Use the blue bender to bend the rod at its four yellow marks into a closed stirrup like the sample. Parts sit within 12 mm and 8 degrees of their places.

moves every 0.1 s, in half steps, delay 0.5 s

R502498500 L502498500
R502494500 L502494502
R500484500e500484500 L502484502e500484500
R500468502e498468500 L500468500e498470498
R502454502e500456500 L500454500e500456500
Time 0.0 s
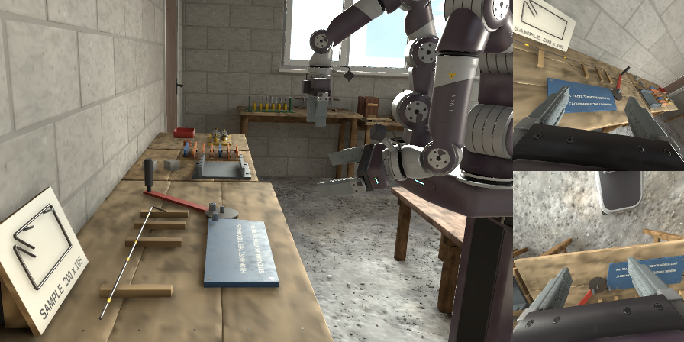C514 R544546590500600500514500401094e602454583 L536558488417528547534458584094e595474467

R502444500e506454499 L502444500e507448505
R502448500e504454499 L502448502e505450503
R502454500e500456500 L502452500e502456502
R502456500e500456500 L500454500e500456500
R500456500e500456500 L500456500e498458498
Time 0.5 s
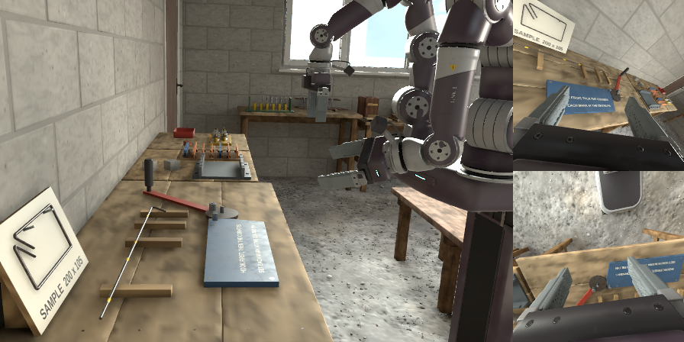C514 R544542590500600500514500401094e603451583 L536553488417528547534458584094e595471467

R500456500e500456500 L500456500e498458498
R502458502e498458500 L502456500e500458500
R502458502e498458500 L502458500e500460498
R502466500e496458501 L502466502e493466495
R500480500e494470501 L500480502e491480493
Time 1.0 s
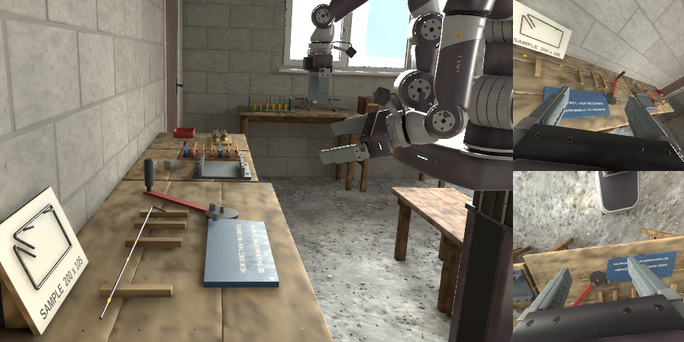C514 R544529590500600500514500401094e603439583 L536540488417528548534458584094e596458468

L500494500
hold
hold
hold
hold
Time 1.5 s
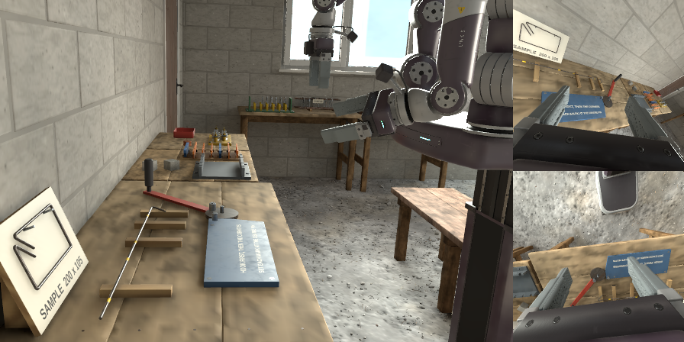C514 R544519590500600500514500401094e603428583 L536530488417528548534458584094e595448467

B501498500
B504491499
B508482497
B511472495
B515463494
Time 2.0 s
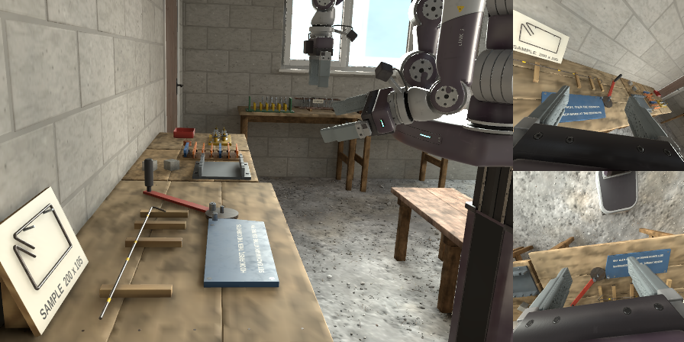C514 R544519590500600500514500401094e602426583 L536530488417528548534458584094e595447467

B518455493
B521449492
R500500500 B523443491
B525439491
B527436490
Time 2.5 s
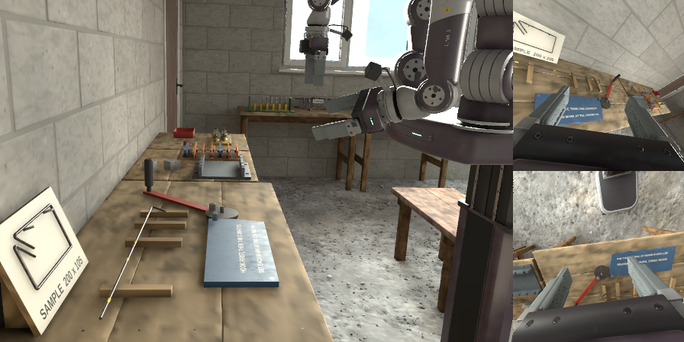C514 R541518598500600501513501401094e599426589 L531530496417528548534457584094e590447473

B527434490
L501498504 B527434490
B526435490
B526437490
B524441491
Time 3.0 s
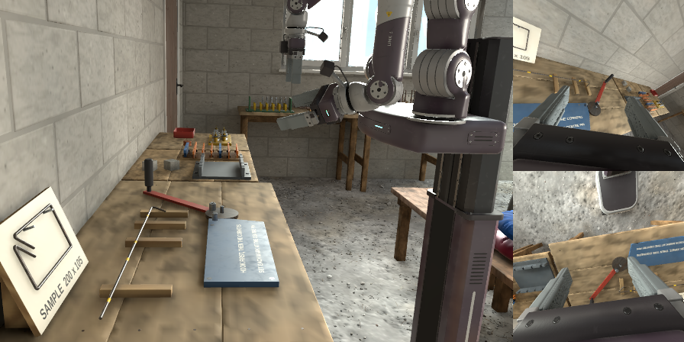C514 R527518628500600500510500400094e586426616 L515530527419528551537457583094e574447500

B522447492
B519453493
B516460494
B513468495
B510477496
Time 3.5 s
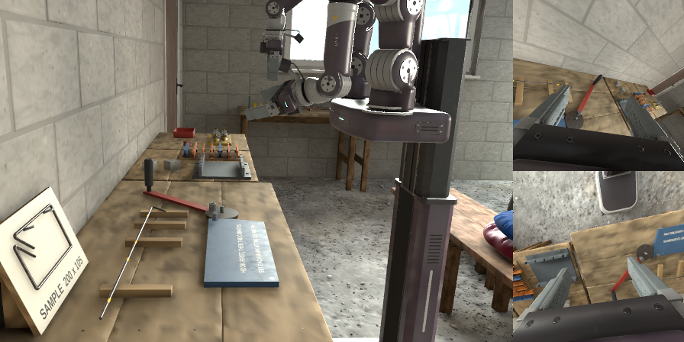C514 R512519665501600500506500400094e571426650 L496530564421528554540458581094e555447534

B506486497
hold
hold
hold
hold
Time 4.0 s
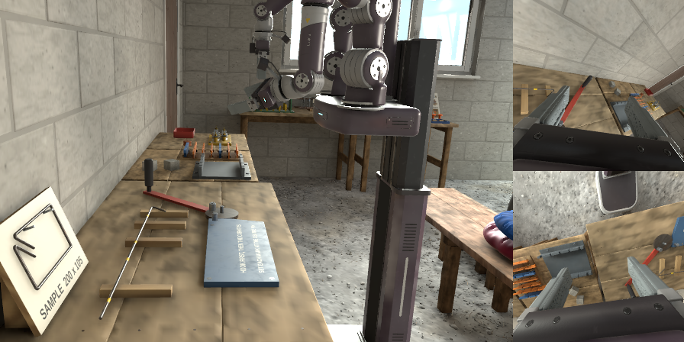C514 R504519688501600500504500400094e562426673 L485530588422529556542458580094e543447558

hold
hold
hold
hold
hold
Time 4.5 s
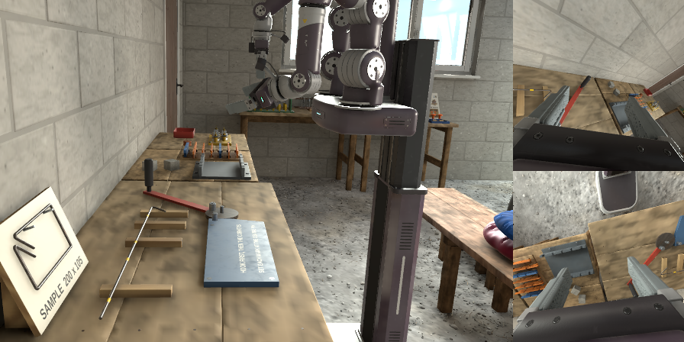C514 R504518689500600500503500400094e560426677 L485530589422528556542457580094e541447562

hold
L499500498501498498500
L495504495507496494500
L488508493512492491500
L482512486517488485500
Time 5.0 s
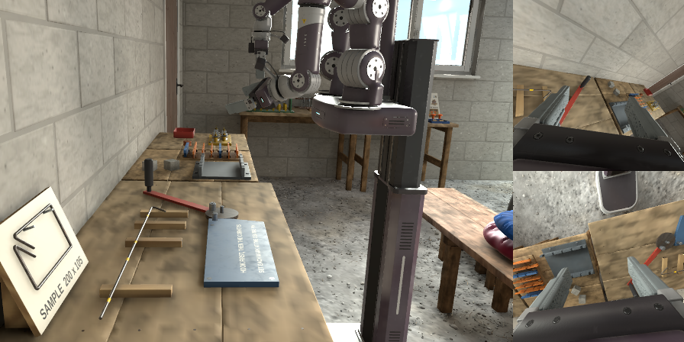C514 R503519690501600500503500400094e560426677 L484530589422528556542458580094e541447562

Re498500501 L474516482522484482500e489512497
L470522479529480476500e484518496
L465526476534476472500e480520495
Re502502499 L461530471539472469500e478522496
Re500498500 L456534468547466467500e476526496
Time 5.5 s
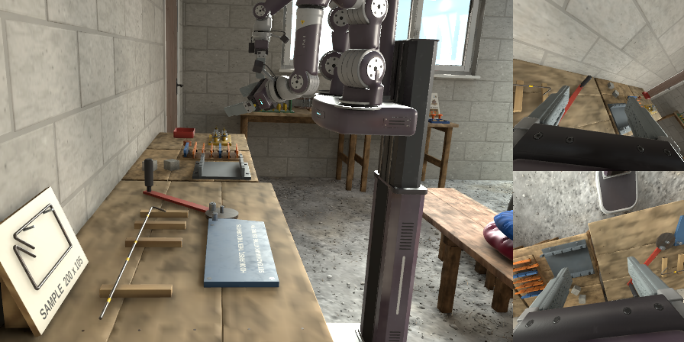C514 R503519690500600500503500400094e560426677 L483532588421529555536451579094e539447561

L454536467550462464500e472530495
Re500498500 L450542468556460462500e470532498
Re500498500 L447546467562456462500e471538500
Re498496501 L447548467566452461500e471540500
Re496498501 L449550464571448462500e469540502
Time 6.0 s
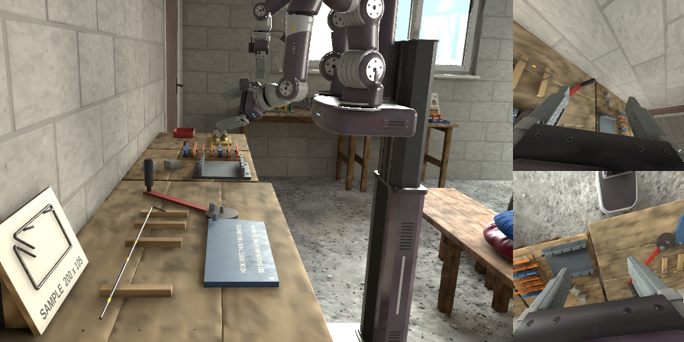C514 R503519690500600500503500400094e561427677 L473539582419533548506423563094e534452560

Re498498499 L449552466575444463500e470544504
Re498500501 L450554468579442464500e471548506
Re498500501 L453556471582440466500e473548507
Re498500501 L455556473585438469500e473550509
Re498500501 L460556476586436473500e476552511
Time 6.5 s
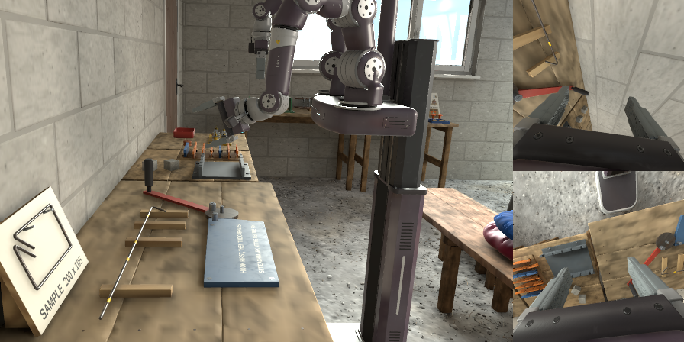C514 R503519690500600500503500400094e560426677 L459550573415538536462408507094e526462559

Re498500501 L463556479586436475500e478554512
Re498500501 L466556482587436477500e483552513
Re498500501 L471554485586438481500e485552514
Re498500501 L476554488585438483500e487552514
Re498500499 L479550491581438486500e490550515
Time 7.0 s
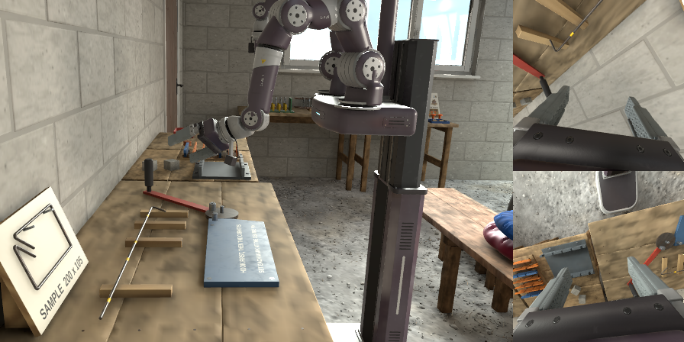C514 R503519690501600500503500400094e560426677 L446565566412543522456448426094e519474560

Re498500499 L483550492578440489500e492548517
Re498500501 L486546495575444492500e495546514
Re500504500 L491542496571446493500e497542513
Re500502500 L494538500567450494500e499538513
Re500498500 L496536501561454496500e501536512
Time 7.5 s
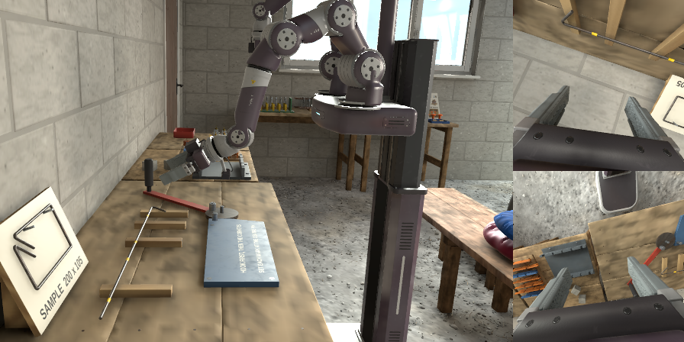C514 R503519690500600500503500400094e560426677 L437580562413548509504526403094e514488563

Re498496499 L499532502553460498500e501532510
L501528502548464500500e501528510
Re502504499 L501522502541470499500e502524508
Re500500500 L501516502533476499500e502518506
L501510502525480500500e500512506
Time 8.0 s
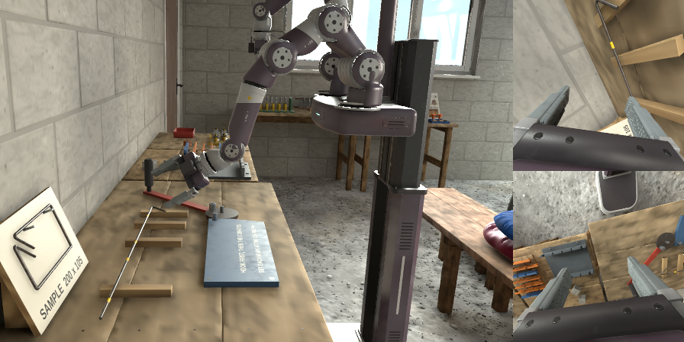C514 R503519690501600500503500400094e560426677 L433592561414551499545575451094e512500567

Re498500501 L502510501516486500500e501512504
L502504501508492500500
hold
hold
hold
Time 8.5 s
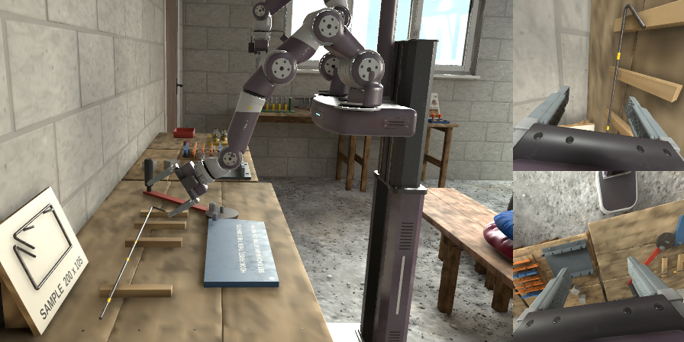C514 R503519690501600500503500400094e560426677 L432599561416553496554584496094e513506569

hold
hold
hold
L504496499
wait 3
L497506497502500501460
L494516491502500501460
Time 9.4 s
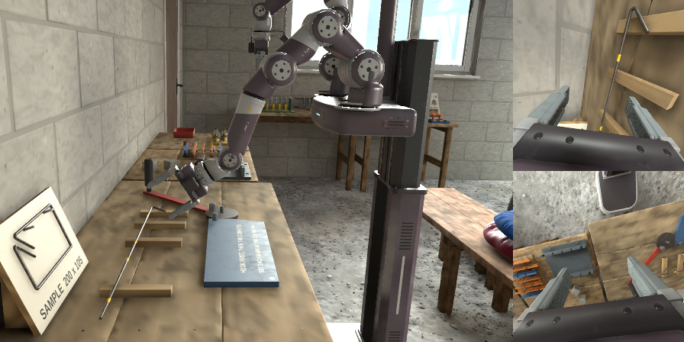C514 R503519690501600500503500400094e560426677 L432600562416554494554584503094e513508570

L490530484500500500460
L484538477500500500465
L481542476
L480542479
L477534485
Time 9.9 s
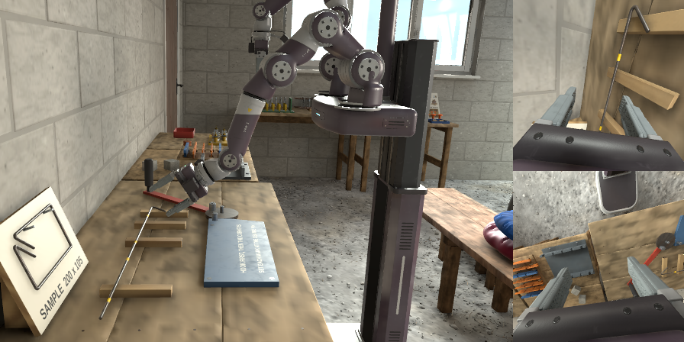C514 R503519690501600500503500400094e560426677 L432601561416554495553584504058e513508569

L475526490
L474522495
L475518499
L481512499
L490504501
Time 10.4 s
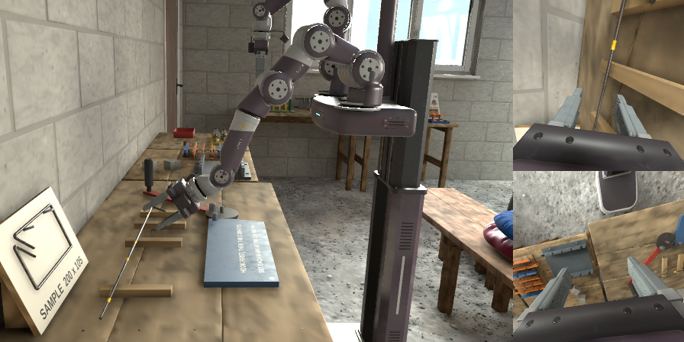C514 R503519690500600500503500400094e560426677 L427611556416554495554584504046e511520566

L498502501
hold
hold
hold
L500498500500500500481
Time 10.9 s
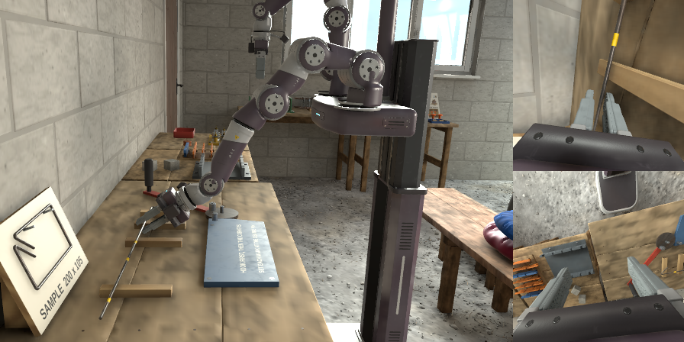C514 R503519690501600500503500400094e560426677 L420617555416554495553584505019e509529566

hold
hold
L502496501
hold
hold
hold
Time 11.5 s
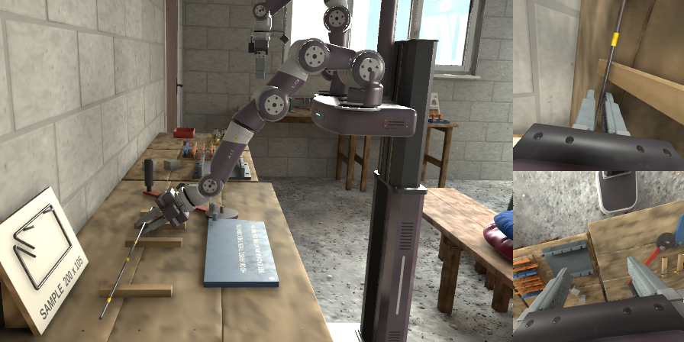C514 R503519690501600500503500400094e560426677 L420617555416554495554584505005e509530566

hold
R498504499501494502460 L502490499
R491508496503484503500 L504482499498502501500
R479518491505468505500 L510464491492506500500
R468526488508456506500 L523448484484510500500
R460534484510444506500 L539432469473516499500
R457538478512436507500 L556424456462524498500
R456540475515430508500 L568418446453530496500
R456540475515430508500 L573416441449532495500
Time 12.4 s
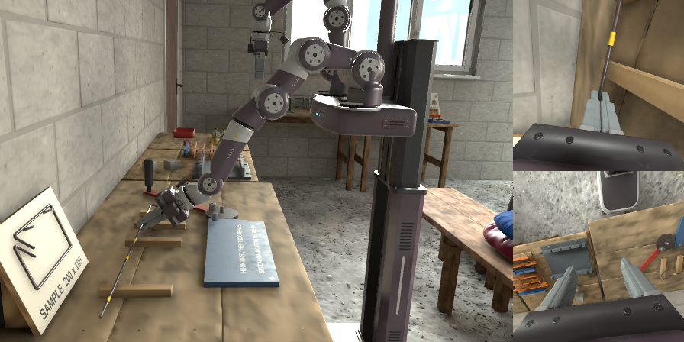C514 R502520689500600501508501400058e559426677 L420615555416554495554584505005e509528566

R454538475517430508500 L576418438447534496500
R454538475517432508500 L576424438447534496500e563428471
R454538475519432507500e473506491 L578430436445534496500e565436472
R456540475521432507500e454522481 L582434434443534497500
R454540475522434504500 L582444436445534496500
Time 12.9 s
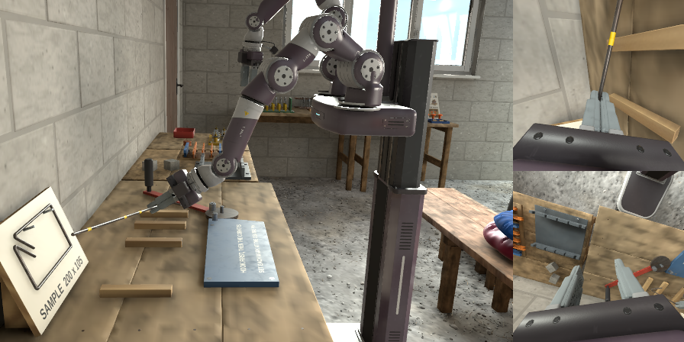C514 R491529685492599509555511417054e549428676 L431599546416553495552580472005e514509560

R451540474522434504500 L580450435443536497500e551454466
R451540474522436506500e472518489 L575464434445536496500e544466463
R453540473522438506500e456532477 L567472434445534496500
R453540473524440504500e453534478 L560484432443534497500
R453540473522444504500 L550494431443534497500
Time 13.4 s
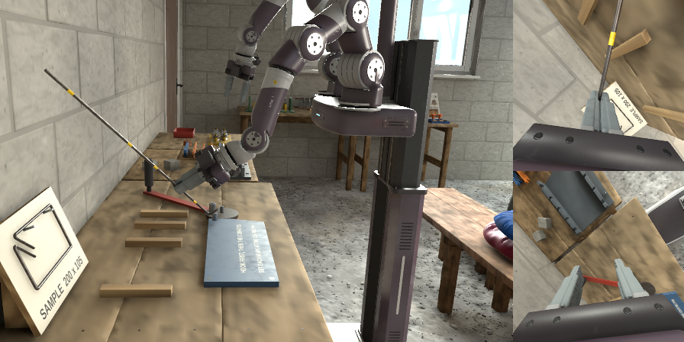C514 R479539678479597516591525467054e537433673 L451580530416554495538552423005e529489551

R453540473520448505500 L544510432445534496500
R452538476521450507500 L539516431445534496500
R452540476521452507500 L538528434445534496500
R452538476519454507500 L538538432445534496500
R450538476519458509500 L532548433447532496500
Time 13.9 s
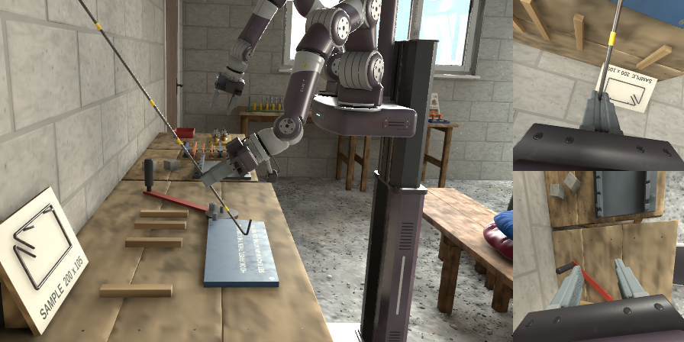C514 R466549671466592520592528526054e525441667 L469571512416554495509504400005e542482543

R450538476520462511500 L527558433447532496500
R451538478518464512500 L520566435445532496500
R449538479518466512500 L516574436446534498500
R449536479516468512500 L511580441445532496500
R448534477516470514500 L507582450448530498500
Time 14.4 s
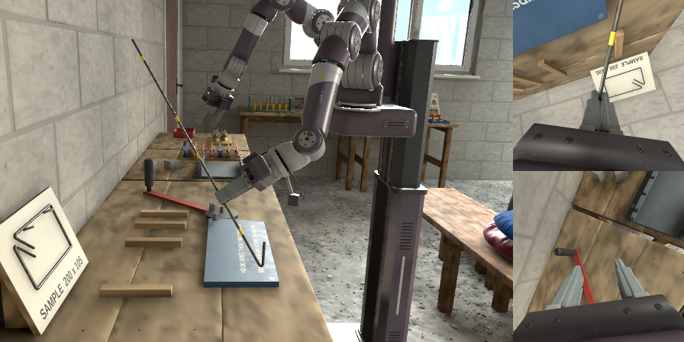C514 R453560664454587519570522568054e516453662 L479578494416554495476455414005e548491533

R449536479515472517500 L505578465452528498500
R449538479515472519500 L505572480460524498500
R448536477515474519500 L502556491475514499500
R452534476515474519500 L502544499485508500500
R459532478513478519500 L501530502
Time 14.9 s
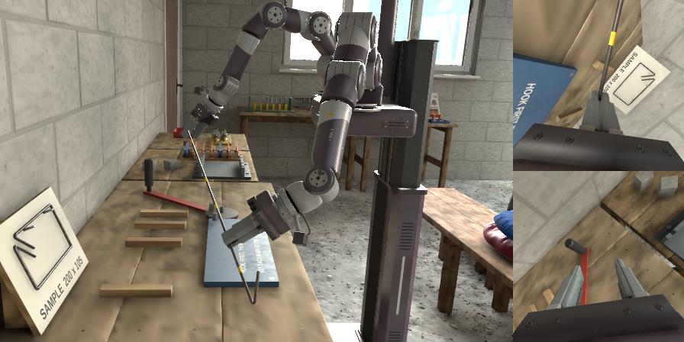C514 R439571658441579516543514589054e509467658 L483596477416554495452422459005e550514523

R466526480511480518500 L503522503
R477518485506486515500 L502512501
R487510491503490510500 L502508501
R495504497502496506500e504520501 L501502502
hold
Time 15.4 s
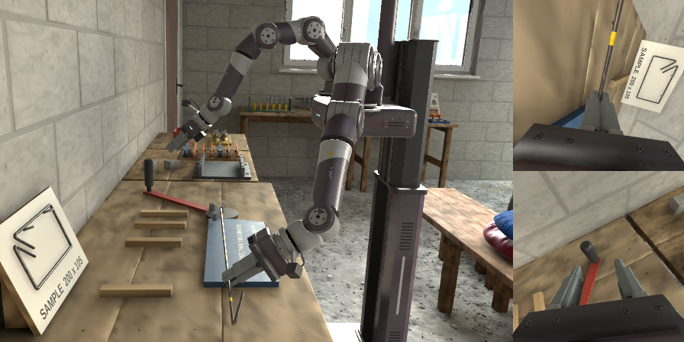C514 R425581651427568511519505598054e504484656 L484614471416554494446416496005e551535522

hold
R501496502
L502498501498498499500
hold
R503498503
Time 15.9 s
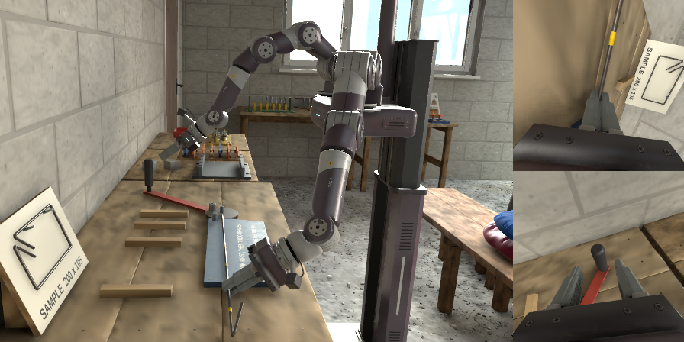C514 R419585647420559506508500600054e503495655 L484618471416554495446416495005e551540522

R503496505 L500496500
L500496500496500501500
hold
hold
L502498501500500500512
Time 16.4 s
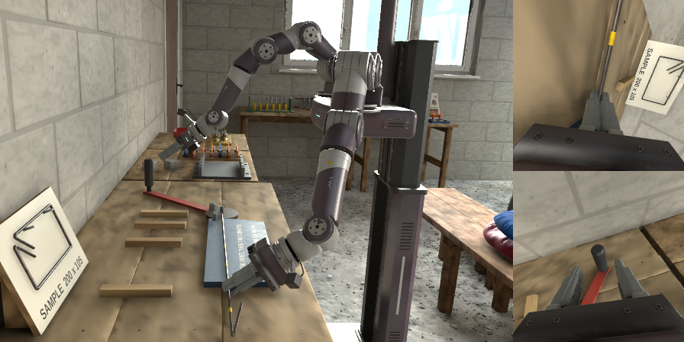C514 R419585647419559507508500600054e504495655 L484618471416554494446416495005e551540522

hold
hold
hold
L502502501499500498500
L503502497497496495500
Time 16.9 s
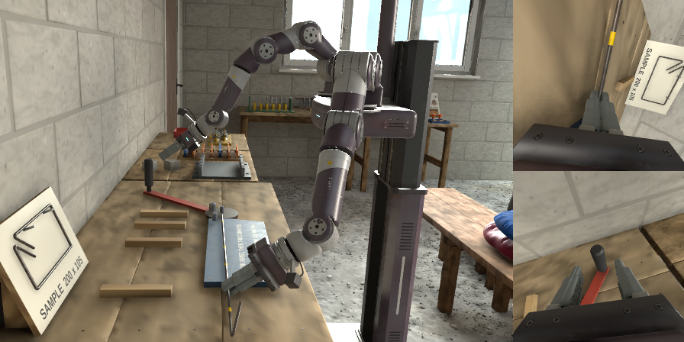C514 R419585647419559507508500600054e504495655 L483618471416554494446416495005e551540522

L506502492494490487500
L508502483488484478500
L510502475483478469500
L512500468480474464500
L511500466477474463500
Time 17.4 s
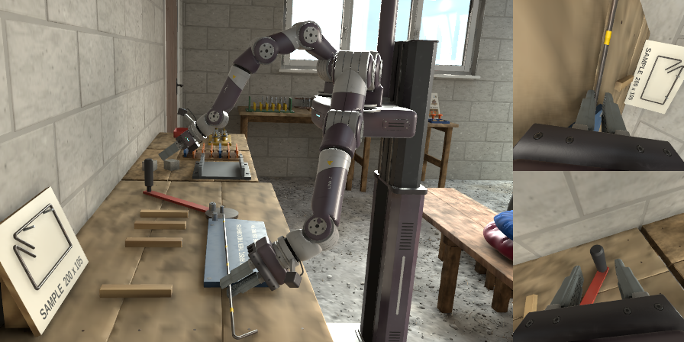C514 R419585648419559507508500600054e504495655 L483618471416554494447416496016e551540522

L511498470476476463500
L511494470474478464500e463472518
L509492473471480462500
L510490477471482462500
L509490481472484464500
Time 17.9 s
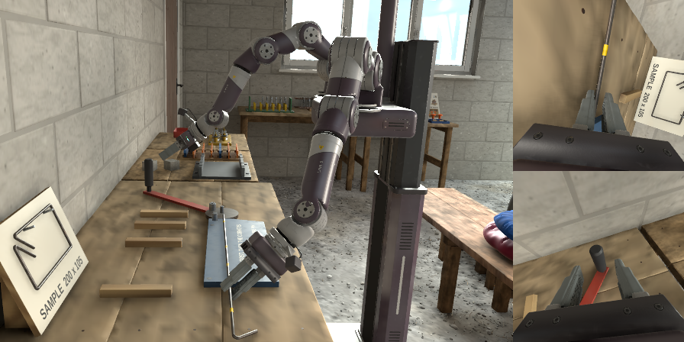C514 R420585648419559507508500600054e504495655 L485618467430568476431427495016e547531525

L507488481475486467500
L505492486479490477500e471510506
L504494491486494485500
hold
hold
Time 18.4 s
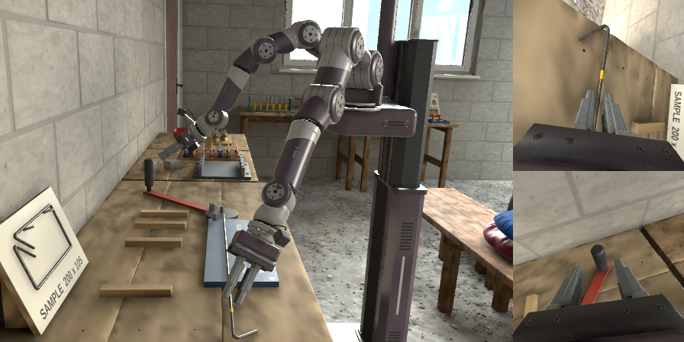C514 R419585647419559507508500600054e503495655 L487618459462577448412452494017e539526531

hold
hold
hold
L501498504
hold
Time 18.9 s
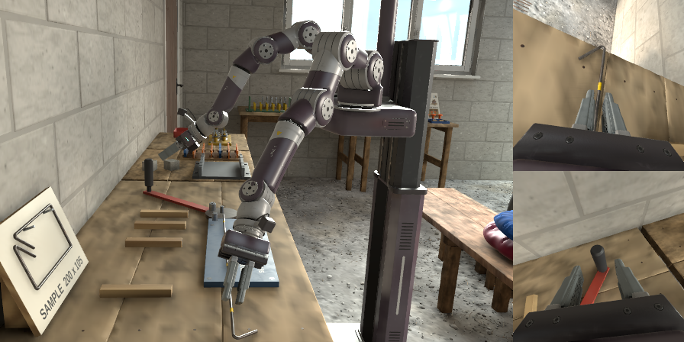C514 R419585647419559507508500600054e504494655 L488617456481573435405469493017e533528534

hold
hold
R497504503500500500494 L503496503500500500483
R488510503
R478518504
R471524506 L501498502499500498500
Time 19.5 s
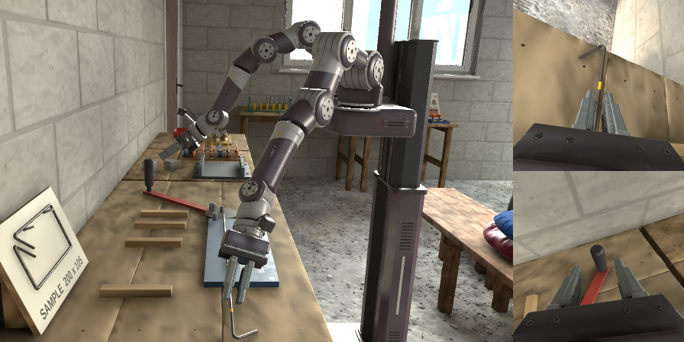C514 R419585647419559507508500600054e504494655 L488617456481573435405469493017e533528534

R467530507 L499498502499500496500
R464532506 L497498503500500494500
R466528505e490528503 L490498503501498489500e469484484
R468526504 L486498502502498483500
R472522505 L486496502501498481500
R474516505 L484494502501498479500
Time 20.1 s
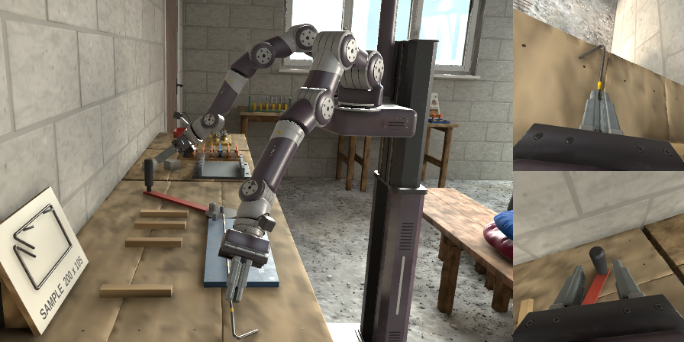C514 R415589648420559507508500600048e501500655 L488616456481573435405469493005e533528534

R478516504 L484494502503498479500
R478516504 L483494505503500479500
R478516502 L487494512502500483500
R480512503 L489494522501498487500
R486510504 L495496535500498492500
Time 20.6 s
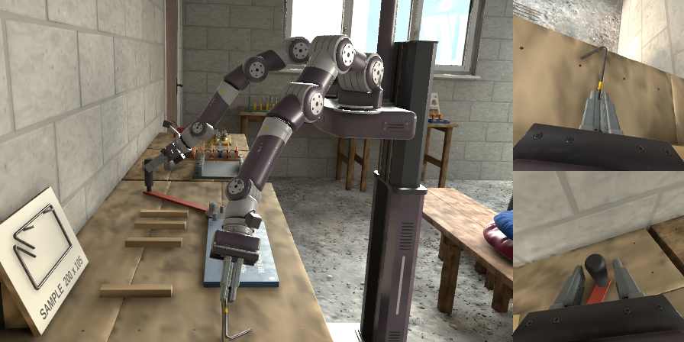C514 R406597649420559507508500600048e497511656 L485616456490575435402481492005e526525530

R493504504 L496496547
L497496551
L497496551500502500500
L498498548
L498496546500502500500
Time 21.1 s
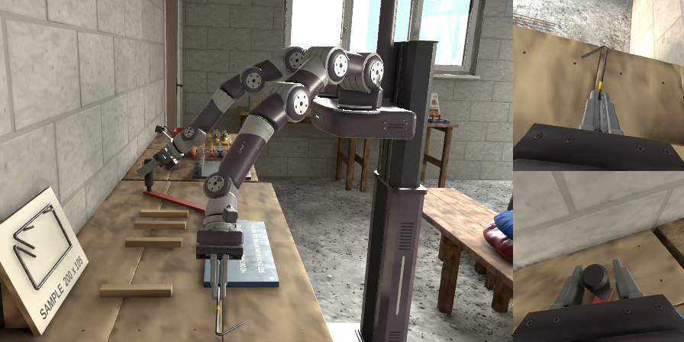C514 R399601649420559507508499600048e495520657 L481616458503577436400497491005e517525530

L497496544500502500500
L498496540
L498498530500502500500
L499496519
hold
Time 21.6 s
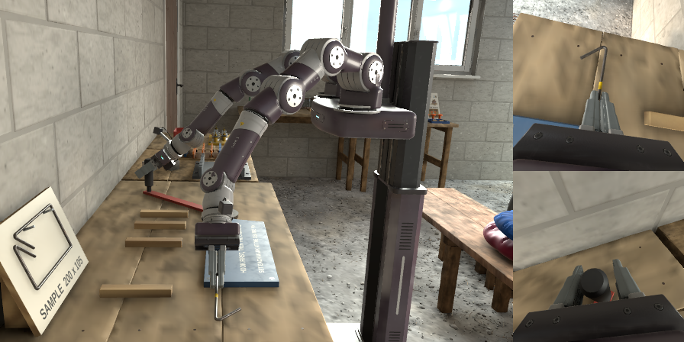C514 R398602650420559507508500600048e495522657 L480616470504577436400499492005e515521536

hold
hold
hold
hold
hold
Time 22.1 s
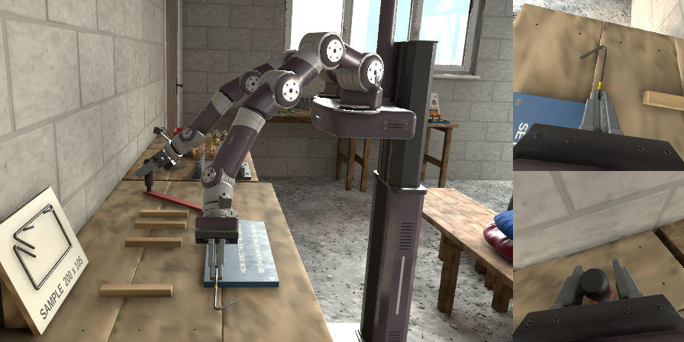C514 R398602650420559507508500600048e495522657 L479616479504576436400499494005e514518541

R505498503
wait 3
R503498503500500500460 L503496503500500500513
R503498503500500500460 L501494504
R503498503498500501465 L501484504502498501500
L500474508505492503500
R503498505 L494468531510480508500
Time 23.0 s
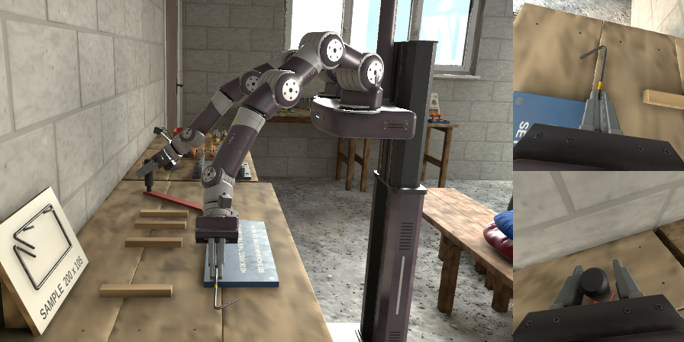C514 R398602650420559507508500600048e495522657 L479616479504577436400499494005e514518541

L483466559517468516500
L472472595527454524500
L461484624535442530500
L453492639542438532500
L450494646544438534500
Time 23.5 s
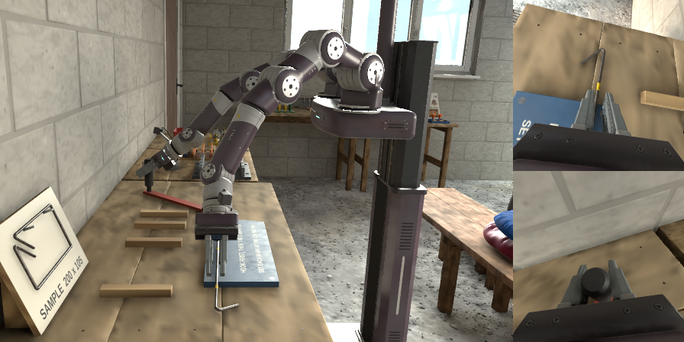C514 R398602649420559507508499600034e495522657 L479614479504578437400498491018e513515541

L448494646546438531500
L448494646549440528500
L444494648551442528500
L443492648552442525500
L446494645553442521500
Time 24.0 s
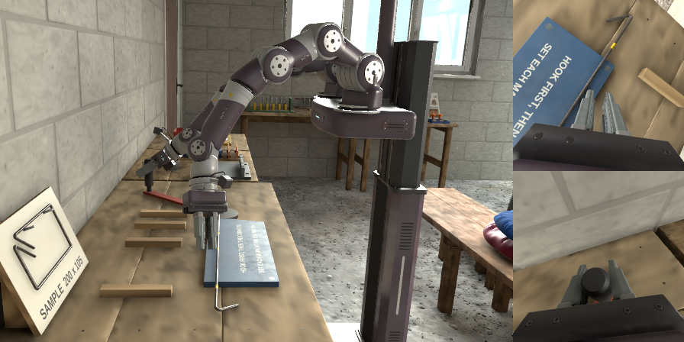C514 R398602649420559507508499600034e495522657 L470608504508592461415486450018e507503547

L444494648553442519500
L444494646552444515500
L443494644553444513500
L443494644554442508500
L445494641552440507500
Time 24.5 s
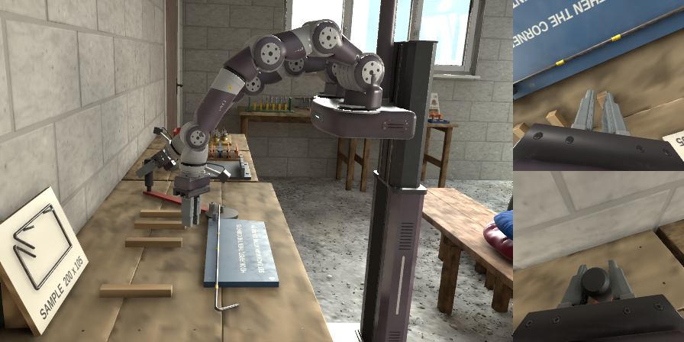C514 R398602649420559507508499600034e495522657 L456607541493600502456499410018e503497555

L446496637549440503500
L443498635548438502500
L444500631546438500500
L449504626541442499500
L460518604531454498500
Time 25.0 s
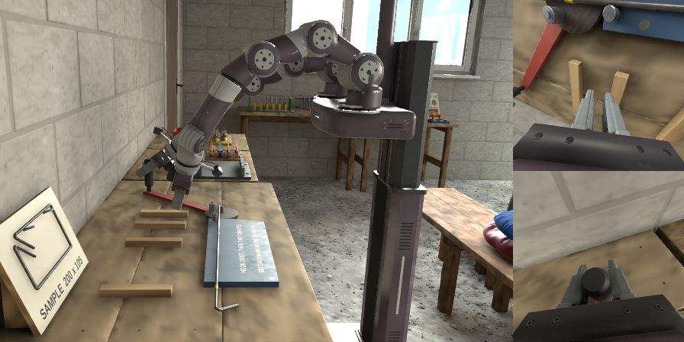C514 R398602649420559507508499600034e495522657 L441606578472589537503539408018e501502565

L471532578520466499500
L484542548513480501500
L495544526
L501532512
L504518507
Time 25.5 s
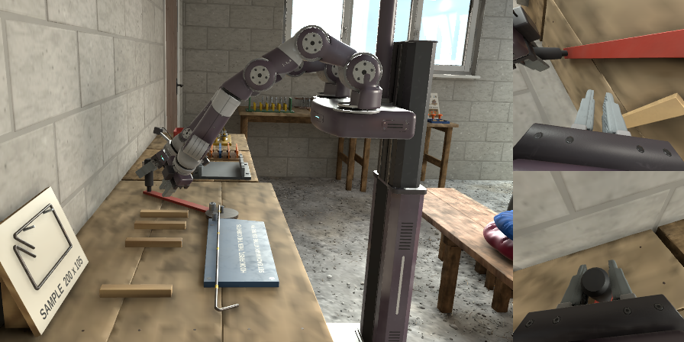C514 R398602649420559507508499600034e495521657 L427607611449572547545569443018e502513582

hold
hold
hold
L504498501
R504498507 L507498502
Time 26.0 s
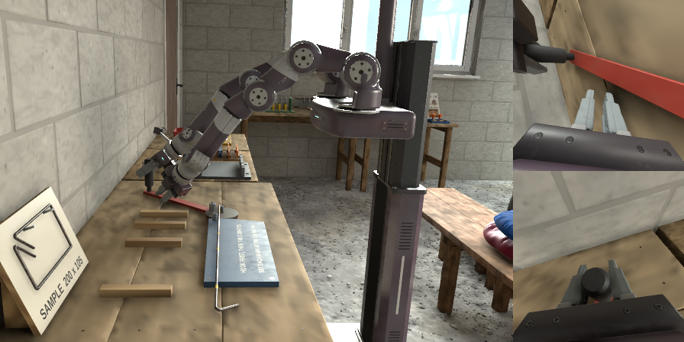C514 R398602649420559507508499600034e495521657 L422617623442568545554574459018e503527589

R513498519499506498500 L518496512498506501500
R526498536499516496500 L532496527498512501500
R550498563498530492500 L547494545498518501500
R575500586497542488500 L556494562498522501500
R589500594494548487500 L556494564498526501500
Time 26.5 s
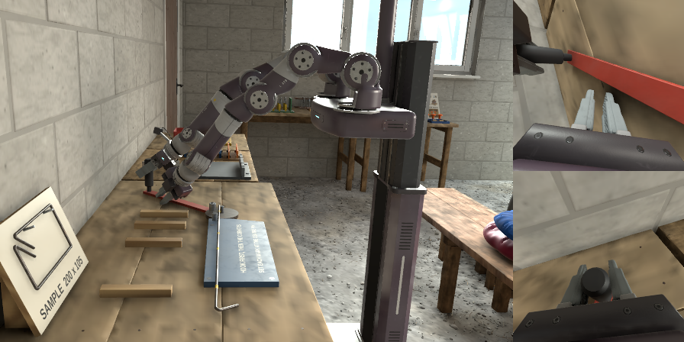C514 R398602649420559507508499600034e495522657 L422618623442567545553574459018e503529589

R597500590492550486500 L560494563499528498500
R601500583492552486500 L563494558501528498500
R603500576490554486500 L566496555501528498500
R620500578491556488500 L577496556503530495500
R631500579489554490500 L583496556501530496500
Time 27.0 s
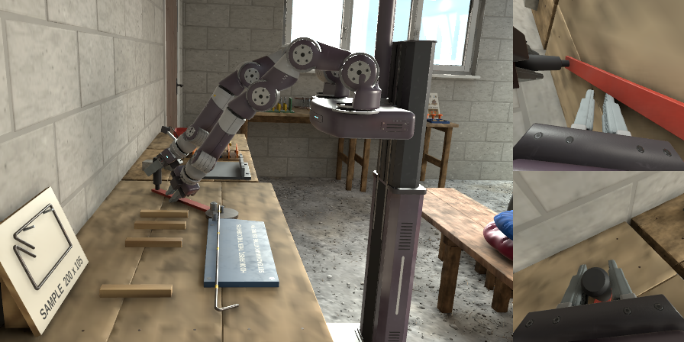C514 R407603660426563524530499595034e494515657 L430618631448568551547573451018e506526592

R635500572489554490500 L588496551501530496500
R634498561490556492500 L587496545501530496500
R632498553490556494500 L587496539502530493500
R632498545491556496500 L588498534502530493500
R637498540491556498500 L593498529502530493500
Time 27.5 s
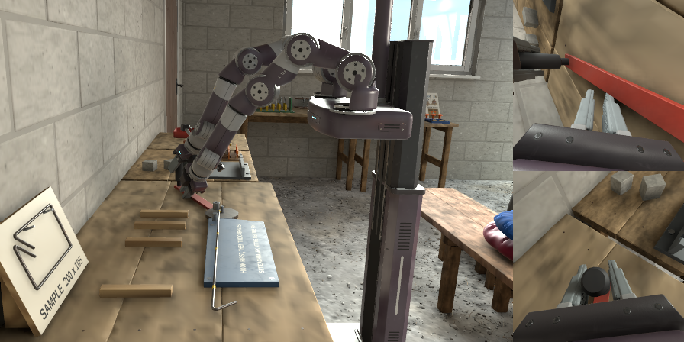C514 R428604675448572547567499574034e495503657 L441618642460569560535572440018e508522596

R639498533491554498500 L594498524502530493500
R642498526493556498500 L594498520500530492500
R642498518496556499500 L595500516500528492500
R643498509496558499500 L596500509500528492500
R644500503496558499500 L597500505500526492500
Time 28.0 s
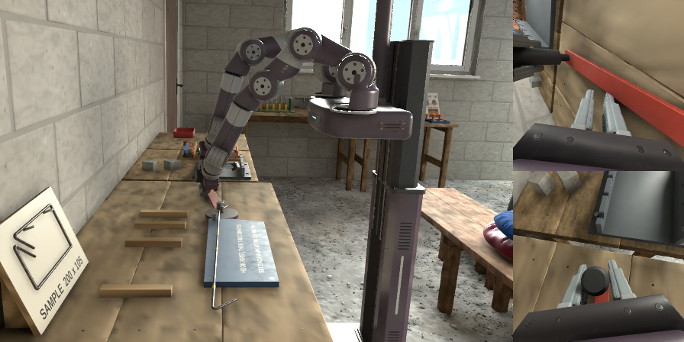C514 R455604684477578558592499538034e497495657 L456618650475570567519571432018e510519599

R643500494496558499500 L598500501500524494500
R643500486496558499500 L596500495502524491500
R641498478498558499500 L596500488502524491500
R637498471501556498500 L593500485500524492500
R635498463503556497500 L594500479500524492500
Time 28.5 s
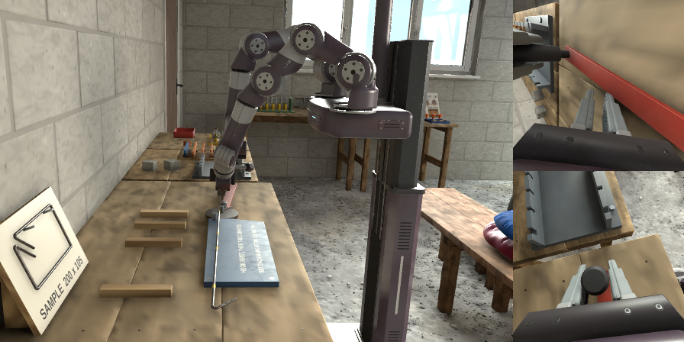C514 R483604685502582558600501495034e500490656 L472617653491571570503570429018e512516600

R631498454503556497500 L593502475500522492500
R627500447503556497500 L589502470500522492500
R621500440503556497500 L586502466500524492500
R615500434503558497500 L585502462500524492500
R609500429503558497500 L580504460500522492500
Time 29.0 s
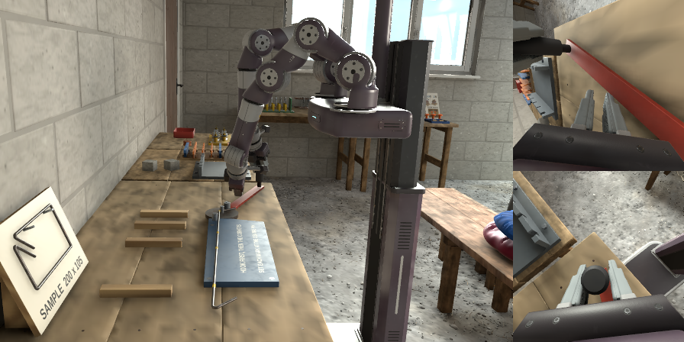C514 R509605678527583549588500452034e503488653 L488617651505571570488570430019e515513599

R602500425503556497500 L575504457498522492500
R592500425503554497500 L569504456498522492500
R573500439503544497500 L558504463498518492500
R500498500501496502500 L501496498501498502500
L489496507501492502500
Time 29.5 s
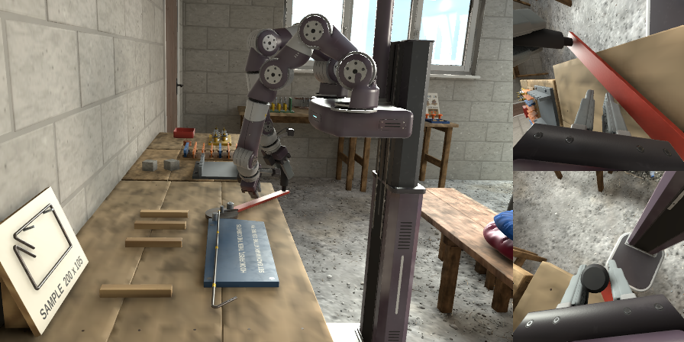C514 R533605664546582533559499419034e506488644 L503618644518571568475570433018e516511597

hold
hold
L501502502
R495498505499496498524
R494498508 L494500508
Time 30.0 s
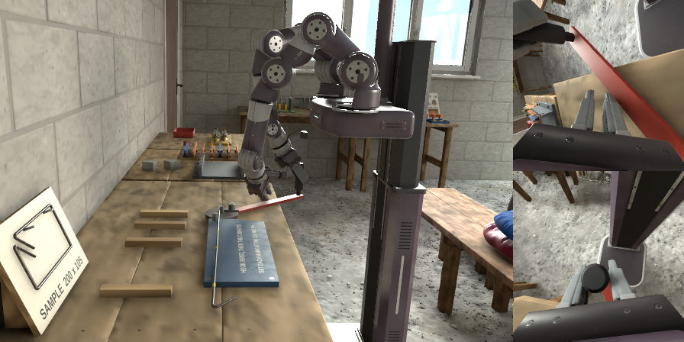C514 R543605654554582522539499408034e509489639 L510617639523571567469570436018e517511594

R491498513 L488500516
R495498512 L486498518
R496498507 L490498515
L494498508
R501498502
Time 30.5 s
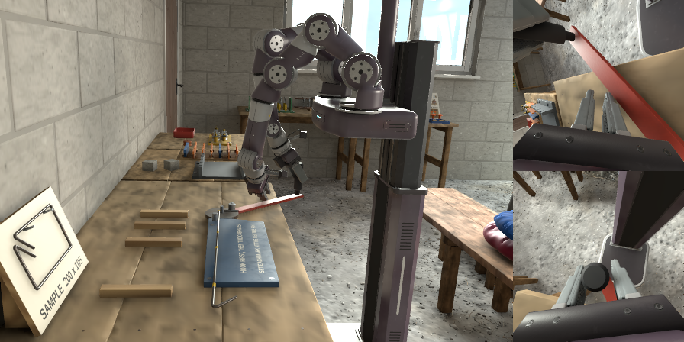C514 R542604655553582523541499409057e508489640 L510617639524571566470570436018e516511594

hold
hold
R524502483502510499460 L522502488499504496500
R545504461504520499460 L542506472496508493500
R557502441502532499460 L555504456498512494500
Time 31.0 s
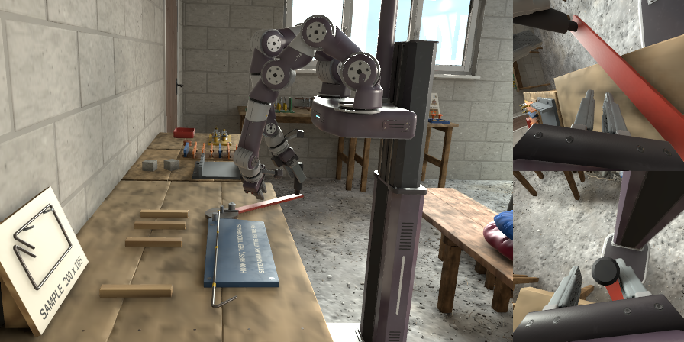C514 R540604657553582523541499409059e507489642 L507617642524571566470570436018e515512596

R559500426502540499467 L554500446499516498500
R497498505502492501500 L499498502500498500500
hold
hold
hold
hold
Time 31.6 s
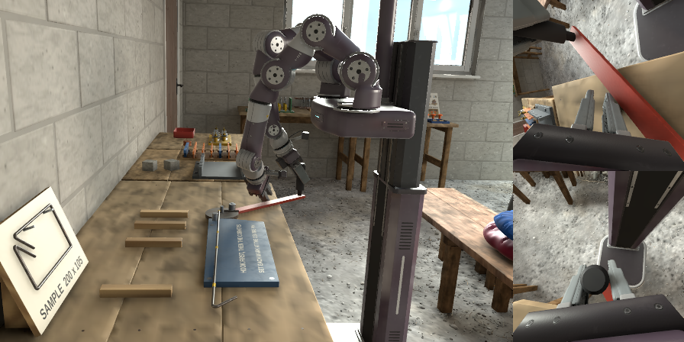C514 R546605651556581517530499405034e510490638 L512619638529571564469571436017e515512594

R496498507500498500524 L492500510
R493498512 L486498518
R491498513 L487498520
R494500510 L490500515
L496498507
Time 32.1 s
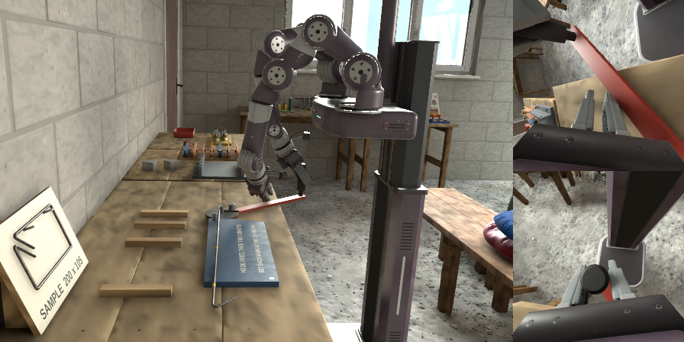C514 R546605651555581519532500405034e509490638 L512618638529571565469571436018e515512594

hold
hold
hold
hold
hold
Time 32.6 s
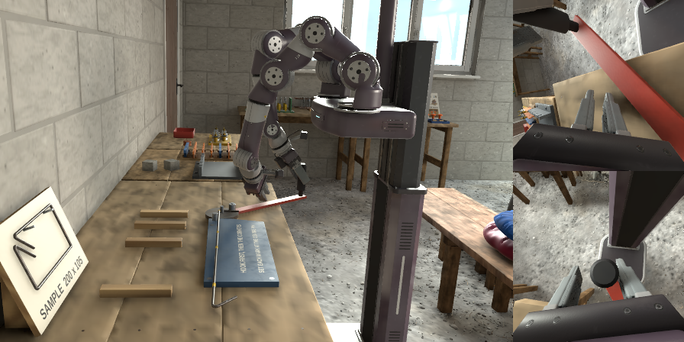C514 R544605654555581519533499406058e508490640 L509619642529571564470571436018e514513597

hold
R501500498 L502500499
hold
R501498498
L502498499
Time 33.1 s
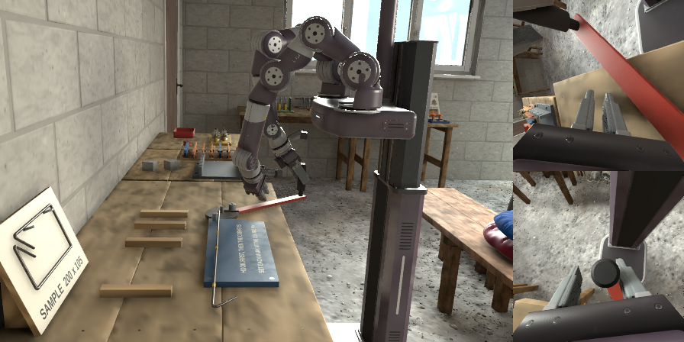C514 R544605654555581519533500406058e508490640 L509618642529571564470571436018e514513597

hold
R503500497500500500460 L505498497
R518500483500506500460 L521498480500502500500
R536500465500514500460 L541498460500504500500
R551500451501526498490 L551500449500510500500
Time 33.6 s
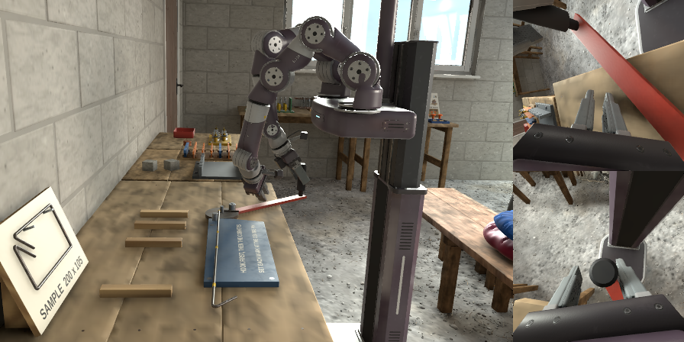C514 R544605653555581519533500406058e508490640 L509618642529571564470571436018e514513597

R562500431501536498490 L551498445500516500500
R564500416503542497490 L555498435499518498500
R568500399503544497500 L560498424499520496500
R562500392503546497500 L557498420497522497500
R553500390501546496500 L553498419495522497500
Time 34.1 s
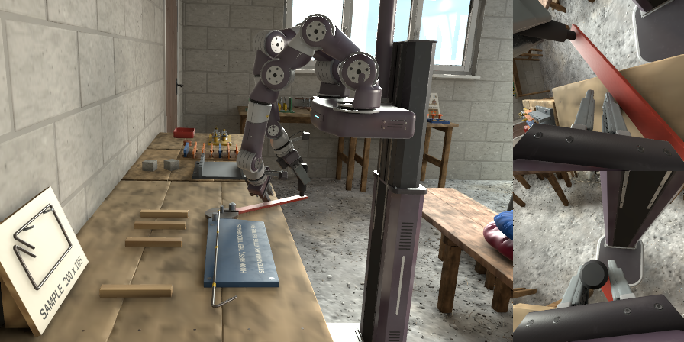C514 R546605649556581515527499404034e510490637 L513618637530571564468571437017e515512594

R544500393501546496500 L546498419493522496500
R537500391498546494500 L542498418493524496500
R530500388498544492500 L538500417493526496500
R524500382495542491500 L535500414491528496500
R517500377493542489500 L531500409491528496500
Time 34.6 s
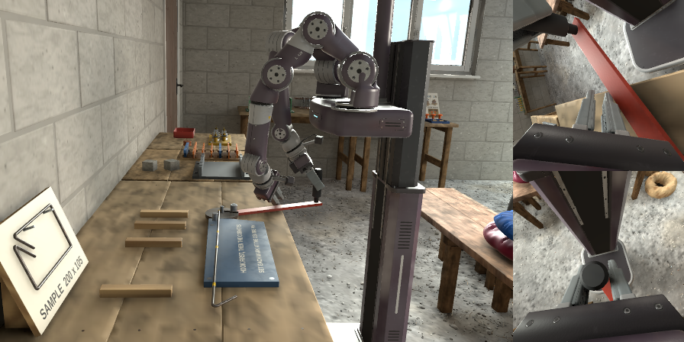C514 R558605629560580495492500400034e521490628 L521618626538569561458572444016e516511587

R510500377493542489500 L527500408491526496500e477494475
R501500380493540489500 L521500409491526496500
R494502388492536492500 L515500411491526496500e473492478
R490502403495530495500 L512500420489522497500
R502502493502498501500 L502500491502500499500
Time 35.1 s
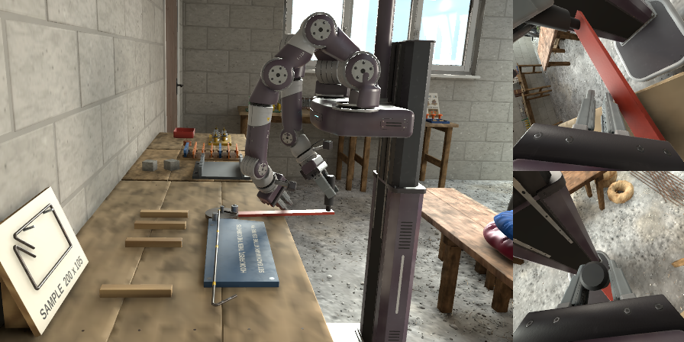C514 R565604606561575473459501409034e531492621 L527618613549569553448572454016e514512580

L499500498502496499500
hold
hold
R502500508500500500500
R502500508500500500510
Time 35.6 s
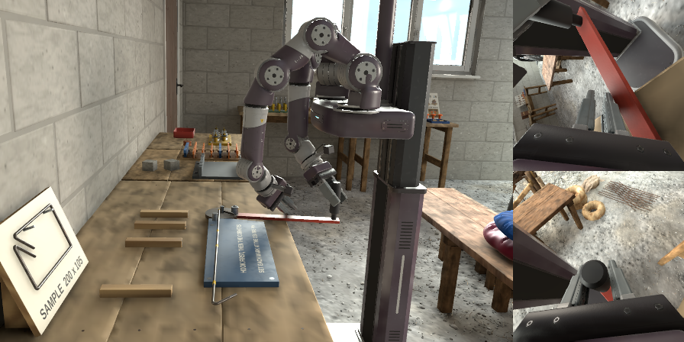C514 R566604586557569455437501422034e536497616 L530618601558568545442573465016e509512573

R501502510498502501508 L498498494
R496500507497504503500 L499494498
R498500507499502502500 L498480501e493476506
R501500512501498502500 L501466502
R503500528501492502500 L497464497496502501500
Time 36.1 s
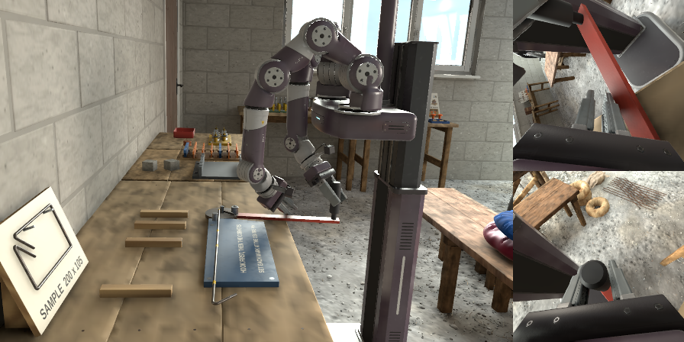C514 R566604587558570459441501419035e535496616 L530618602557567548443574464017e509512574

R504500553503484505500 L493474488497502503500
R503502596506468509500 L479480462489508507500
R503504642509452512500 L467484432482516509500
R494504671508442514500 L456488406473522514500
R480504679508434512500 L447496386467524517500
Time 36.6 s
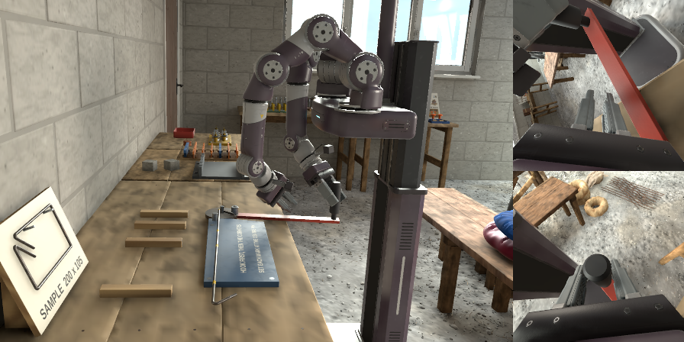C514 R565604589557570458441500419043e534496618 L529614602557568547443573464018e509508575

R468504674506430509506 L444498376463526518500
R457504671505426505500 L441498373462528519500
R445504666503422505500 L441498373462530519500
R435504660503420505500 L441496373462530521500
R424504649503418503500e472504518 L441494375462530521500e493496475
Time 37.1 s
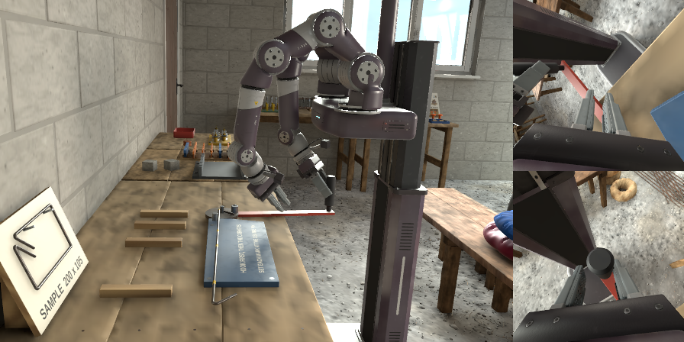C514 R561605614560578480471498404046e527492624 L521610584555578530432563461018e508499571

R416504641501416504500e468504544 L440492377462528521500e497506474
R403504634501414502500e470502543 L440490377462528519500e501512475
R394502628501412502500 L438488378462528519500
R385502618501410502500 L438486378462528521500
R376504608501412502500 L439486382462528521500
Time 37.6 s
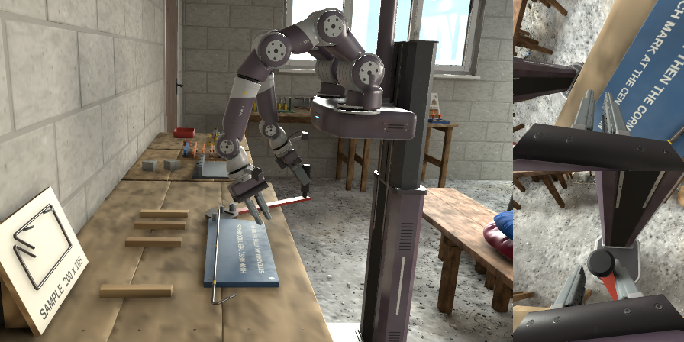C514 R542605651556581517531498405046e509490640 L505610551543590492415538464018e509495564

R348504580501416504500 L440488384462528521500
R331500556504418501500 L438496384465528518500
R321500536506418498500 L448510400473522514500
R315500519506420500500 L463520425480514510500
R312498501507420502500 L480524456487508506500
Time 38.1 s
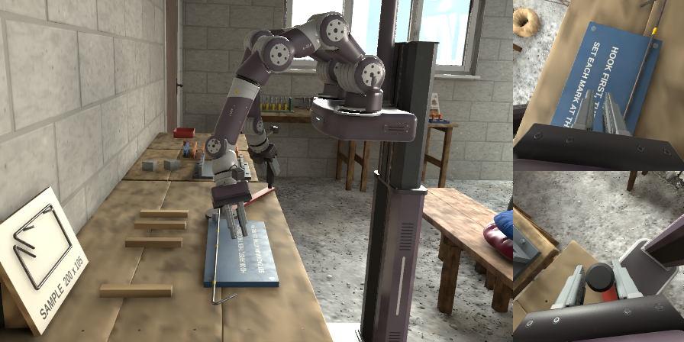C514 R513605678530582548586498449045e501489652 L489608518522588457403513478018e509497557

R311498485507420504500 L490522480
R313496468510420508500 L496514493
R315496453513420511500 L496506499
R323494434514422513500
R328494416512422515500
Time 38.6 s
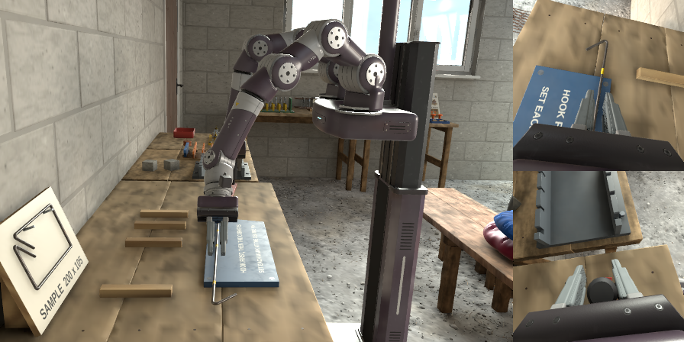C514 R473605689491580560599499517045e498493658 L477610494502577436400498494018e512509550

R340492398509422518500
R353492384508424521500
R384492393505438517500
R421492416502454514500
R459492449
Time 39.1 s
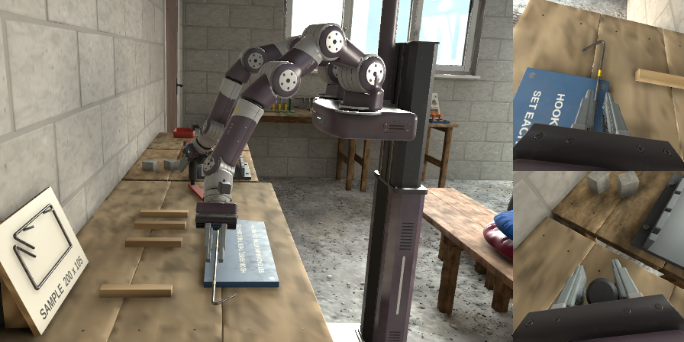C514 R430604679447571546565500576045e495503659 L477612492501575434400497495018e512514549

R486494479499494504500
R499494490498502501500
R500494492
hold
R499494490501502502500
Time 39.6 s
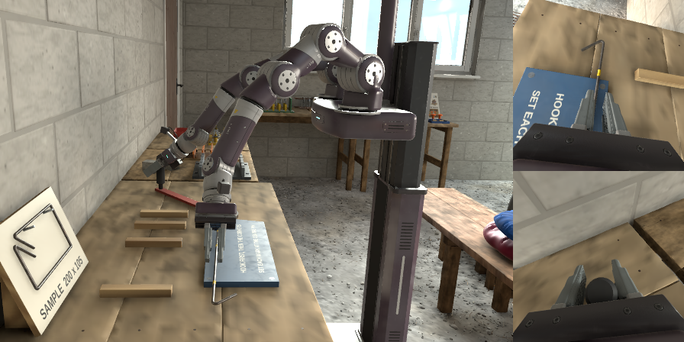C514 R403603658423561515518500598045e494518659 L476612492501575434400497495018e512514549

hold
hold
hold
hold
R501494489 L503504497
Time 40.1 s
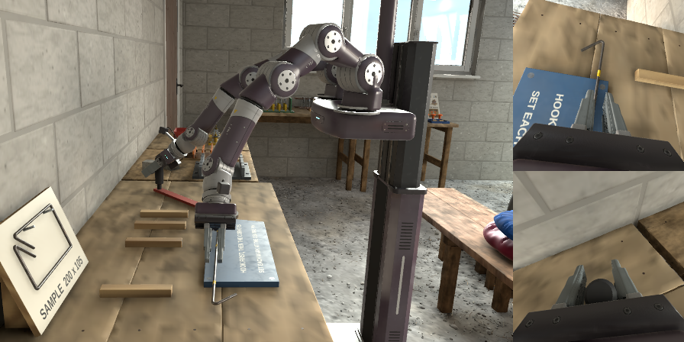C514 R402603658422561514518500598044e494518659 L476612492501575434400497495018e512513549

L504510499502500499500
L504518499504500499500
L504520499504502499500
L506518498
L504512499502500499500
hold
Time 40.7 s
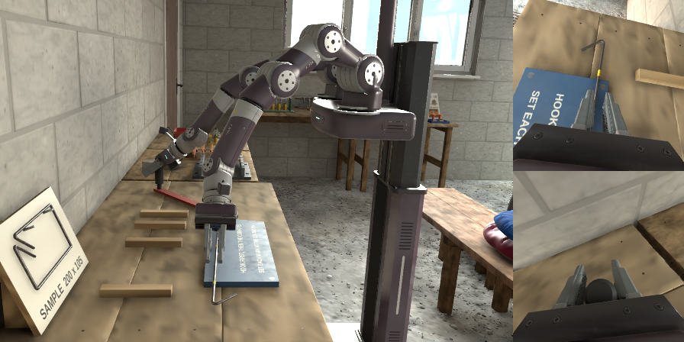C514 R402603658422561515519500598044e494519659 L476613492501575434400498495018e512514549

hold
R501492479500500500500 L502504499500500500482
R500488469 L502504501
R500488469 L501504504
R500488471 L500504515502500501500
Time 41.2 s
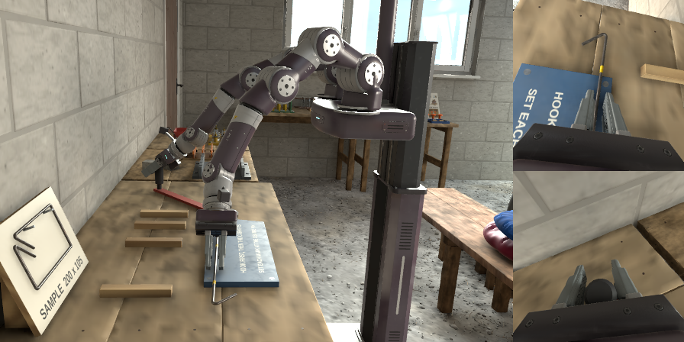C514 R402603658422561515519500598043e494519659 L477617492502577436400499496018e512517548

L498502538
L497502559
L497502580
L496502592
L497502596
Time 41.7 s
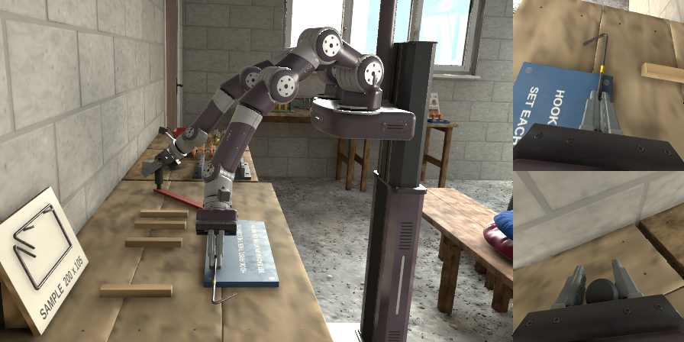C514 R402603657422561514518501598046e494519658 L477617494502576435400499496005e512517548

L496502594
L497502590502498501500e495496559
L499502579
L499500558
L501500535
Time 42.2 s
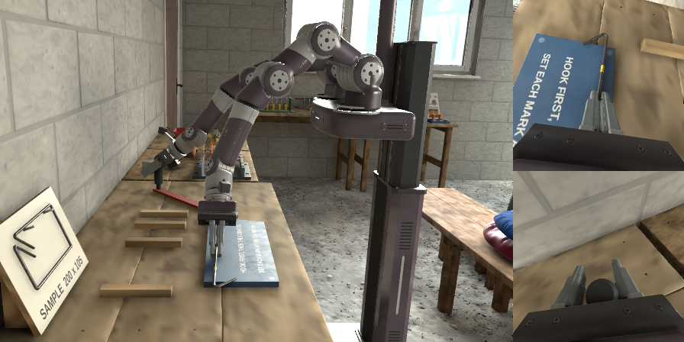C514 R401603657422561513517501598046e494519658 L476617512502576435400499495005e510514558

L502500514
hold
hold
hold
hold
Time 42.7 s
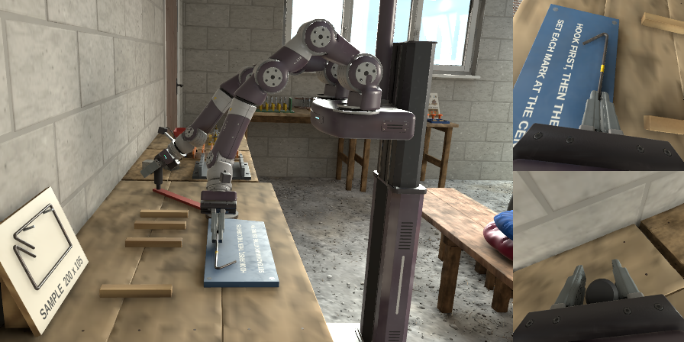C514 R401603657422561513517501598046e494519658 L476617533502577436400499495005e509513572

hold
L502502491
L504502491
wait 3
R506488476502502499490 L503500495500500500513
L503498495
R508488475501504502460 L503490495502498501500
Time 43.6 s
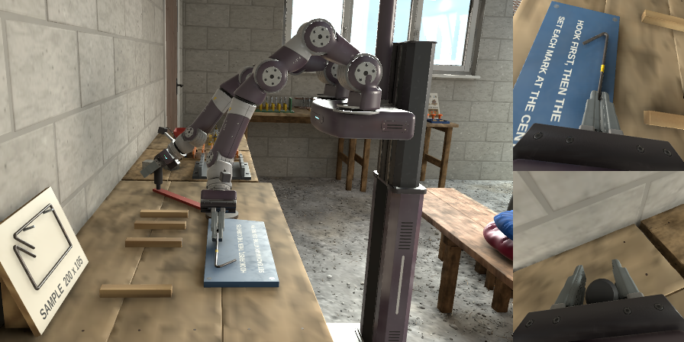C514 R401603657422561513517501598046e494519658 L476617534502577436400499495005e508512573

R508488475501504502500 L501480498505492503500
L495470514512480507500
L486466533519468516500
L474474557530454525500
L465488576537442531500
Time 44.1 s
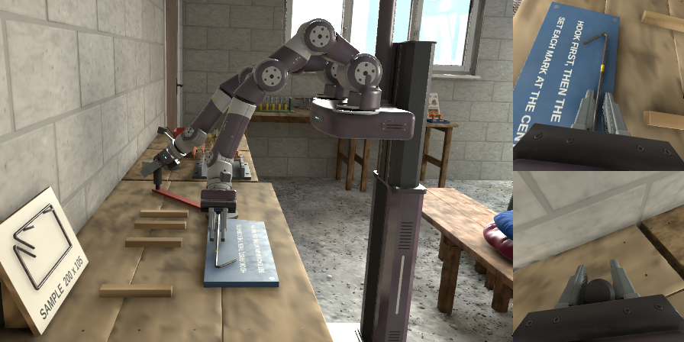C514 R401603657422561513517500599034e494519658 L476616534503577436400499494018e508512573

L456492589544436532500
L453494594548436533500
L451494596552436532500
L449494597553436529500
L448494599557436526500
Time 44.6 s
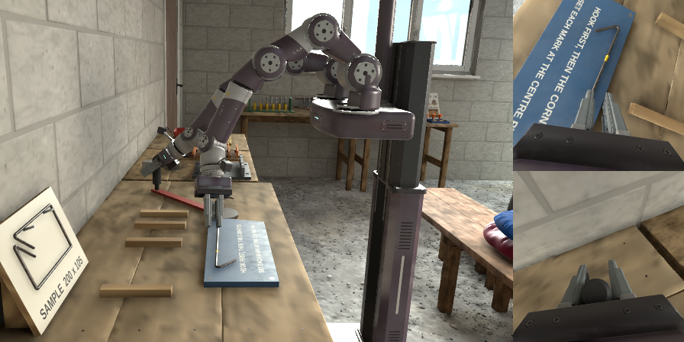C514 R401603657422561514517500598034e494519658 L472610543507587451406489467018e507503574

L448494599558438524500
L446492599557438520500
L445492602559436517500
L444494600559436513500
L444494598560434509500
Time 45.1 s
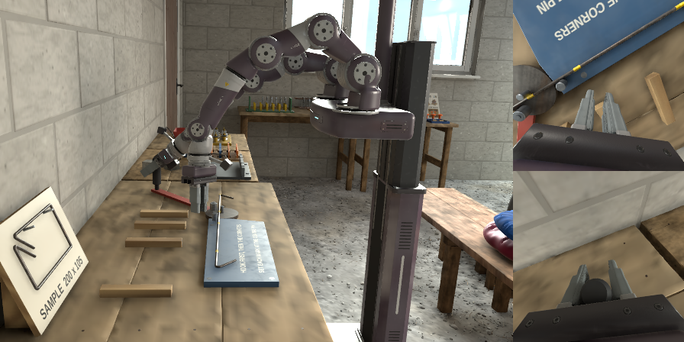C514 R401603657422561514517500599034e494519658 L459608569498600494444494417018e505497574

L445494596559434505500
L446496591556434501500
L445496587552432500500
L448502584547434498500
L461516569537448498500
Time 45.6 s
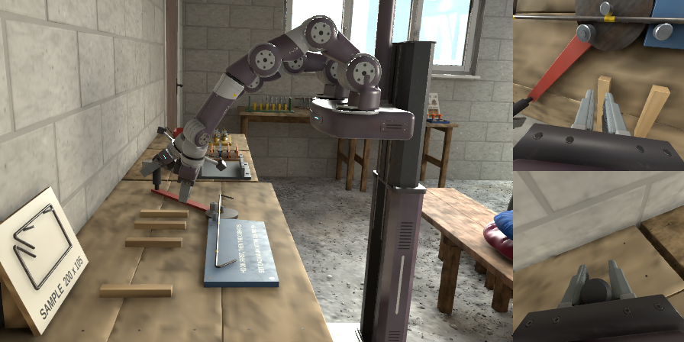C514 R401603657422561514517500599034e494519658 L444607596476591534496534406018e505502576

L472530551527462499500
L486540533515478500500
L496542518
L502532508
R513488478500504500500 L507518502
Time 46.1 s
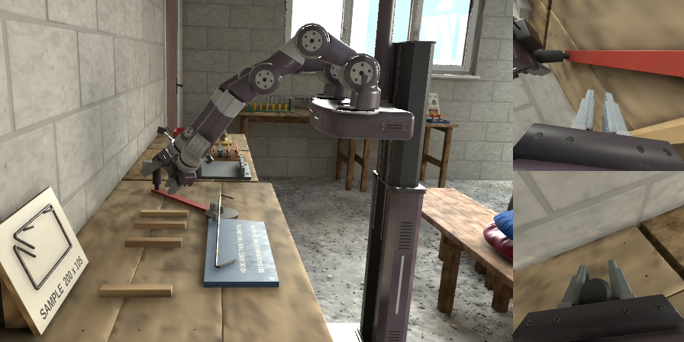C514 R401603657422561514517500599034e494518658 L429608619451572549544569442018e506515584

R524490489499512498500 L512506507501504502500
R539490506499520496500 L522498519500510500500
R564490530496534493500 L541496539500516500500
R591492554495542491500 L561494556500522500500
R612494570493548488500 L570494562500526500500
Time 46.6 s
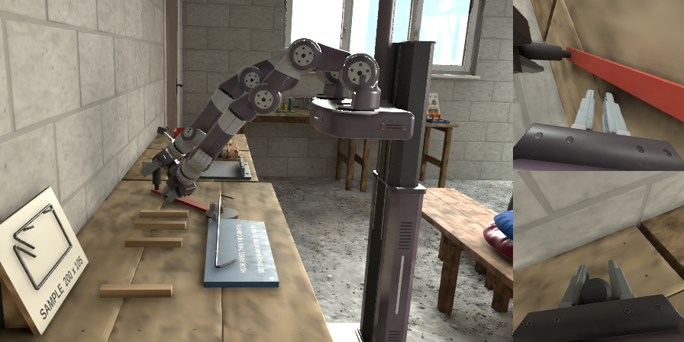C514 R401603657422561514517500599034e494518658 L426618627445569548551573454018e507529589

R620496571493552487500 L569494558500528500500
R620496561491554488500 L572494553499530498500
R630496561489554489500 L581496555501530496500
R642498557489554489500 L589494553501530496500
R646498552487554489500 L594494551503530495500
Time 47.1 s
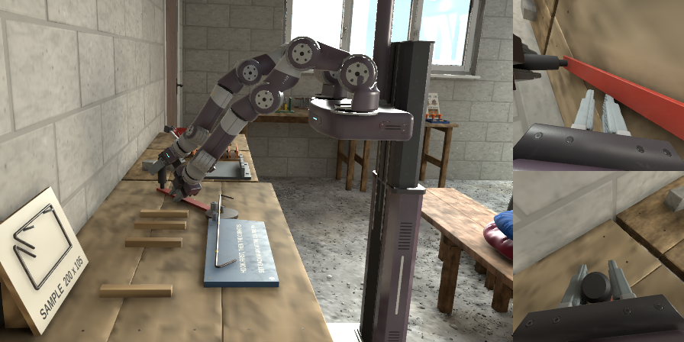C514 R410603664431565531541500591034e494512656 L433619634452569554545572448018e510528592

R646496544488554493500 L597496544502532493500
R642496534491552496500 L597496538502532493500
R640496527493552498500 L598496532502530493500
R642496520494554500500 L600498527504530491500
R644496511496554499500 L603498522502532491500
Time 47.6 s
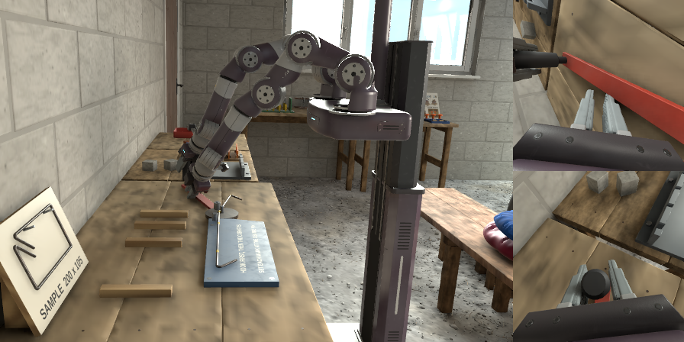C514 R435604679458574552577500563034e495501657 L445618644464570561531571437019e512524595

R646494504496556499500 L604500516502532491500
R644496494495556497500 L606500509502530491500
R641494487496556499500 L604500503502528491500
R639496477496556499500 L605500497501526489500
R637496471498558501500 L605500490501524489500
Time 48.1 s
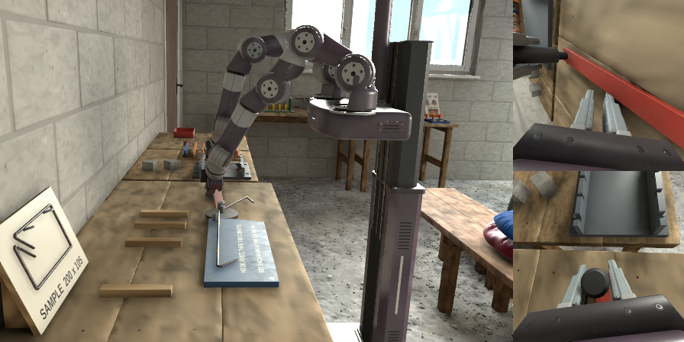C514 R464604686485580559597500524034e498493657 L461618650480571567514570430018e515521598

R635496462500558500500 L605500484501524489500
R631494456502556499500 L604502480501524489500
R627496449504554499500e506504484 L603502474501524489500e497494495
R621496442506554498500 L599502469501524489500
R617496435504556499500 L598502463499524490500
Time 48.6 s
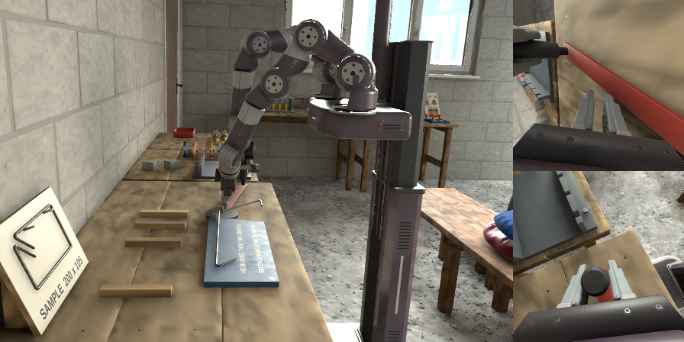C514 R493605684513583555598500478034e501489655 L478618652495572569497569428019e518518598

R611496429504558499500 L596504457497524488500
R603496422503556497500 L591504455497524488500
R600496417503558497500 L590504451497524488500
R592496413503558497500 L585504446497524490500
R581496416503556497500 L579504446497522490500
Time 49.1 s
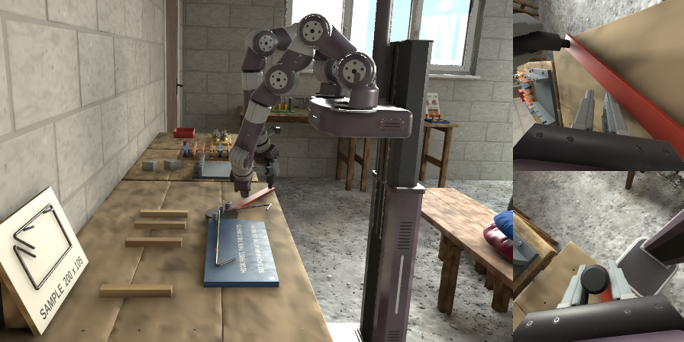C514 R520605673536582544578500437034e505488649 L495618648509571570483570431018e521515596

R564496429502544499500 L566504453497518490500
R545496444502532499500 L556504460495514491500
R529496463502518499500
L537504477
hold
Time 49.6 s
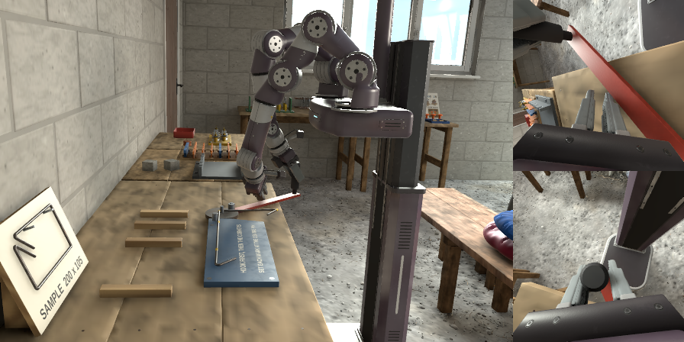C514 R542605655553581524543499410034e510489639 L509618639523571567470570435017e522513592

hold
R505496488504500501510 L516500490
R498496494502498501508 L503492497e476498513
R495494497503496503500 L499476498
R490498509502492501500 L499462496
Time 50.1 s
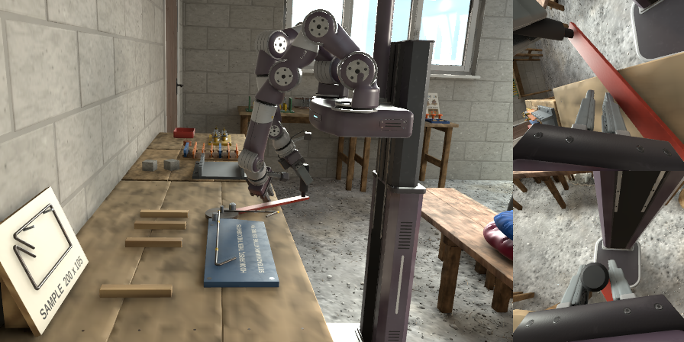C514 R548605648558580514527498404034e513489636 L513618636528571565466570438017e522512590

R478500525501484502500 L492466492496504499500
R462500545500474500500 L487478476492508500500
R437498573499454502500 L479484444484518502500
R406498598499436502500 L472488410474530505500
R382500608499426502500 L461494386465540509500
R367500606499420502500e487498528 L456500373459546511500e462470481
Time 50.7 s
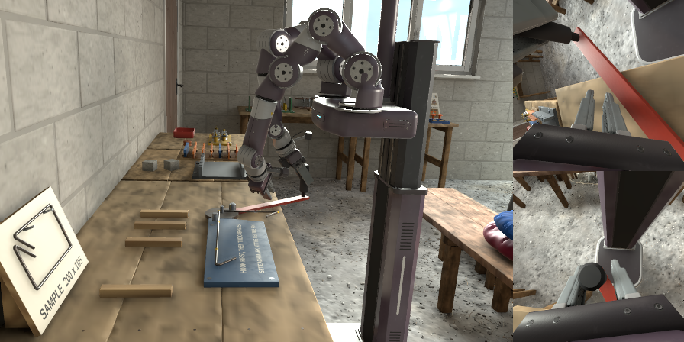C514 R547604648556581518530500405042e512489636 L513614635530571564467570437018e520509591

R358500596497418503506 L454500367456550512500e464478483
R349500586497416503500 L452500362454550512500e471482485
R346498573501416502500 L452498362456550512500e474488486
R336498559505416503500 L450496362455550510500
R324498539507418502500 L446496361453550511500
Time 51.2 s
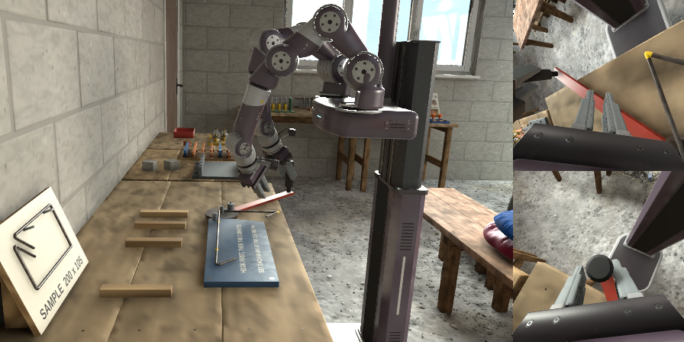C514 R529604665543582538567499426046e505489645 L507610616537581545452558434018e515501587

R314498517507418502500 L444496360454550513500
R310498495509418504500 L443494358456550512500
R310498481508418506500 L443494360456550512500
R312496462510418508500 L443496366458548511500
R316494446511418511500 L447500380461544510500
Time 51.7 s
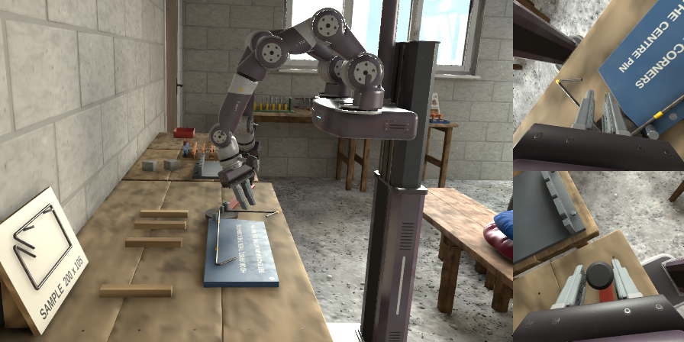C514 R492604683509582557599499485045e501490655 L495609581537593496421529446018e508497582

R323494428512418515500 L461516409471534508500
R329492412511418518500 L475530438481522505500
R343492395509420518500 L488540464488510503500
R360490387508426521500 L495540481
R394490398505440517500 L497528490
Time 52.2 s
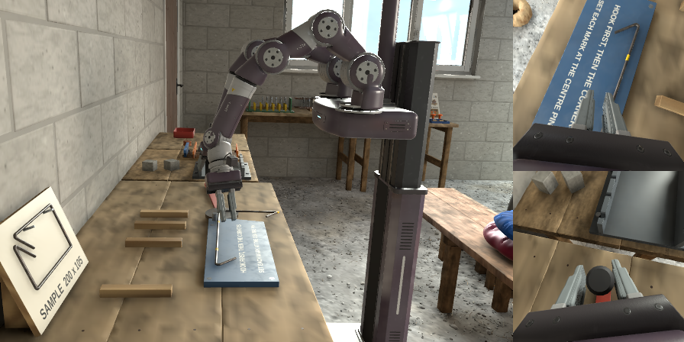C514 R449604683467576555585499552044e497499657 L481608546515586450402505479018e508501576

R432492423501458512500 L501516496
R468492457500480506500
R491492484499498502500 L503506497
R500492492
hold
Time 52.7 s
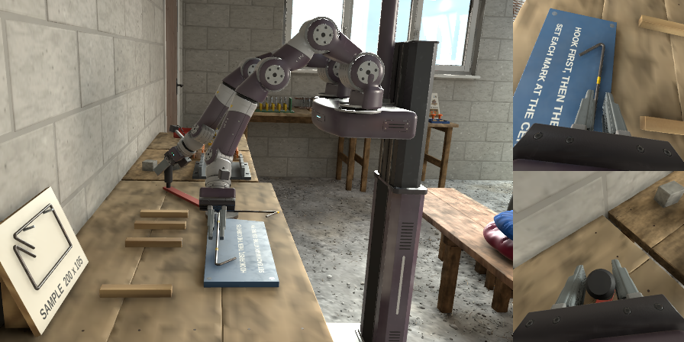C514 R410603663428565526534499594044e495514657 L475615531502577436400499495018e509512572

R499494488
hold
hold
L503506497502500499482
hold
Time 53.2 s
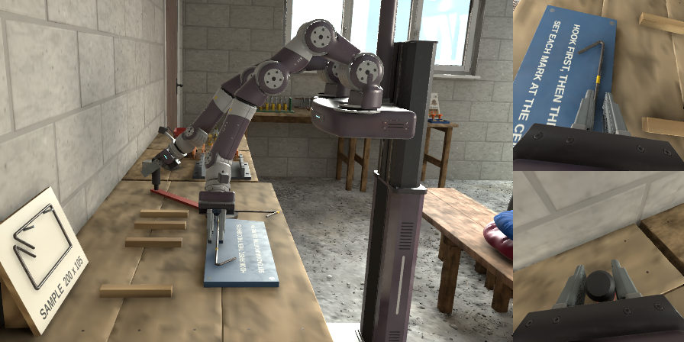C514 R402603655422561515519500598043e495519657 L475617531502577436400499495018e509513572

hold
hold
hold
L499506502
L501504512
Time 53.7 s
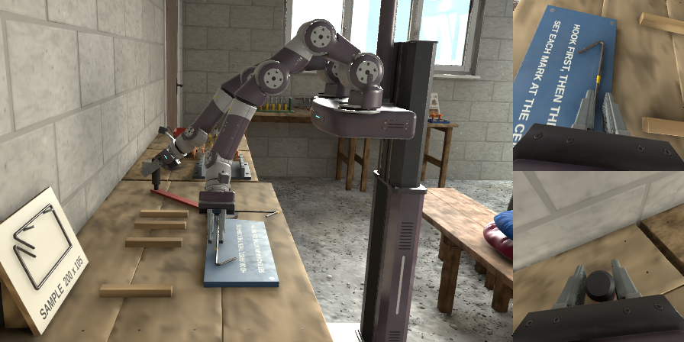C514 R402603655422561515519500598043e495519657 L476617531503577436400500495006e509513572

L501504541
L502502570502500501500
L501502589502498501500
L501502589
L500502570502498499500e502504545
L502502545e503504528
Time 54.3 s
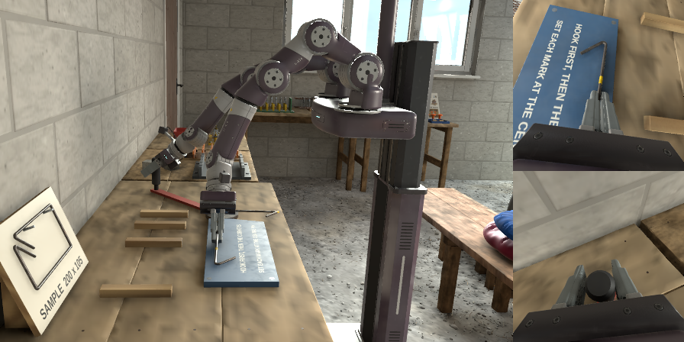C514 R402603655422561515519500598044e495519657 L476617533502577436400499495005e509513573

L503502520e501502512
Le501500504
hold
L501502498
hold
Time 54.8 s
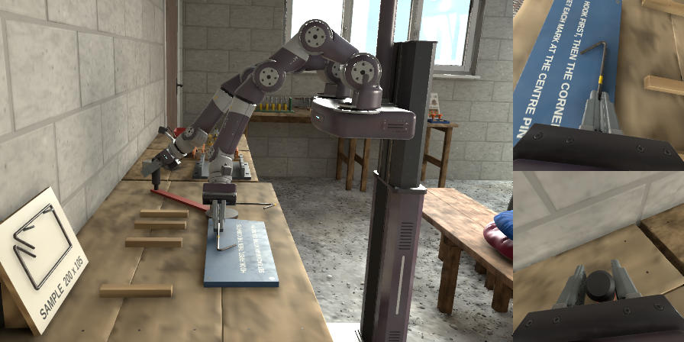C514 R402603655422561515519500598043e495519657 L475617553503577436400499494005e508513585

R499494490500500500490 L501502498502500499513
hold
R500494484498498501464 L503498497
L503490497502498501500
L502478499505492503500
L494470510511480509500
L484468525519468516500
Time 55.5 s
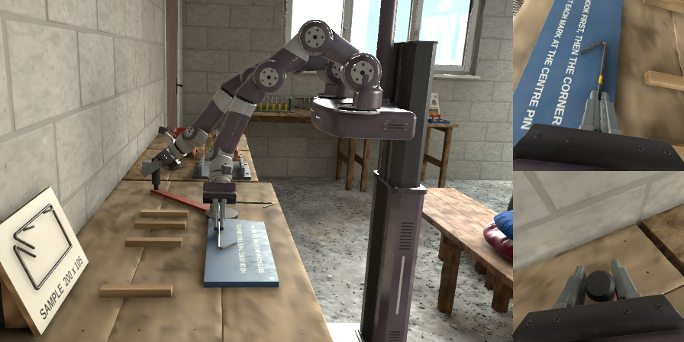C514 R402603656422561515519500598037e495519657 L475617555503577436400499494016e509513587

L473476545529452523500
L462486560537442529500
L456492568544436534500
L455494570548436533500
L451496573550436530500
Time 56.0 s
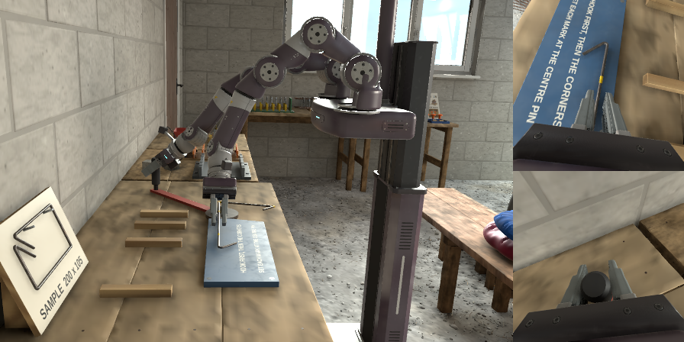C514 R402603656423561515519500598034e495519657 L475613556505579439401496487018e509509586

L448496576553436529500
L448494576555438527500
L447492579556438524500
L445494579557436520500
L444494577560436515500
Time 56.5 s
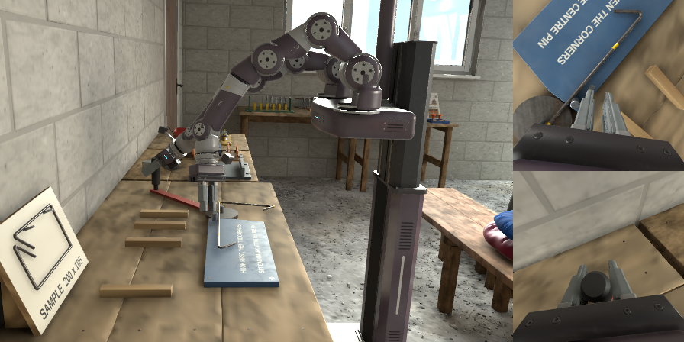C514 R402603656422561515519500598034e495519657 L465609572505596472422486439018e507501584

L444494575559436511500
L444494575558436509500
L445496573557434505500
L445496571556432501500
L444498567551432499500
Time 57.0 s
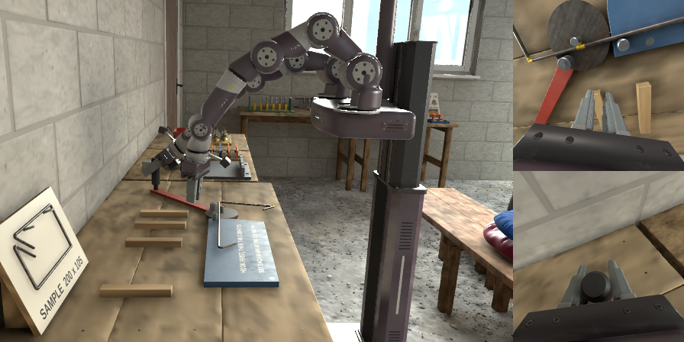C514 R402603656423561515519500598034e495519657 L451607592487598516470512405018e506500581

L449504564547434498500
L458518553537448498500
L470534541525464500500
L484544527515480500500
L496544516
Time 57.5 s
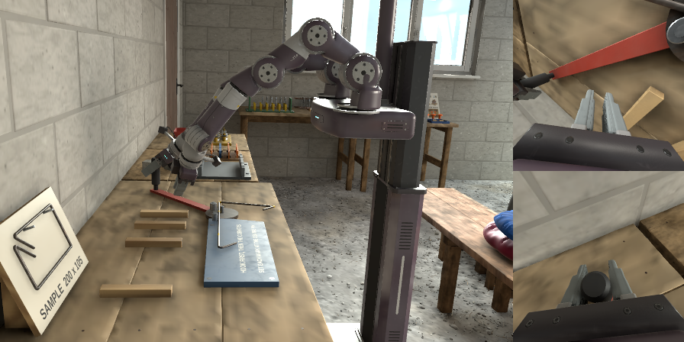C514 R402603656423561515519500598034e495518657 L436607612463581546523556420018e507512582

L502532508
R502494485498500501500 L505518503e483508507
R512494497498508501500 L513508509500504500500
R526494514497516497500 L522502521500508500500
R556494539496532493500 L540496539500516500500
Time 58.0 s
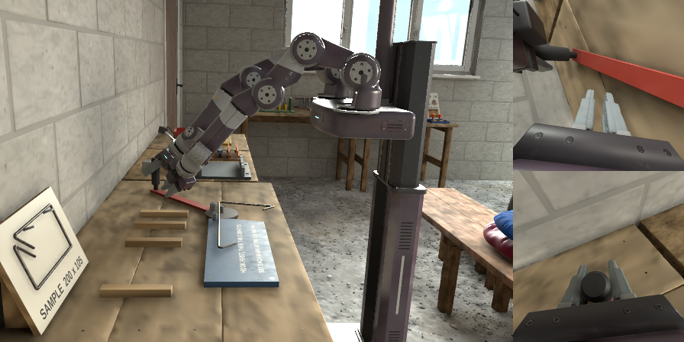C514 R402603656423561515519500598034e495518657 L426613625446569548550573453018e509527588

R585496564495542489500 L559494557500522500500
R609496576493548488500 L568494563498526501500
R618496576492552486500 L570494560498528499500
R619496565490556486500 L573496555499530498500
R629498563489556489500 L581496555503530495500
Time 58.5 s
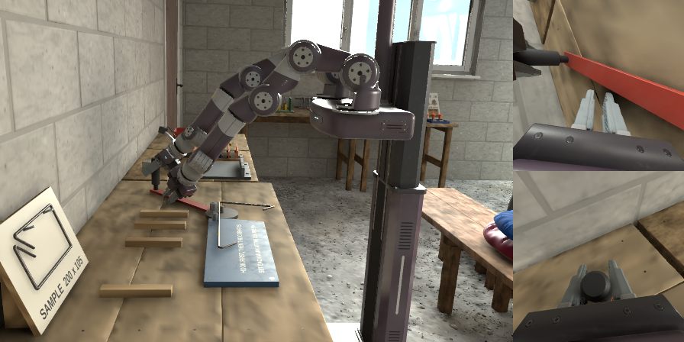C514 R403603656424562519523499597034e495517656 L427619628447568550550573453018e507529590

R641498562489554489500 L591494552503530495500
R645496556489554490500 L594494551503530495500
R642496545490554492500 L596496543503532495500
R640496535491554496500 L597496538502532493500
R640494527493554498500 L598498532502530491500
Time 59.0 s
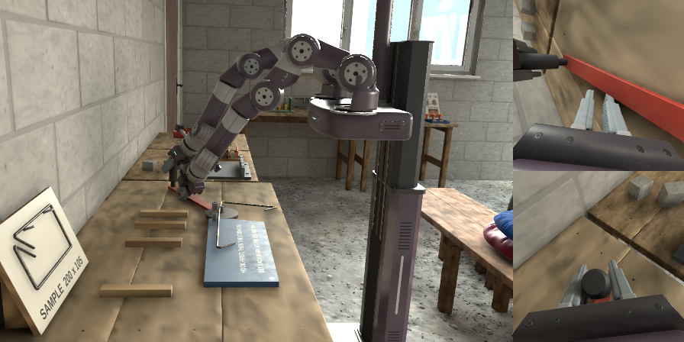C514 R421603671442569543560500580035e495506656 L438618639457570558538572442018e511526594

R644494519493554498500 L600498527502530491500
R644494511494554500500 L603498522502532491500
R644494503496554499500 L604500516502532491500
R642494495498556499500 L604500509502528491500
R641494487498556499500 L604500503502526491500
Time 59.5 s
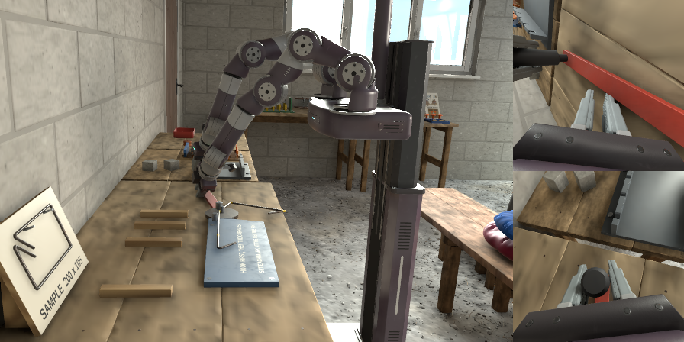C514 R449604683472578557589499545034e498496657 L453618648471570565522571433019e514522597

R641494476496556499500 L605500497502526491500
R639494469496556499500 L605500490501526489500
R633494462500556500500 L604500484501524489500
R631494454502556499500 L602500481501524489500
R627494447504556499500 L601500475499524490500
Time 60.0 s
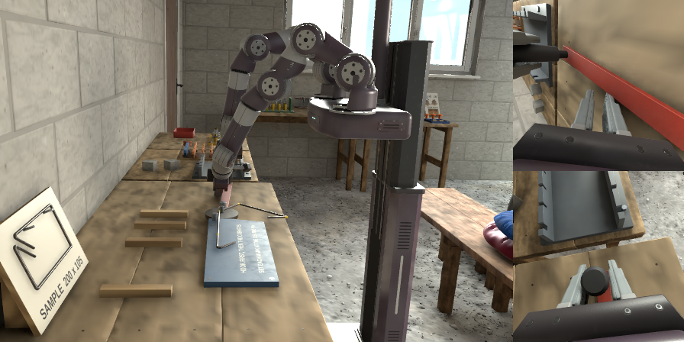C514 R478604686499581558600500502034e501491656 L469618652488571569505570429019e516519598

R621494440504554499500 L599502469499524490500
R617494433505556497500 L596502464499524490500
R609494427503556497500 L592502458499524490500
R603494420503556497500 L589502455499524490500e489494491
R597494416504558499500 L586502452497524490500
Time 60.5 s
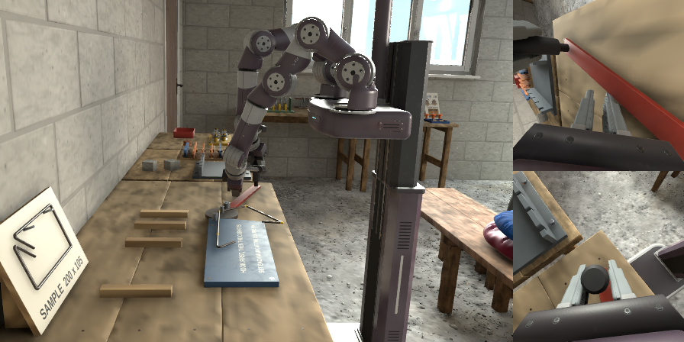C514 R506605679525583550590499457034e504488652 L486618651502571570490570429018e520516597

R589496414503556497500 L582504449497522490500
R578496415503554497500 L575504449497522490500
R561496426504544499500 L564504454495518491500
R543496443502532499500 L552504463495512491500
R525496462502520499500e506502498 L540504473e482498501
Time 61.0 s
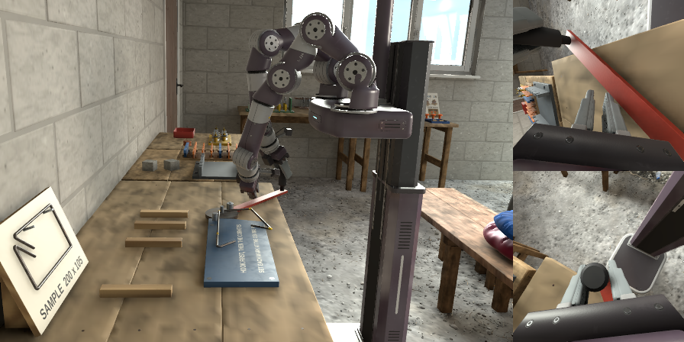C514 R531605665545582535563499422034e508488643 L502618644516571568476570433018e521514594

R516496475 L534504479496504493500
R512496482
hold
R510496483503504503510 L528502482
R505496488503500503508 L516498490
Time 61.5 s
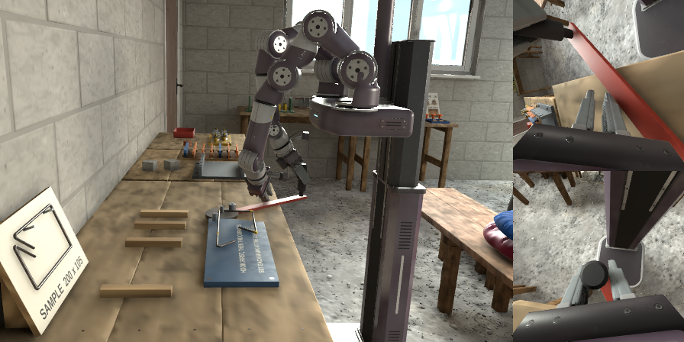C514 R546605650556581517531499405034e513489636 L512618636526571565467570437017e521512591

R497496497502496501500 L503492497
R491496506502496499500 L499476498
R488498509501494502500 L498462494
R480498524501484502500 L495464489496504499500
R466500542500474500500 L492476479494510502500
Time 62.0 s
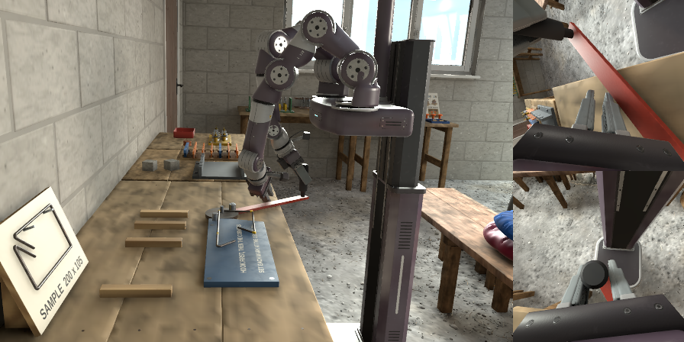C514 R547604648557580515528498404044e513489636 L512618636527571565466570437017e519512591

R438500570500454500500 L489484451488524507500
R404500598499436502500 L484490426481538513500
R380500609497426503500 L479496408474550517500
R367500606497420503500 L477500399468558521500
R360500594499420502506 L476502397469558523500
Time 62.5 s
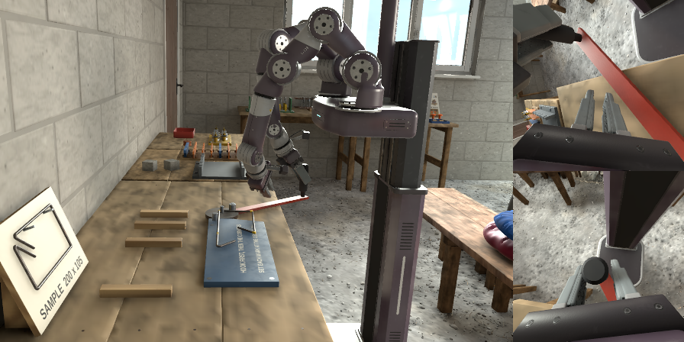C514 R544604650555581520535500406043e512489638 L512612634530572563467570436018e518507592

R353500585499416502500 L475500391469560523500
R346500573501414502500 L475500391467560523500
R338498560504414501500 L471498392467560523500
R327498540507416502500 L471498394467560523500
R319498520507418504500e479522514 L469498392466560521500e521492486
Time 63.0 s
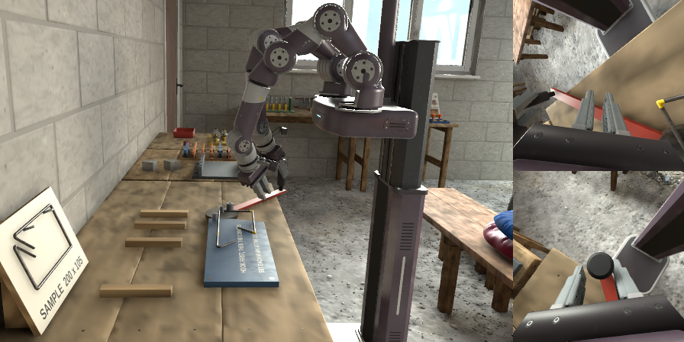C514 R520604670538582543577499436046e505489648 L508610614537584538438554442018e515499588

R315498496507420504500e473522509 L463500388468560521500
R314498480508420506500e479530508 L463498388469558523500e514502490
R312496462511420509500 L462496390467560523500
R318494448512420513500e492526500 L462494396469560523500e539508475
R331494434512422513500 L463494402471556522500
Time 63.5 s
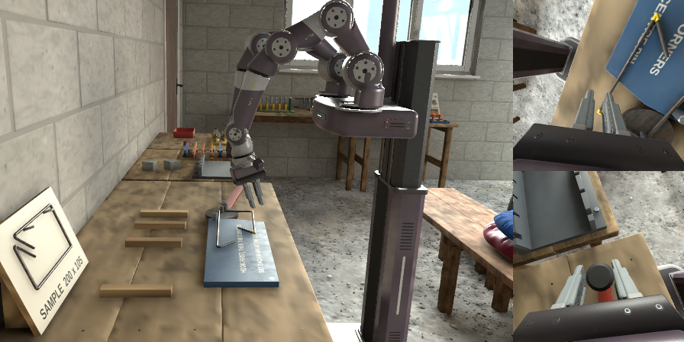C514 R483604685501581559600498501045e500492656 L502610586527596496407525474018e515493585

R349492425510428514500 L465494410473552522500
R360492411509430516500 L465494410472550520500
R364490396507430519500 L466498412472550520500
R382490395505436517500 L468508422476544519500
R413490409502450514500 L474524441485534514500
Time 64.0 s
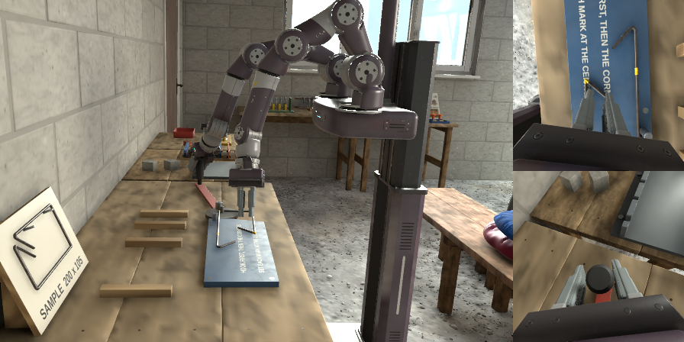C514 R440604680458574552577500563044e495501657 L493609558497593464402505522018e522492579

R451492443500472508500 L481536462492520508500
R481492474499490504500 L490542478e470540473
R495494491499500502500 L495536489499502502500e461530479
L498524494e474520488
L503512497
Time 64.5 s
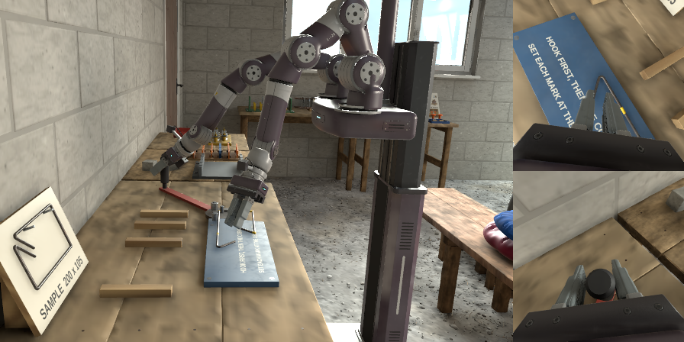C514 R407603660426564523529499596044e494514657 L485608535463580453420499561018e527497568

R503496497500500500500 L501500498
L501502498
R503496497500500500510
hold
R504498499500500500489
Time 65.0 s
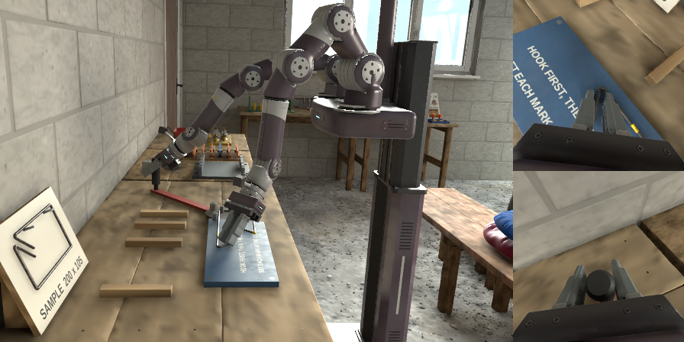C514 R402603655422561515518500598044e494518657 L482616530456577453426499567018e523505562

hold
hold
R500500500 L500498500500500500482
R499500502499502502500
L499498504
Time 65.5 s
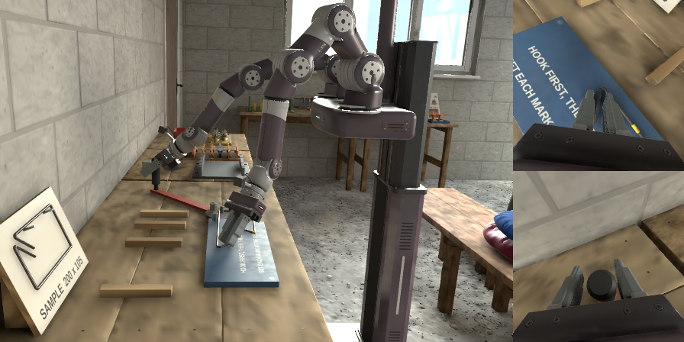C514 R402602654422561514518500598052e494517657 L482617529456577453426499567018e523505562

L501498512
L500498531
L498498552498500501500
L497498573e479498553
L497498588e478498566
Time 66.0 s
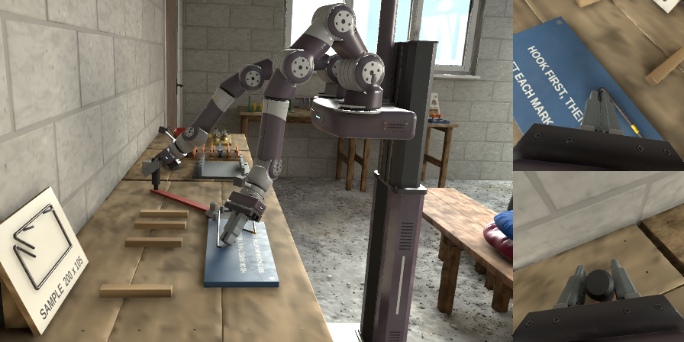C514 R402603655422561515519500598042e494518657 L481617529456577453426499567005e523505562

L496498594e484498573
L498498594e489498573
L498498594
L496498594
L495498590
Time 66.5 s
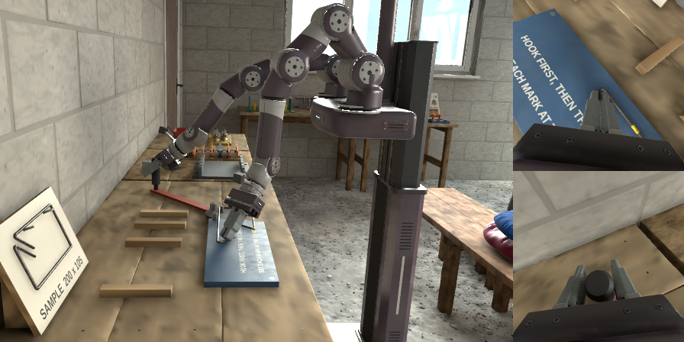C514 R402603655422561515519500598042e494518657 L481617539456576453426499567004e520505570

L499500581
L500500560
L500500537
L500500516
hold
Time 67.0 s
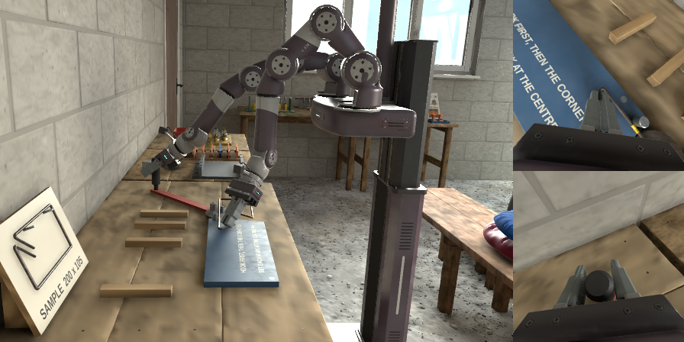C514 R402603655422561515519500598042e494518657 L480616564456576452426499567004e517505590

hold
R502498501500500500460 L502498499500500500513
R502498501500500500460 L500496500
R503498495500498500466 L500486500502498501500
L499478498506492500500
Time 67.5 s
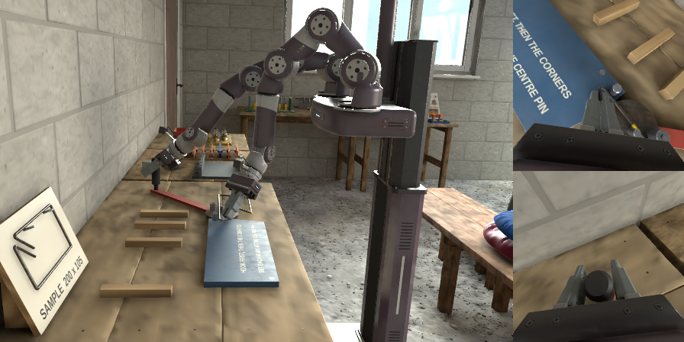C514 R402603655422561515519500598042e494518657 L480616578456576452426499567005e518505601

L495470503515478500500
L487466512523462500500
L477474521531446500500
L469486529538436502500
L466492536542430503500
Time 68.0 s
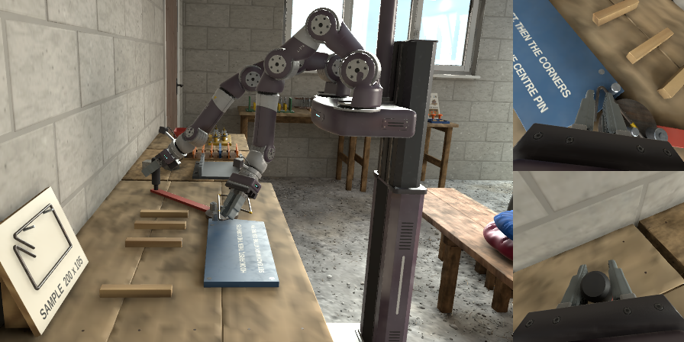C514 R402603656422561516519500598034e494518657 L480615578456576452425499567018e518504601

L465492538544428501500
L463494541546426500500
L461496541546426502500
L461496541546428502500
L462494543548428500500
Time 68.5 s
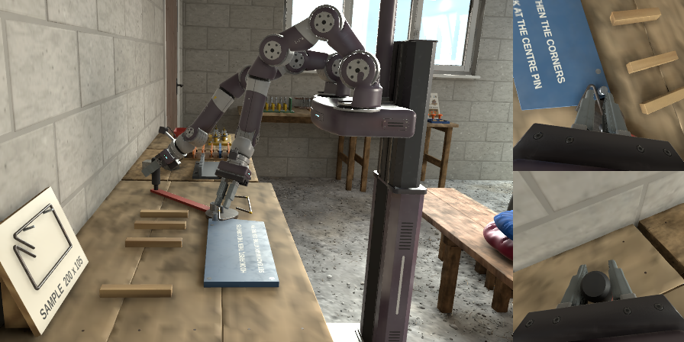C514 R402603656422561516519500598034e494518657 L475609582473586458407487533018e513494599

L461494546549428499500
L458496544548430500500
L456496545548428500500
L456496545549428499500
L454496545549428499500
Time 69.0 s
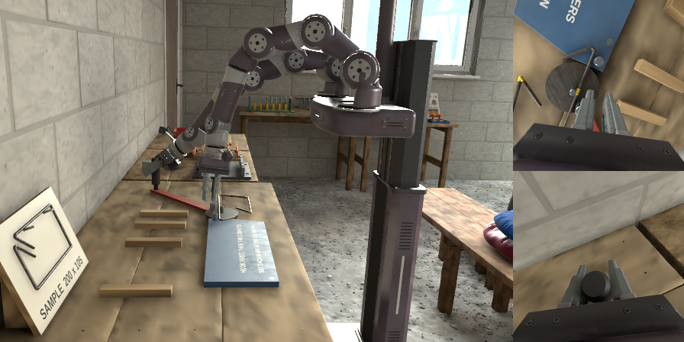C514 R402603656422561516519500598034e494517657 L464608594492598484408486463018e501490595

L452496544548428500500
L451496542547430498500
L451498540547430498500
L451498540547428498500
L453498540546426496500
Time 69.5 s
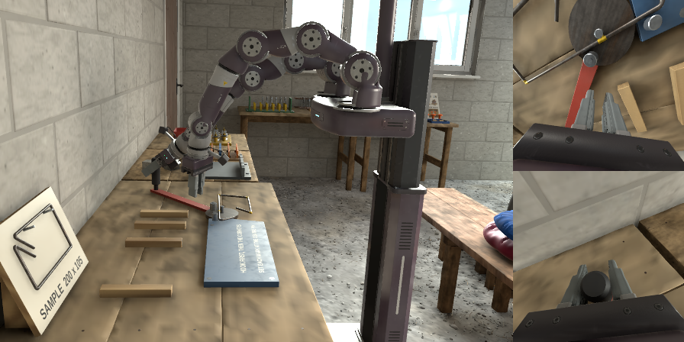C514 R402603656422561516519499598034e494517657 L452607605491597521451514414018e497494588

L450498538546428496500
L451504534543434497500
L463518531533446499500
L474532528523462500500
L489542522513480501500
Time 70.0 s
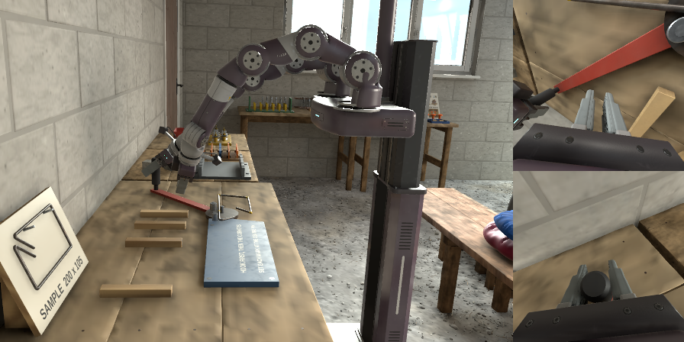C514 R402603656422561516519499598034e494517657 L438607616470583546510551415018e497503585

L498544517
L505534509
R503498497498500501500 L508520506
R513498509498508499500 L514508513500504500500
R530498525497518497500 L523502525500510500500
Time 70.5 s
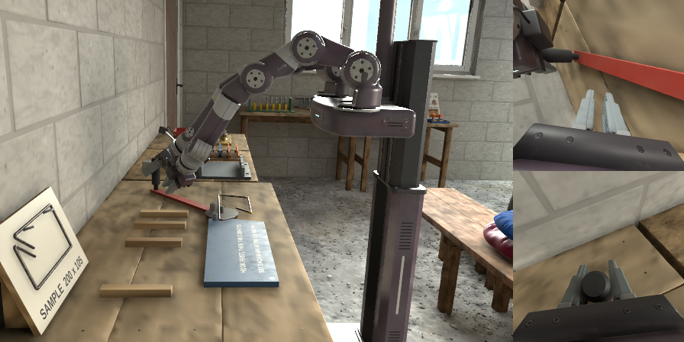C514 R402603656422561516519499598034e494517657 L426610625447569549549572451018e500516589

R557498549496532493500 L540498541500516500500
R584500573495542489500 L557492557500522500500
R605500584492548486500 L567492563498526499500
R612500580491552484500 L567492559498528499500
R614500571490554486500 L570494552499528498500
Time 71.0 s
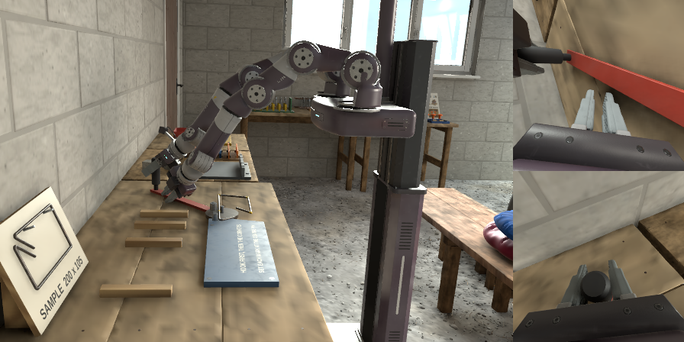C514 R402603656423561517520499598034e494517657 L426618628446568549550573454018e502525591

R629500571488554487500 L580494553501530498500
R640500568488556487500 L589494553501530496500
R643498561489554489500 L592494548503530495500
R642498549487554491500 L592494542503530495500
R638498542490554494500 L592496535502530493500
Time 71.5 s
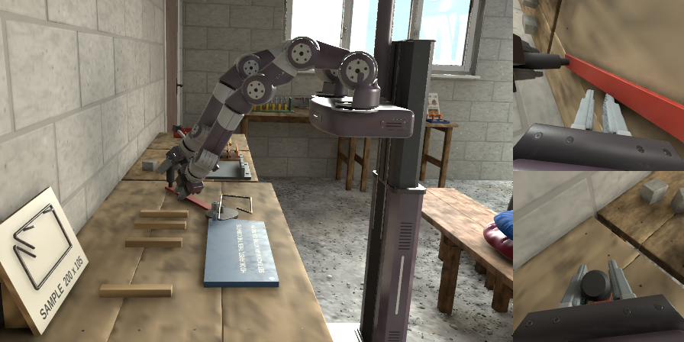C514 R417603669437567539552500585034e494507656 L436618638455569556541572444018e503522595

R640496535491554496500 L595496530502532493500
R642496526493554498500 L596498526502532493500
R642496518494554500500 L597498521500530494500
R644496511494556500500 L599498515500530492500
R643496501496556499500 L600500508500528492500
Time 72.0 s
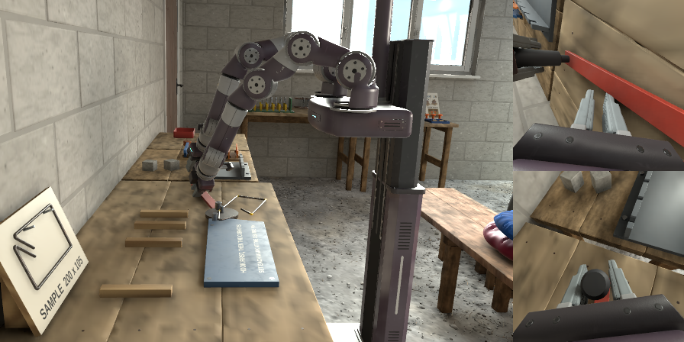C514 R444604682466576555585499553034e496497657 L450618648469570564526571435018e506518599

R643496494496556499500 L601500504502528491500
R643496484496558499500 L601500498502526493500
R641496476496558499500 L601500491500526492500
R637496469498556501500 L600500485500524492500
R635496462502556499500 L598500480500524492500
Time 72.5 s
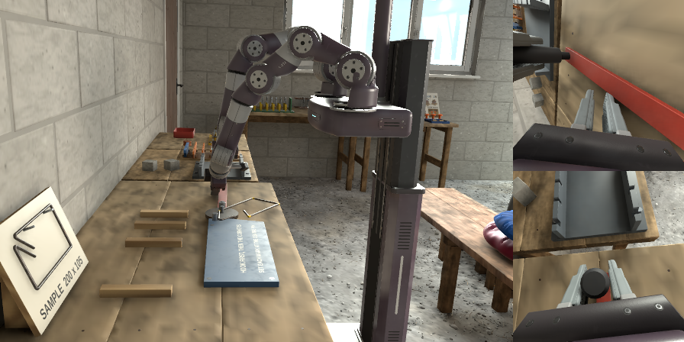C514 R472605686493581559599500511034e498492657 L466618653485571569509570429018e508514601

R631494454504556499500 L597502474502524491500
R625496448504556499500 L595502470499524490500
R620496438506556498500 L594502464499524490500
R615496434505556497500 L588502459500524492500
R608496425503558497500 L586502456498524492500
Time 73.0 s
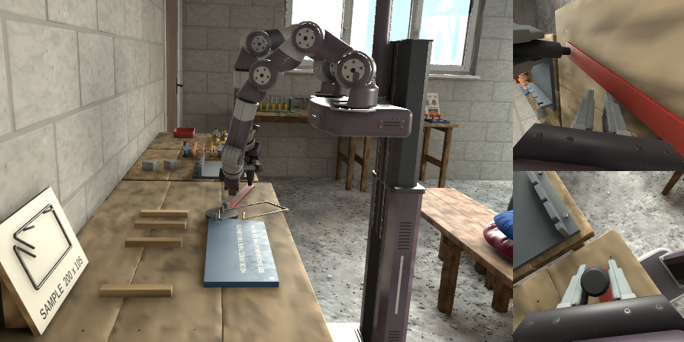C514 R500605682520583552594499466034e501488654 L483618652500571570494570429018e510512601

R603496420503558497500 L582504451498524492500
R592496417503556497500 L577504448498524492500
R581496418503554497500 L571504448498522492500
R564496431504544499500 L560504455496518493500
R546496446504530499500 L546504463494514493500
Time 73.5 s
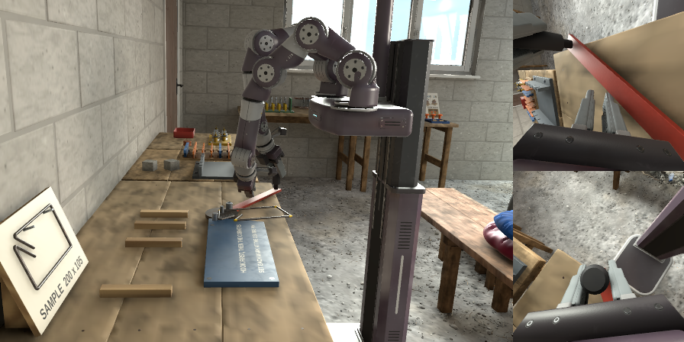C514 R525605670541582539570499428034e505488646 L499618647514571569480570432017e511510599

R530496465502518499500 L536504472
R518496476502510501500
L524504481497502495500
R514496484
R513496486504502501512 L522502484
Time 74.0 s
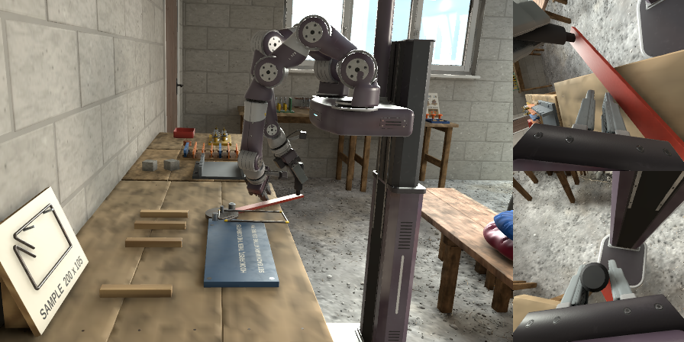C514 R544605653556581519534498406034e509490638 L511618638526570566469571437016e511510594

R507498496504498501500 L511498493
R500500506505492503500 L499490504
R492500515502490501500 L497474505
R488500518500492500500 L495460503
R481500528499486502500 L495466495496504499500
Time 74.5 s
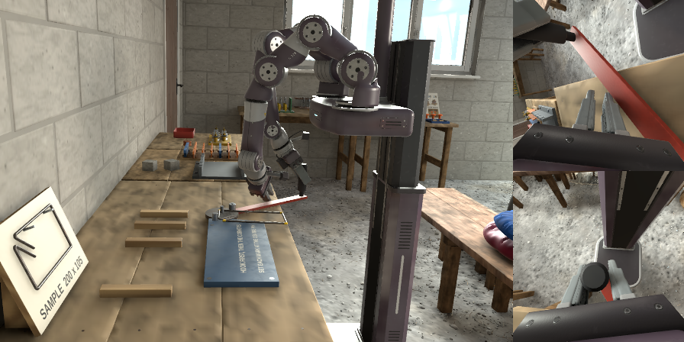C514 R546605650557581515528498404034e510490637 L513618637528570565467571438016e511510593

R468500542499476502500 L495474483494508502500
R441498566499456502500 L494478456489516505500
R413498592498440501500 L491478436484528509500
R389498602498430501500 L489482422478538512500
R376498600499426502506 L490488416475542513500
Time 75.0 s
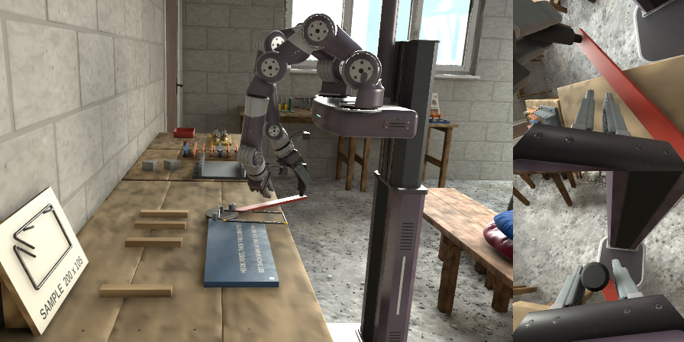C514 R545605651556580519533499406046e509490638 L512613637530571564468571437018e511506595

R365498590497424503500 L490488408473544516500
R358498580497422503500 L489488404473544516500
R350498565501422502500 L487488404473544516500
R342498553504422501500 L485488405473546516500
R334498538506422500500 L482486403473546516500
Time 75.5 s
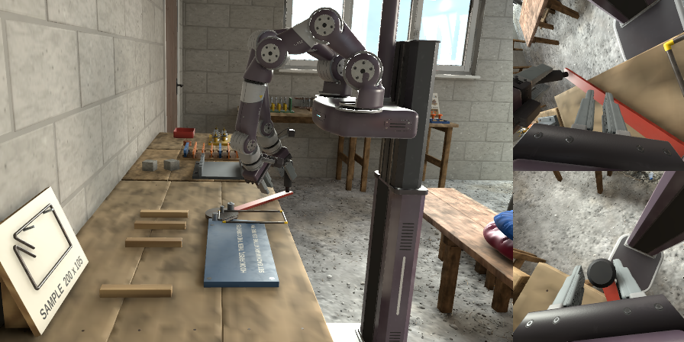C514 R529605667544581538567499426050e503490646 L511607624536579550452562437018e509496591

R326498524505422503500 L480486404471544516500
R325498506507424502500 L482486401471544514500
R325498489507424502500 L480486402473544514500
R323496473508424506500 L478484402473546514500
R323494459511424509500 L478484402471546516500
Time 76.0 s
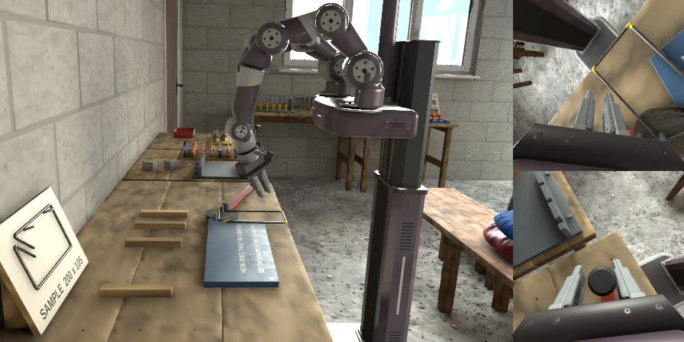C514 R494605684512581557598499481049e499491655 L508604599536591517423540451018e509486587

R327494443513424511500 L476482403471546516500
R331494428512424513500 L476482403473544516500
R341492410510424516500 L476482403473544516500
R351490395509424518500 L476482403473544516500
R365490383505426519500e495564495 L476480403473544516500e532506487
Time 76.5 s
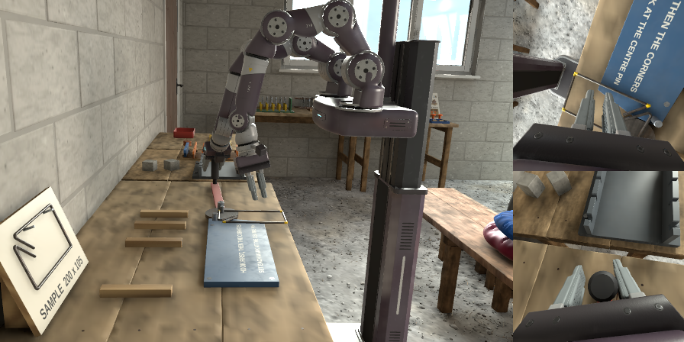C514 R454604685471577557589500546048e496497658 L503600574523596484404520478018e511480582

R382490379503432520500 L476480403474544517500
R414492397502448514500 L477482407476544517500
R444492422501466510500 L478480413475542515500
R475490453 L487484435480532512500e530512473
R500486475 L492490456488520508500
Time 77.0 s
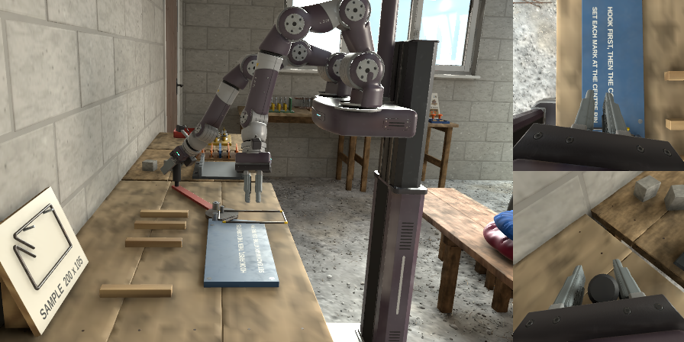C514 R416604669433567533544499590048e494511658 L498595550498591458401505514018e522479575

R518478489500502500500 L496498476493510504500
R537466492500504500500 L501500487
R558448493
R570436490502504499500 L510496497501500502500
R574430489
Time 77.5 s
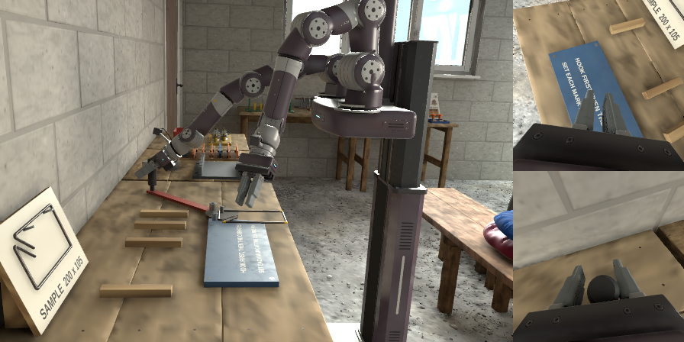C514 R397603650420559505506500600049e494524658 L492590528470579446412499548018e533481567

R568434490502502499510
R562438492
R555448496500500500495 L498500501
R539462498
R525476500
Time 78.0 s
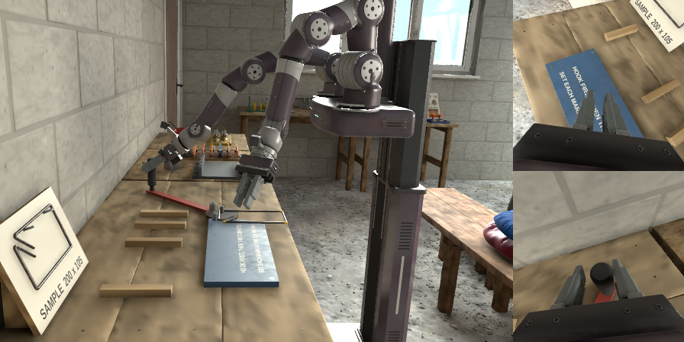C514 R406595649419559505507501600046e497509657 L492590525466577445414499552018e535481566

R515488500
hold
hold
hold
hold
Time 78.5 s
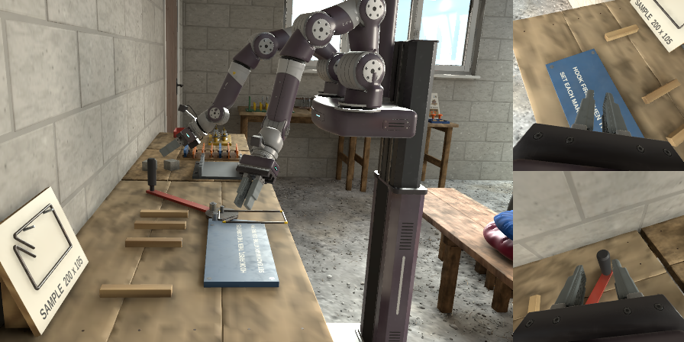C514 R420581647419558507508500600046e503490655 L492590525466577445414499552018e534482565

hold
hold
hold
L501496504
R501496502 L502496506
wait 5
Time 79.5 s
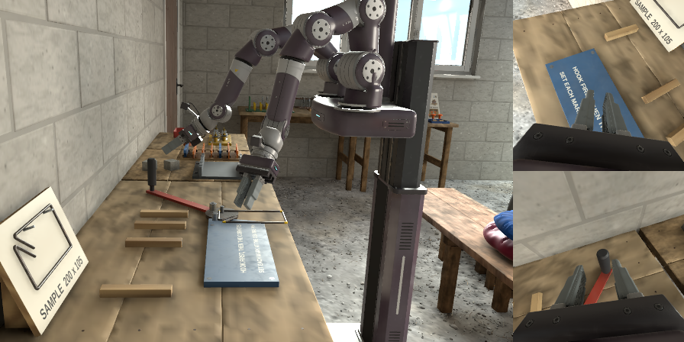C514 R422580647419559507508500600046e504488654 L492590525466577445414499552018e534481566

hold
hold
hold
hold
hold
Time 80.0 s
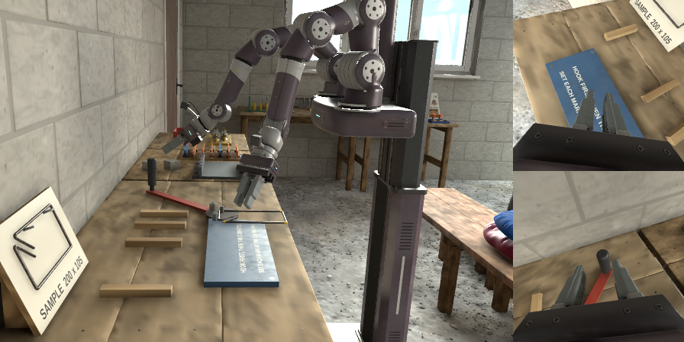C514 R422580647419559507508500600046e504488654 L492590526466577445414499552018e534481566

hold
hold
hold
hold
hold
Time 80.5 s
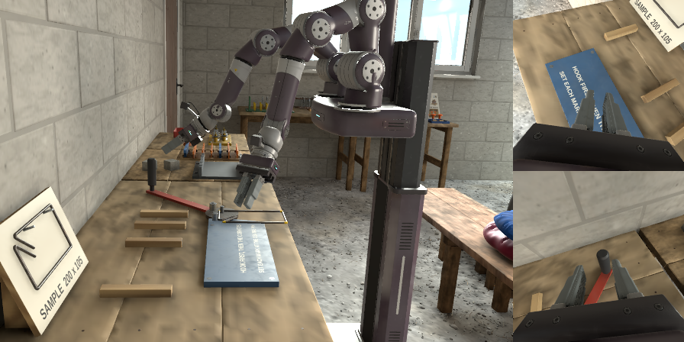C514 R422580647419559507508500600046e504488654 L492590526466577445414499552018e534481566

done
